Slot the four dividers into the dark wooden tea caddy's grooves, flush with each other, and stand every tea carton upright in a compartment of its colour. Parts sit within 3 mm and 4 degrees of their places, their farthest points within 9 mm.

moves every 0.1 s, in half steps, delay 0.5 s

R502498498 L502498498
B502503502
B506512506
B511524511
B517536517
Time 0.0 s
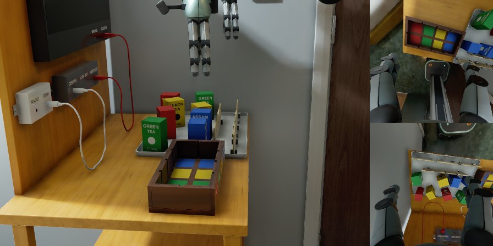C517 R535531597500600500503500400126t500425646i512574647m488574647e610499600 L508536485500600500497500600126t500575645i512426647m488426647e587483477

B522546522
B525552525
B527557528
B527558528
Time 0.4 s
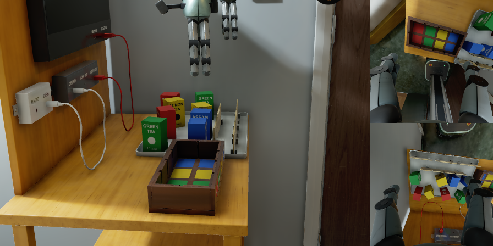C517 R533532594500600499504499400126t500425646i512574647m488574647e608499598 L507536481500600499496501600126t500575645i512426647m488426647e587483474

B525554527
B523550525
B520544522
B516533516
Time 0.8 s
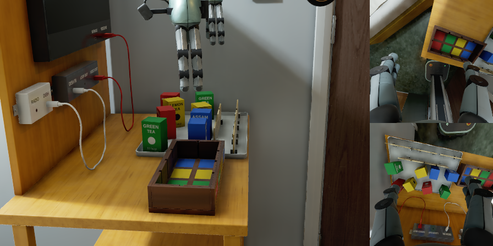C517 R518531563500600500511500401126t500425646i512574647m488574647e595499575 L501536448500600500489500599126t500575645i512426647m488426647e581483451

B511523512
B505511506
hold
hold
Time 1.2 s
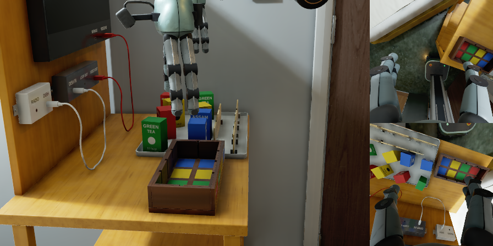C517 R506531528500600500519500402126t500425646i512574647m488574647e581499546 L497536413500600500482500598126t500575645i512426647m488426647e578483421

hold
hold
hold
hold
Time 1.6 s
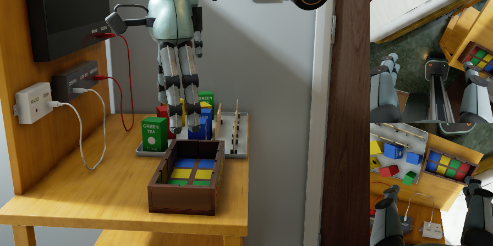C517 R502531514500600501521501402126t500425646i512574647m488574647e576499532 L497537398500600501479499598126t500575645i512426647m488426647e577483407

hold
hold
hold
R505506509500506500500t500506500i500494500m500494500
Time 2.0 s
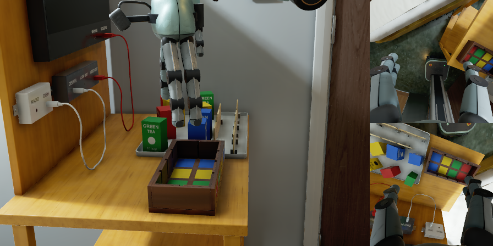C517 R503532517500600500521500402126t500425646i512574647m488574647e576499533 L497536401500600500479500598126t500575645i512426647m488426647e577483408

R508514517500514500500t500512500i500488500m500488500 L502498498
R510528528498524500500t500511500i500489500m500489500
R512538540498530500500t500509499i500490499m500490499
R516542547498534500500t500507500i500489500m500489500
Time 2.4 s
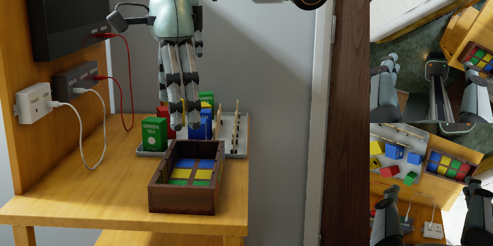C517 R502531515500600500521500402126t500425646i512574647m488574647e576499532 L497536400500600500479500598126t500575645i512426647m488426647e577483407

R517544551498538502500t500506500i500489500m500489500
R517544549498538502500t500506500i500488500m500488500
R518544547498536502500t500507500i500489500m500489500
R517546549498538502500t500507500i500489500m500489500
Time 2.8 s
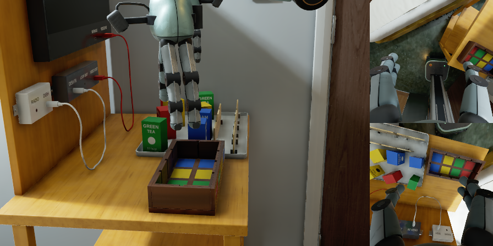C517 R504536520501600499508499400108t500437646i512562647m488562647e578499537 L497536400500600500479500598126t500575645i512426647m488426647e576483407

R516544547498536502500t500508500i500488500m500488500
R518544547498536500500t500509500i500488500m500488500
R518544547498536502500t500509500i500488500m500488500
R517544549500538502500t500509500i500488500m500488500
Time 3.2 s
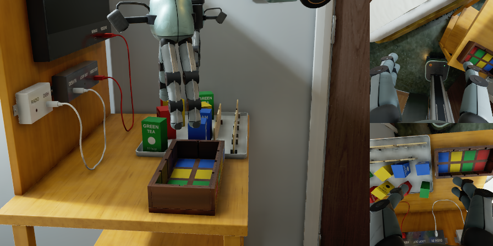C517 R507546531500600498481498402087t500445646i512548647m488548647e584498547 L497536400500600500479500598126t500575645i512426647m488426647e577483407

R517544549500538502500t500510500i500488500m500488500
R518542547498536502500t500512500i500487500m500487500
R517540549498536502500t500512500i500488500m500488500
R517532551500536502500t500513500i500494500m500494500
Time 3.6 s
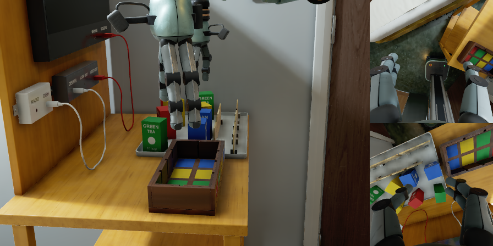C517 R510557542499600496455496411063t500454646i512535647m488535647e589495556 L497536400500600500479500598126t500575645i512426647m488426647e576483407

R518524555500538502500t500513500i500496500m500496500
R520514557500538502500
R521506562500536502500t500508497i500492497m500492497
R523502564499536504500t500504500i500499500m500499500
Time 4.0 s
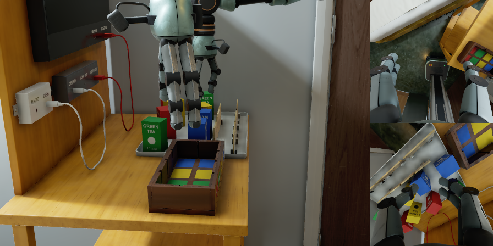C517 R513567552496600495432494427036t500467646i512520647m488520647e593493562 L497536400500600500479500598126t500575645i512426647m488426647e576483407

R523504564500536502500t500508497i500494498m500494498
R521506564500536502500t500515494i500490496m500490496
R519506563500536502500t500500501i500502501m500502501
R521508564500538502500i500506502m500506502
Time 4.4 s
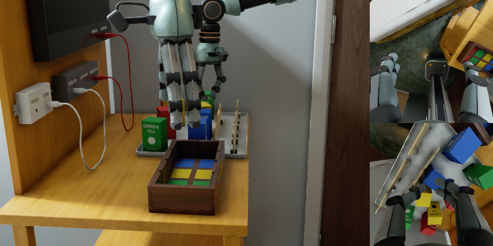C517 R517572565494600496414493449017t500481646i512515647m488515647e596490567 L497536400500600500479500598126t500575645i512426647m488426647e576483407

R521508562500536502500
R523508564502536502500
R520506557502534502500
R516504545500526502500
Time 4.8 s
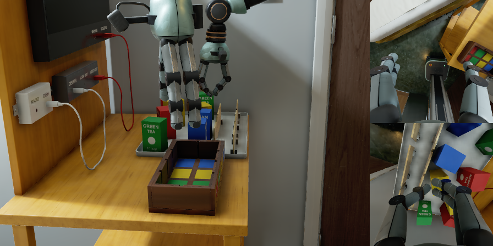C517 R521573579492600498404491475000t500493642i512506644m488506644e599484575 L497536400500600500479500598126t500575645i512426647m488426647e576483407

R512502528500516502500
R508500513502510502500
R504498503
R502496498500500500500
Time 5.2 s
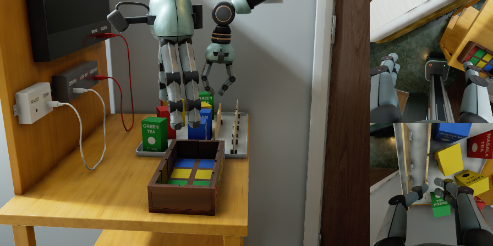C517 R525576593490599500401490502011t500485646i512514647m488514647e600479579 L497536400500600500479500598126t500575645i512426647m488426647e576483407

hold
hold
hold
R502498498
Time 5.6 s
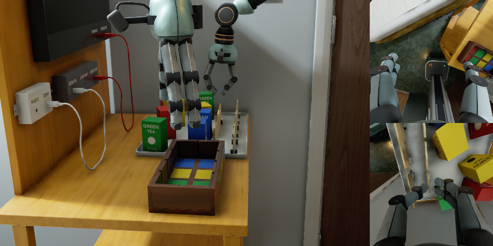C517 R527577599489599501402489514012t500485646i512514647m488514647e600478580 L497536400500600500479500598126t500575645i512426647m488426647e576483407

R503506496
R503520492
R503538492
R503554494
R503556496
R502548498
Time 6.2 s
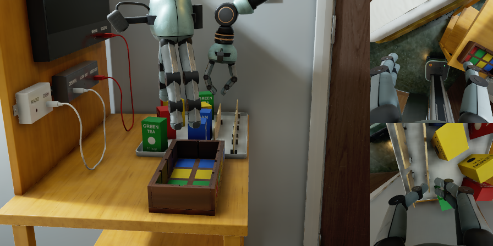C517 R527577599489599501401489513012t500485646i512514647m488514647e600478580 L497536400500600500479500598126t500575645i512426647m488426647e576483407

R504530499t500505500i500495500m500495500
R504514499
R502504498t500506500i500495500m500495500
Rt500505500i500495500m500495500
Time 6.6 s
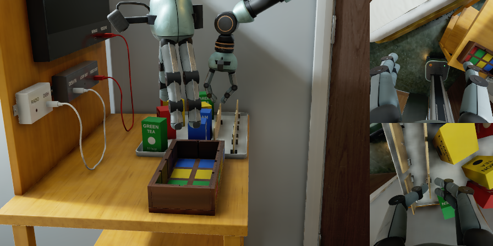C517 R527585598489599501401489513012t500485646i512514647m488514647e597484574 L497536400500600500479500598126t500575645i512426647m488426647e576483407

Rt500501500i500495500m500495500
Rt500506497i500496498m500496498
R502490498t500516491i500489494m500489494
R502478498t500526484i500482490m500482490
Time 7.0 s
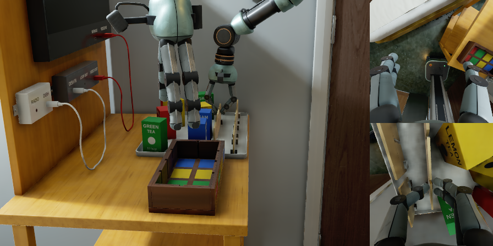C517 R527593598489599501401489513005t500489646i512511647m488511647e592487569 L497536400500600500479500598126t500575645i512426647m488426647e576483407

R502454500t500527483i500480489m500480489
R504430501t500526484i500480489
R504410501
R504398501
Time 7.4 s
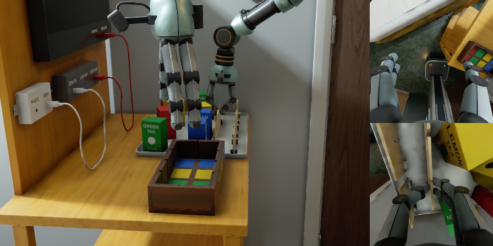C517 R527593598489599501401489513001t500490646i512508647m488508647e591488568 L497536400500600500479500598126t500575645i512426647m488426647e576483407

R499396490
R494400471
R490420446
R486450417
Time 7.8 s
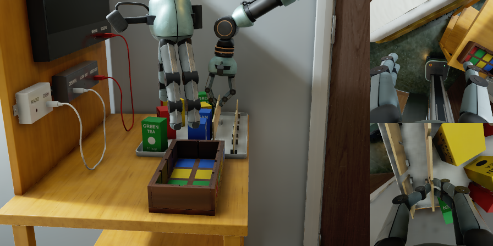C517 R527584598489599502401489513000t500493645i512507646m488507646e597483575 L497536400500600500479500598126t500575645i512426647m488426647e576483407

R482478400
R479490396500502500500
R478496398
R479498396
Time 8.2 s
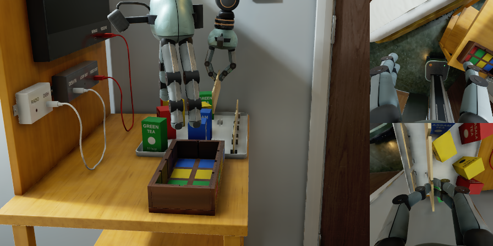C517 R526563596489599502402489513000t500493645i512507646m488507646e602465589 L497536400500600500479500598126t500575645i512426647m488426647e576483407

R479498396
R479496396
R479496394
R481498394
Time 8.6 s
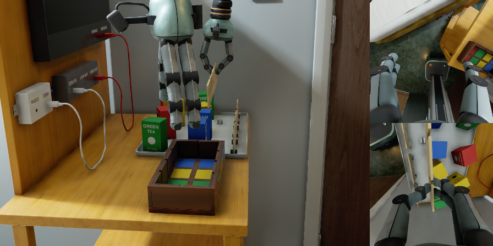C517 R522556576489599502402489514000t500493645i512507646m488507646e602469587 L497536400500600500479500598126t500575645i512426647m488426647e576483407

R481500394
R479500396
R480512400
R481530404
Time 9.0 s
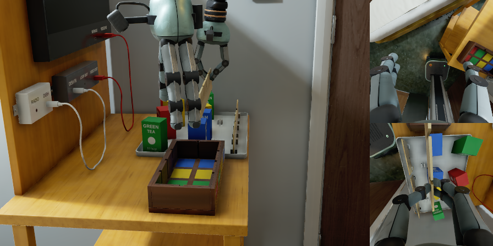C517 R517556554489599502402489514000t500493645i512507646m488507646e600487571 L497536400500600500479500598126t500575645i512426647m488426647e576483407

R484548415
R486562427
R492558446500502502500
R495540465
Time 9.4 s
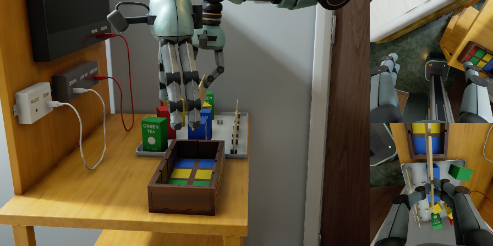C517 R511557531489599502402489514000t500493645i512507646m488507646e596501548 L497536400500600500479500598126t500575645i512426647m488426647e576483407

R499520482
R501506494
hold
hold
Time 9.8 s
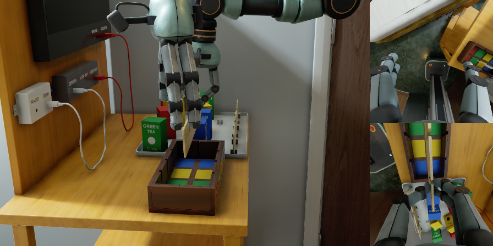C517 R507567513490599502402489514000t500493645i512507646m488507646e592505527 L497536400500600500479500598126t500575645i512426647m488426647e576483407

hold
hold
hold
R504494499
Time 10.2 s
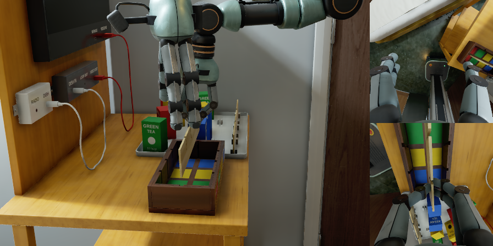C517 R506573508489599502402489515000t500493645i512507646m488507646e591505522 L497536400500600500479500598126t500575645i512426647m488426647e577483407

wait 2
Rt500525485i500479488
hold
R502498500
R502504500496500501500
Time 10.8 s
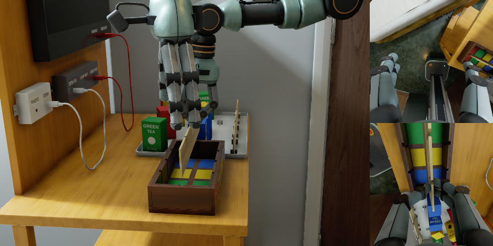C517 R506572508489599502402489515000t500493645i512507646m488507646e591505522 L497536400500600500479500598126t500575645i512426647m488426647e576483407

R502510502493500503500
R502520502489498505500
R502526502487498506500
R502522502491500505500
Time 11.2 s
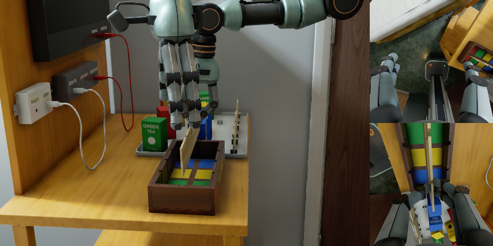C517 R507572508489599502402489515000t500492645i512507646m488507646e591505522 L497536400500600500479500598126t500575645i512426647m488426647e576483407

R504516501495500503500
R502510502
R504506503502500500500
R502502500504500499500
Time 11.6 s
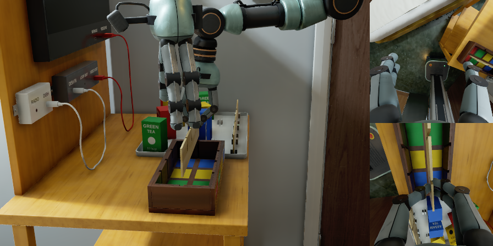C517 R506576508486599496402487515000t500492645i512507646m488507646e592505524 L497536400500600500479500598126t500575645i512426647m488426647e576483407

R502504498506500499500t500519490i500484492m500485493
R502504498t500507497i500494498m500495498
R502504498502500500500t500499500i500501500m500501500
R501502490t500498500i500502500m500502500
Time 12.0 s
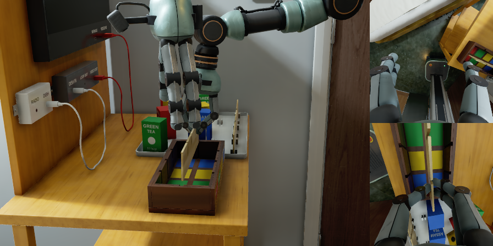C517 R506580508484599493402486515000t500492645i512507646m488507646e593505526 L497536400500600500479500598126t500575645i512426647m488426647e576483407

R499500478502500498500t500497500i500503500m500503500
R492498454505500497500t500497500i500503500m500503500
R489494434505502497500
R490494428505502497500t500498500i500502500m500502500
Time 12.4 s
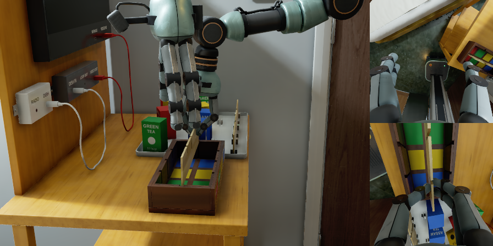C517 R506580508485599496402486515000t500492645i512508646m488508646e592505524 L497536400500600500479500598126t500575645i512426647m488426647e576483407

R492494430505500497500t500498500i500502500m500502500
R495496449t500498500
R496496469502500498500t500503500i500496500m500496500
R500498486
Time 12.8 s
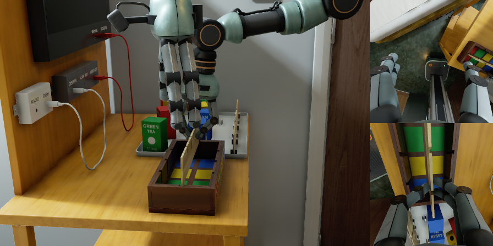C517 R505581502487599498402487514006t500488645i512511646m488511646e590505519 L497536400500600500479500598126t500575645i512426647m488426647e576483407

R501498494t500504500i500495500
R502498498t500504500i500495500m500495500
Rt500504500i500495500
Rt500501500i500499500m500499500
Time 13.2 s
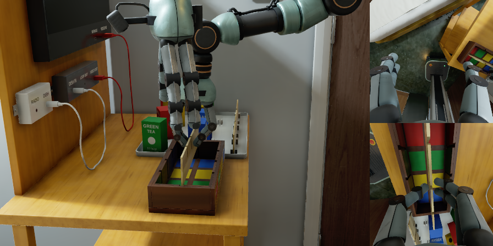C517 R503581489489599501402489515010t500486645i512513646m488513646e585503508 L497536400500600500479500598126t500575645i512426647m488426647e576483407

Rt500510495i500492496m500493496
Rt500520489i500484492m500485492
R500504498506500499500t500527483i500479488m500480489
R501508496512500500500t500525484
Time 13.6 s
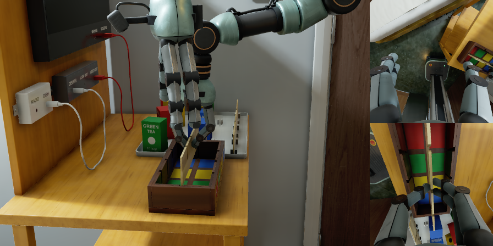C517 R503580488490599502402489515002t500490646i512508647m488508647e584503506 L497536400500600500479500598126t500575645i512426647m488426647e577483407

R503514496t500525485i500479489m500480490
R504522499
R504532501t500524486
R504540501498500500500
R504542501496500499500
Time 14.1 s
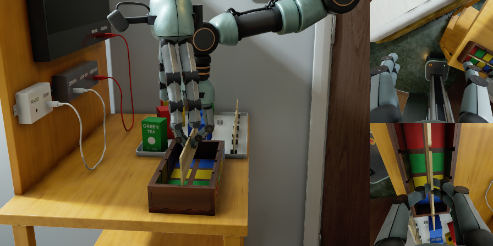C517 R502581488490599505402489514000t500492644i512507646m488507646e583502505 L497536400500600500479500598126t500575645i512426647m488426647e576483407

R504542501
R504540501498500500500
R506544503498500498500
R507540505
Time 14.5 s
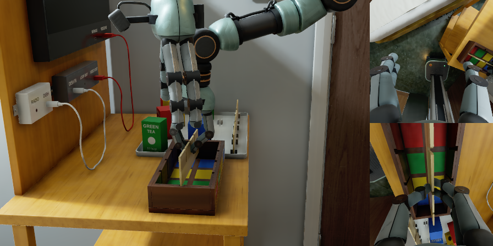C517 R502585487489599507402488514000t500493644i512507646m488507646e581501504 L497536400500600500479500598126t500575645i512426647m488426647e576483407

R507532505
hold
hold
hold
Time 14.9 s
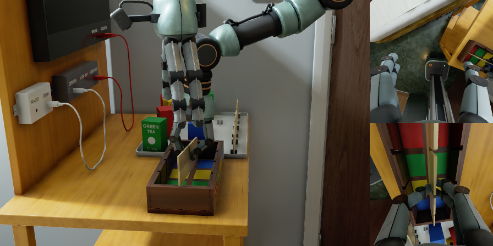C517 R502589487488599504402488515000t500495642i512508647m488508646e579500505 L498536400500600500479500598126t500575645i512426647m488426647e576483407

hold
hold
hold
hold
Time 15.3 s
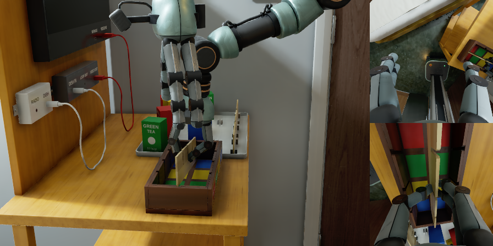C517 R502590487488599504402487515000t500496641i512509647m488510647e578500505 L498536400500600500479500598126t500575645i512426647m488426647e576482407

hold
hold
hold
hold
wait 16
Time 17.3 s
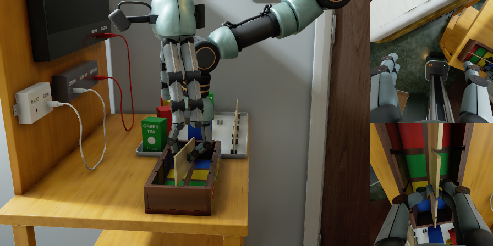C517 R501590487487599504402487515000t500497641i512510647m488510647e578500505 L498536400500600500479500598126t500575645i512426647m488426647e576483407

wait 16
R512518504
R510508503
R506496501503500496500
R504486501505500497500
R504478503508500499500
R504472503510500501500
R504474501510500501500
R502478502510500501500t500519489i500478489m500479489
Rt500514492i500483492m500483491
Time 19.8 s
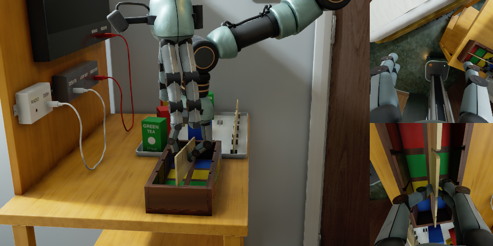C517 R501589487489599505402488515000t500496642i512510647m488510647e579500504 L497536400500600500479500598126t500575645i512426647m488426647e576483407

R502494500t500515492m500483492
hold
hold
R501494490
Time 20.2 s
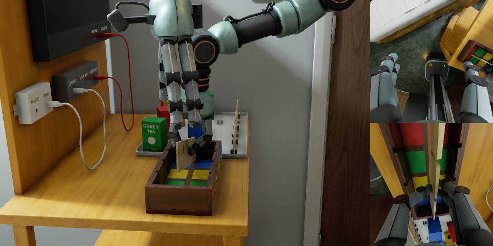C517 R502585487489599511402487514000t500496643i512509647m488510648e581501502 L497536400500600500479500598126t500575645i512426647m488426647e577483407

R500490484
R498472484t500517490
R499456494t500520488i500481491m500481490
R503448505t500516491i500484492m500484492
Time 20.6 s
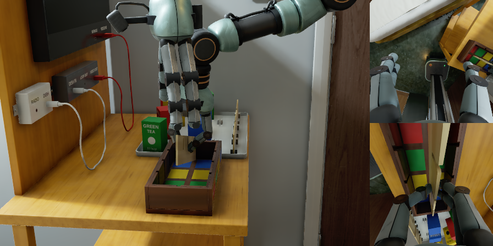C517 R501584488489598513402487514000t500495643i512509647m488510647e581501502 L497536400500600500479500598126t500575645i512426647m488426647e576483407

R504448513
R505460523t500518489i500482491m500482491
R505474533t500521487i500480490m500480490
R506490531t500523485i500478489m500478489
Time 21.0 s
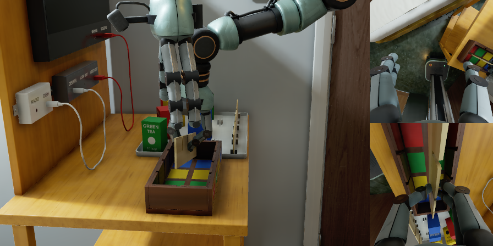C517 R501581486489598513402487514000t500495643i512509647m488509647e581500500 L497536400500600500479500598126t500575645i512426647m488426647e577483407

R505502523
R504508513
R503514505
R501520494498500500500
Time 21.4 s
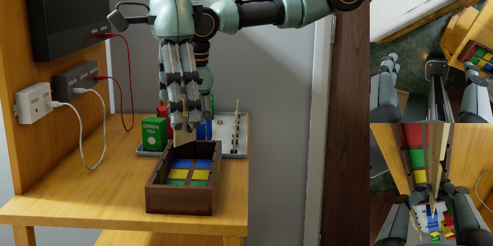C517 R501571488488598513402487514000t500495643i512509647m488509647e584502501 L497536400500600500479500598126t500575645i512426647m488426647e577483407

R500526488494498501500
R500530486490498501500
R500532488490498503500
R501530490490500503500
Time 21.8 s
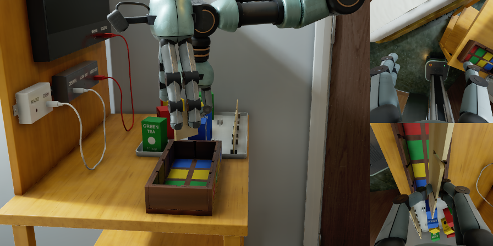C517 R502571493489598513402487514000t500496642i512509647m488509647e586503505 L497536400500600500479500598126t500575645i512426647m488426647e576483407

R503524490492500501500
R502508488495500503500i500476488
R500492486497500506500
R501488490
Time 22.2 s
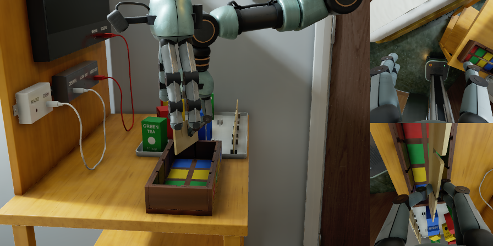C517 R502576491489599509402487513000t500496642i512510648m488509647e584502505 L497536400500600500479500598126t500575645i512426647m488426647e576483407

R503494496
hold
hold
hold
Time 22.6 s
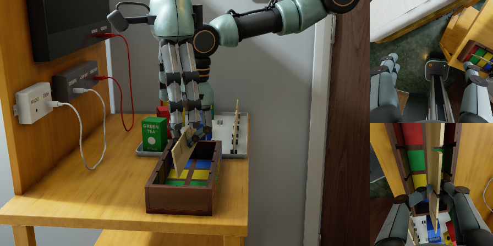C517 R501581489487599505402486514000t500496642i512510648m488509647e584502505 L497536400500600500479500598126t500575645i512426647m488426647e577483407

R504498499503498508500
R507498497508496515500
R508500497510496518500
R508498497508496517500
hold
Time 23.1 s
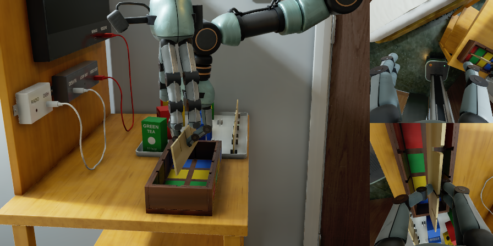C517 R501580487485599504402485514000t500496642i512510648m488509647e585502505 L497536400500600500479500598126t500575645i512426647m488426647e576483407

hold
hold
hold
R501502504502502500500
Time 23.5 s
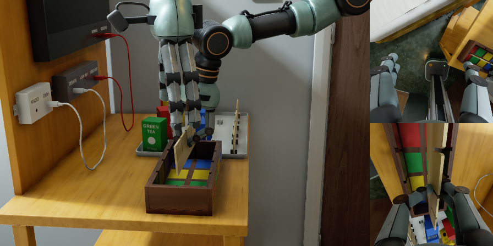C517 R502580487475597509404475510000t500496642i512510648m488510647e590504503 L497536400500600500479500598126t500575645i512426647m488426647e576483407

R501506506
R501508504502500500500
R502510502502500500500
R504510503
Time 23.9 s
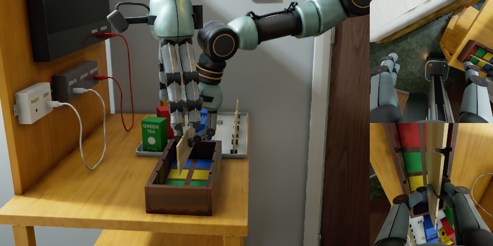C517 R502580487473596509404472509000t500496642i512510648m488510647e592504502 L497536400500600500479500598126t500575645i512426647m488426647e576483407

R504510503
R502508500
R502510500
R502508500
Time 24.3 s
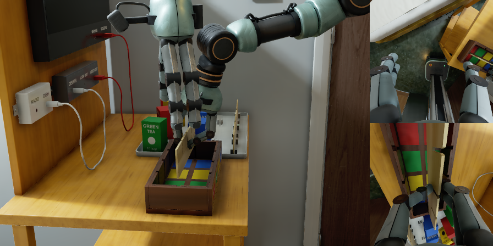C517 R502582487473596511405472510000t500496642i512510648m488510647e592504502 L497536400500600500479500598126t500575645i512426647m488426647e576483407

hold
hold
R502502502500500500500t500516491i500481491m500483493
Rt500506497i500493497m500494498
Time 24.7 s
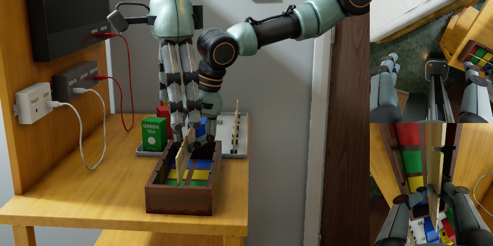C517 R502584487473596512405472510000t500497642i512510648m488510647e591504502 L497536400500600500479500598126t500575645i512426647m488426647e576483407

Rt500499500i500501500m500501500
Rt500498500i500502500m500502500
Rt500496500i500503499m500502499
Rt500496500i500503499m500503499
R502498500t500491502i500505499m500504499
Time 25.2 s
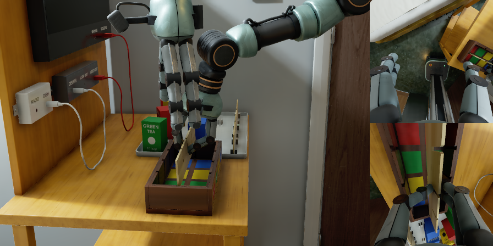C517 R502585487473595512405472510000t500497642i512510648m488510648e590504502 L497536400500600500479500598126t500575645i512426647m488426647e576483407

Rt500492503i500503499m500503499
Ri500501499m500501500
R500492500497502495500t500497502i500499499
R498488500493502491500m500499500
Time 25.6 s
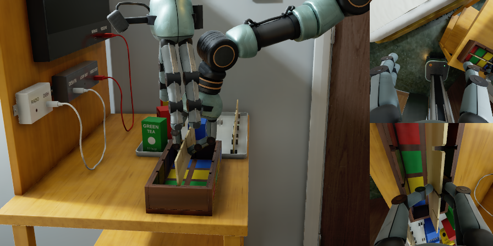C517 R502585487473596512405472510002t500494642i512513648m488513648e590504502 L497536400500600500479500598126t500575645i512426647m488426647e576483407

R496482501490502484500
R496478501489502480500
R496478501488502482500
R498486502492502489500
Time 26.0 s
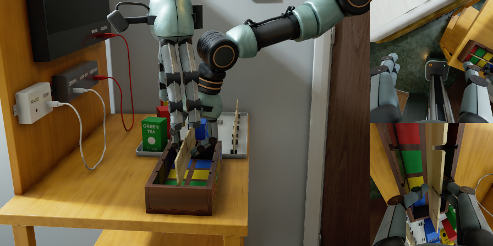C517 R502585488473596512405472510013t500486644i512516647m488516647e590504502 L497536400500600500479500598126t500575645i512426647m488426647e576483407

R500492500495500493500
R502494500498500498500
hold
Rt500504500i500496500m500495500
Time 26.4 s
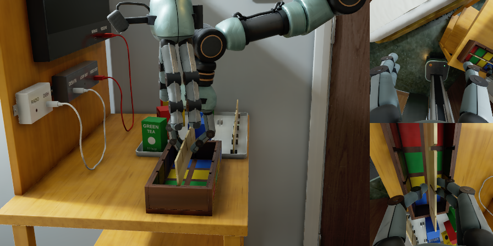C517 R501582487483598506402483513014t500484645i512516646m488515647e585503504 L497536400500600500479500598126t500575645i512426647m488426647e576483407

R502498498i500495500
Rt500504500m500494500
Rt500504500i500495500m500494500
Rt500504500i500495500m500494500
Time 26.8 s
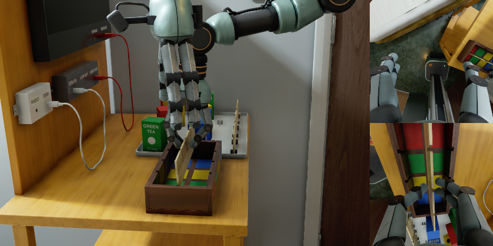C517 R501580487489599502402489514014t500484645i512515646m488515647e582502506 L497536400500600500479500598126t500575645i512426647m488426647e577483407

Rt500504500i500495500m500495499
Rt500501500i500497500m500498499
Rt500510495i500493497m500491496
R502500500t500520488i500485492m500483491
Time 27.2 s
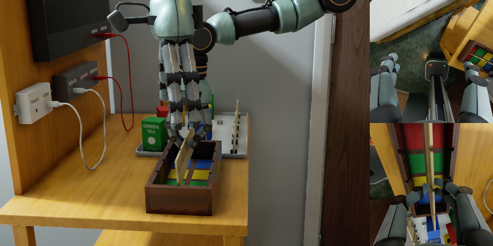C517 R501580487489599502402489514006t500488645i512512647m488511647e582502506 L497536400500600500479500598126t500575645i512426647m488426647e577483407

Rt500527483i500480488m500477487
Rm500478488
Rt500525485
Ri500481490
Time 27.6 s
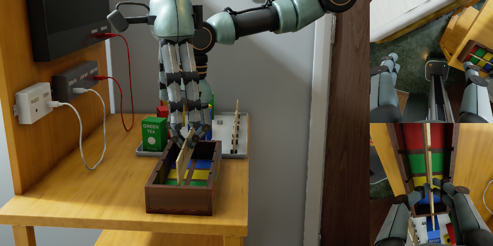C517 R501580487489599502402489514001t500490646i512508647m488508647e582502506 L497536400500600500479500598126t500575645i512426647m488426647e576483407

hold
hold
R502506500
R502516500500500502500
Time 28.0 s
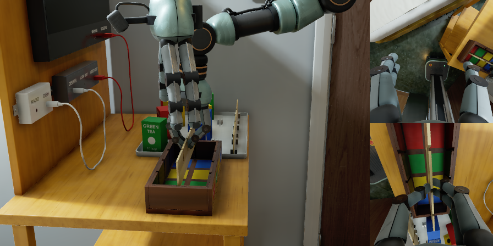C517 R501581487489599502402489514000t500492644i512507646m488506646e582502506 L497536400500600500479500598126t500575645i512426647m488426647e576483407

R504528501
R506536503500500502500
R504538503
R504538499500500502500
R504532501499500504500
R504526501
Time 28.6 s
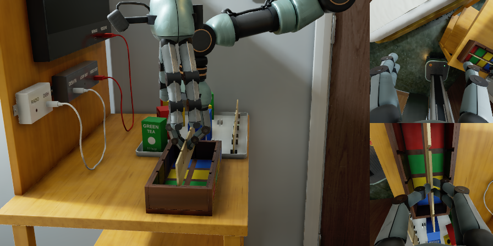C517 R500582487489599502402488514000t500492644i512507646m488506646e581501506 L497536400500600500479500598126t500575645i512426647m488426647e577483407

R504516501
hold
hold
hold
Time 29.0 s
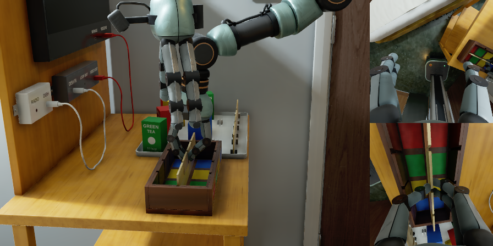C517 R501589487487599501402487514000t500492644i512507646m488506646e579501506 L497536400500600500479500598126t500575645i512426647m488426647e576483407

R504506501t500513494i500490495m500488495
R504500501t500501500i500499500m500499500
R504496501t500499500i500501500m500501500
R502490500t500498500i500502500m500502500
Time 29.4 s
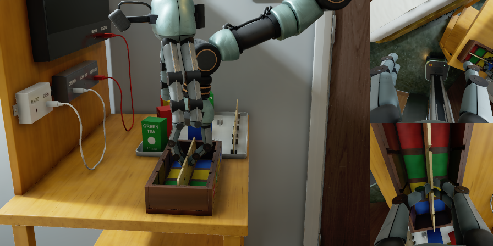C517 R501591487486599501402486514000t500492644i512507646m488506646e579501506 L498536400500600500479500598126t500575645i512426647m488426647e576483407

R502476500t500497499i500503499m500503499
R504460503t500501499i500499499m500499499
R509440507t500498499i500503500m500503500
R516430518t500498500m500504500
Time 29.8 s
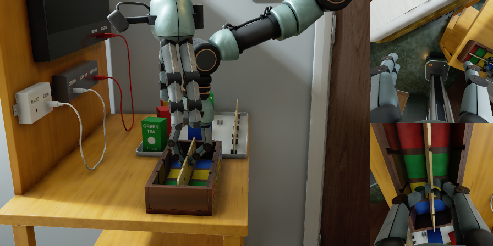C517 R501591487486599501402486514000t500492645i512507646m488507647e580501506 L497536400500600500479500598126t500575645i512426647m488426647e576483407

R529450549500500498500t500497501i500504501
R547476581m500503500
R555494595t500498501
R557498597500500498500i500501500
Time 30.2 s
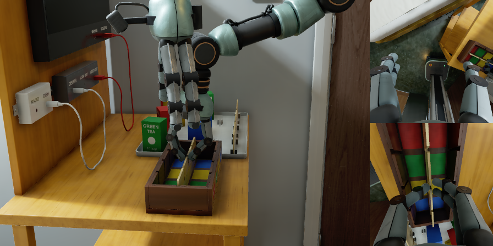C517 R501587487486599501402486514004t500489644i512510646m488509646e582502506 L497536400500600500479500598126t500575645i512426647m488426647e577483407

R557500597
R555502595500500498500
R557508595
R555514593500500498500
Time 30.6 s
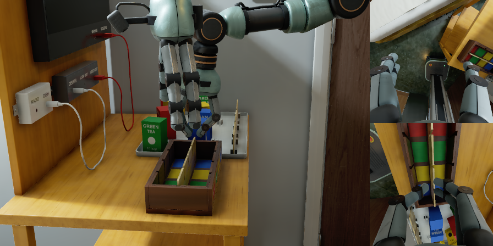C517 R507576497487599501402487514010t500486645i512513646m488513646e592506514 L497536400500600500479500598126t500575645i512426647m488426647e576483407

R554520591
R547522579
R538518562
R525510538
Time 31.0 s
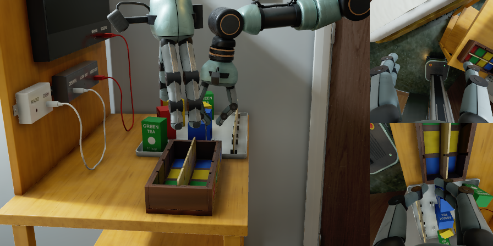C517 R519576518488599501402488514011t500485645i512513646m488514646e604506533 L497536400500600500479500598126t500575645i512426647m488426647e576483407

R514504518
hold
hold
hold
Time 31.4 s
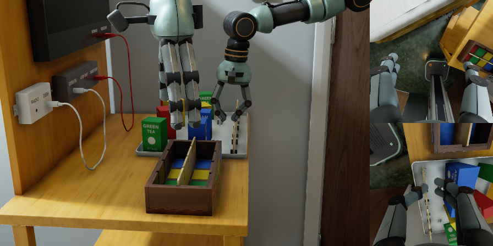C517 R530580537489599501402488514011t500485645i512514646m488514646e612500551 L497536400500600500479500598126t500575645i512426647m488426647e576483407

R502506498
R503514496500500498500
R503526496
R502534498
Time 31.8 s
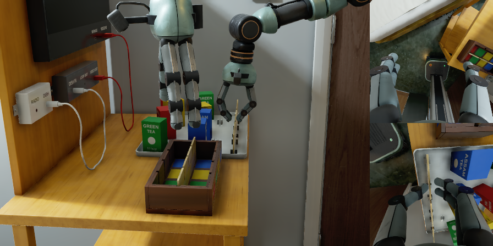C517 R533582543489599501402489514011t500485645i512514646m488514646e614498556 L497536400500600500479500598126t500575645i512426647m488426647e576483407

R502532498
R502522498t500503500i500496500m500496500
R502512498t500504500
R502506498t500504500i500495500m500495500
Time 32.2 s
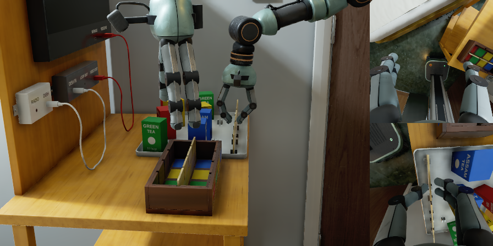C517 R533584543489599501402489514011t500485645i512514646m488514646e614499555 L497536400500600500479500598126t500575645i512426647m488426647e576483407

Rt500504500i500495500m500495500
Rt500504500i500495500m500495500
Rt500499500i500498500m500495500
R500496500t500509496i500493497m500493497
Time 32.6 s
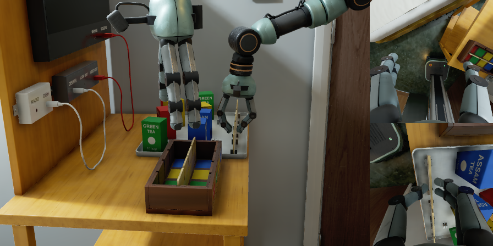C517 R533591542490599501402490514010t500486645i512513646m488513646e612501551 L497536400500600500479500598126t500575645i512426647m488426647e576483407

R502484500t500520489i500486492m500486492
R502468498500498500500t500528483i500480489m500481489
R501448496500488500500t500526484
R499434490500476500500m500481490
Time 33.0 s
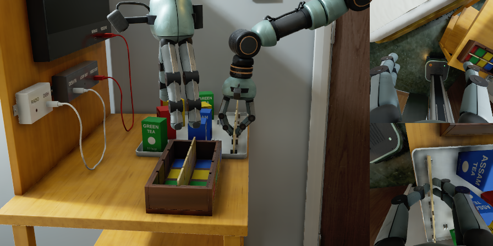C517 R533592542490599501402490514002t500490646i512508647m488508647e612501550 L497536400500600500479500598126t500575645i512426647m488426647e576483407

R491434477500468500500
R482438459500464500500t500525485
R475446446500464500500
R473450437500464500500
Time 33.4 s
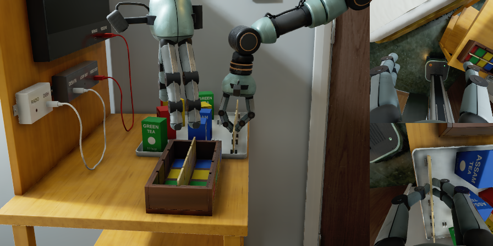C517 R533588542490599501401490513000t500491645i512506646m488506646e613500552 L497536400500600500479500598126t500575645i512426647m488426647e576483407

R471454433500462500500
R469458433500462500500
R469466431500462500500
R470476429500464500500
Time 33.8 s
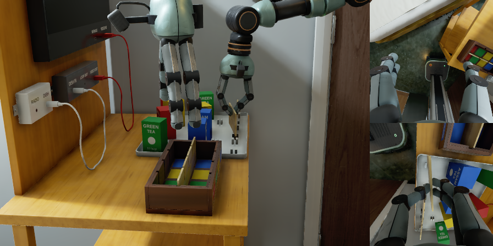C517 R531575537489599499401489492000t500492644i512507646m488506646e613499555 L497536400500600500479500598126t500575645i512426647m488426647e576483407

R468488425500464500500
R465494422500462500500
R465496422500462500500
R466498424500462500500
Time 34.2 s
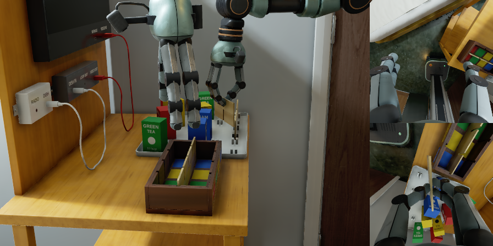C517 R524565524490599496407489464000t500492644i512507646m488506646e607503545 L497536400500600500479500598126t500575645i512426647m488426647e576483407

R467498422500462502500
R467498422500464502500
R465498422500464500500
R464498424500462500500
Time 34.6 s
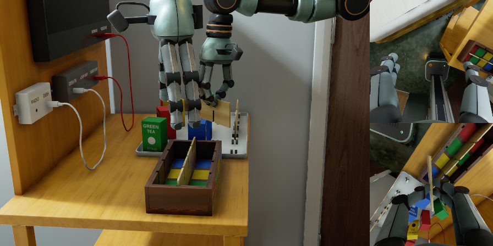C517 R516562508492599494421490440000t500492644i512507646m488506646e599506528 L497536400500600500479500598126t500575645i512426647m488426647e576483407

R466500426500462500500
R471508433500464500500
R479524450498464502500
R487536466498466502500
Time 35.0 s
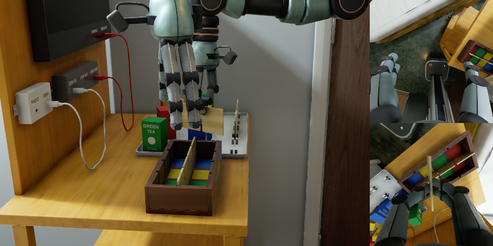C517 R509563491494599492441489420000t500492644i512507646m488506646e590505513 L497536400500600500479500598126t500575645i512426647m488426647e576483407

R494536485500474502500
R499528496500484500500
R502516500500492500500
Ri500480489m500480489
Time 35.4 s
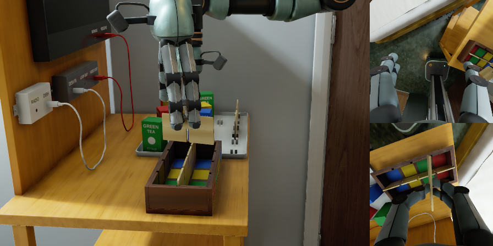C517 R501564475497600491466490407000t500492644i512507646m488506646e580500501 L497536400500600500479500598126t500575645i512426647m488426647e576483407

hold
hold
R502502502498500498500
R500510502497500493500
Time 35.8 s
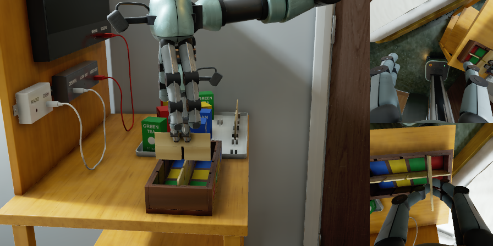C517 R499571470499599490485490402000t500492644i512507646m488506646e574497499 L497536400500600500479500598126t500575645i512426647m488426647e577483407

R497516504497500492500
R499520504499500492500
R502520502499500494500
R502516500
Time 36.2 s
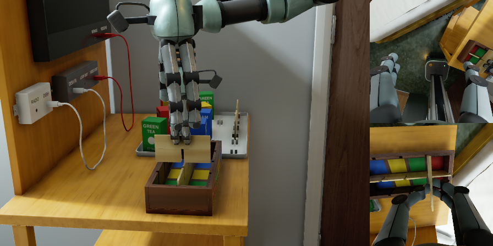C517 R499572470499599489486489402000t500492644i512506646m488506646e574497499 L497536400500600500479500598126t500575645i512426647m488426647e577483407

R502510500500500500500
R500506500502500502500
R504508501501500508500
R508512499502500512500
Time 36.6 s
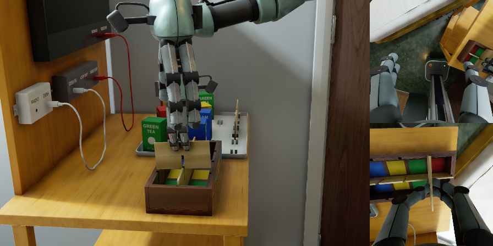C517 R498576471505599488485489402000t500492644i512506646m488506646e569494500 L497536400500600500479500598126t500575645i512426647m488426647e577483407

R510516499503500510500
R510520499501500506500
R506522501
R506522501t500519490i500485493m500485492
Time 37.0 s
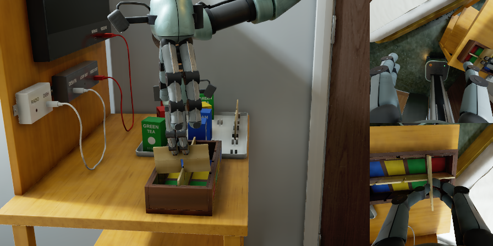C517 R497578471504599488486489402000t500492644i512506646m488506646e566493500 L497536400500600500479500598126t500575645i512426647m488426647e577483407

R504514501t500507497i500495498m500495498
Rt500499500i500501500m500501500
R504492501t500498500i500502500m500502500
R504478501t500497500i500503500m500503500
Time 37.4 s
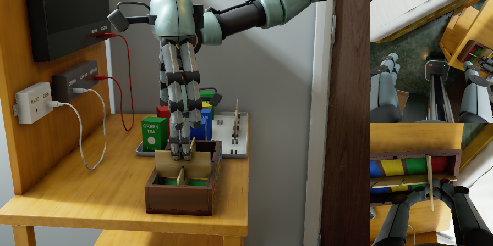C517 R499582470498599489486489402000t500492644i512506646m488506646e571495500 L497536400500600500479500598126t500575645i512426647m488426647e577483407

R502464500
R500458498t500498500
R499468492t500499500i500502500m500503500
R500482486t500499500i500502500
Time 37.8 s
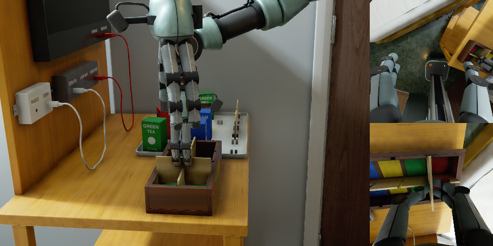C517 R499584471498599489486489402001t500490645i512508646m488508646e570495500 L497536400500600500479500598126t500575645i512426647m488426647e576483407

R500496486t500499500i500502500
R500508488i500502500
R501516492
R502522498m500501500
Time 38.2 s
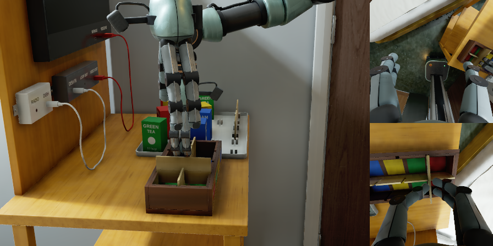C517 R498577470498599489486489402006t500487645i512510646m488510646e573496500 L497536400500600500479500598126t500575645i512426647m488426647e577483407

R504528501t500499500
R504532503t500498501
R504534503t500497502
R504530501
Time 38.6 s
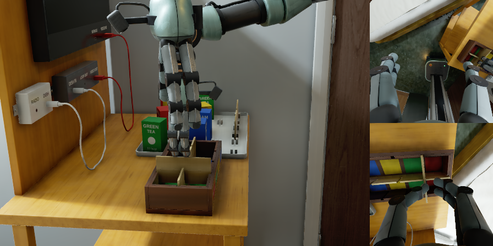C517 R498578467498599489486489402009t500486645i512513646m488513646e572495498 L497536400500600500479500598126t500575645i512426647m488426647e577483407

R504518501t500496502
Rt500495503
hold
Rt500494503
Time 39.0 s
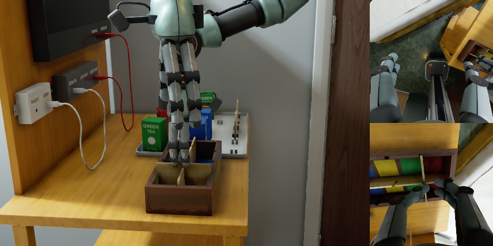C517 R498584467498599489486489402009t500488644i512513646m488513646e569493498 L497536400500600500479500598126t500575645i512426647m488426647e577483407

R506510501t500493504
R506498501
R507484505498504498500t500492504i500501500
R514470528498514498500t500493502
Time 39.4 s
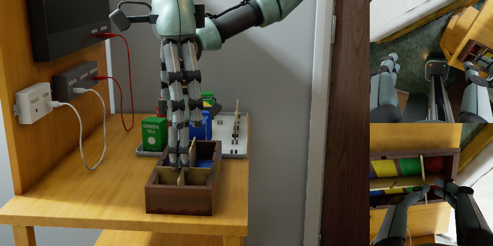C517 R498585467498599490486489402008t500488644i512513646m488514646e566491497 L498536400500600500479500598126t500575645i512426647m488426647e576483407

R521458551500526502500t500499500
R532462573500534502500t500503498
R536472586500538500500t500504498
R537486594500538500500
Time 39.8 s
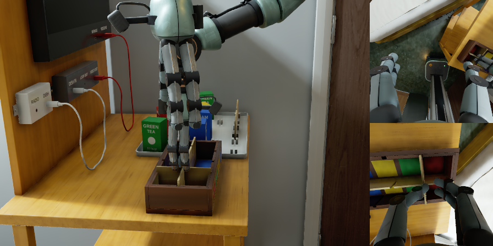C517 R498584467498599490486489402012t500485646i512513646m488514646e567492497 L497536400500600500479500598126t500575645i512426647m488426647e576483407

R533496592500536500500
R533500592500536498500
R533498592500538500500
R537498594500538500500
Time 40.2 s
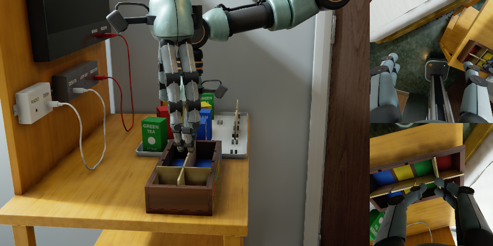C517 R502577479496599490466489407014t500483646i512514646m488514646e578500503 L497536400500600500479500598126t500575645i512426647m488426647e577483407

R537498592500538500500
R537498592500538500500
R535500592500536500500
R534500590500536500500
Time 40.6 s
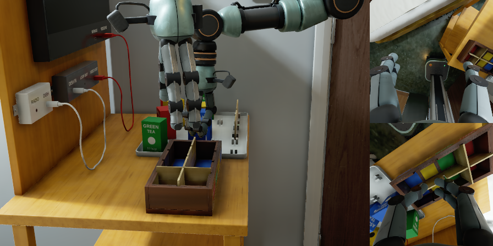C517 R510576499494599491442489419013t500484646i512514646m488514646e590505517 L497536400500600500479500598126t500575645i512426647m488426647e576483407

R534500590500538500500
R536502590500536500500
R537504592502536500500
R537508592502538500500
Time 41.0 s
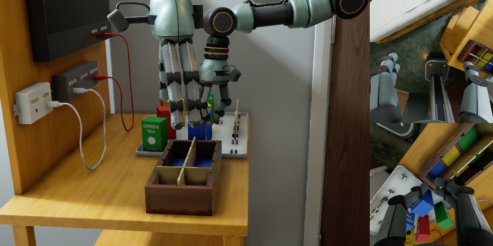C517 R517576519491599493421489439013t500484646i512514646m488514646e599505535 L497536400500600500479500598126t500575645i512426647m488426647e576483407

R536512590500538500500
R535512592500538500500
R534512588500536500500
R534512586500536500500
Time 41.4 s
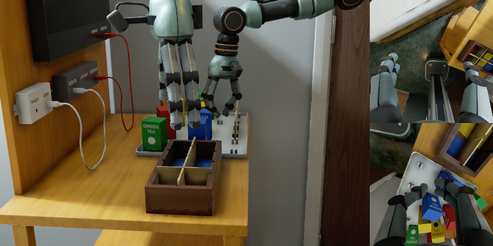C517 R524577539490599496408489463013t500484646i512514646m488514646e606500553 L497536400500600500479500598126t500575645i512426647m488426647e576483407

R531510577500532500500
R524506558500524500500
R517502537502516500500
R508500515
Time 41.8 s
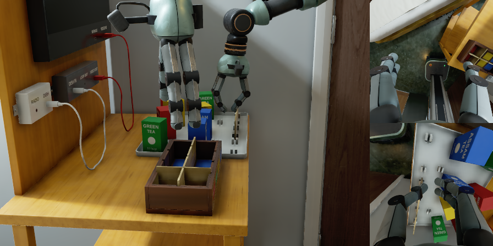C517 R532580559489599499401489491013t500484646i512514646m488514646e611491568 L497536400500600500479500598126t500575645i512426647m488426647e576483407

hold
R502498498500500500500
hold
hold
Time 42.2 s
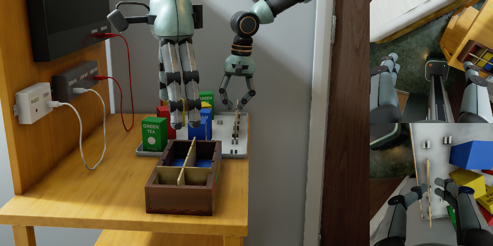C517 R537582574489599501401489512013t500484646i512514646m488514646e612483576 L497536400500600500479500598126t500575645i512426647m488426647e576483407

R502506498
R503514496
R502526498
R502534498
R502530498
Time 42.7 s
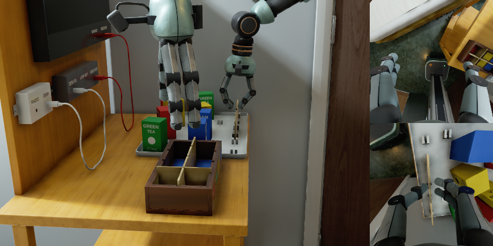C517 R538582576489599502402489514013t500484646i512514646m488514646e612482577 L497536400500600500479500598126t500575645i512426647m488426647e576483407

R502520498t500504500i500496500m500496500
R502512498t500505500
R502506498t500505500i500496500m500496500
Rt500505500i500495500m500495500
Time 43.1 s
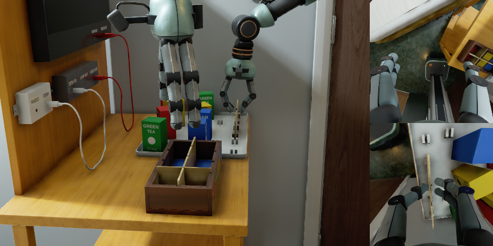C517 R538586576489599502402489514013t500484646i512514646m488514646e612485574 L497536400500600500479500598126t500575645i512426647m488426647e576483407

Rt500505500
R502498498t500501500i500495500m500495500
R502496498t500506497i500496498m500496498
R502484498t500516491i500489494m500488494
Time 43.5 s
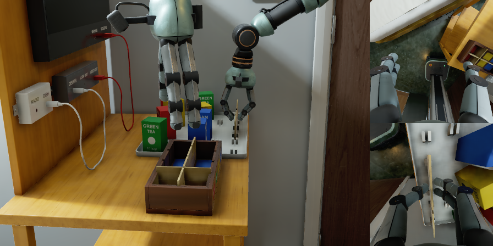C517 R538591575489599502402489514007t500487646i512512646m488511646e610489570 L497536400500600500479500598126t500575645i512426647m488426647e576483407

R502468498500498500500t500526484i500482490m500482490
R499446496500488500500t500527483i500480489m500480489
R498430488500478500500t500526484
R489430466500470500500
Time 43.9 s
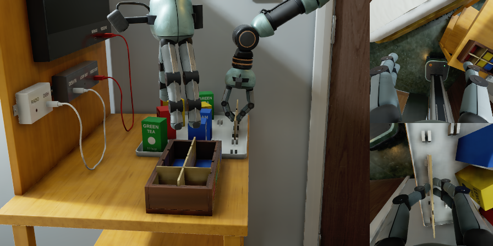C517 R538592575489599502402489514001t500490646i512509647m488508647e610489570 L497536400500600500479500598126t500575645i512426647m488426647e576483407

R480438445498464500500
R472444429500462500500
R469450421500462500500
R468454417500462500500
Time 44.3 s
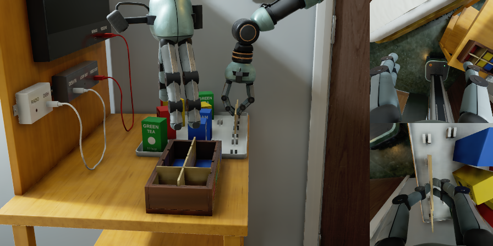C517 R538586575489599501401489510000t500492645i512507646m488507646e612485574 L497536400500600500479500598126t500575645i512426647m488426647e576483407

R468458417500462500500
R468468417500462500500
R466478412498462500500
R466488410498464500500
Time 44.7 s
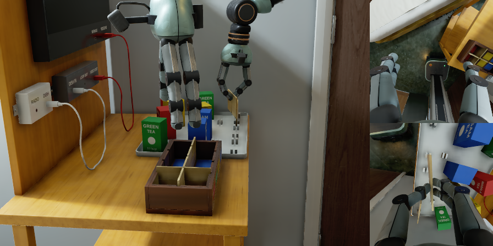C517 R533572565489599499402489485000t500492645i512507646m488507646e611481578 L497536400500600500479500598126t500575645i512426647m488426647e576483407

R466496410500464500500
R465498408500462500500
R465496406500462502500
R466496410500462502500
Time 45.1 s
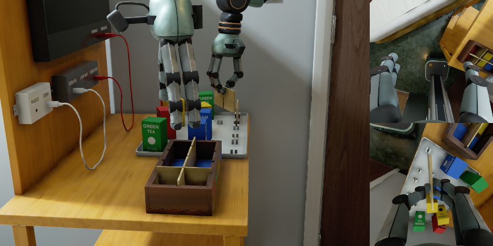C517 R526564547490599496410489458000t500492645i512507646m488507646e607489569 L497536400500600500479500598126t500575645i512426647m488426647e576483407

R465498408500462500500
R465498408500462500500
R464498410500462500500
R464500410500462502500
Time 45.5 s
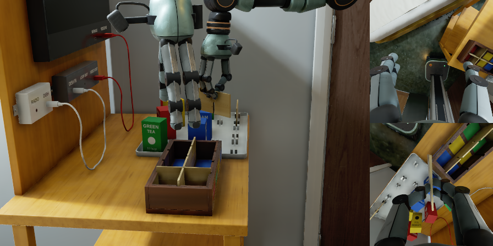C517 R518563527492599492425489434000t500492645i512507646m488507646e600501549 L497536400500600500479500598126t500575645i512426647m488426647e576483407

R468504417500464502500
R475520434500464500500
R482536453500464500500
R493538477500474502500
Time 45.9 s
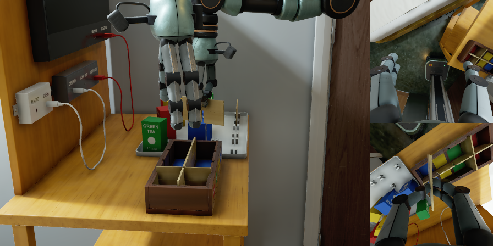C517 R510563508495599490447489416000t500492645i512507646m488507646e591505529 L497536400500600500479500598126t500575645i512426647m488426647e576483407

R499530492500484502500
R502516500
hold
hold
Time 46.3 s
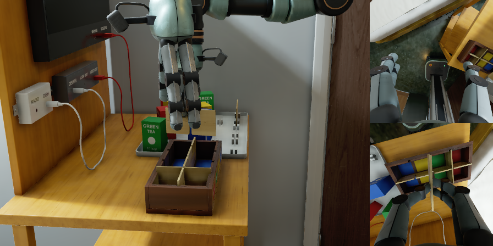C517 R502565490498599489472489405000t500492645i512507646m488507646e582503513 L497536400500600500479500598126t500575645i512426647m488426647e577483407

hold
R504502501501498504500
R504508501501498508500
R506516501503498510500
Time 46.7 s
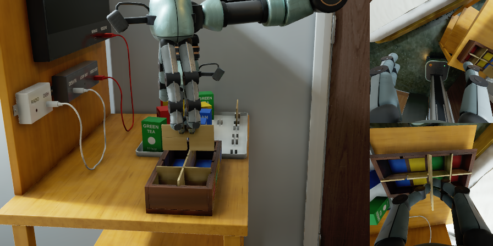C517 R501572487499599489486489402000t500492645i512507646m488507646e579501511 L497536400500600500479500598126t500575645i512426647m488426647e577483407

R506522501503500510500t500525486m500479489
R506522499501500508500
R504518499
R506512499
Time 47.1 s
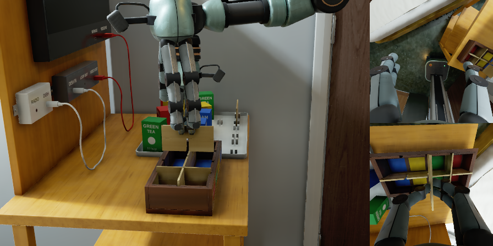C517 R501573487497599489487489402000t500492645i512507646m488507646e580502511 L497536400500600500479500598126t500575645i512426647m488426647e577483407

R506508499500500498500
R502510500499500492500
R496510501498500488500
R498516502497500490500
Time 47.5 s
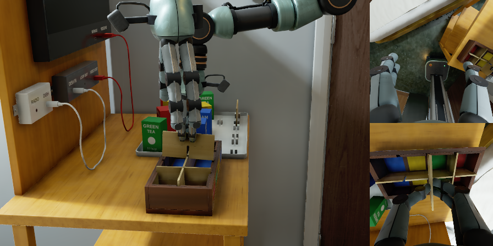C517 R502577487491599490488489401000t500492645i512507646m488507646e583503510 L497536400500600500479500598126t500575645i512426647m488426647e577483407

R500520502499500494500
R500522502
R502520500t500519490i500485493m500484492
R502514500t500507497i500495498m500494498
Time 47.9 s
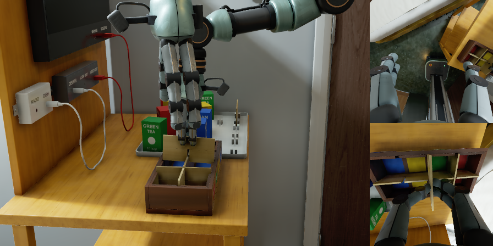C517 R501579487494599490487489401000t500492645i512507646m488507646e582502510 L497536400500600500479500598126t500575645i512426647m488426647e576483407

Rt500499500i500501500m500501500
R504494501t500498500i500502500m500502500
R504480501t500497500i500503500m500503500
R504464499500502500500t500497500i500503500m500503500
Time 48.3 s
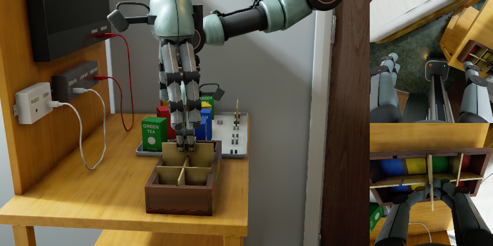C517 R501583487498599489487489401000t500492645i512507646m488507646e576500510 L497536400500600500479500598126t500575645i512426647m488426647e577483407

R503456496
R501466492t500498500m500502500
R500482486i500501500m500502500
R498496484t500499500i500501500
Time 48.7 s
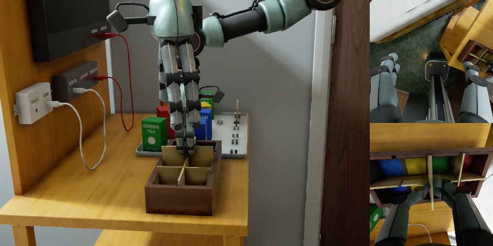C517 R501583487498599489487489401003t500490645i512510646m488509647e576500510 L497536400500600500479500598126t500575645i512426647m488426647e576483407

R500508486t500499500
R501516492
R502522498t500499500
R502526500
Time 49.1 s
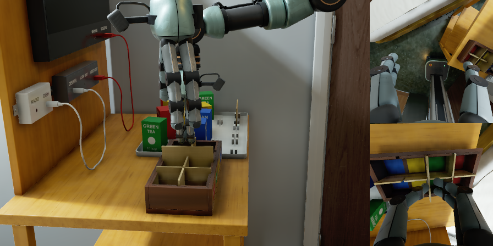C517 R501577486498599489486489402008t500487645i512512646m488512647e578501510 L497536400500600500479500598126t500575645i512426647m488426647e577483407

R504532501
R504534501
R504530501t500497501
R502518502t500497502
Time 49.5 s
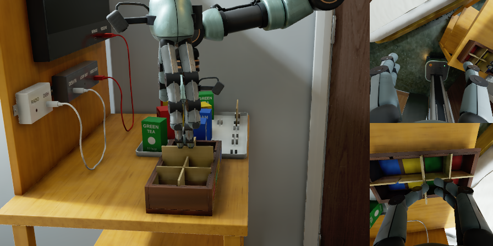C517 R500579484498599489486489402010t500486645i512513646m488513647e577500508 L497536400500600500479500598126t500575645i512426647m488426647e576483407

R504512501t500496503
Rt500495503
Rt500494503
R502510500t500493503
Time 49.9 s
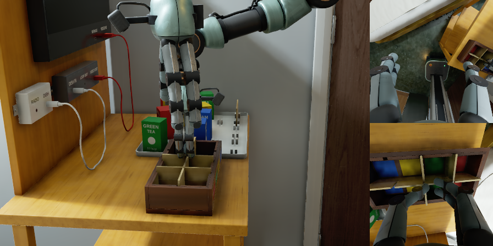C517 R501585484498599490486489402009t500488644i512513646m488513647e574499508 L497536400500600500479500598126t500575645i512426647m488426647e576483407

R502496500t500492504
R505480505498504500500t500491504i500501500m500501500
R512460530498516500500
R522444560500528500500t500500499
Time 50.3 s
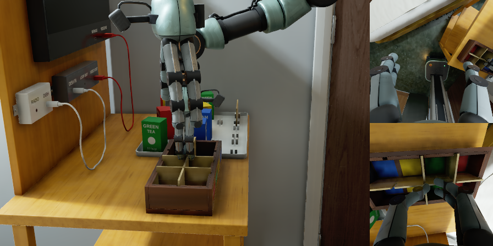C517 R501585484498599490486490402007t500489644i512513646m488513647e574498507 L498536400500600500479500598126t500575645i512426647m488426647e576483407

R532450583500534500500t500504498
R538462598500536500500
R540480605500538500500
R535492606500538500500
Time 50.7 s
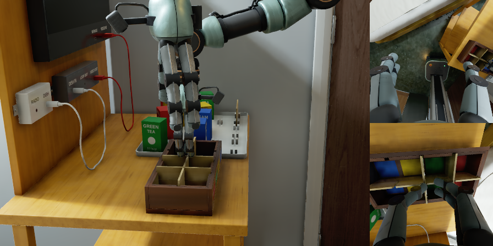C517 R501583485498599489483489402015t500481647i512513646m488514647e575499508 L497536400500600500479500598126t500575645i512426647m488426647e576483407

R535498606500538500500
R537498608500538500500
R539498607500538500500
R539498607500536500500
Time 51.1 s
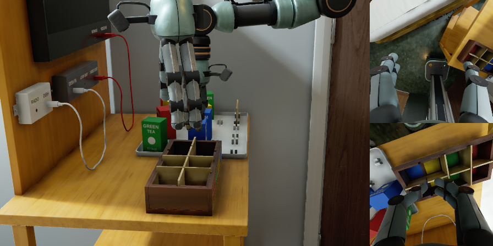C517 R507573503495599490459489409013t500484646i512514646m488514647e587504521 L497536400500600500479500598126t500575645i512426647m488426647e577483407

R539500607500536500500
R537498606500536500500
R537498606500538500500
R537500606500538500500
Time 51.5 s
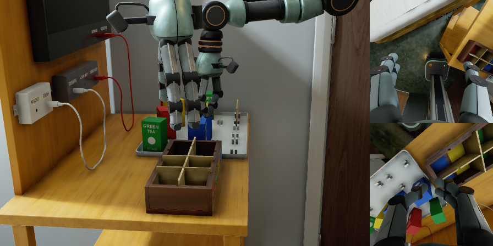C517 R515573526493599492435489425013t500484646i512514646m488514647e596503541 L497536400500600500479500598126t500575645i512426647m488426647e576483407

R538504604500538500500
R536508602500536500500
R538514604500536500500
R538518604502538500500
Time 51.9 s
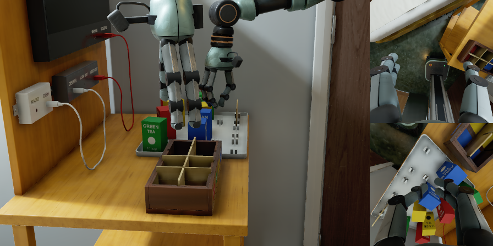C517 R523573550491599494417489445013t500484646i512514646m488514647e603494562 L497536400500600500479500598126t500575645i512426647m488426647e576483407

R538520602502538500500
R538520602500538500500
R535518596500534500500
R532516587502530500500
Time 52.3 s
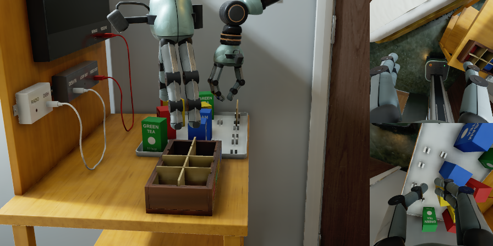C517 R530575573490599496405489471013t500484646i512514646m488514647e607482577 L497536400500600500479500598126t500575645i512426647m488426647e576483407

R523510562502522500500
R515504536502514500500
R510500516
R503498505500502500500
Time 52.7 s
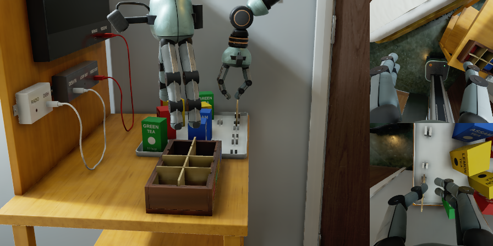C517 R538580596489599499401489499013t500484646i512514646m488514647e608475583 L497536400500600500479500598126t500575645i512426647m488426647e576483407

hold
hold
R503498496
hold
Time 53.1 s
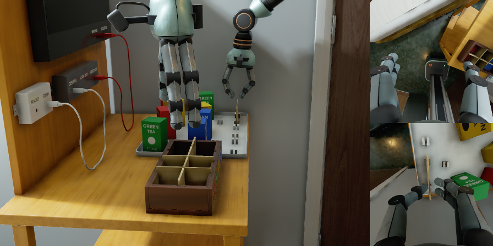C517 R542582608489599502401489513013t500484646i512514646m488514647e607474584 L497536400500600500479500598126t500575645i512426647m488426647e576483407

R502502498
R502508498
R502518498
R504532499
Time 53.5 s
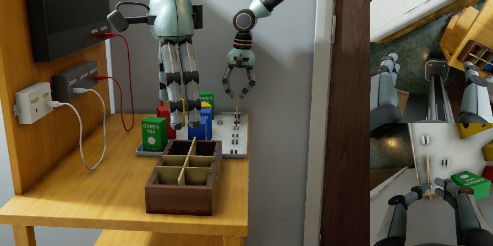C517 R542582608490599501402489514013t500484646i512514646m488514647e606474584 L497536400500600500479500598126t500575645i512426647m488426647e576483407

R503534496
R503526496
R502514498t500505500i500496500m500495500
R502508498
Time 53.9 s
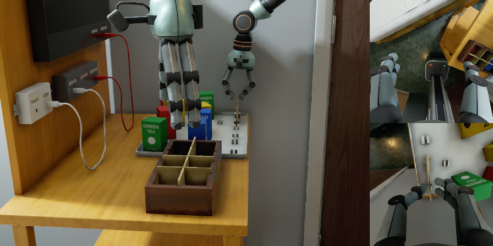C517 R542584608489599501401489514013t500484646i512514646m488514647e606475583 L497536400500600500479500598126t500575645i512426647m488426647e576483407

Rt500505500i500496500m500495500
R502500498t500505500i500495500m500494500
Rt500505500i500495500m500494500
Rt500500499i500495500m500499500
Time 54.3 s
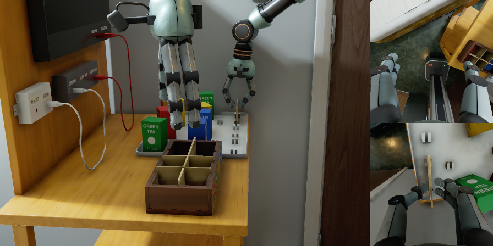C517 R542591608490599501401490514012t500485646i512514646m488514647e603481578 L497536400500600500479500598126t500575645i512426647m488426647e576483407

R502488498t500510495i500493497m500492496
R502474498t500521488i500486492m500484491
R498458488500506502500t500529483i500481489m500478488
R490442468500514502500t500527483i500481489
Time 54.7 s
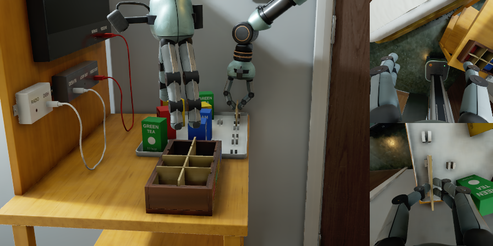C517 R542592608489599501401489514002t500490646i512509647m488509647e602482576 L497536400500600500479500598126t500575645i512426647m488426647e576483407

R482434443500524500500t500526484
R477432424500532500500i500480489
R470434411500536500500
R469440407500540500500
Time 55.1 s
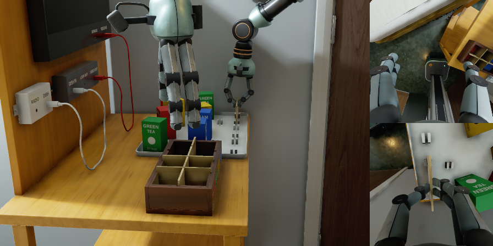C517 R542588608489599502402489514000t500492645i512507646m488507646e604481578 L497536400500600500479500598126t500575645i512426647m488426647e576483407

R469452409498540500500
R467464408498540500500
R469478407500540500500
R471490409500540500500
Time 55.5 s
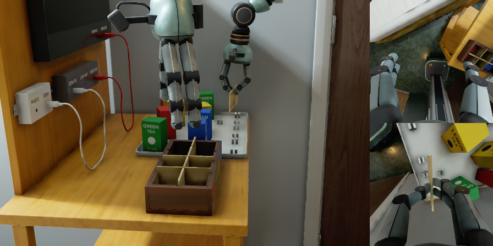C517 R538575595489599504406489532000t500492645i512507646m488507646e608471586 L497536400500600500479500598126t500575645i512426647m488426647e576483407

R468496411500538500500
R468496411500538500500
R469498409500538502500
R469498409500538502500
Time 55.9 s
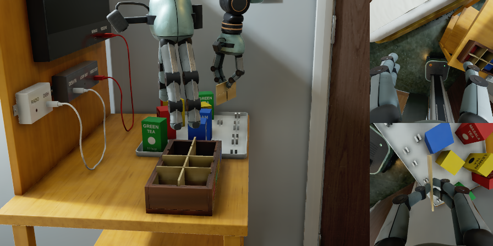C517 R530566575491599507419489558000t500492645i512507646m488507646e607473584 L497536400500600500479500598126t500575645i512426647m488426647e576483407

R471498409500540500500
R471498407500540500500
R469498409500538500500
R468498411500538500500
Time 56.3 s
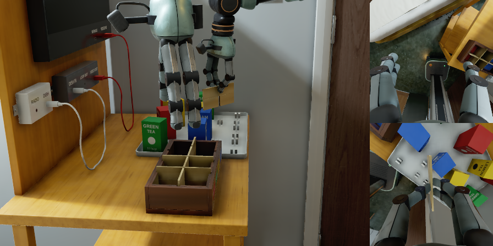C517 R523565556494599509440489579000t500492645i512507646m488507646e604490569 L497536400500600500479500598126t500575645i512426647m488426647e576483407

R469500409500538500500
R470508411500538500500
R470514411500538502500
R472522415500536502500
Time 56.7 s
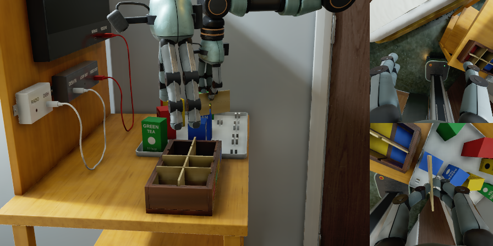C517 R516566536496599510465489593000t500492645i512507646m488507646e597501548 L497536400500600500479500598126t500575645i512426647m488426647e576483407

R478522430500530500500
R486514454500520500500
R494508475500512502500
R499502492
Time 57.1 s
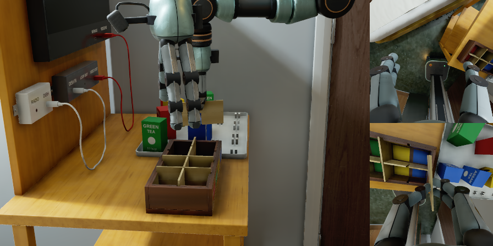C517 R508567517500599511494489599000t500492645i512507646m488507646e588504527 L497536400500600500479500598126t500575645i512426647m488426647e576483407

hold
hold
R502498500
R502502500500500502500
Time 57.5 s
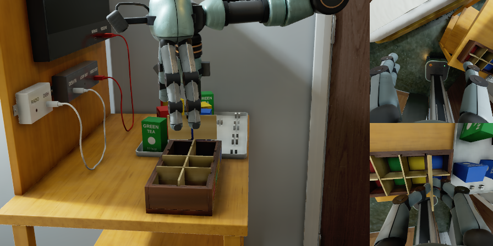C517 R504571504502599511513489598000t500492645i512507646m488507646e581502514 L497536400500600500479500598126t500575645i512426647m488426647e577483407

R504506501501498506500
R506512501503498508500
R506520499503498510500
R506522499503500508500
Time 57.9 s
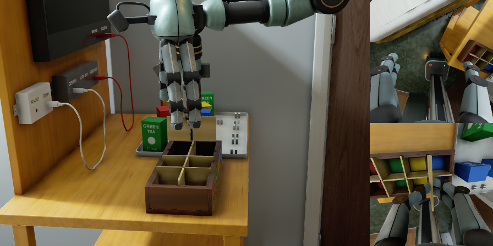C517 R504572503501599511514489598000t500492645i512507646m488507646e580502513 L497536400500600500479500598126t500575645i512426647m488426647e577483407

R504520499501500504500
R504514499
R506510499
R504508501499500496500
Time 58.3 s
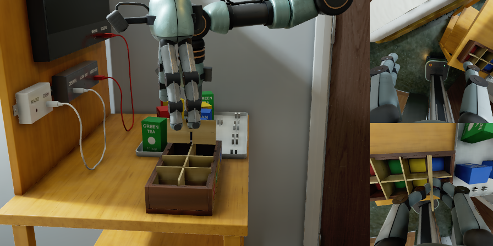C517 R504574503497599512514488598000t500492645i512507646m488507646e583503513 L497536400500600500479500598126t500575645i512426647m488426647e577483407

R500510502497500490500
R496512501498500488500
R496518501499500492500
R500522502
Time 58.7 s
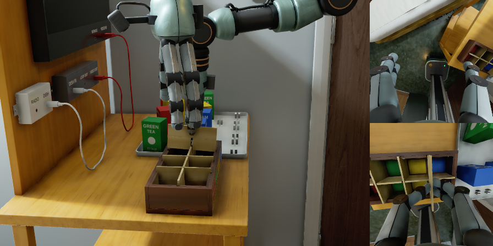C517 R504578503494599513514488598000t500492645i512507646m488507646e584503512 L497536400500600500479500598126t500575645i512426647m488426647e576483407

R502520500
R502516500t500513494i500489495m500489495
R502510500t500501500i500499500m500499500
R502500500t500499500i500501500m500501500
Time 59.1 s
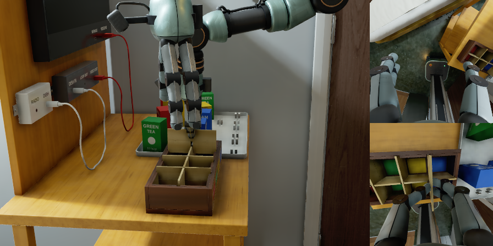C517 R503580503500599512513488598000t500492645i512507646m488507646e580502512 L497536400500600500479500598126t500575645i512426647m488426647e576483407

R502486500t500497500i500502500m500502500
R502472500t500497499i500503499m500503499
R502460502498502500500t500497499i500503499m500503499
R505460507i500502500m500503500
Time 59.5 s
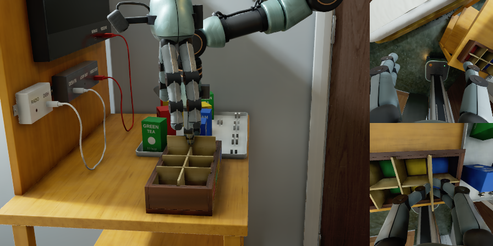C517 R503584503501599512513488598000t500492645i512508646m488507647e577501512 L497536400500600500479500598126t500575645i512426647m488426647e576483407

R504472513t500498500i500502500m500503500
R504490515t500499501i500502501
R504504515t500499501
R505514511
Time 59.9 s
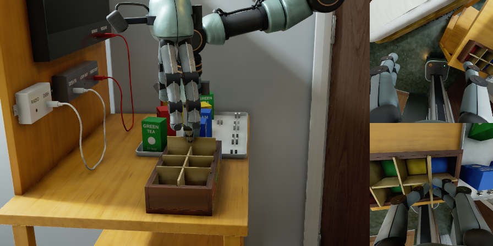C517 R503581503501599512513488598005t500488645i512510646m488510646e578501512 L497536400500600500479500598126t500575645i512426647m488426647e576483407

R503520505
R502524500500500500500
R502528498t500499500
R504534499
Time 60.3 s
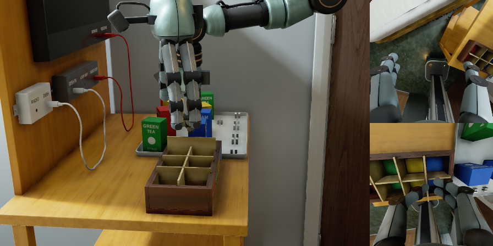C517 R504576506501599511514489598010t500486645i512513646m488513646e580502515 L497536400500600500479500598126t500575645i512426647m488426647e577483407

R502532500t500497501
R502522500
R504512501t500496502
Rt500494503
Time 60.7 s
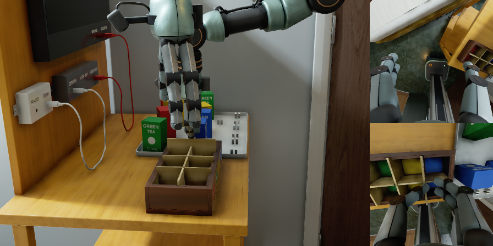C517 R504581507501599511514489598009t500487645i512513647m488513646e579502515 L497536400500600500479500598126t500575645i512426647m488426647e576483407

Rt500493503
Rt500492504
R504504503t500491504
R504492503t500490505
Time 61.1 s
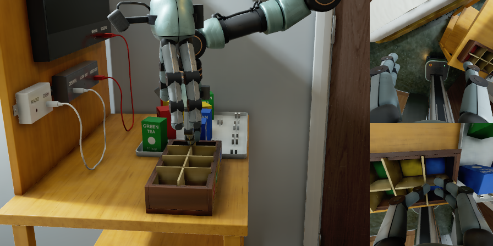C517 R504585507501599511514489598007t500489643i512513647m488513646e577501515 L497536400500600500479500598126t500575645i512426647m488426647e576483407

R504472503t500480504i500509500m500509500
R504446501t500472501i500517500m500517500
R504436501t500477498i500524500m500524500
R504452499t500487498i500521500m500520500
R502470498i500513500m500513500
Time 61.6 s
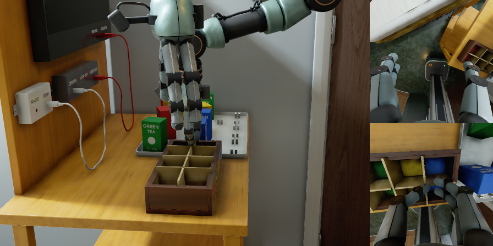C517 R504585507501599511514489598009t500487645i512513647m488513646e577501515 L497536400500600500479500598126t500575645i512426647m488426647e576483407

R502488500
hold
hold
hold
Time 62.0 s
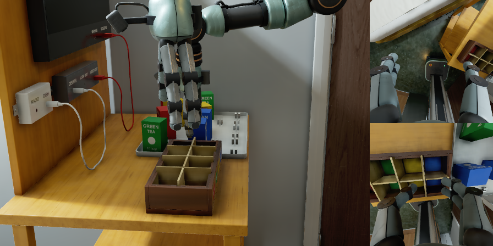C517 R504575507501599511514489598055t500460647i512532647m488532647e580502516 L497536400500600500479500598126t500575645i512426647m488426647e576483407

B499498504
B498491515
B496482530
R502498502 B493472545
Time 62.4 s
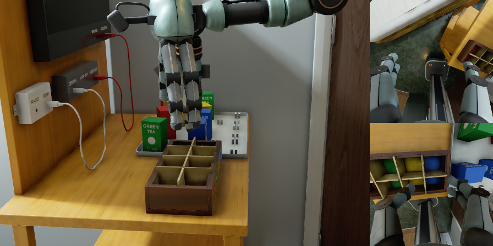C517 R504573507502599511514489598066t500457646i512540647m488541647e581502516 L497536400500600500479500598126t500575645i512426647m488426647e576483407

B491465556
B491460565
B491458569
B491456571
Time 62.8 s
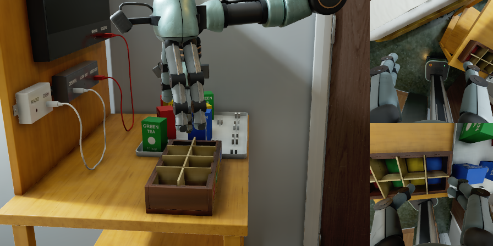C517 R503573505501599511511489599066t500457646i512541647m488541647e580502516 L499536398500600500476500597126t500575645i512426647m488426647e578483408

B491460566
B492463561
B493470550
B495478536
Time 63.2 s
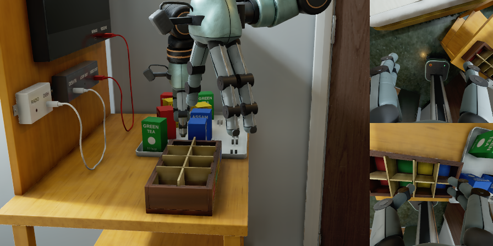C517 R498573497499599511494489599066t500457646i512541647m488541647e572502521 L513536391500600500459500591126t500575645i512426647m488426647e587483413

B497488520
hold
hold
hold
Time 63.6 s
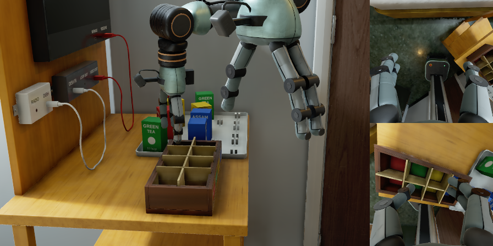C517 R493573487497599511475489596066t500457646i512541647m488541647e561502524 L528536386500600500443500582126t500575645i512426647m488426647e598483422

hold
hold
hold
hold
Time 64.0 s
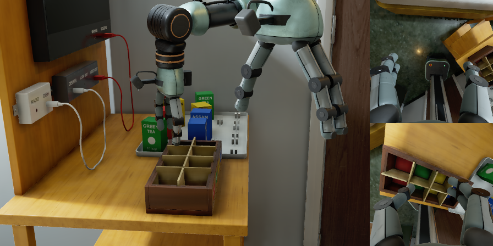C517 R492573484497599510470489595066t500457646i512541647m488541647e557502525 L532536385500600500438500579126t500575645i512426647m488426647e601483425

hold
hold
R502498512500498500500
R501498533500494498500
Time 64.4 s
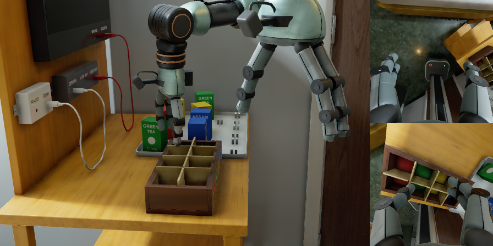C517 R492573483497599511470489595066t500457646i512541647m488541647e558502525 L532536384500600500439500579126t500575645i512426647m488426647e601483425

R501500563501488496500
R499500589499482496500
R497502605499478494500
R497502607501478494500
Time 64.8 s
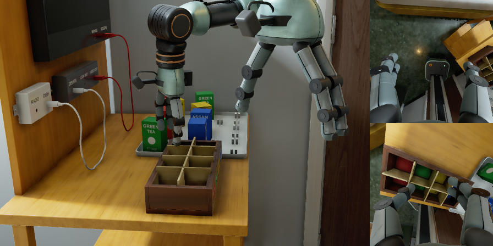C517 R492573484497599510470489595066t500457646i512541647m488541647e558502525 L532536384500600500439500579126t500575645i512426647m488426647e601483425

R497502609501476494500
R498500611501476494500
R498500611501476494500
R499502609501478494500
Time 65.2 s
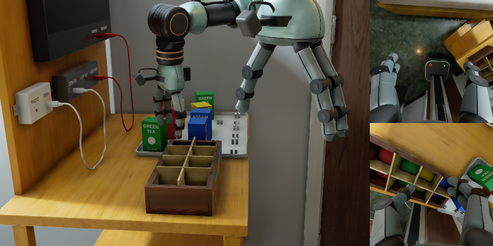C517 R492573499498599510460490591066t500457646i512541647m488541647e558504536 L532536384500600500439500579126t500575645i512426647m488426647e601483425

R498502611501478494500
R498500611503476494500
R497500609503476494500
R498500611503478494500
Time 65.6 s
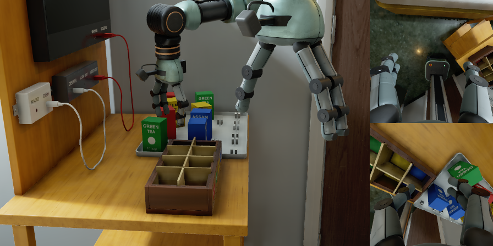C517 R491574522501599511444492582066t500457646i512541647m488541647e557501557 L532536385500600500439500579126t500575645i512426647m488426647e601483425

R499498607503478494500
R499498609503476494500
R499498609503476494500
R498498611505476495500
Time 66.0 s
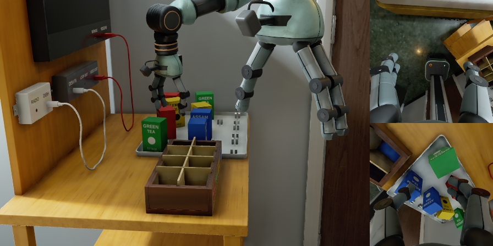C517 R490574546504599512430494571066t500457646i512541647m488541647e554494575 L532536385500600500439500579126t500575645i512426647m488426647e601483425

R499496607505478497500
R499496605505478497500
R499498609505476495500
R499498605505478497500
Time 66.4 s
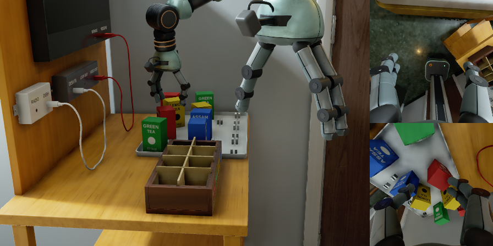C517 R489575570506599515418496558066t500457646i512541647m488541647e552483589 L532536385500600500439500579126t500575645i512426647m488426647e601483425

R499496603505478497500
R501496595505480497500
R500498569502484498500
R502498541502490498500
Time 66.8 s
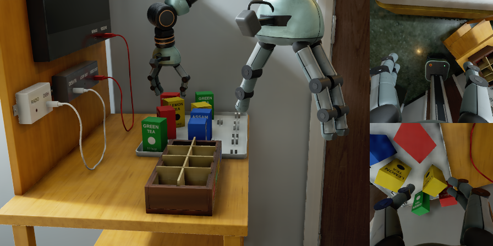C517 R489575594506598519410498543066t500457646i512541647m488541647e550473597 L532536385500600500439500579126t500575645i512426647m488426647e601483425

R503498519
hold
hold
hold
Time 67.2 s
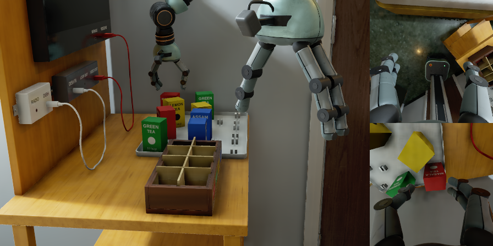C517 R488575615506597522404500528066t500457646i512541647m488541647e548469599 L532536385500600500439500579126t500575645i512426647m488426647e601483425

hold
hold
hold
R504496499
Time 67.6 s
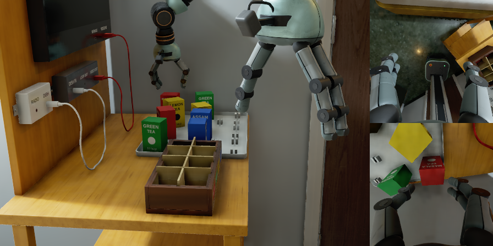C517 R488575619506597523403500525066t500457646i512541647m488541647e548470599 L532536385500600500439500579126t500575645i512426647m488426647e601483425

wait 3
R500504500
R496514501
R498530500
R500538498
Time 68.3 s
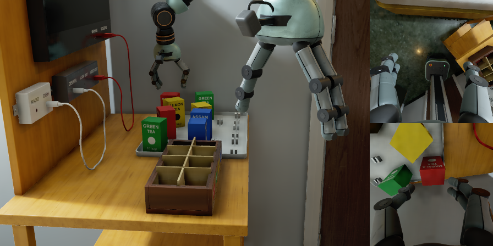C517 R488575619506597523403500525066t500457646i512541647m488541647e548469599 L532536385500600500439500579126t500575645i512426647m488426647e601483425

R502534498
R502522498t500504500i500496500m500496500
R504512499t500505500i500495500m500495500
R504506501m500495500
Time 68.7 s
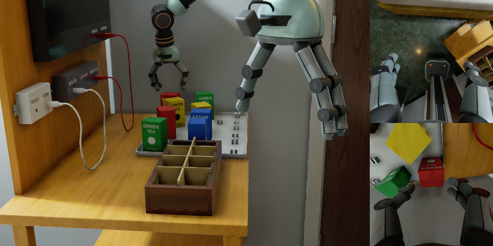C517 R487577619506597523403500525066t500457646i512541647m488541647e547472597 L532536385500600500439500579126t500575645i512426647m488426647e601483425

Rt500505500i500495500m500495500
R502496500t500505500i500495500m500495500
R502482498t500505500i500495500m500495500
R502462500t500502500i500499500m500499500
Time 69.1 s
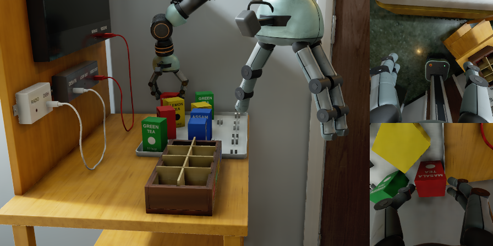C517 R487584619506597523403500525063t500459646i512539647m488539647e545478589 L532536385500600500439500579126t500575645i512426647m488426647e601483425

R504434503t500505498i500497499m500497499
R502414500500500502500t500509498i500494499m500495499
R505412493t500510498i500493499m500493499
R506420487498504500500i500493499
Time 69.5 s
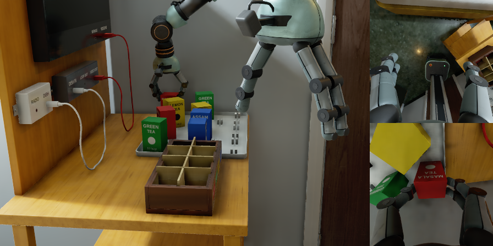C517 R487585619506597523403500525054t500464646i512534647m488534647e544479588 L532536385500600500439500579126t500575645i512426647m488426647e601483425

R503426476498506500500i500492499m500492499
R506442442500514500500
R513462409500524498500
R517478393498530498500
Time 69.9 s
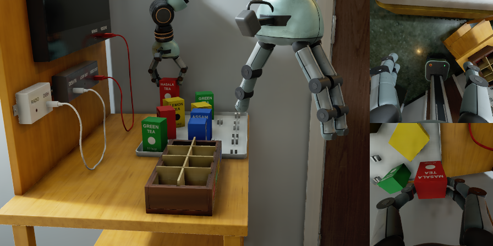C517 R487571619505597524403499525052t500465645i512534647m488534646e547468600 L532536385500600500439500579126t500575645i512426647m488426647e601483425

R518490391498530500500
R516496391500530500500
R514496389500530500500
R514496385500530500500
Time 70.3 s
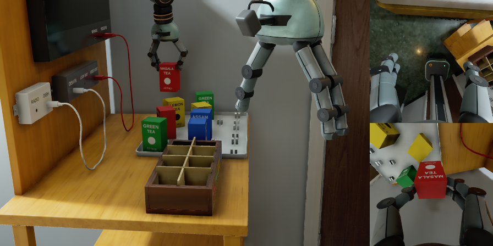C517 R488558610507597523405499532051t500465645i512533647m488533647e539445606 L532536385500600500439500579126t500575645i512426647m488426647e601483425

R514498389500530500500
R514498385500532502500
R514498389500530500500
R516498389500528500500
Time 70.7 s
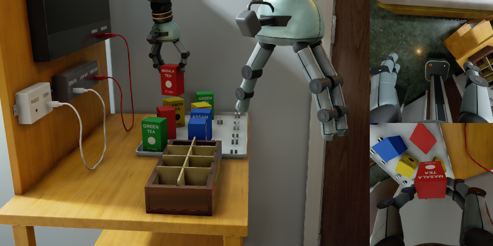C517 R491556586513597521415500553051t500465645i512533647m488533647e541451604 L532536385500600500439500579126t500575645i512426647m488426647e601483425

R516498389500530500500
R516496389500530500500
R516496391500530500500
R516498389500530500500
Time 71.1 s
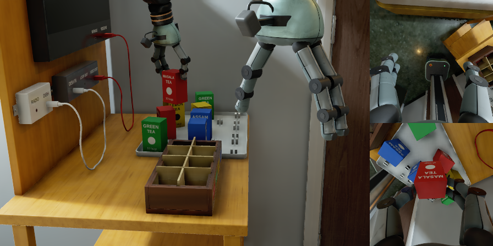C517 R493556561517597517430499571051t500465645i512533647m488533647e546472595 L532536385500600500439500579126t500575645i512426647m488426647e601483425

R514498387498530500500
R514498389500528502500
R516498391500528502500
R516498391500530500500
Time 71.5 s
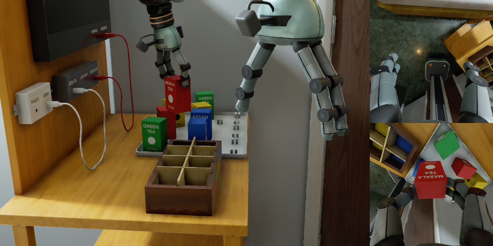C517 R496556537521597513447500585051t500465645i512533647m488533647e548489578 L532536385500600500439500579126t500575645i512426647m488426647e601483425

R516498391500530500500
R516498389498530500500
R516498391498530502500
R514496391500530502500
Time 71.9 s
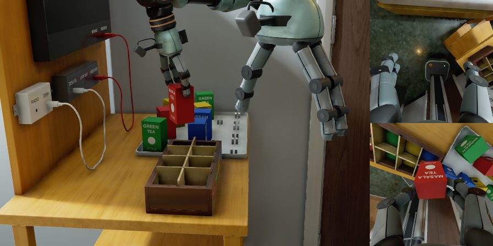C517 R498556512523597508467500594051t500465645i512533647m488533647e550499556 L532536385500600500439500579126t500575645i512426647m488426647e601483425

R513500393500528500500
R514516399500526500500
R512532419500522502500
R507536452498514502500
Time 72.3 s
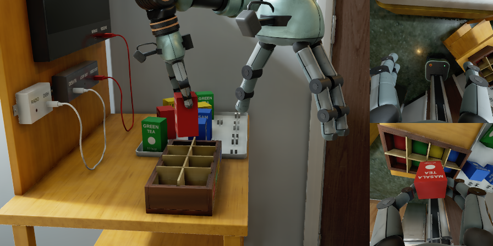C517 R501556488524597502490500599051t500465645i512533647m488533647e552501536 L532536384500600500439500579126t500575645i512426647m488426647e601483425

R505532480
R504518499
hold
R502498502
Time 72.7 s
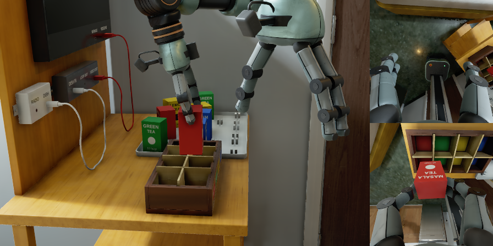C517 R504559465524597498510499600051t500465645i512533647m488533647e552498517 L532536384500600500439500579126t500575645i512426647m488426647e601483425

hold
hold
hold
R500496502
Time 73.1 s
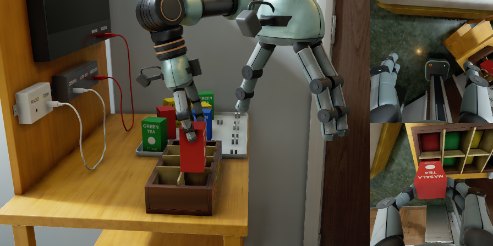C517 R504565461524597496514500599051t500465645i512533647m488533647e552497513 L532536384500600500439500579126t500575645i512426647m488426647e601483425

hold
R502498502
R502498502
hold
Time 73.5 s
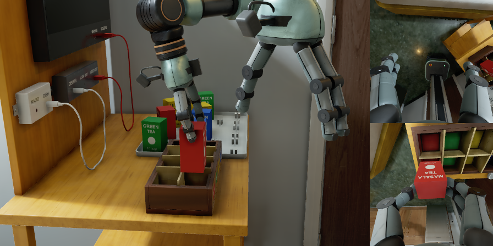C517 R504565461524597496514500599051t500465645i512533647m488533647e552497513 L532536384500600500439500579126t500575645i512426647m488426647e601483425

hold
R504506501502500500500
R506518501
R506536503
R504550503
R502558502
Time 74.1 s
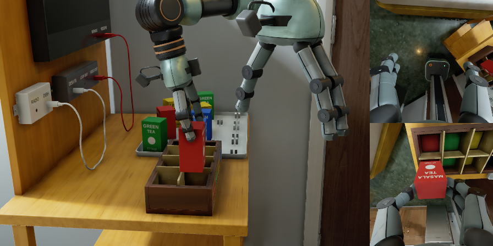C517 R504565461524597496514501599051t500465645i512533647m488533647e552497513 L532536384500600500439500579126t500575645i512426647m488426647e601483425

R502558500
R502540500500502500500
R504524503
R502514502
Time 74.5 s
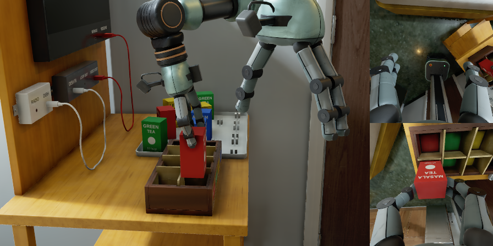C517 R504569461524597497514500599051t500465645i512533647m488533647e551496512 L532536384500600500439500579126t500575645i512426647m488426647e601483425

R502508500t500507499i500494499m500495499
Rt500502500i500498500m500498500
Rt500499500i500501500m500501500
R504494503t500498500i500502500m500502500
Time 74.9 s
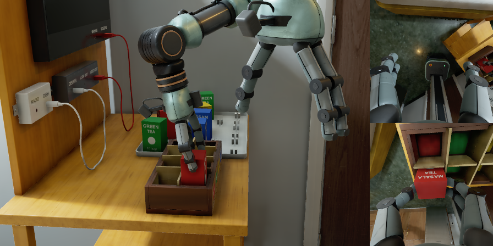C517 R504581461524597497515499599051t500465645i512533647m488533647e547493510 L532536384500600500439500579126t500575645i512426647m488426647e601483425

R504488503t500497500i500503500m500503500
R502476502t500496500i500504500m500504500
R502464502500498500500t500499500i500501500m500501500
R502448516500494500500t500501500m500499500
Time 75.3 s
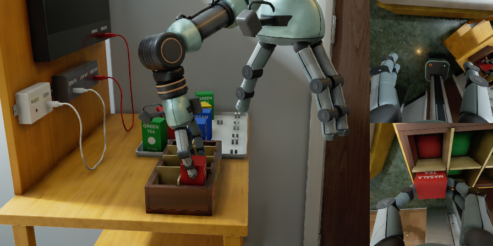C517 R504583461524597497515499599052t500465646i512533647m488534647e546492509 L532536384500600500439500579126t500575645i512426647m488426647e601483425

R501438536500490500500
R496454570500488500500m500499500
R492482600500488500500
R490496614500488498500
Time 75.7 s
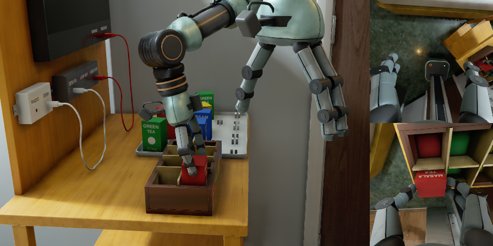C517 R504581461524597497515499599058t500462646i512537647m488537647e547493510 L532536384500600500439500579126t500575645i512426647m488426647e601483425

R488498613500488498500
R488500613500486500500
R491500608500486500500
R492498610502488500500
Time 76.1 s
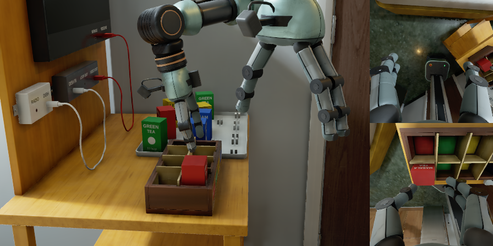C517 R504571469524597498509500600057t500462646i512537647m488536647e552498518 L532536384500600500439500579126t500575645i512426647m488426647e601483425

R492496612502488500500
R492498610500486500500
R490498612500486500500
R490498612500488500500
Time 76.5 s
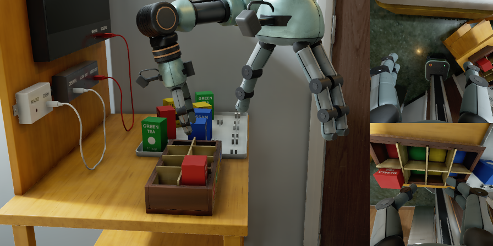C517 R501571493524597500499500600057t500462646i512537647m488536647e553502537 L532536385500600500439500579126t500575645i512426647m488426647e601483425

R491498608500488500500
R490498610500488500500
R492498612500488500500
R492502612500486500500
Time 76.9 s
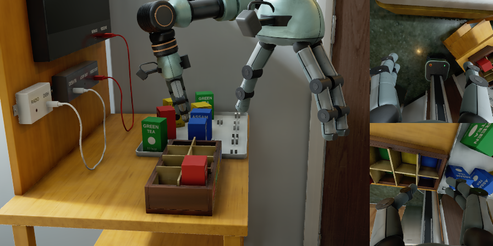C517 R499570517524597503489499599057t500462646i512537647m488536647e552500556 L532536385500600500439500579126t500575645i512426647m488426647e601483425

R490504610500486500500
R491506608500488500500
R492506610500488500500
R493506608500488500500
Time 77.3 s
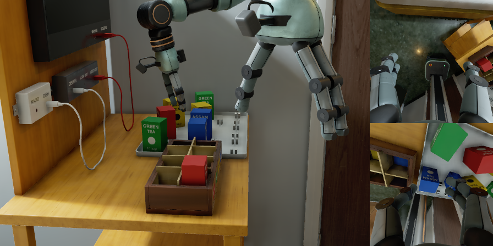C517 R496570541523597505480500598057t500462646i512537647m488536647e550492575 L532536385500600500439500579126t500575645i512426647m488426647e601483425

R492506610500486500500
R493506604500486502500
R493504594502488502500
R496502572502492500500
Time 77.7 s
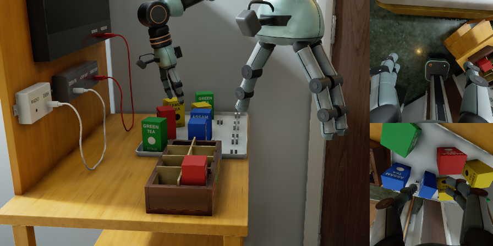C517 R494572565523597507470500596057t500462646i512537647m488536647e548482587 L532536385500600500439500579126t500575645i512426647m488426647e601483425

R498500544500496500500
R501500518
hold
hold
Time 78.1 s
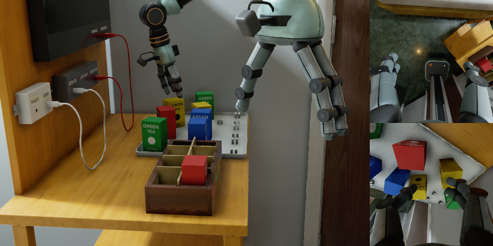C517 R492574588522597509461501592057t500462646i512537647m488536647e546475593 L532536385500600500439500579126t500575645i512426647m488426647e601483425

L504498501
hold
hold
hold
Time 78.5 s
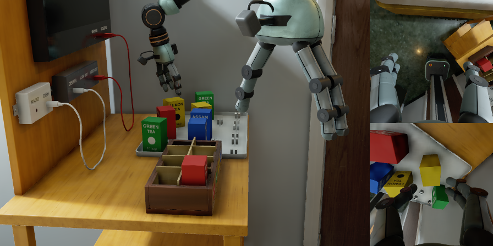C517 R490575600522597510458501591057t500462646i512537647m488536647e545474593 L532536385500600500439500579126t500575645i512426647m488426647e601483425

R504496499
hold
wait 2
R502506500
R502516500
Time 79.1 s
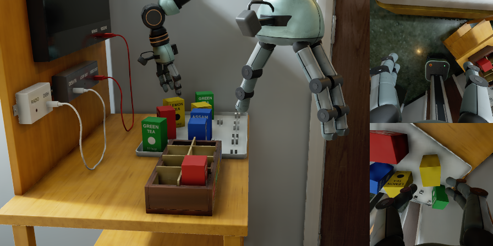C517 R490575600522597510458500591057t500462646i512537647m488536647e545474593 L532536385500600500439500579126t500575645i512426647m488426647e601483425

R502530498
R502540498
R504534499
R504524499502498500500t500504500i500496500m500496500
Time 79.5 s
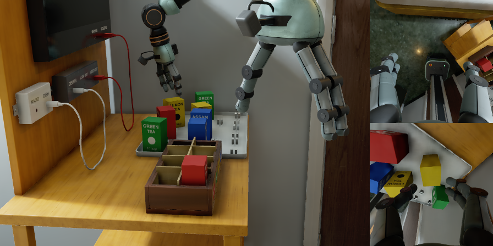C517 R491575600522597510458500591057t500462646i512537647m488536647e545474593 L532536385500600500439500579126t500575645i512426647m488426647e601483425

R502512500t500505500i500495500m500495500
R502506498t500505500i500495500m500495500
Rt500505500i500494500m500495500
R504496501t500505500i500494500m500495500
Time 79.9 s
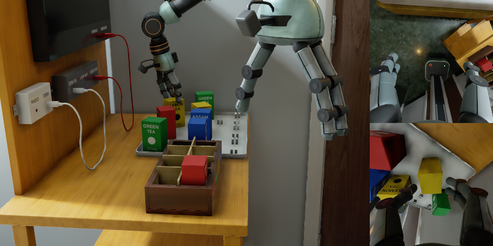C517 R491582599522597510458501591057t500462646i512537647m488536647e543479587 L532536385500600500439500579126t500575645i512426647m488426647e601483425

R504482501t500506500i500494500m500495500
R502466500t500501500i500499500m500499500
R502440502t500505499i500497499m500497499
R504418501t500508497i500494498m500495498
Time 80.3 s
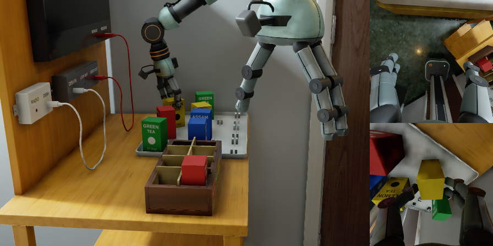C517 R490585599522597511457500590048t500467646i512532647m488532647e542482583 L532536385500600500439500579126t500575645i512426647m488426647e601483425

R505402495t500510497i500492498m500493498
R507400481498496502500
R511416449498486500500t500509498m500493499
R518444418498480498500i500492498
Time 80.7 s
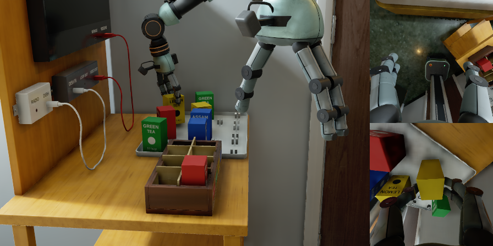C517 R490581599522597511457499590043t500469646i512529647m488529647e543480586 L532536385500600500439500579126t500575645i512426647m488426647e601483425

R522470402500476498500
R523488398500472500500
R523498394498472500500
R523498394498472500500
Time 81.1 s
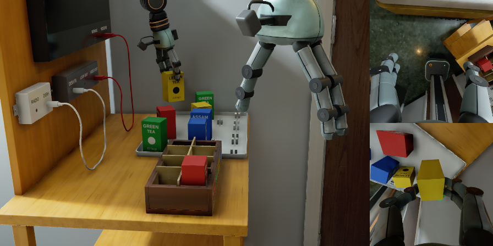C517 R491561597521597512454499589041t500471645i512529647m488529646e544462602 L532536385500600500439500579126t500575645i512426647m488426647e601483425

R523496394500472500500
R522496392500472500500
R522498392500472500500
R523498394500472500500
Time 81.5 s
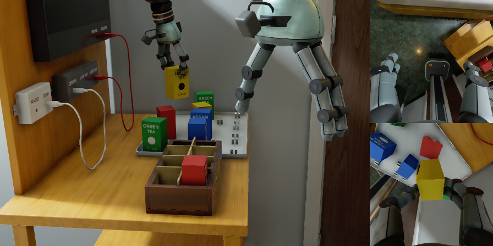C517 R495556575519597515438500578041t500470645i512528647m488529646e543458603 L532536384500600500439500579126t500575645i512426647m488426647e601483425

R523498394500472500500
R524500392500470500500
R523502394500470500500
R523502396500472500500
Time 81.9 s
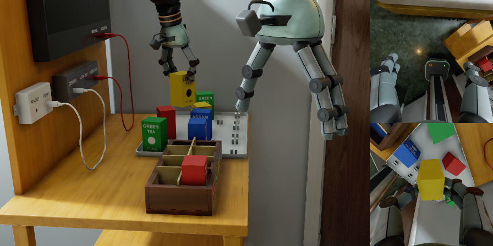C517 R499556552515597519423500564041t500470645i512528647m488529646e549478592 L532536385500600500439500579126t500575645i512426647m488426647e601483425

R523504396500472502500
R523504394500472502500
R520504400500474500500
R519504410500476500500
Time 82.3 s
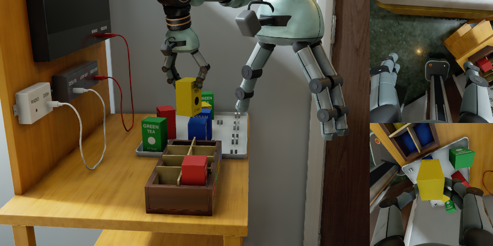C517 R503556529511597522411500545041t500470645i512528647m488529646e557497571 L532536385500600500439500579126t500575645i512426647m488426647e601483425

R515502436500482502500
R510500461500488502500
R504498484
hold
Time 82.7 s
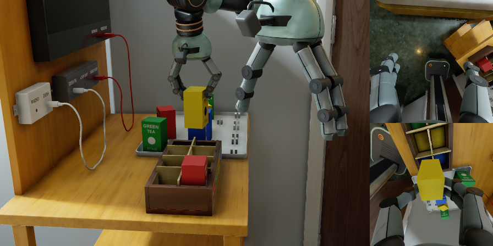C517 R507558507507597523403500526041t500470645i512528647m488529646e565506545 L532536385500600500439500579126t500575645i512426647m488426647e601483425

R502500502
hold
R502500500
R502510500502500500500
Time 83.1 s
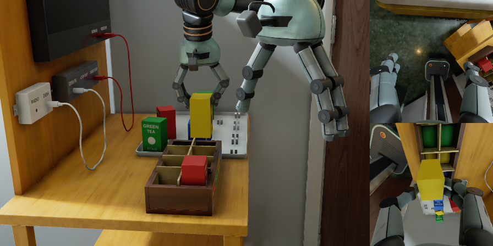C517 R509558494503597524401500514041t500470645i512528647m488529646e570506529 L532536384500600500439500579126t500575645i512426647m488426647e601483425

R502526502
R504550503
R504570503
R502578502
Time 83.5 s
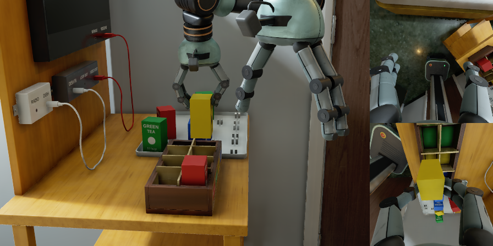C517 R509558494503597524401500514041t500470645i512528647m488529646e571506529 L532536385500600500439500579126t500575645i512426647m488426647e601483425

R500576500
R502558500500500502500
R502536500
R502520500
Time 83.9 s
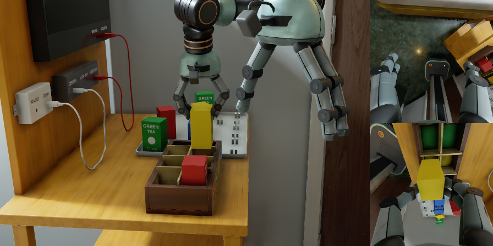C517 R510567494503597525401500514041t500470645i512528647m488529646e571506529 L532536384500600500439500579126t500575645i512426647m488426647e601483425

R502510500t500507499i500494499m500495499
Rt500502500i500498500m500498500
R502498500t500499500i500501500m500501500
R502494500t500498500i500502500m500502500
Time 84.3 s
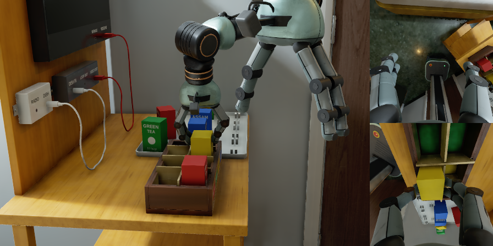C517 R509581494503597526401499514041t500470645i512528647m488529646e569505527 L532536385500600500439500579126t500575645i512426647m488426647e601483425

R502490500t500497500i500503500m500503500
R502478500t500496500i500504500m500504500
R503466505i500504500
R503456523496500499500t500496500i500504500m500504500
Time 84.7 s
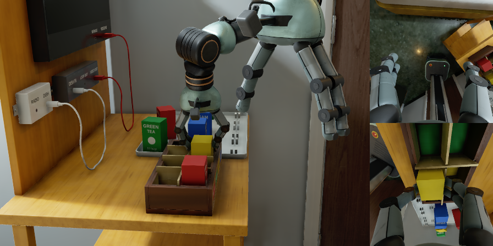C517 R509584494503597525401499514042t500470646i512529647m488529647e568505527 L533536385500600500439500579126t500575645i512426647m488426647e601483425

R501456547494500501500
R499470579488498500500
R497490603484498502500
R496500613482498501500
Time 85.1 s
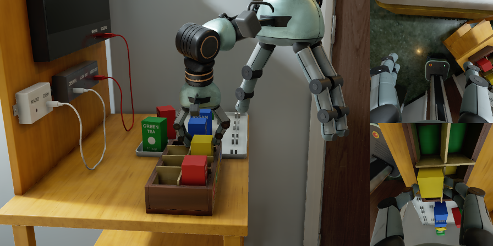C517 R509580494503597525401499514049t500466646i512532647m488532647e569505527 L532536384500600500439500579126t500575645i512426647m488426647e601483425

R496502615482498501500
R497502605482500501500
R501502595484500502500
R500502571488500500500
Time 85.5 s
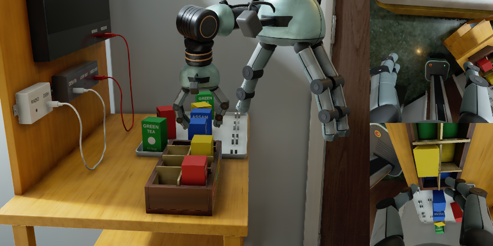C517 R509573506502598518401499513055t500463646i512535647m488535647e571507540 L533536384500600500439500579126t500575645i512426647m488426647e601483425

R500502542492500501500
R501500518
R503498505
hold
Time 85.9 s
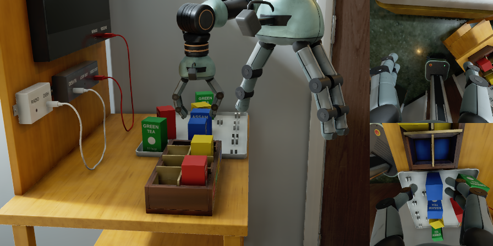C517 R508574530500600505401500513055t500463646i512535647m488535647e569500572 L532536385500600500439500579126t500575645i512426647m488426647e601483425

hold
R502506500
R502518500
R502530498
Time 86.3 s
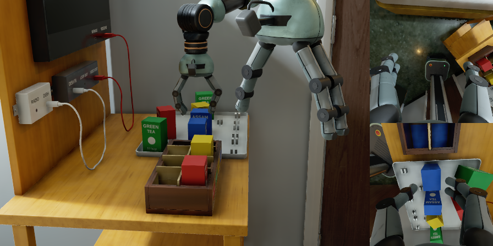C517 R508575538500600500401500513056t500463646i512535647m488535647e567491586 L532536385500600500439500579126t500575645i512426647m488426647e601483425

R504538499
R504534501
R502524500500498500500t500504500i500496500m500496500
R502512498t500505500i500495500m500495500
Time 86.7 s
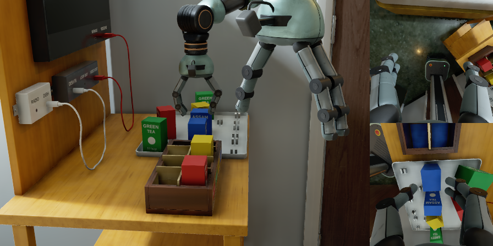C517 R508576538500600500401500513056t500463646i512535647m488535647e567491585 L532536385500600500439500579126t500575645i512426647m488426647e601483425

R502506500t500505500i500495500m500495500
Rt500505500i500495500m500495500
R502496500t500505500i500494500m500495500
R504484499t500505500i500494500m500495500
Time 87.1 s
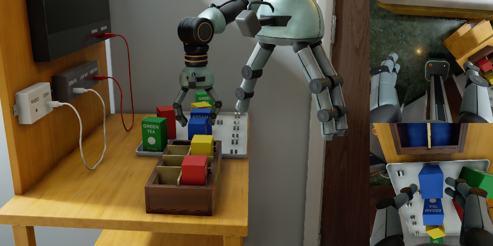C517 R508584538500600500401500512055t500463646i512535647m488535647e568495581 L532536385500600500439500579126t500575645i512426647m488426647e601483425

R504470499t500503499i500498499m500498499
R503446494t500506498i500496499m500496499
R504426488t500510497i500494498m500494498
R505410477500502500500
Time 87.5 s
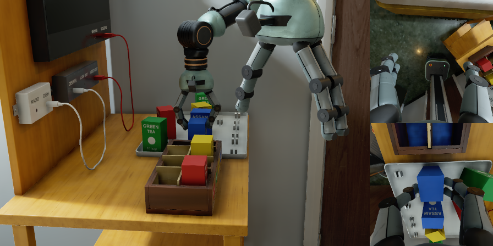C517 R508585538500600500401500512044t500469646i512530647m488530647e569496579 L532536385500600500439500579126t500575645i512426647m488426647e601483425

R509406465i500492498m500493498
R510418445m500493499
R513436425
R514464413500502500500t500509498
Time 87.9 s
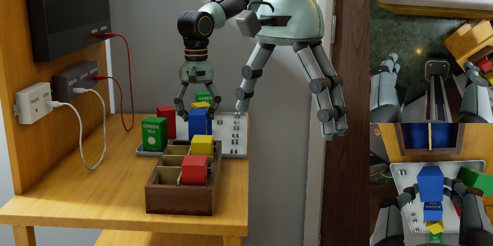C517 R508577537500600500401500512042t500470645i512529647m488529647e568494583 L532536385500600500439500579126t500575645i512426647m488426647e601483425

R514488415
R511504435500502500500
R507510463
R506508487
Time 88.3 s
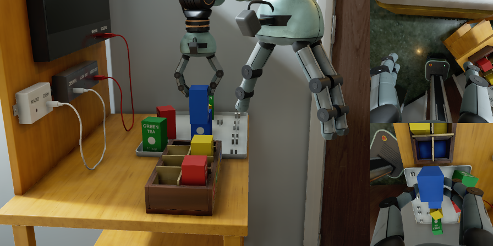C517 R509559527500600500401500513041t500470645i512528647m488528646e564491586 L532536385500600500439500579126t500575645i512426647m488426647e601483425

hold
hold
hold
hold
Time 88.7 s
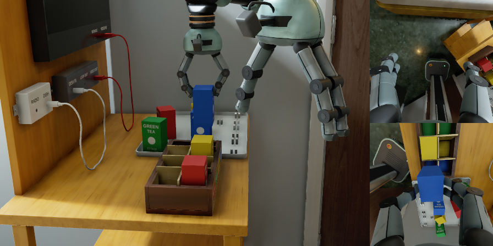C517 R511557512500600500401500514041t500470645i512528647m488528647e570502567 L532536384500600500439500579126t500575645i512426647m488426647e601483425

hold
R500510500502500500500
R500526502
R502550500
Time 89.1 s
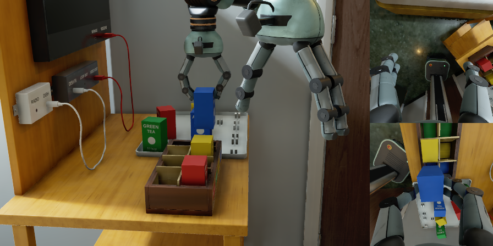C517 R512558511500600500401500514041t500470645i512528647m488528647e571503564 L532536385500600500439500579126t500575645i512426647m488426647e601483425

R504568501
R504578501
R502574500
R502556500
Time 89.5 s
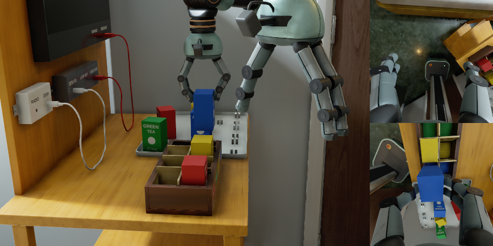C517 R511560511500600501401500514041t500470645i512528647m488528647e571503564 L532536385500600500439500579126t500575645i512426647m488426647e601483425

R502536498
R502520500
R502510500t500507499i500495499m500495499
R502502500t500502500i500498500m500498500
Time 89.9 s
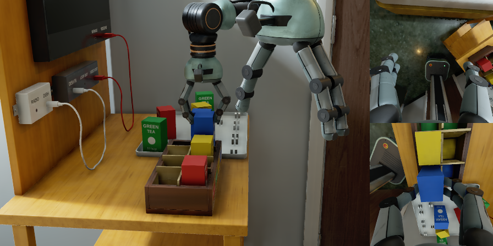C517 R512575511500600501401500514041t500470645i512528647m488528647e574505560 L532536385500600500439500579126t500575645i512426647m488426647e601483425

R502496500t500499500i500501500m500501500
R502494500t500498500i500502500m500502500
R502490500t500497500i500503500m500504500
R502478500t500496500i500504500m500504500
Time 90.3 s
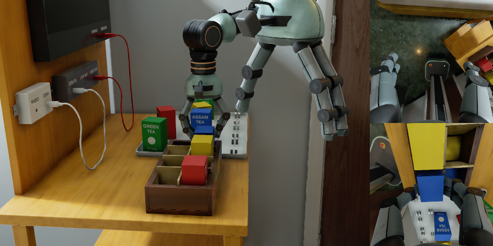C517 R512583511500600501401500514041t500470645i512528647m488528647e574505556 L532536385500600500439500579126t500575645i512426647m488426647e601483425

R501466504i500504500m500504500
R504456517504500501500t500492500i500509500m500509500
R503452535506500501500t500493500i500508500
R501466565508502499500
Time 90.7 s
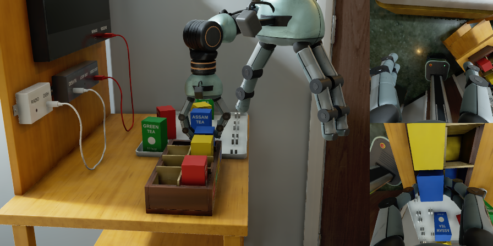C517 R511583511500600501401500514045t500468646i512530647m488530647e574505556 L532536385500600500439500579126t500575645i512426647m488426647e601483425

R501488593510502497500
R501498605513502496500
R501500607515504496500
R499500605514504498500
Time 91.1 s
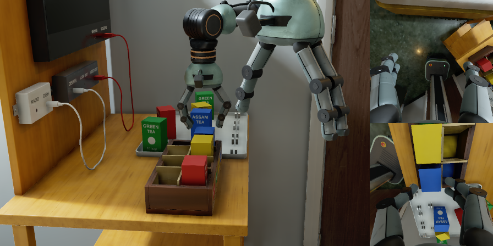C517 R512575513500600503401499514058t500462646i512537647m488537647e574505559 L532536385500600500439500579126t500575645i512426647m488426647e601483425

R502502601512502498500
R502504597512502498500
R501506591512502498500
R501506567508502499500
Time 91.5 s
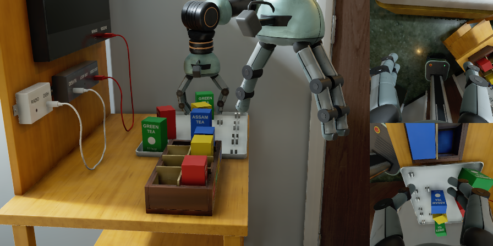C517 R511573533502599511401500516065t500458646i512540647m488541647e571498575 L532536385500600500439500579126t500575645i512426647m488426647e601483425

R503502539506502499500
R503500519
R503498505
hold
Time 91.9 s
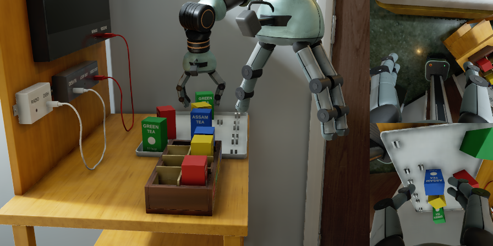C517 R511574555504598520402500518065t500458646i512540647m488541647e566488590 L532536385500600500439500579126t500575645i512426647m488426647e601483425

hold
R502506500
R502516500
R502530500
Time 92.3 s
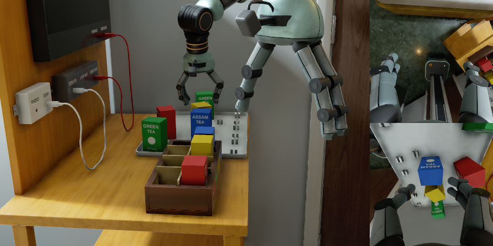C517 R511575563505597524402500519065t500458646i512540647m488541647e565484594 L532536385500600500439500579126t500575645i512426647m488426647e601483425

R502538498
R504534499
R504524499t500504500i500496500m500496500
R502514500t500505500i500495500m500495500
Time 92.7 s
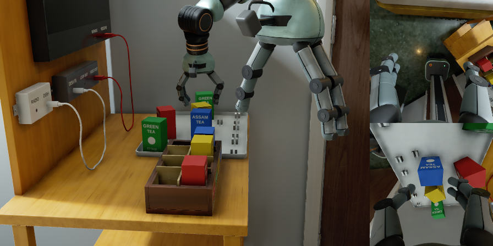C517 R511576563505597524402500519065t500458646i512540647m488541647e565484594 L532536385500600500439500579126t500575645i512426647m488426647e601483425

R502506500t500505500i500495500m500495500
R502500500t500505500i500495500m500495500
R502496500t500505500i500495500m500495500
R502484498t500501500i500495500m500495500
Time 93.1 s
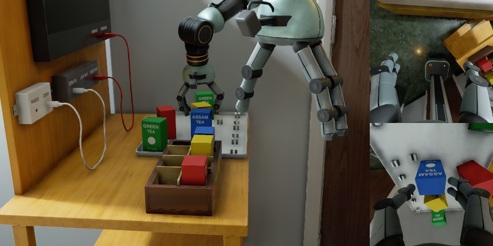C517 R511583563505597524402501519065t500459646i512540647m488541647e567489589 L532536385500600500439500579126t500575645i512426647m488426647e601483425

R503468496500498502500t500502499i500498499m500498499
R500454488500488502500t500506499i500497499m500497499
R497446477500478500500t500511498i500495499m500495499
R495452467500470498500i500494499m500494499
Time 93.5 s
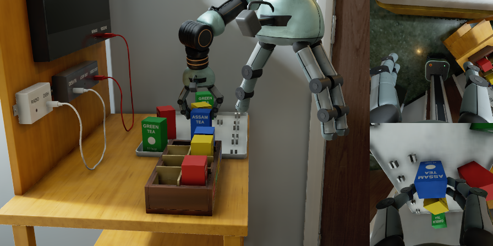C517 R511585563505597524402500519054t500464646i512535647m488535647e568490587 L532536385500600500439500579126t500575645i512426647m488426647e601483425

R494458461500464500500i500493499m500493499
R492462456500462500500
R492462458500462500500
R492462458500462500500
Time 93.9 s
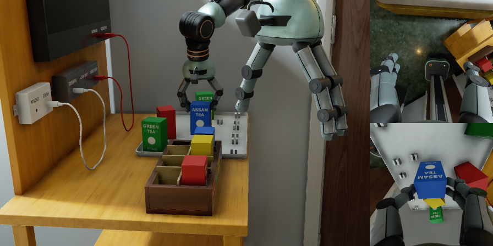C517 R511578561503597524401500513053t500464645i512534646m488534646e567488590 L532536385500600500439500579126t500575645i512426647m488426647e601483425

R494462461500462500500
R492462458500462500500
R492464458500462500500
R492468458500462500500
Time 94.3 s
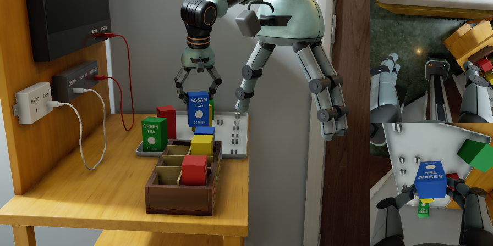C517 R509569553497597524401500486051t500466645i512534646m488534646e567488590 L532536385500600500439500579126t500575645i512426647m488426647e601483425

R494474459500462500500
R494480461500464500500
R492486460500462500500
R492492460500462502500
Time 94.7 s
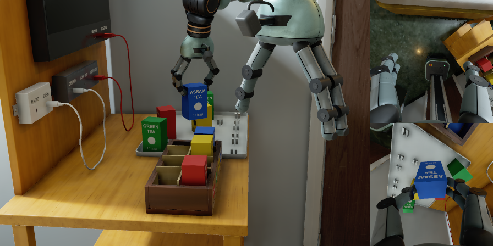C517 R506561544490597522409500458051t500466645i512534646m488534646e567490588 L532536385500600500439500579126t500575645i512426647m488426647e601483425

R492494458500462502500
R494496459500462500500
R492498460500462500500
R492502460500462500500
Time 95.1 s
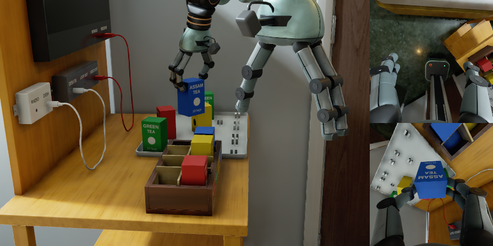C517 R504557535485597518424500434051t500466645i512534646m488534646e567493583 L532536385500600500439500579126t500575645i512426647m488426647e601483425

R492502458500462500500
R494504461500462500500
R493504463500464502500
R494504469500470502500
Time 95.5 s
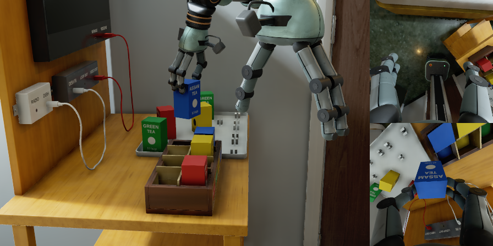C517 R501556526480597513446500416051t500466645i512534646m488534646e570498575 L532536385500600500439500579126t500575645i512426647m488426647e601483425

R495504477500478500500
R500502488498488500500
hold
hold
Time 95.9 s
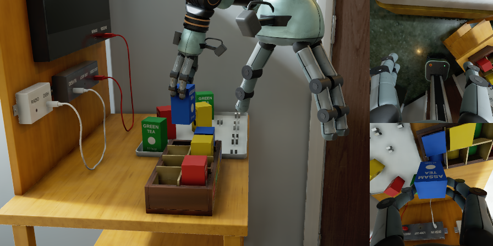C517 R499557517477597507472500404051t500466645i512534646m488534646e571502568 L532536385500600500439500579126t500575645i512426647m488426647e601483425

hold
hold
R502510500
R502526502502502500500
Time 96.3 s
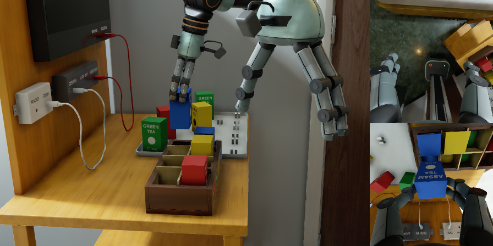C517 R498558513476597503486500401051t500466645i512534646m488534646e571503564 L532536385500600500439500579126t500575645i512426647m488426647e601483425

R502550500
R502568500
R502576500
R502574500
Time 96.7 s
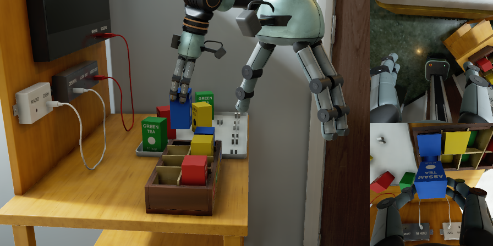C517 R498558513476597503486500401051t500466645i512534646m488534646e571503564 L532536385500600500439500579126t500575645i512426647m488426647e601483425

R502554500
R504536501
R504520501
R502510500t500507499i500495499m500495499
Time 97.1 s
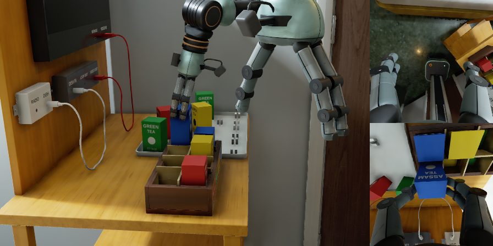C517 R498571513476597504485501401051t500466645i512534646m488534646e573504561 L532536385500600500439500579126t500575645i512426647m488426647e601483425

Rt500502500i500498500m500498500
R502496500t500499500i500501500m500501500
R502494500t500498500i500502500m500502500
R502488500t500497500i500504500m500504500
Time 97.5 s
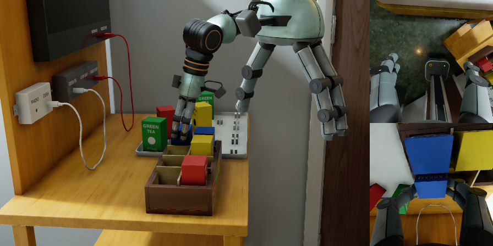C517 R498582513476597504485501401051t500466645i512534646m488534646e574505557 L532536385500600500439500579126t500575645i512426647m488426647e601483425

R502478500t500496500i500504500m500504500
R502468502t500500499i500499500m500499500
R499452508500500498500t500501500i500499500m500498500
R492442517501504496500m500498500
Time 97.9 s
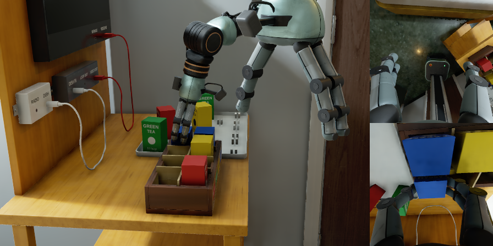C517 R498583513476597504485500401054t500464646i512535647m488535647e574505556 L532536385500600500439500579126t500575645i512426647m488426647e601483425

R473458545497510490500
R455484572496514483500
R445500587495518481500
R443504589495518481500
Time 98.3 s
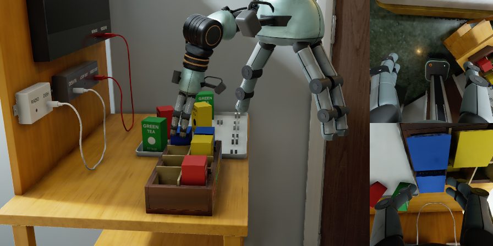C517 R498578513476597504485500401058t500462645i512537647m488537647e574505558 L532536385500600500439500579126t500575645i512426647m488426647e601483425

R448508581494516483500
R458510569494514485500
R473508549497510490500
R483504532499508494500
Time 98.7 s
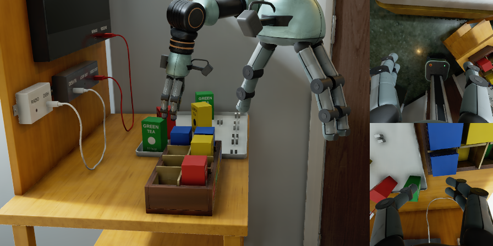C517 R491571524485599504478501403057t500463645i512537647m488536647e565500568 L533536385500600500439500579126t500575645i512426647m488426647e601483425

R494500513
R499498504
hold
hold
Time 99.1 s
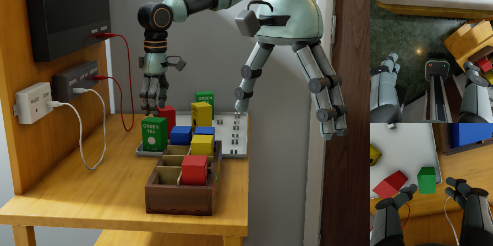C517 R480574541498600501466500406057t500463645i512537647m488536647e551492575 L532536385500600500439500579126t500575645i512426647m488426647e601483425

R504506499
R505518497
R505532497
R504538499
R502534498
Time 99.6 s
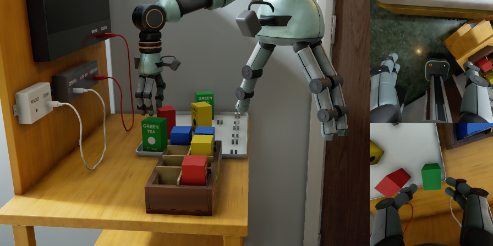C517 R478574544500600500464500407057t500463645i512537647m488536647e548491575 L532536385500600500439500579126t500575645i512426647m488426647e601483425

R502524500t500504500i500496500m500496500
R504512501t500505500i500495500m500495500
R504506503t500505500i500495500m500495500
Rt500505500i500495500m500495500
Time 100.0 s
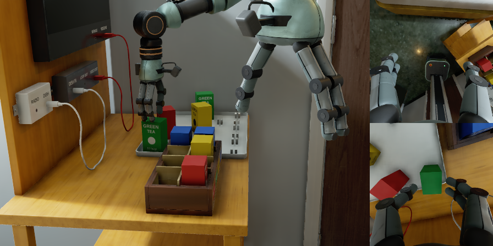C517 R479580544500600500464500407057t500463645i512537647m488536647e548492572 L532536385500600500439500579126t500575645i512426647m488426647e601483425

R502496500t500505500i500495500m500495500
R502482498t500505500i500495500m500495500
R502464498500502500500t500501500i500499500m500499500
R508446489500512500500t500505499i500497499m500497499
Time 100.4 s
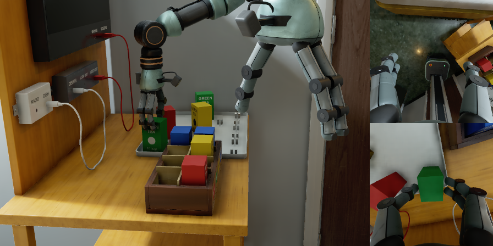C517 R479585543500600500464500407050t500466646i512533647m488533647e548494568 L532536385500600500439500579126t500575645i512426647m488426647e601483425

R514434476500524500500t500508498i500495499m500495499
R520426462500534500500t500510497i500493498m500493498
R523426453500538500500
R523430449500538500500t500509498i500492499m500492499
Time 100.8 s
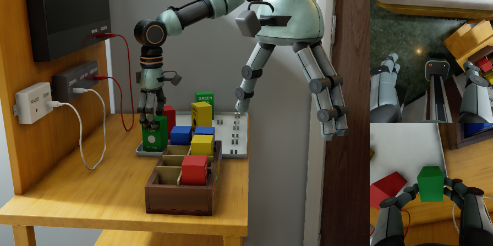C517 R479583543500600500464500407043t500469646i512530647m488529647e548494569 L532536385500600500439500579126t500575645i512426647m488426647e601483425

R525434449498538500500i500493499
R528446443498540498500
R529458436500540498500
R533476428500538500500
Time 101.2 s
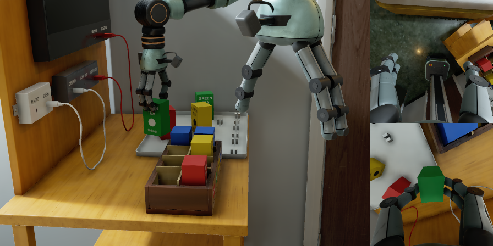C517 R481569537500600500446500416041t500471645i512529646m488529647e549491575 L532536385500600500439500579126t500575645i512426647m488426647e601483425

R536486420500538500500
R538494417500540500500
R539496415500540500500
R540498419500538500500
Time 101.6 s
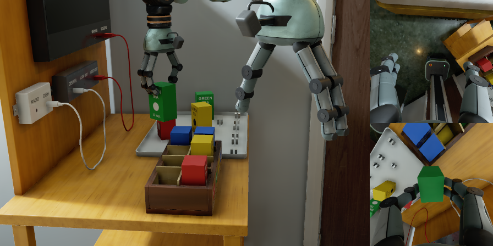C517 R487557525500600500424500435041t500471645i512529647m488529647e550492575 L532536385500600500439500579126t500575645i512426647m488426647e601483425

R540498417500538500500
R538498419500538500500
R538498421500538500500
R535502424500538502500
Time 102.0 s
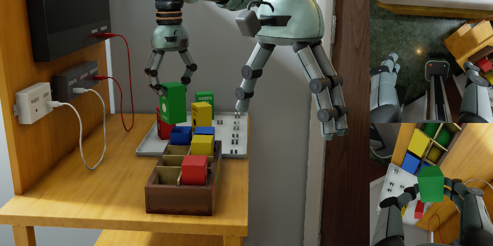C517 R494554508500600500409500459041t500471645i512529647m488529647e555500560 L532536385500600500439500579126t500575645i512426647m488426647e601483425

R532508434500536502500
R523516455500528500500
R511518477498520500500
R505512495
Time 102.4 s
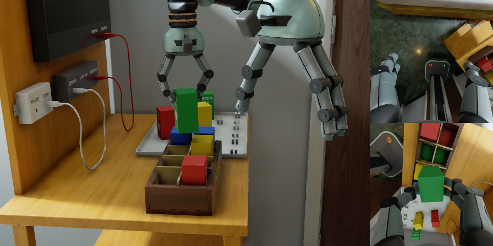C517 R502554490500600500401501488041t500471645i512529647m488529647e563505541 L532536385500600500439500579126t500575645i512426647m488426647e601483425

hold
R502498502500500500500
R502498502
R502500500
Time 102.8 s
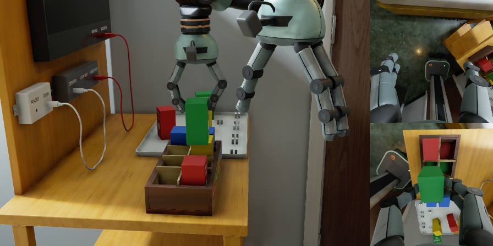C517 R507557478500600501401500512041t500471645i512529647m488529647e569505527 L533536384500600500439500579126t500575645i512426647m488426647e601483425

R502510500504498501500
R500524500506498503500
R500548500
R502568500
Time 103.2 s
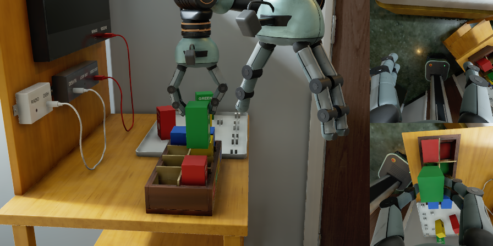C517 R507558478500600500401500514041t500471645i512529647m488529647e570505526 L532536385500600500439500579126t500575645i512426647m488426647e601483425

R502578502500500500500
R502576502
R502556500
R502536500
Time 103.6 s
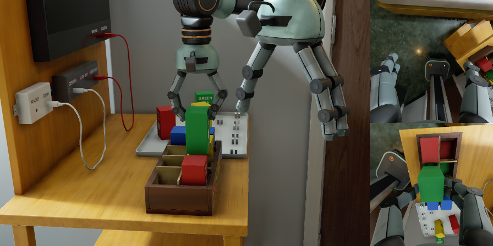C517 R507562477499600502401499513041t500471645i512529647m488529647e570505525 L532536385500600500439500579126t500575645i512426647m488426647e601483425

R502520500
R502510502t500507499i500495499m500494499
Rt500502500i500498500m500498500
R502496500t500499500i500501500m500501500
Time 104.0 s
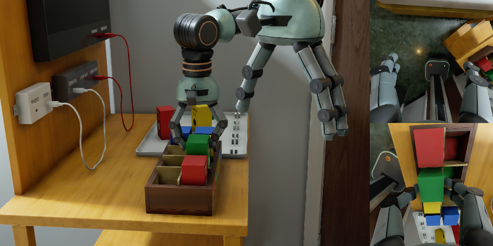C517 R507579478500600503401499513041t500471645i512529647m488529647e569505525 L532536385500600500439500579126t500575645i512426647m488426647e601483425

R502494500t500498500i500502500m500502500
R502490500t500497500i500504500m500503500
R502484500t500496500i500504500m500504500
R504478501t500496500i500504500m500505500
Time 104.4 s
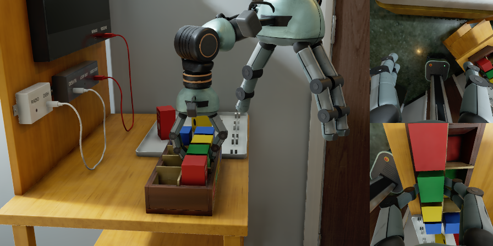C517 R507583478499600503401499513041t500470646i512529647m488529647e568505524 L532536384500600500439500579126t500575645i512426647m488426647e601483425

R504466501
R502456500t500497500i500503500m500503500
R500462500t500493500i500507500m500506500
R502474502
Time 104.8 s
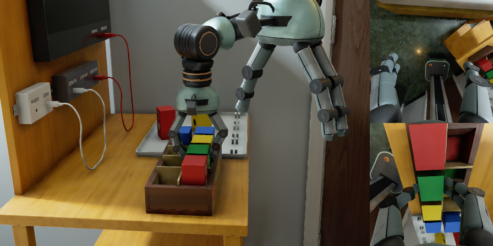C517 R507582477499600503401499513047t500467646i512532647m488531647e568505525 L532536385500600500439500579126t500575645i512426647m488426647e601483425

R502486502
hold
hold
hold
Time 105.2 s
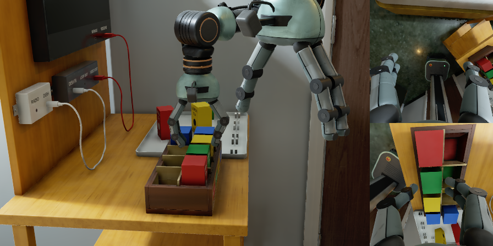C517 R507575477499600502401499513055t500463646i512536647m488536647e569505525 L532536385500600500439500579126t500575645i512426647m488426647e601483425

hold
hold
R500498502
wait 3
B502504495
B506514482
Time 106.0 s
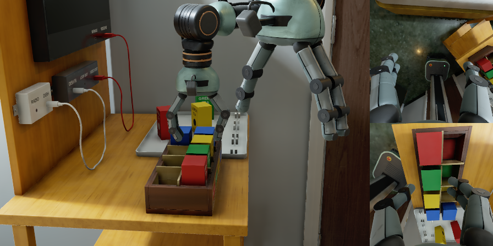C517 R507573478499600503401499513066t500458646i512541647m488540647e570505525 L532536385500600500439500579126t500575645i512426647m488426647e601483425

B513527464
B519538449
B522545440
B522545440
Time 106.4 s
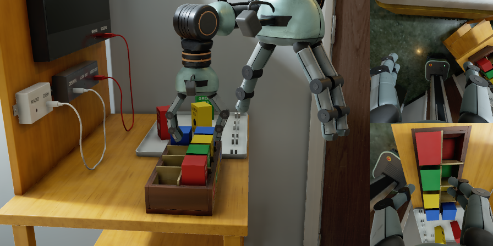C517 R507573478499600503401499514066t500458646i512541647m488540647e569505525 L532536385500600500439500579126t500575645i512426647m488426647e601483425

B520540446
B515530460
B507516477
hold
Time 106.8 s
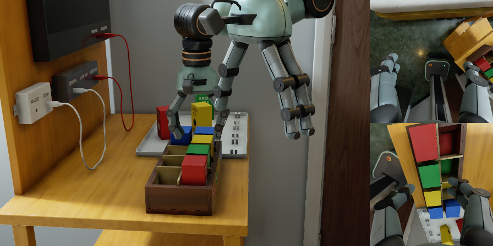C517 R507573480500600502403499525066t500458646i512541647m488540647e574505520 L522536384500600500448500586126t500575645i512426647m488426647e596483417

hold
hold
hold
hold
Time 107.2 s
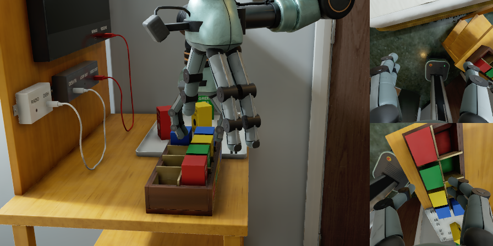C517 R508573479500600503408499539066t500458646i512541647m488540647e581505510 L509537382500600501461500592126t500575645i512426647m488426647e586483405

hold
hold
hold
hold
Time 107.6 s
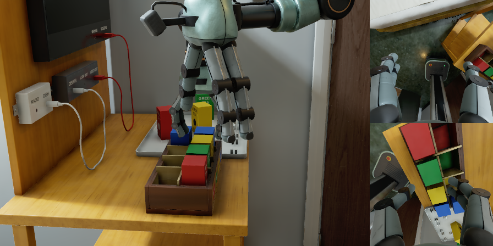C517 R508573482500600502408499539066t500458646i512541647m488540647e582505510 L509536385500600500462500592126t500575645i512426647m488426647e585483406

hold
R502498514500498500500
R503498533502496500500
R505500563502494498500
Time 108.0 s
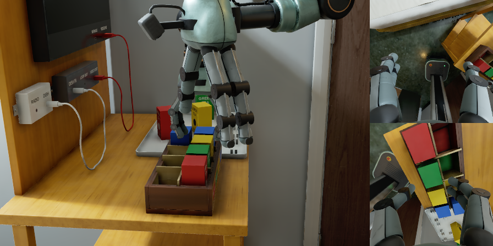C517 R508573480500600503408499539066t500458646i512541647m488540647e581505510 L508536383500600500462500592126t500575645i512426647m488426647e585483405

R507502590504490499500
R507500606504488499500
R508500612504488499500
R506500612504488499500
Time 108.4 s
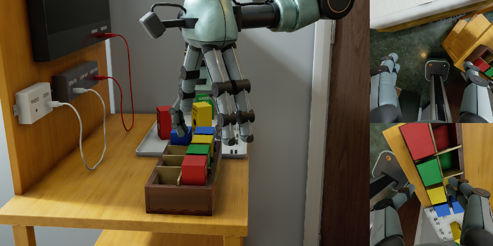C517 R508573483500600503408499538066t500458646i512541647m488540647e581505511 L508536384500600500462500592126t500575645i512426647m488426647e585483405

R506500610504488499500
R506500610506490499500
R508500610507490497500
R508500610504488499500
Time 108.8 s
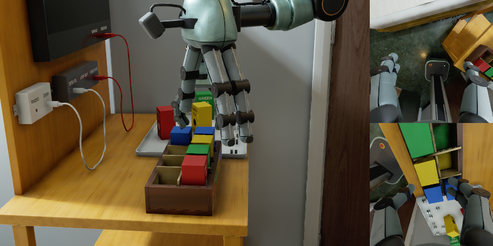C517 R509573502501600506405499531066t500458646i512541647m488540647e583506525 L508536384500600500462500592126t500575645i512426647m488426647e585483405

R508498612504488499500
R508498612506488499500
R507498608506488499500
R508498610506488499500
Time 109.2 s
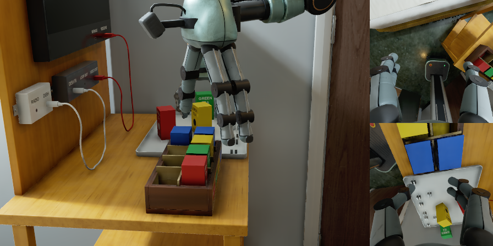C517 R510574526501600510403499523066t500458646i512541647m488540647e584502546 L508536384500600500462500592126t500575645i512426647m488426647e585483405

R509498608504488501500
R508498610506488501500
R508498610506488501500
R508500610506488499500
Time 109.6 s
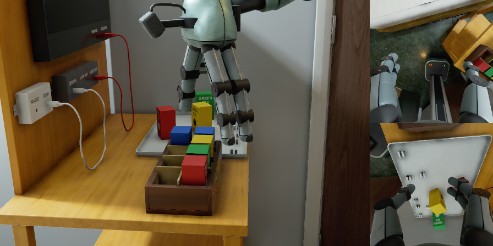C517 R512574551502599514401500514066t500458646i512541647m488540647e584493564 L508536384500600500462500592126t500575645i512426647m488426647e585483405

R508500610506488499500
R509500608504488501500
R508498610506488501500
R509498606506488501500
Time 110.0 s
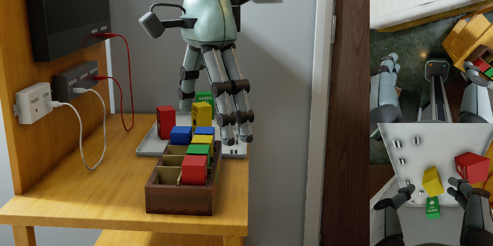C517 R513574575500598517400500505066t500458646i512541647m488540647e583482578 L508536384500600500462500592126t500575645i512426647m488426647e585483405

R509500594504490501500
R508498572504492501500
R506498543
R503496519502498500500
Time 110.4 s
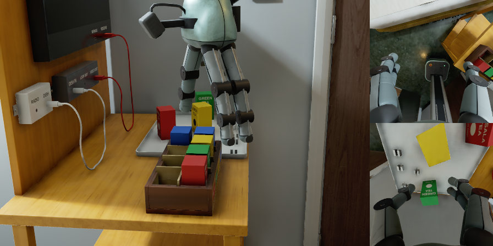C517 R514574600499598521400500496066t500458646i512541647m488540647e582473584 L508536384500600500462500592126t500575645i512426647m488426647e585483405

hold
hold
hold
hold
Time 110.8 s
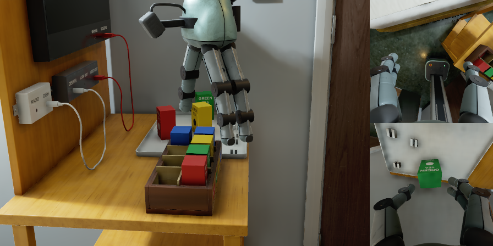C517 R516575618498597523401500489066t500458646i512541647m488540647e579471585 L508536384500600500462500592126t500575645i512426647m488426647e585483405

hold
hold
R505498497
hold
hold
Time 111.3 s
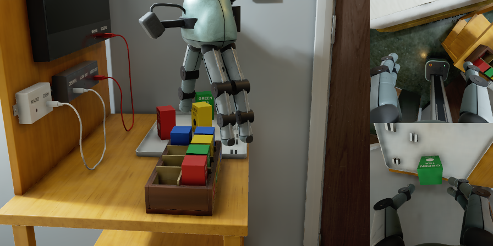C517 R516575619498597524401500489066t500458646i512541647m488540647e579471585 L508536384500600500462500592126t500575645i512426647m488426647e585483405

R502496498
hold
R502500498
R502508498
R504522499
R502536498
R502538498
R503528496
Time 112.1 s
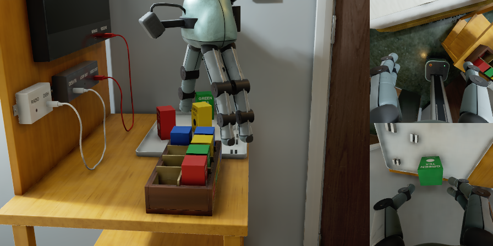C517 R516575619498597524401500489066t500458646i512541647m488540647e579471585 L508536384500600500462500592126t500575645i512426647m488426647e585483405

R504516499t500505500i500495500m500495500
R504508499
R502502498t500505500i500495500m500495500 L504498499
Rt500505500i500495500m500495500
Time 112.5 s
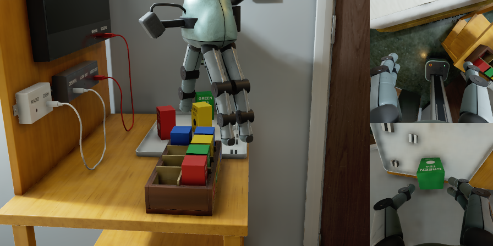C517 R516580619498597524401500489066t500458646i512541647m488540647e577476581 L508536384500600500462500592126t500575645i512426647m488426647e585483405

R504490501t500505500i500495500m500494500
R504474501t500502500i500495500
R502450498t500502499i500499499m500498499
R501424492500498502500t500506499i500497499m500496499
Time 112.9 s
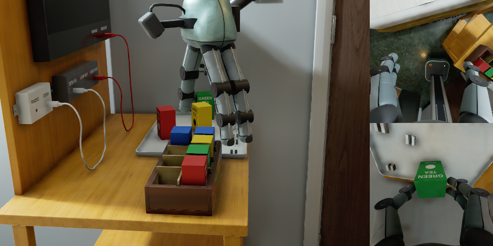C517 R516585619498597524401500489060t500461646i512538647m488537647e575480577 L508536384500600500462500592126t500575645i512426647m488426647e585483405

R499408476500492502500t500510498i500495499m500494498
R495404453500488500500t500510498i500494499m500493498
R493418438500484498500t500510498i500493499m500492498
R492438432500482500500m500492499
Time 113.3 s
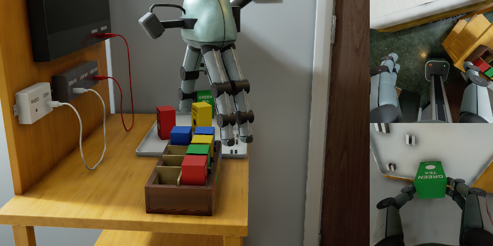C517 R516583619498597524401500489053t500464646i512534647m488534647e576478579 L508536384500600500462500592126t500575645i512426647m488426647e585483405

R492452432500482500500
R491464420498480500500
R492480402498476498500
R489488393498472500500
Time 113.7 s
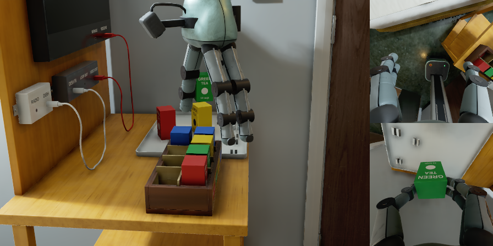C517 R515566614495597524401499484051t500465645i512534646m488533647e580459592 L508536384500600500462500592126t500575645i512426647m488426647e585483405

R487492391498470502500
R488494389500468500500
R484498387500470500500
R482498384500470500500
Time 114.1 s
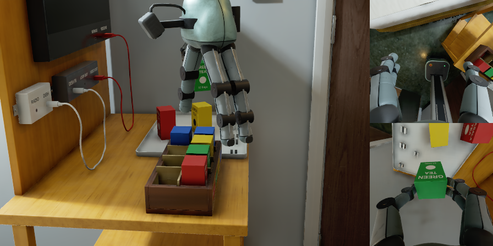C517 R512555598492597524405500470051t500465645i512534646m488533647e568438595 L508536384500600500462500592126t500575645i512426647m488426647e585483405

R484498387500470500500
R485498391500470502500
R485498391500470502500
R487496391500470500500
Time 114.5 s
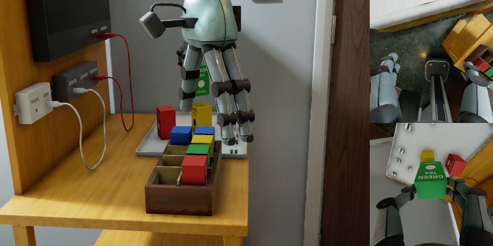C517 R509554575488597521414500450051t500465645i512534646m488533647e578457593 L508536384500600500462500592126t500575645i512426647m488426647e585483405

R488496389500470500500
R485498391500470502500
R485500391500470502500
R486498387500470500500
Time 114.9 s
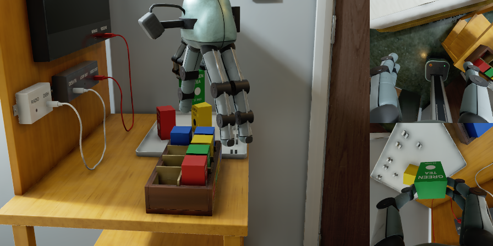C517 R504554551484597518427500431051t500465645i512534646m488533647e583482578 L508536384500600500462500592126t500575645i512426647m488426647e585483405

R485498391500470500500
R485498391500470500500
R487498391500470500500
R487500393500470502500
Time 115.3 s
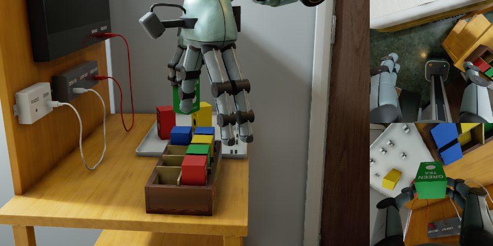C517 R501554527480597513444500417051t500465645i512534646m488533647e584499555 L508536384500600500462500592126t500575645i512426647m488426647e585483405

R486504401500472502500
R491510424500480500500
R496518457500490500500
R499518482498494502500
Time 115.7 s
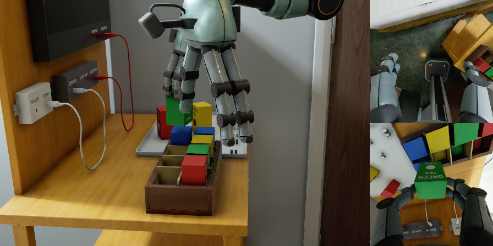C517 R497554503478597509464500407051t500465645i512534646m488533647e583506529 L508536384500600500462500592126t500575645i512426647m488426647e585483405

hold
R504500503500500500500
hold
hold
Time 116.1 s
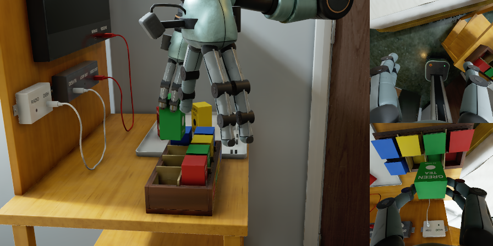C517 R493556482476597505483501401051t500465645i512534646m488533647e581505510 L508536384500600500462500592126t500575645i512426647m488426647e585483405

R502506500
R502518502498500498500
R501538504499500496500
R501562504
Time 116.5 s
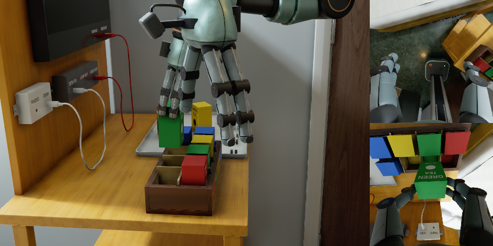C517 R493558480476597503486500401051t500465645i512534646m488533647e581505508 L508536384500600500462500592126t500575645i512426647m488426647e585483405

R502576502
R502578500
R502564498
R504546499
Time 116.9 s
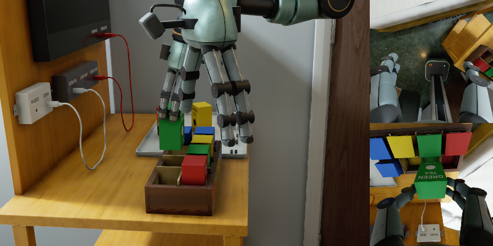C517 R493560480477597503486500401051t500465645i512534646m488533647e580505509 L508536384500600500462500592126t500575645i512426647m488426647e585483405

R502526500
R502514500m500493499
Rt500504500i500497500m500497500
Rt500499500i500501500m500501500
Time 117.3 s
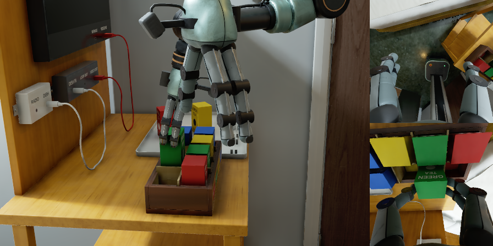C517 R493576480478598503486500401051t500465645i512534646m488533647e578504509 L508536384500600500462500592126t500575645i512426647m488426647e585483405

R504494501t500498500i500502500m500502500
R502492500t500497500i500503500m500503500
R502482500t500497500i500504500m500504500
R502470500t500499500i500501500m500501500
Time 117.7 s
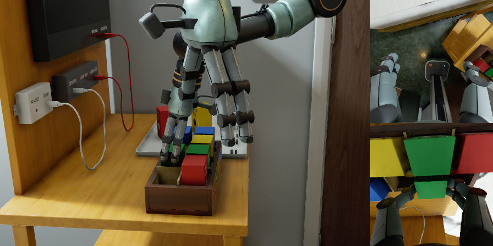C517 R493583480478597503486500401051t500465645i512534646m488533647e576504509 L508536384500600500462500592126t500575645i512426647m488426647e585483405

R503452510500498500500t500496500i500504500m500505500
R500438526500496498500m500504500
R496448558503492496500
R493476592503490494500
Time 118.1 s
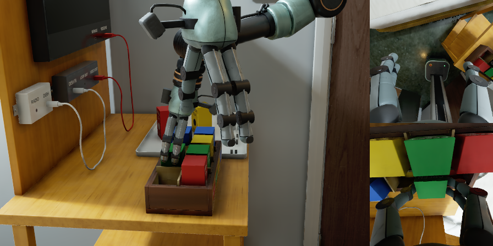C517 R493583480478597503486500401056t500463645i512536647m488535647e577504509 L508536384500600500462500592126t500575645i512426647m488426647e585483405

R492496610501488492500i500501500
R490498614501486490500
R492498614503486490500
R492498610503486492500
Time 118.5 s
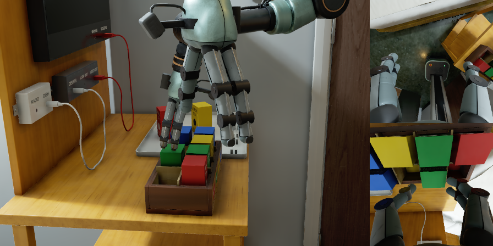C517 R493573483478598503487500401063t500459645i512539647m488540647e579505511 L508536384500600500462500592126t500575645i512426647m488426647e585483405

R492498612505486493500
R492498612505488493500
R492500612503488492500
R492502612503486492500
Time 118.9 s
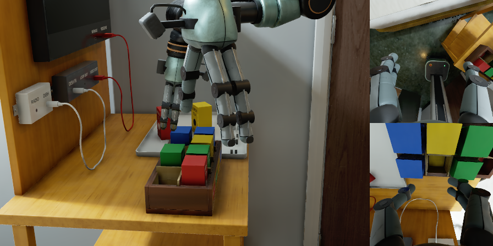C517 R491571504483599503496502400065t500458645i512540647m488541647e576504530 L508536384500600500462500592126t500575645i512426647m488426647e585483405

R492504612505486493500
R490508610505486493500
R493510608505488493500
R493510604505488495500
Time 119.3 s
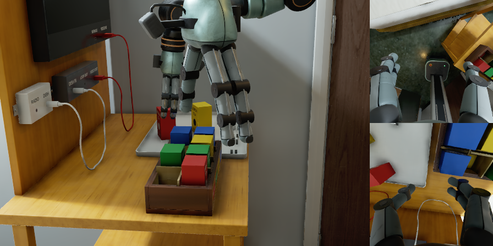C517 R489571529489599504507505400066t500458645i512541647m488541647e571498547 L508536384500600500462500592126t500575645i512426647m488426647e585483405

R494506582505490497500
R498502554505494497500
R502500529502496498500
R503498508
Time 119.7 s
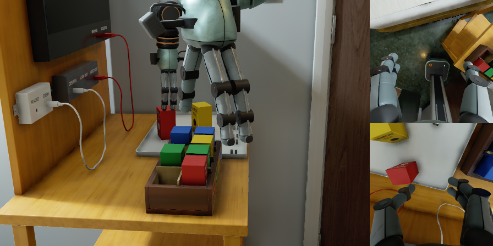C517 R487572553495600506517507402066t500458645i512541647m488541647e566491558 L508536384500600500462500592126t500575645i512426647m488426647e585483405

hold
hold
R502498498
R502506498
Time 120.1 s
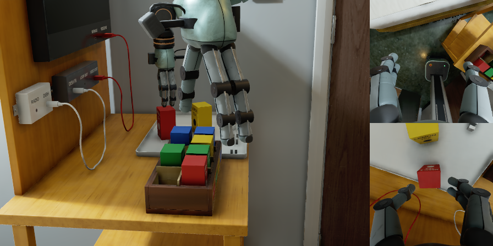C517 R485574571498600508524508403066t500458645i512541647m488541647e561486561 L508536384500600500462500592126t500575645i512426647m488426647e585483405

R502514498
R503524496
R503532496
R502528498
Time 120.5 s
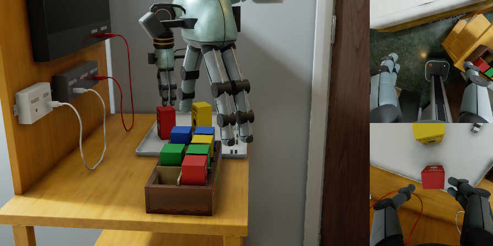C517 R485575573498600508525509404066t500458645i512541647m488541647e560486561 L508536384500600500462500592126t500575645i512426647m488426647e585483405

R505520497t500504500i500496500m500496500
R504510499t500505500i500495500m500495500
R504504501t500505500i500495500
R504500501t500505500i500495500m500495500
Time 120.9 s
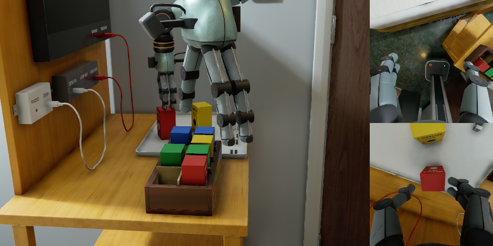C517 R485578572498600508525508404066t500458645i512541647m488541647e559487558 L508536384500600500462500592126t500575645i512426647m488426647e585483405

R502496498t500505500i500495500m500495500
R502482498t500501500i500495500m500495500
R502464498t500502500i500499500m500498500
R503438490500502500500t500506499i500497499m500497499
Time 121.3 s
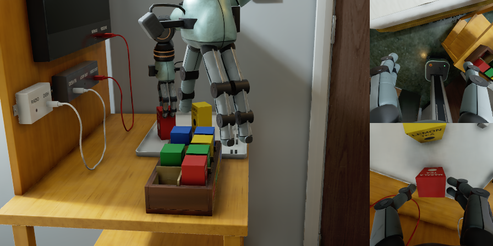C517 R485584572498600508525509404060t500461645i512538647m488538647e556487554 L508536384500600500462500592126t500575645i512426647m488426647e585483405

R505418477t500511498i500495499m500495499
R508418447500506500500i500494499m500494499
R508430418500510500500t500510498i500492499m500492499
R506438402500510500500
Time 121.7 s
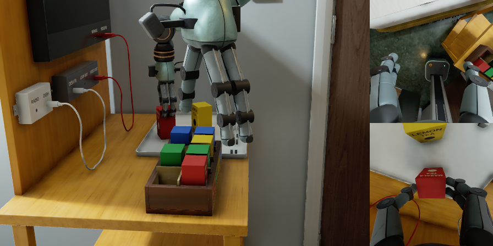C517 R485583572498600508525509404054t500464646i512534647m488535647e556487555 L508536384500600500462500592126t500575645i512426647m488426647e585483405

R507444398500510500500
R507452394498510500500
R507460394498512500500
R508470390500512500500
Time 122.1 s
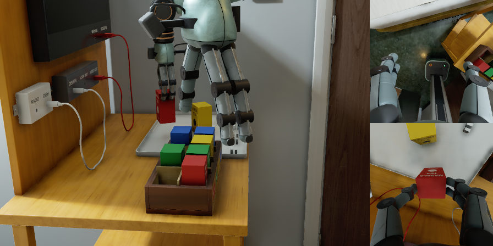C517 R486568567498600509523509403052t500466645i512534647m488534647e563486563 L508536384500600500462500592126t500575645i512426647m488426647e585483405

R508482388500512500500
R506492386500512500500
R506496386500512500500
R509498384500512500500
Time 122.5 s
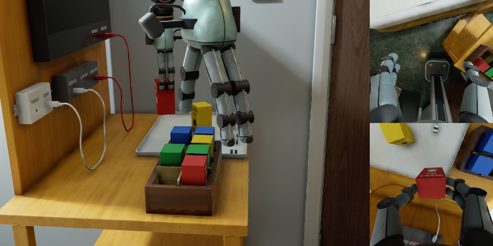C517 R487557545499600509516509402051t500466645i512534647m488534647e565490558 L508536384500600500462500592126t500575645i512426647m488426647e585483405

R508498386500510500500
R510498386500510500500
R508496388500512500500
R508498388500512500500
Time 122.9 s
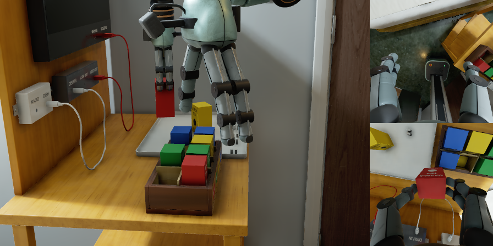C517 R488553522499600509506509401051t500466645i512534647m488534647e564497541 L508536384500600500462500592126t500575645i512426647m488426647e585483405

R508498390500512502500
R507502394498512502500
R508506404498510500500
R505514434500506500500
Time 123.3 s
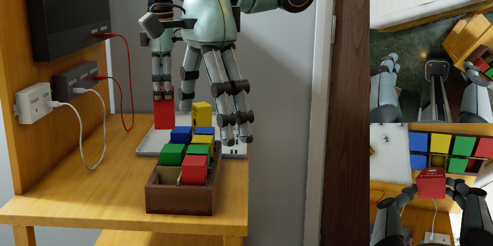C517 R489553497500600509498509400051t500466645i512534647m488534647e563500519 L508536384500600500462500592126t500575645i512426647m488426647e585483405

R505518468
R503512490
R502504498
hold
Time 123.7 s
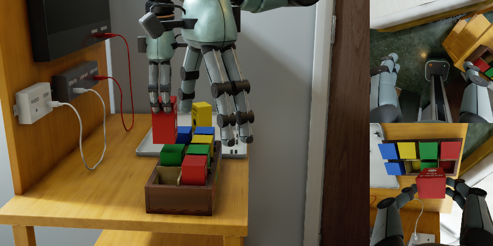C517 R490554473501600509489509401051t500466645i512534647m488534647e562497500 L508536384500600500462500592126t500575645i512426647m488426647e585483405

hold
hold
hold
R502496502
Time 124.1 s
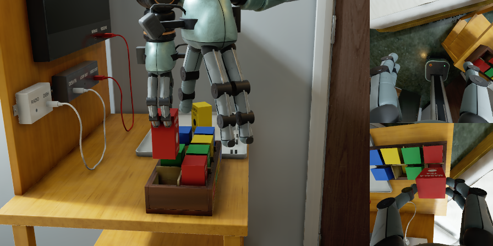C517 R490557463501600509486509401051t500466645i512534647m488534647e561494493 L508536384500600500462500592126t500575645i512426647m488426647e585483405

R501496504
hold
R504498503500502500500
hold
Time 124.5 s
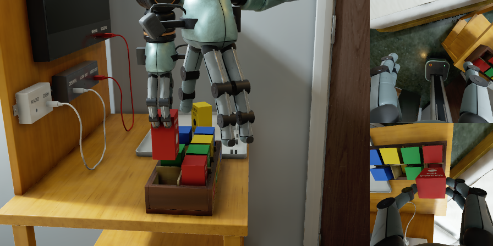C517 R490557463501600509486509401051t500466645i512534647m488534647e561494493 L508536384500600500462500592126t500575645i512426647m488426647e585483405

R502498500
R502504500
R504516501498500500500
R506536501
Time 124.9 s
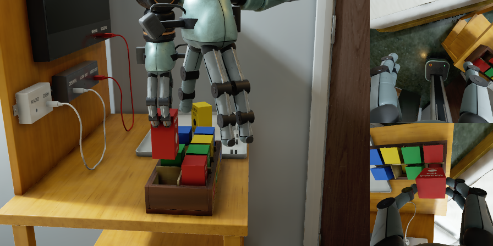C517 R490557463501600509486509401051t500466645i512534647m488534647e561494494 L508536384500600500462500592126t500575645i512426647m488426647e585483405

R504558501
R502568498
R501568494502498500500
R501556494504498501500
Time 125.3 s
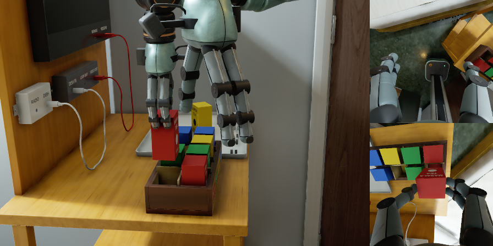C517 R490558463502600509485509402051t500466645i512534647m488534647e561494494 L508536384500600500462500592126t500575645i512426647m488426647e585483405

R501542496504500501500
R502530498
R504522499
R504512501t500505499i500496499m500496499
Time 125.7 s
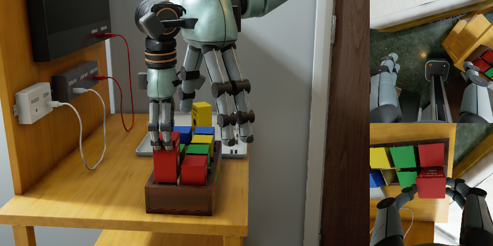C517 R491571463502600508485509401051t500466645i512534647m488534647e559492494 L508536384500600500462500592126t500575645i512426647m488426647e585483405

Rt500501500i500500501m500500501
R504494501t500499500i500502500m500502500
R504492501t500498500i500503500m500503500
R504484499t500497500
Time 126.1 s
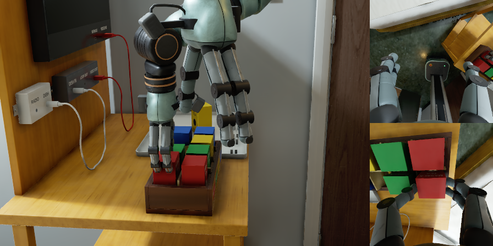C517 R490581462502599511486511402051t500466645i512534647m488534647e552486491 L508536384500600500462500592126t500575645i512426647m488426647e585483405

R504474499t500498500i500502500m500502500
R505462511500506500500t500501500i500499500m500499500
R508448527500514500500t500501500m500499500
R513450552500522500500
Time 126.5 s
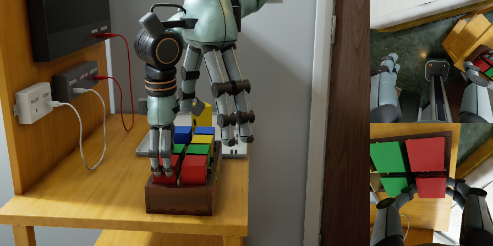C517 R490582462502599511486511402055t500464645i512536647m488536647e550485490 L508536384500600500462500592126t500575645i512426647m488426647e585483405

R517474579500524500500
R519492604500526500500
R521498610500526500500
R519498606500526500500
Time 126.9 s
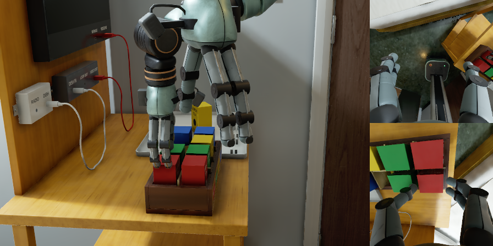C517 R490576463502599511483511402057t500463645i512537647m488537647e554489492 L508536384500600500462500592126t500575645i512426647m488426647e585483405

R521500606500526500500
R521498604500526500500
R520498602500526500500
R520498602500526500500
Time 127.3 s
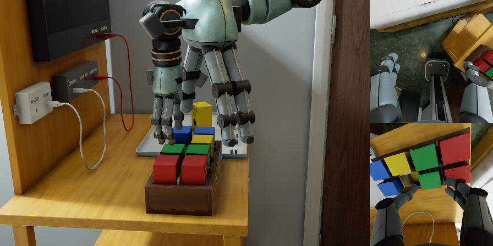C517 R494571481504599510465510407056t500463645i512536647m488537647e564498504 L508536384500600500462500592126t500575645i512426647m488426647e585483405

R519498604500526500500
R521498606500526500500
R521498606500526500500
R520500602500526500500
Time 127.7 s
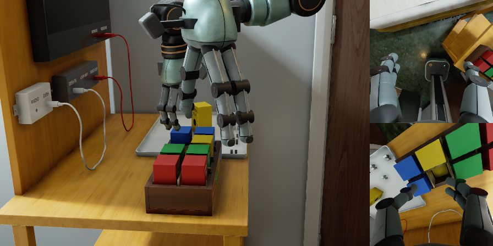C517 R498571503505600508448510415056t500463645i512536647m488537647e570503522 L508536384500600500462500592126t500575645i512426647m488426647e585483405

R521502604500526500500
R521504604500526500500
R522506602500526500500
R521508604500526502500
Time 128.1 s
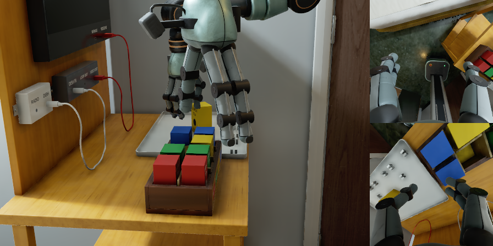C517 R502571526507600507432510427056t500463645i512536647m488537647e573501543 L508536384500600500462500592126t500575645i512426647m488426647e585483405

R521508604500526502500
R520506598500524500500
R519506592500522500500
R515504577500520500500
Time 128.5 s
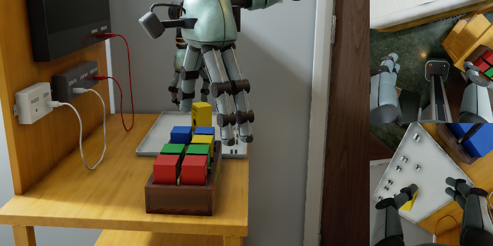C517 R506572548508600505419509442056t500463645i512536647m488537647e576493561 L508536384500600500462500592126t500575645i512426647m488426647e585483405

R512502554502514500500
R508500529502508502500
R505498511
R504498501500500500500
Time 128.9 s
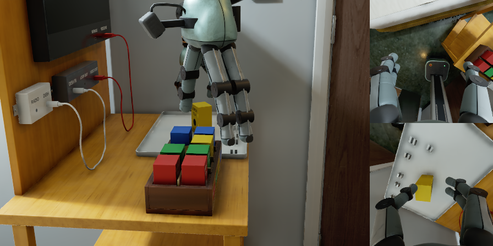C517 R510574570508600503410509458056t500463645i512536647m488537647e578483575 L508536384500600500462500592126t500575645i512426647m488426647e585483405

hold
hold
hold
hold
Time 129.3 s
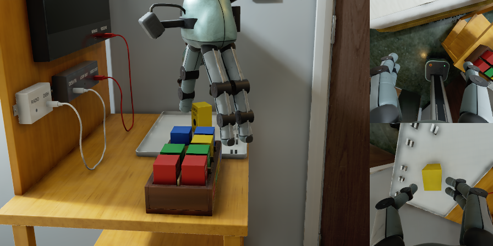C517 R512575581508600503406508467056t500463645i512536647m488537647e578479579 L508536384500600500462500592126t500575645i512426647m488426647e585483405

R505496497
hold
hold
hold
R502504498
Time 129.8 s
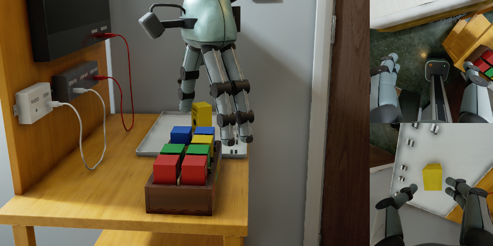C517 R512575581508600503406509467056t500463645i512536647m488537647e578479579 L508536384500600500462500592126t500575645i512426647m488426647e585483405

R502514498
R502526500
R502534500
R502530498
R502520498t500504500i500496500m500495500
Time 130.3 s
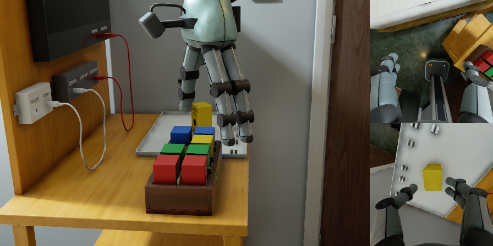C517 R512575581508600503406509466056t500463645i512536647m488537647e578478579 L508536384500600500462500592126t500575645i512426647m488426647e585483405

R502510500t500505500i500495500
R502504498t500505500i500495500m500494500
R502500498t500505500i500495500m500494500
R502496498t500505500i500494500m500494500
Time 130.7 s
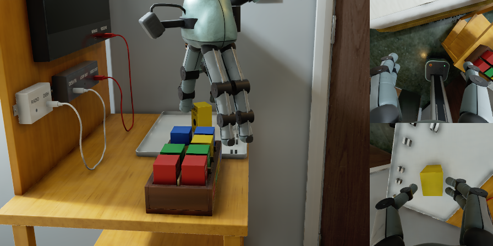C517 R512581581508600503406509467056t500463645i512536647m488537647e577482575 L508536384500600500462500592126t500575645i512426647m488426647e585483405

R502482498t500502500i500494500m500498500
R503468496i500499499m500498499
R499452478500504500500t500506499i500497499m500495499
R494440455500508500500t500510497i500495498m500493498
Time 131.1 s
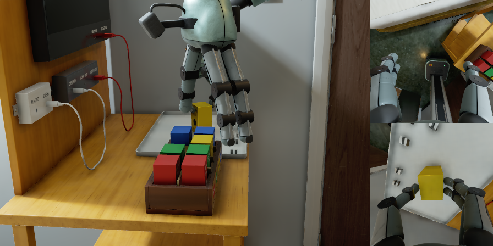C517 R512584581508600503406509467047t500468645i512532647m488531647e576485572 L508536384500600500462500592126t500575645i512426647m488426647e585483405

R488438430500512500500i500494498m500493498
R484442413500514500500t500510498i500493499m500492498
R484444403500516500500t500509498
R483444405498516500500
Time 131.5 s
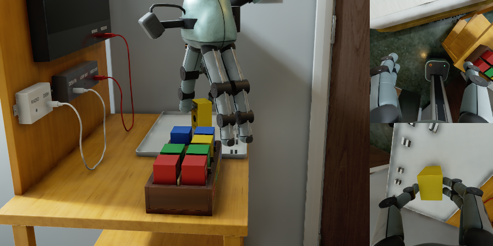C517 R512580580508600503406509467044t500468646i512529647m488529647e577483574 L508536384500600500462500592126t500575645i512426647m488426647e585483405

R485446407498516500500
R485450405500516500500
R484456399500516500500
R482466398500516500500
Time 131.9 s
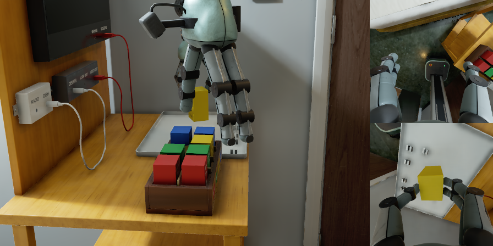C517 R509567564508600503403509476041t500470645i512529646m488529647e578481577 L508536384500600500462500592126t500575645i512426647m488426647e585483405

R481478394500518500500
R481488390500518500500
R481498390500518500500
R483502394500516500500
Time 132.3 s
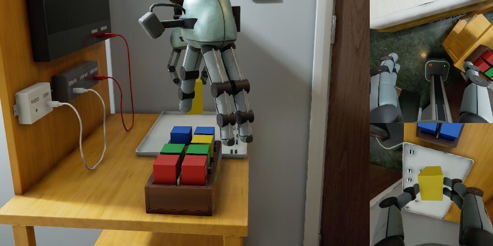C517 R505557543508600501401508488041t500470645i512529647m488529647e575486570 L508536384500600500462500592126t500575645i512426647m488426647e585483405

R484510401500516500500
R485514409500514500500
R490514432500512502500
R495508461
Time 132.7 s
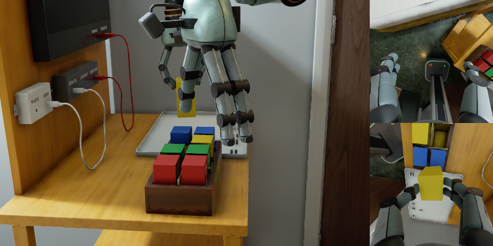C517 R500553520509600500400509501041t500470645i512529647m488529647e570496551 L508536384500600500462500592126t500575645i512426647m488426647e585483405

R501504482
R501500496500502500500
hold
hold
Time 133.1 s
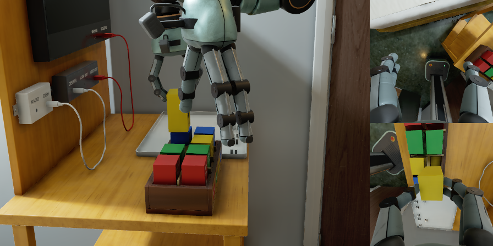C517 R496556500509600499401509512041t500470645i512529647m488529647e566501529 L508536384500600500462500592126t500575645i512426647m488426647e585483405

hold
hold
R502510500498500502500
R504526501
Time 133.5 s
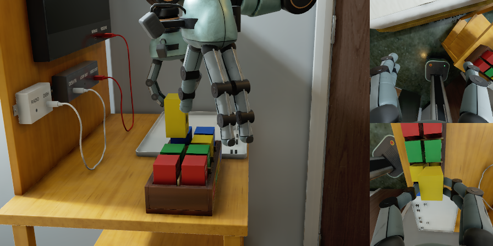C517 R495557496509600499401509515041t500470645i512529647m488529647e565501524 L508536384500600500462500592126t500575645i512426647m488426647e585483405

R504548501498500502500
R502564500
R498572500498500498500
R496562499499500496500
R496550499501500496500
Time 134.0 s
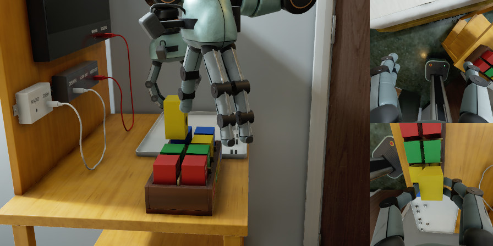C517 R495559496508600498401508515041t500470645i512529647m488529647e565501524 L508536384500600500462500592126t500575645i512426647m488426647e585483405

R500536500500500498500
R502526500
R504520501t500507499i500494499m500494499
R502508500t500502500i500498500m500498500
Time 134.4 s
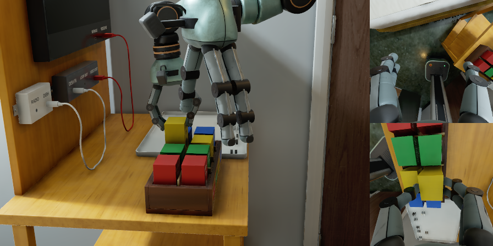C517 R494573496509600497402510514041t500470645i512529647m488529647e565501522 L508536384500600500462500592126t500575645i512426647m488426647e585483405

Rt500499500i500501500m500501500
R500494500t500498500i500502500m500502500
R500490500t500498500i500503500m500503500
R500480500
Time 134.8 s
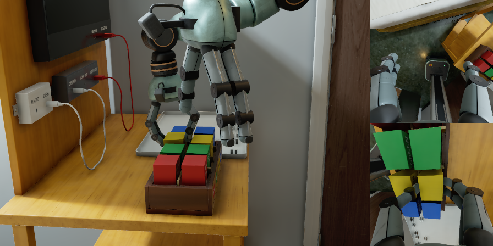C517 R494581496511599497402512514041t500470645i512529647m488529647e561499520 L508536384500600500462500592126t500575645i512426647m488426647e585483405

R503468505t500497500i500504500m500504500
R505450521502500502500t500489500i500512500m500511500
R508438542501500504500t500484500i500516500m500516500
R511440564501500504500
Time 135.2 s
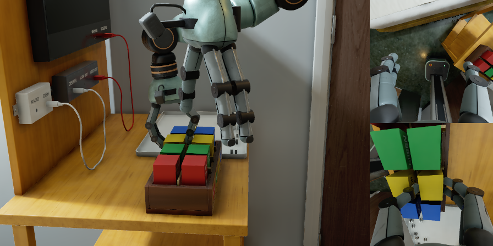C517 R494582496511599497402511514046t500468646i512531647m488531647e560499519 L508536384500600500462500592126t500575645i512426647m488426647e585483405

R514448583501500504500
R515464593501500506500
R516478599501500506500
R516490599501500504500
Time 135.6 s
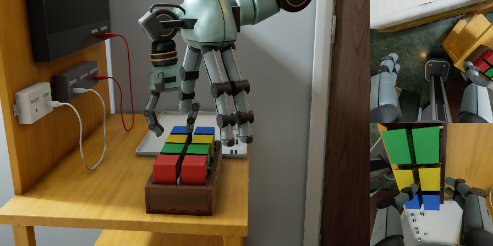C517 R494574499510600498402510514060t500461646i512538647m488538647e563500522 L508536384500600500462500592126t500575645i512426647m488426647e585483405

R514496599501500504500
R515500595501500506500
R514498585501500506500
R511498562
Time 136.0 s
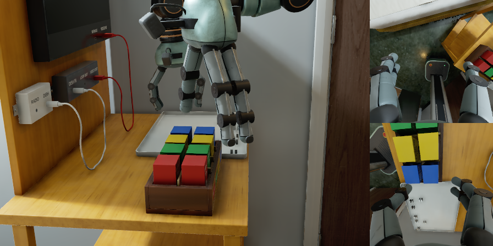C517 R496564517505600499401505514080t500451646i512548647m488548647e569500539 L508536384500600500462500592126t500575645i512426647m488426647e585483405

R507498537
R506498517
hold
hold
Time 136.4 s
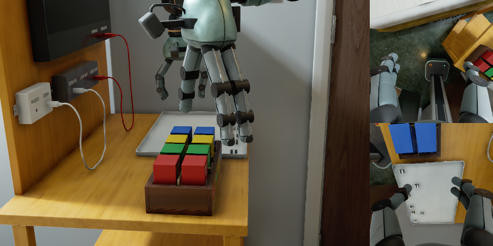C517 R499564539501600500401501514080t500451646i512548647m488548647e573493559 L508536384500600500462500592126t500575645i512426647m488426647e585483405

hold
hold
R502498500500500502500
hold
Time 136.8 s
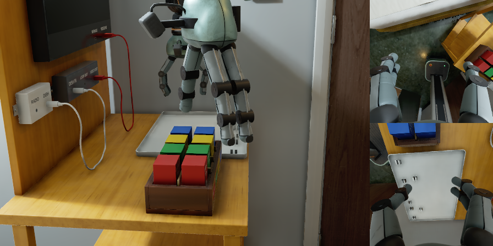C517 R500564546501600500401501514080t500451646i512548647m488548647e575488567 L508536384500600500462500592126t500575645i512426647m488426647e585483405

hold
hold
hold
hold
hold
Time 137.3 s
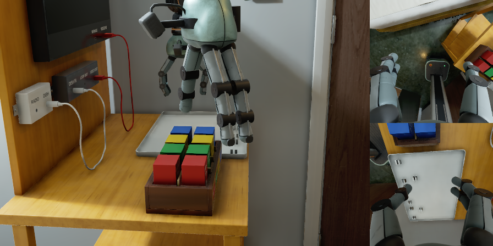C517 R500564546500600500401500514080t500451646i512548647m488548647e575488568 L508536384500600500462500592126t500575645i512426647m488426647e585483405

hold
hold
hold
hold
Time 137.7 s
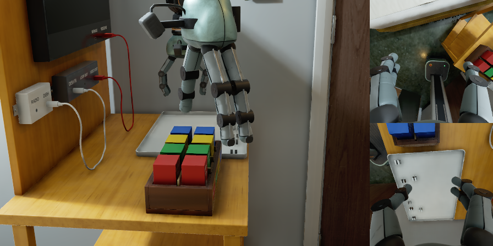C517 R500564546500600500401500514080t500451646i512548647m488548647e575488568 L508536384500600500462500592126t500575645i512426647m488426647e585483405

hold
hold
hold
hold
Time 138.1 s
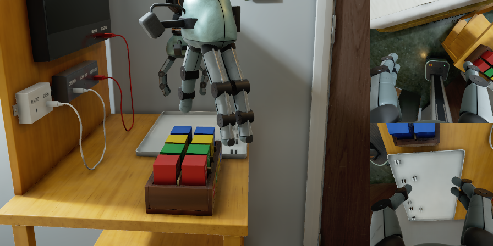C517 R500564546500600500401500514080t500451646i512548647m488548647e575488568 L508536384500600500462500592126t500575645i512426647m488426647e585483405

done
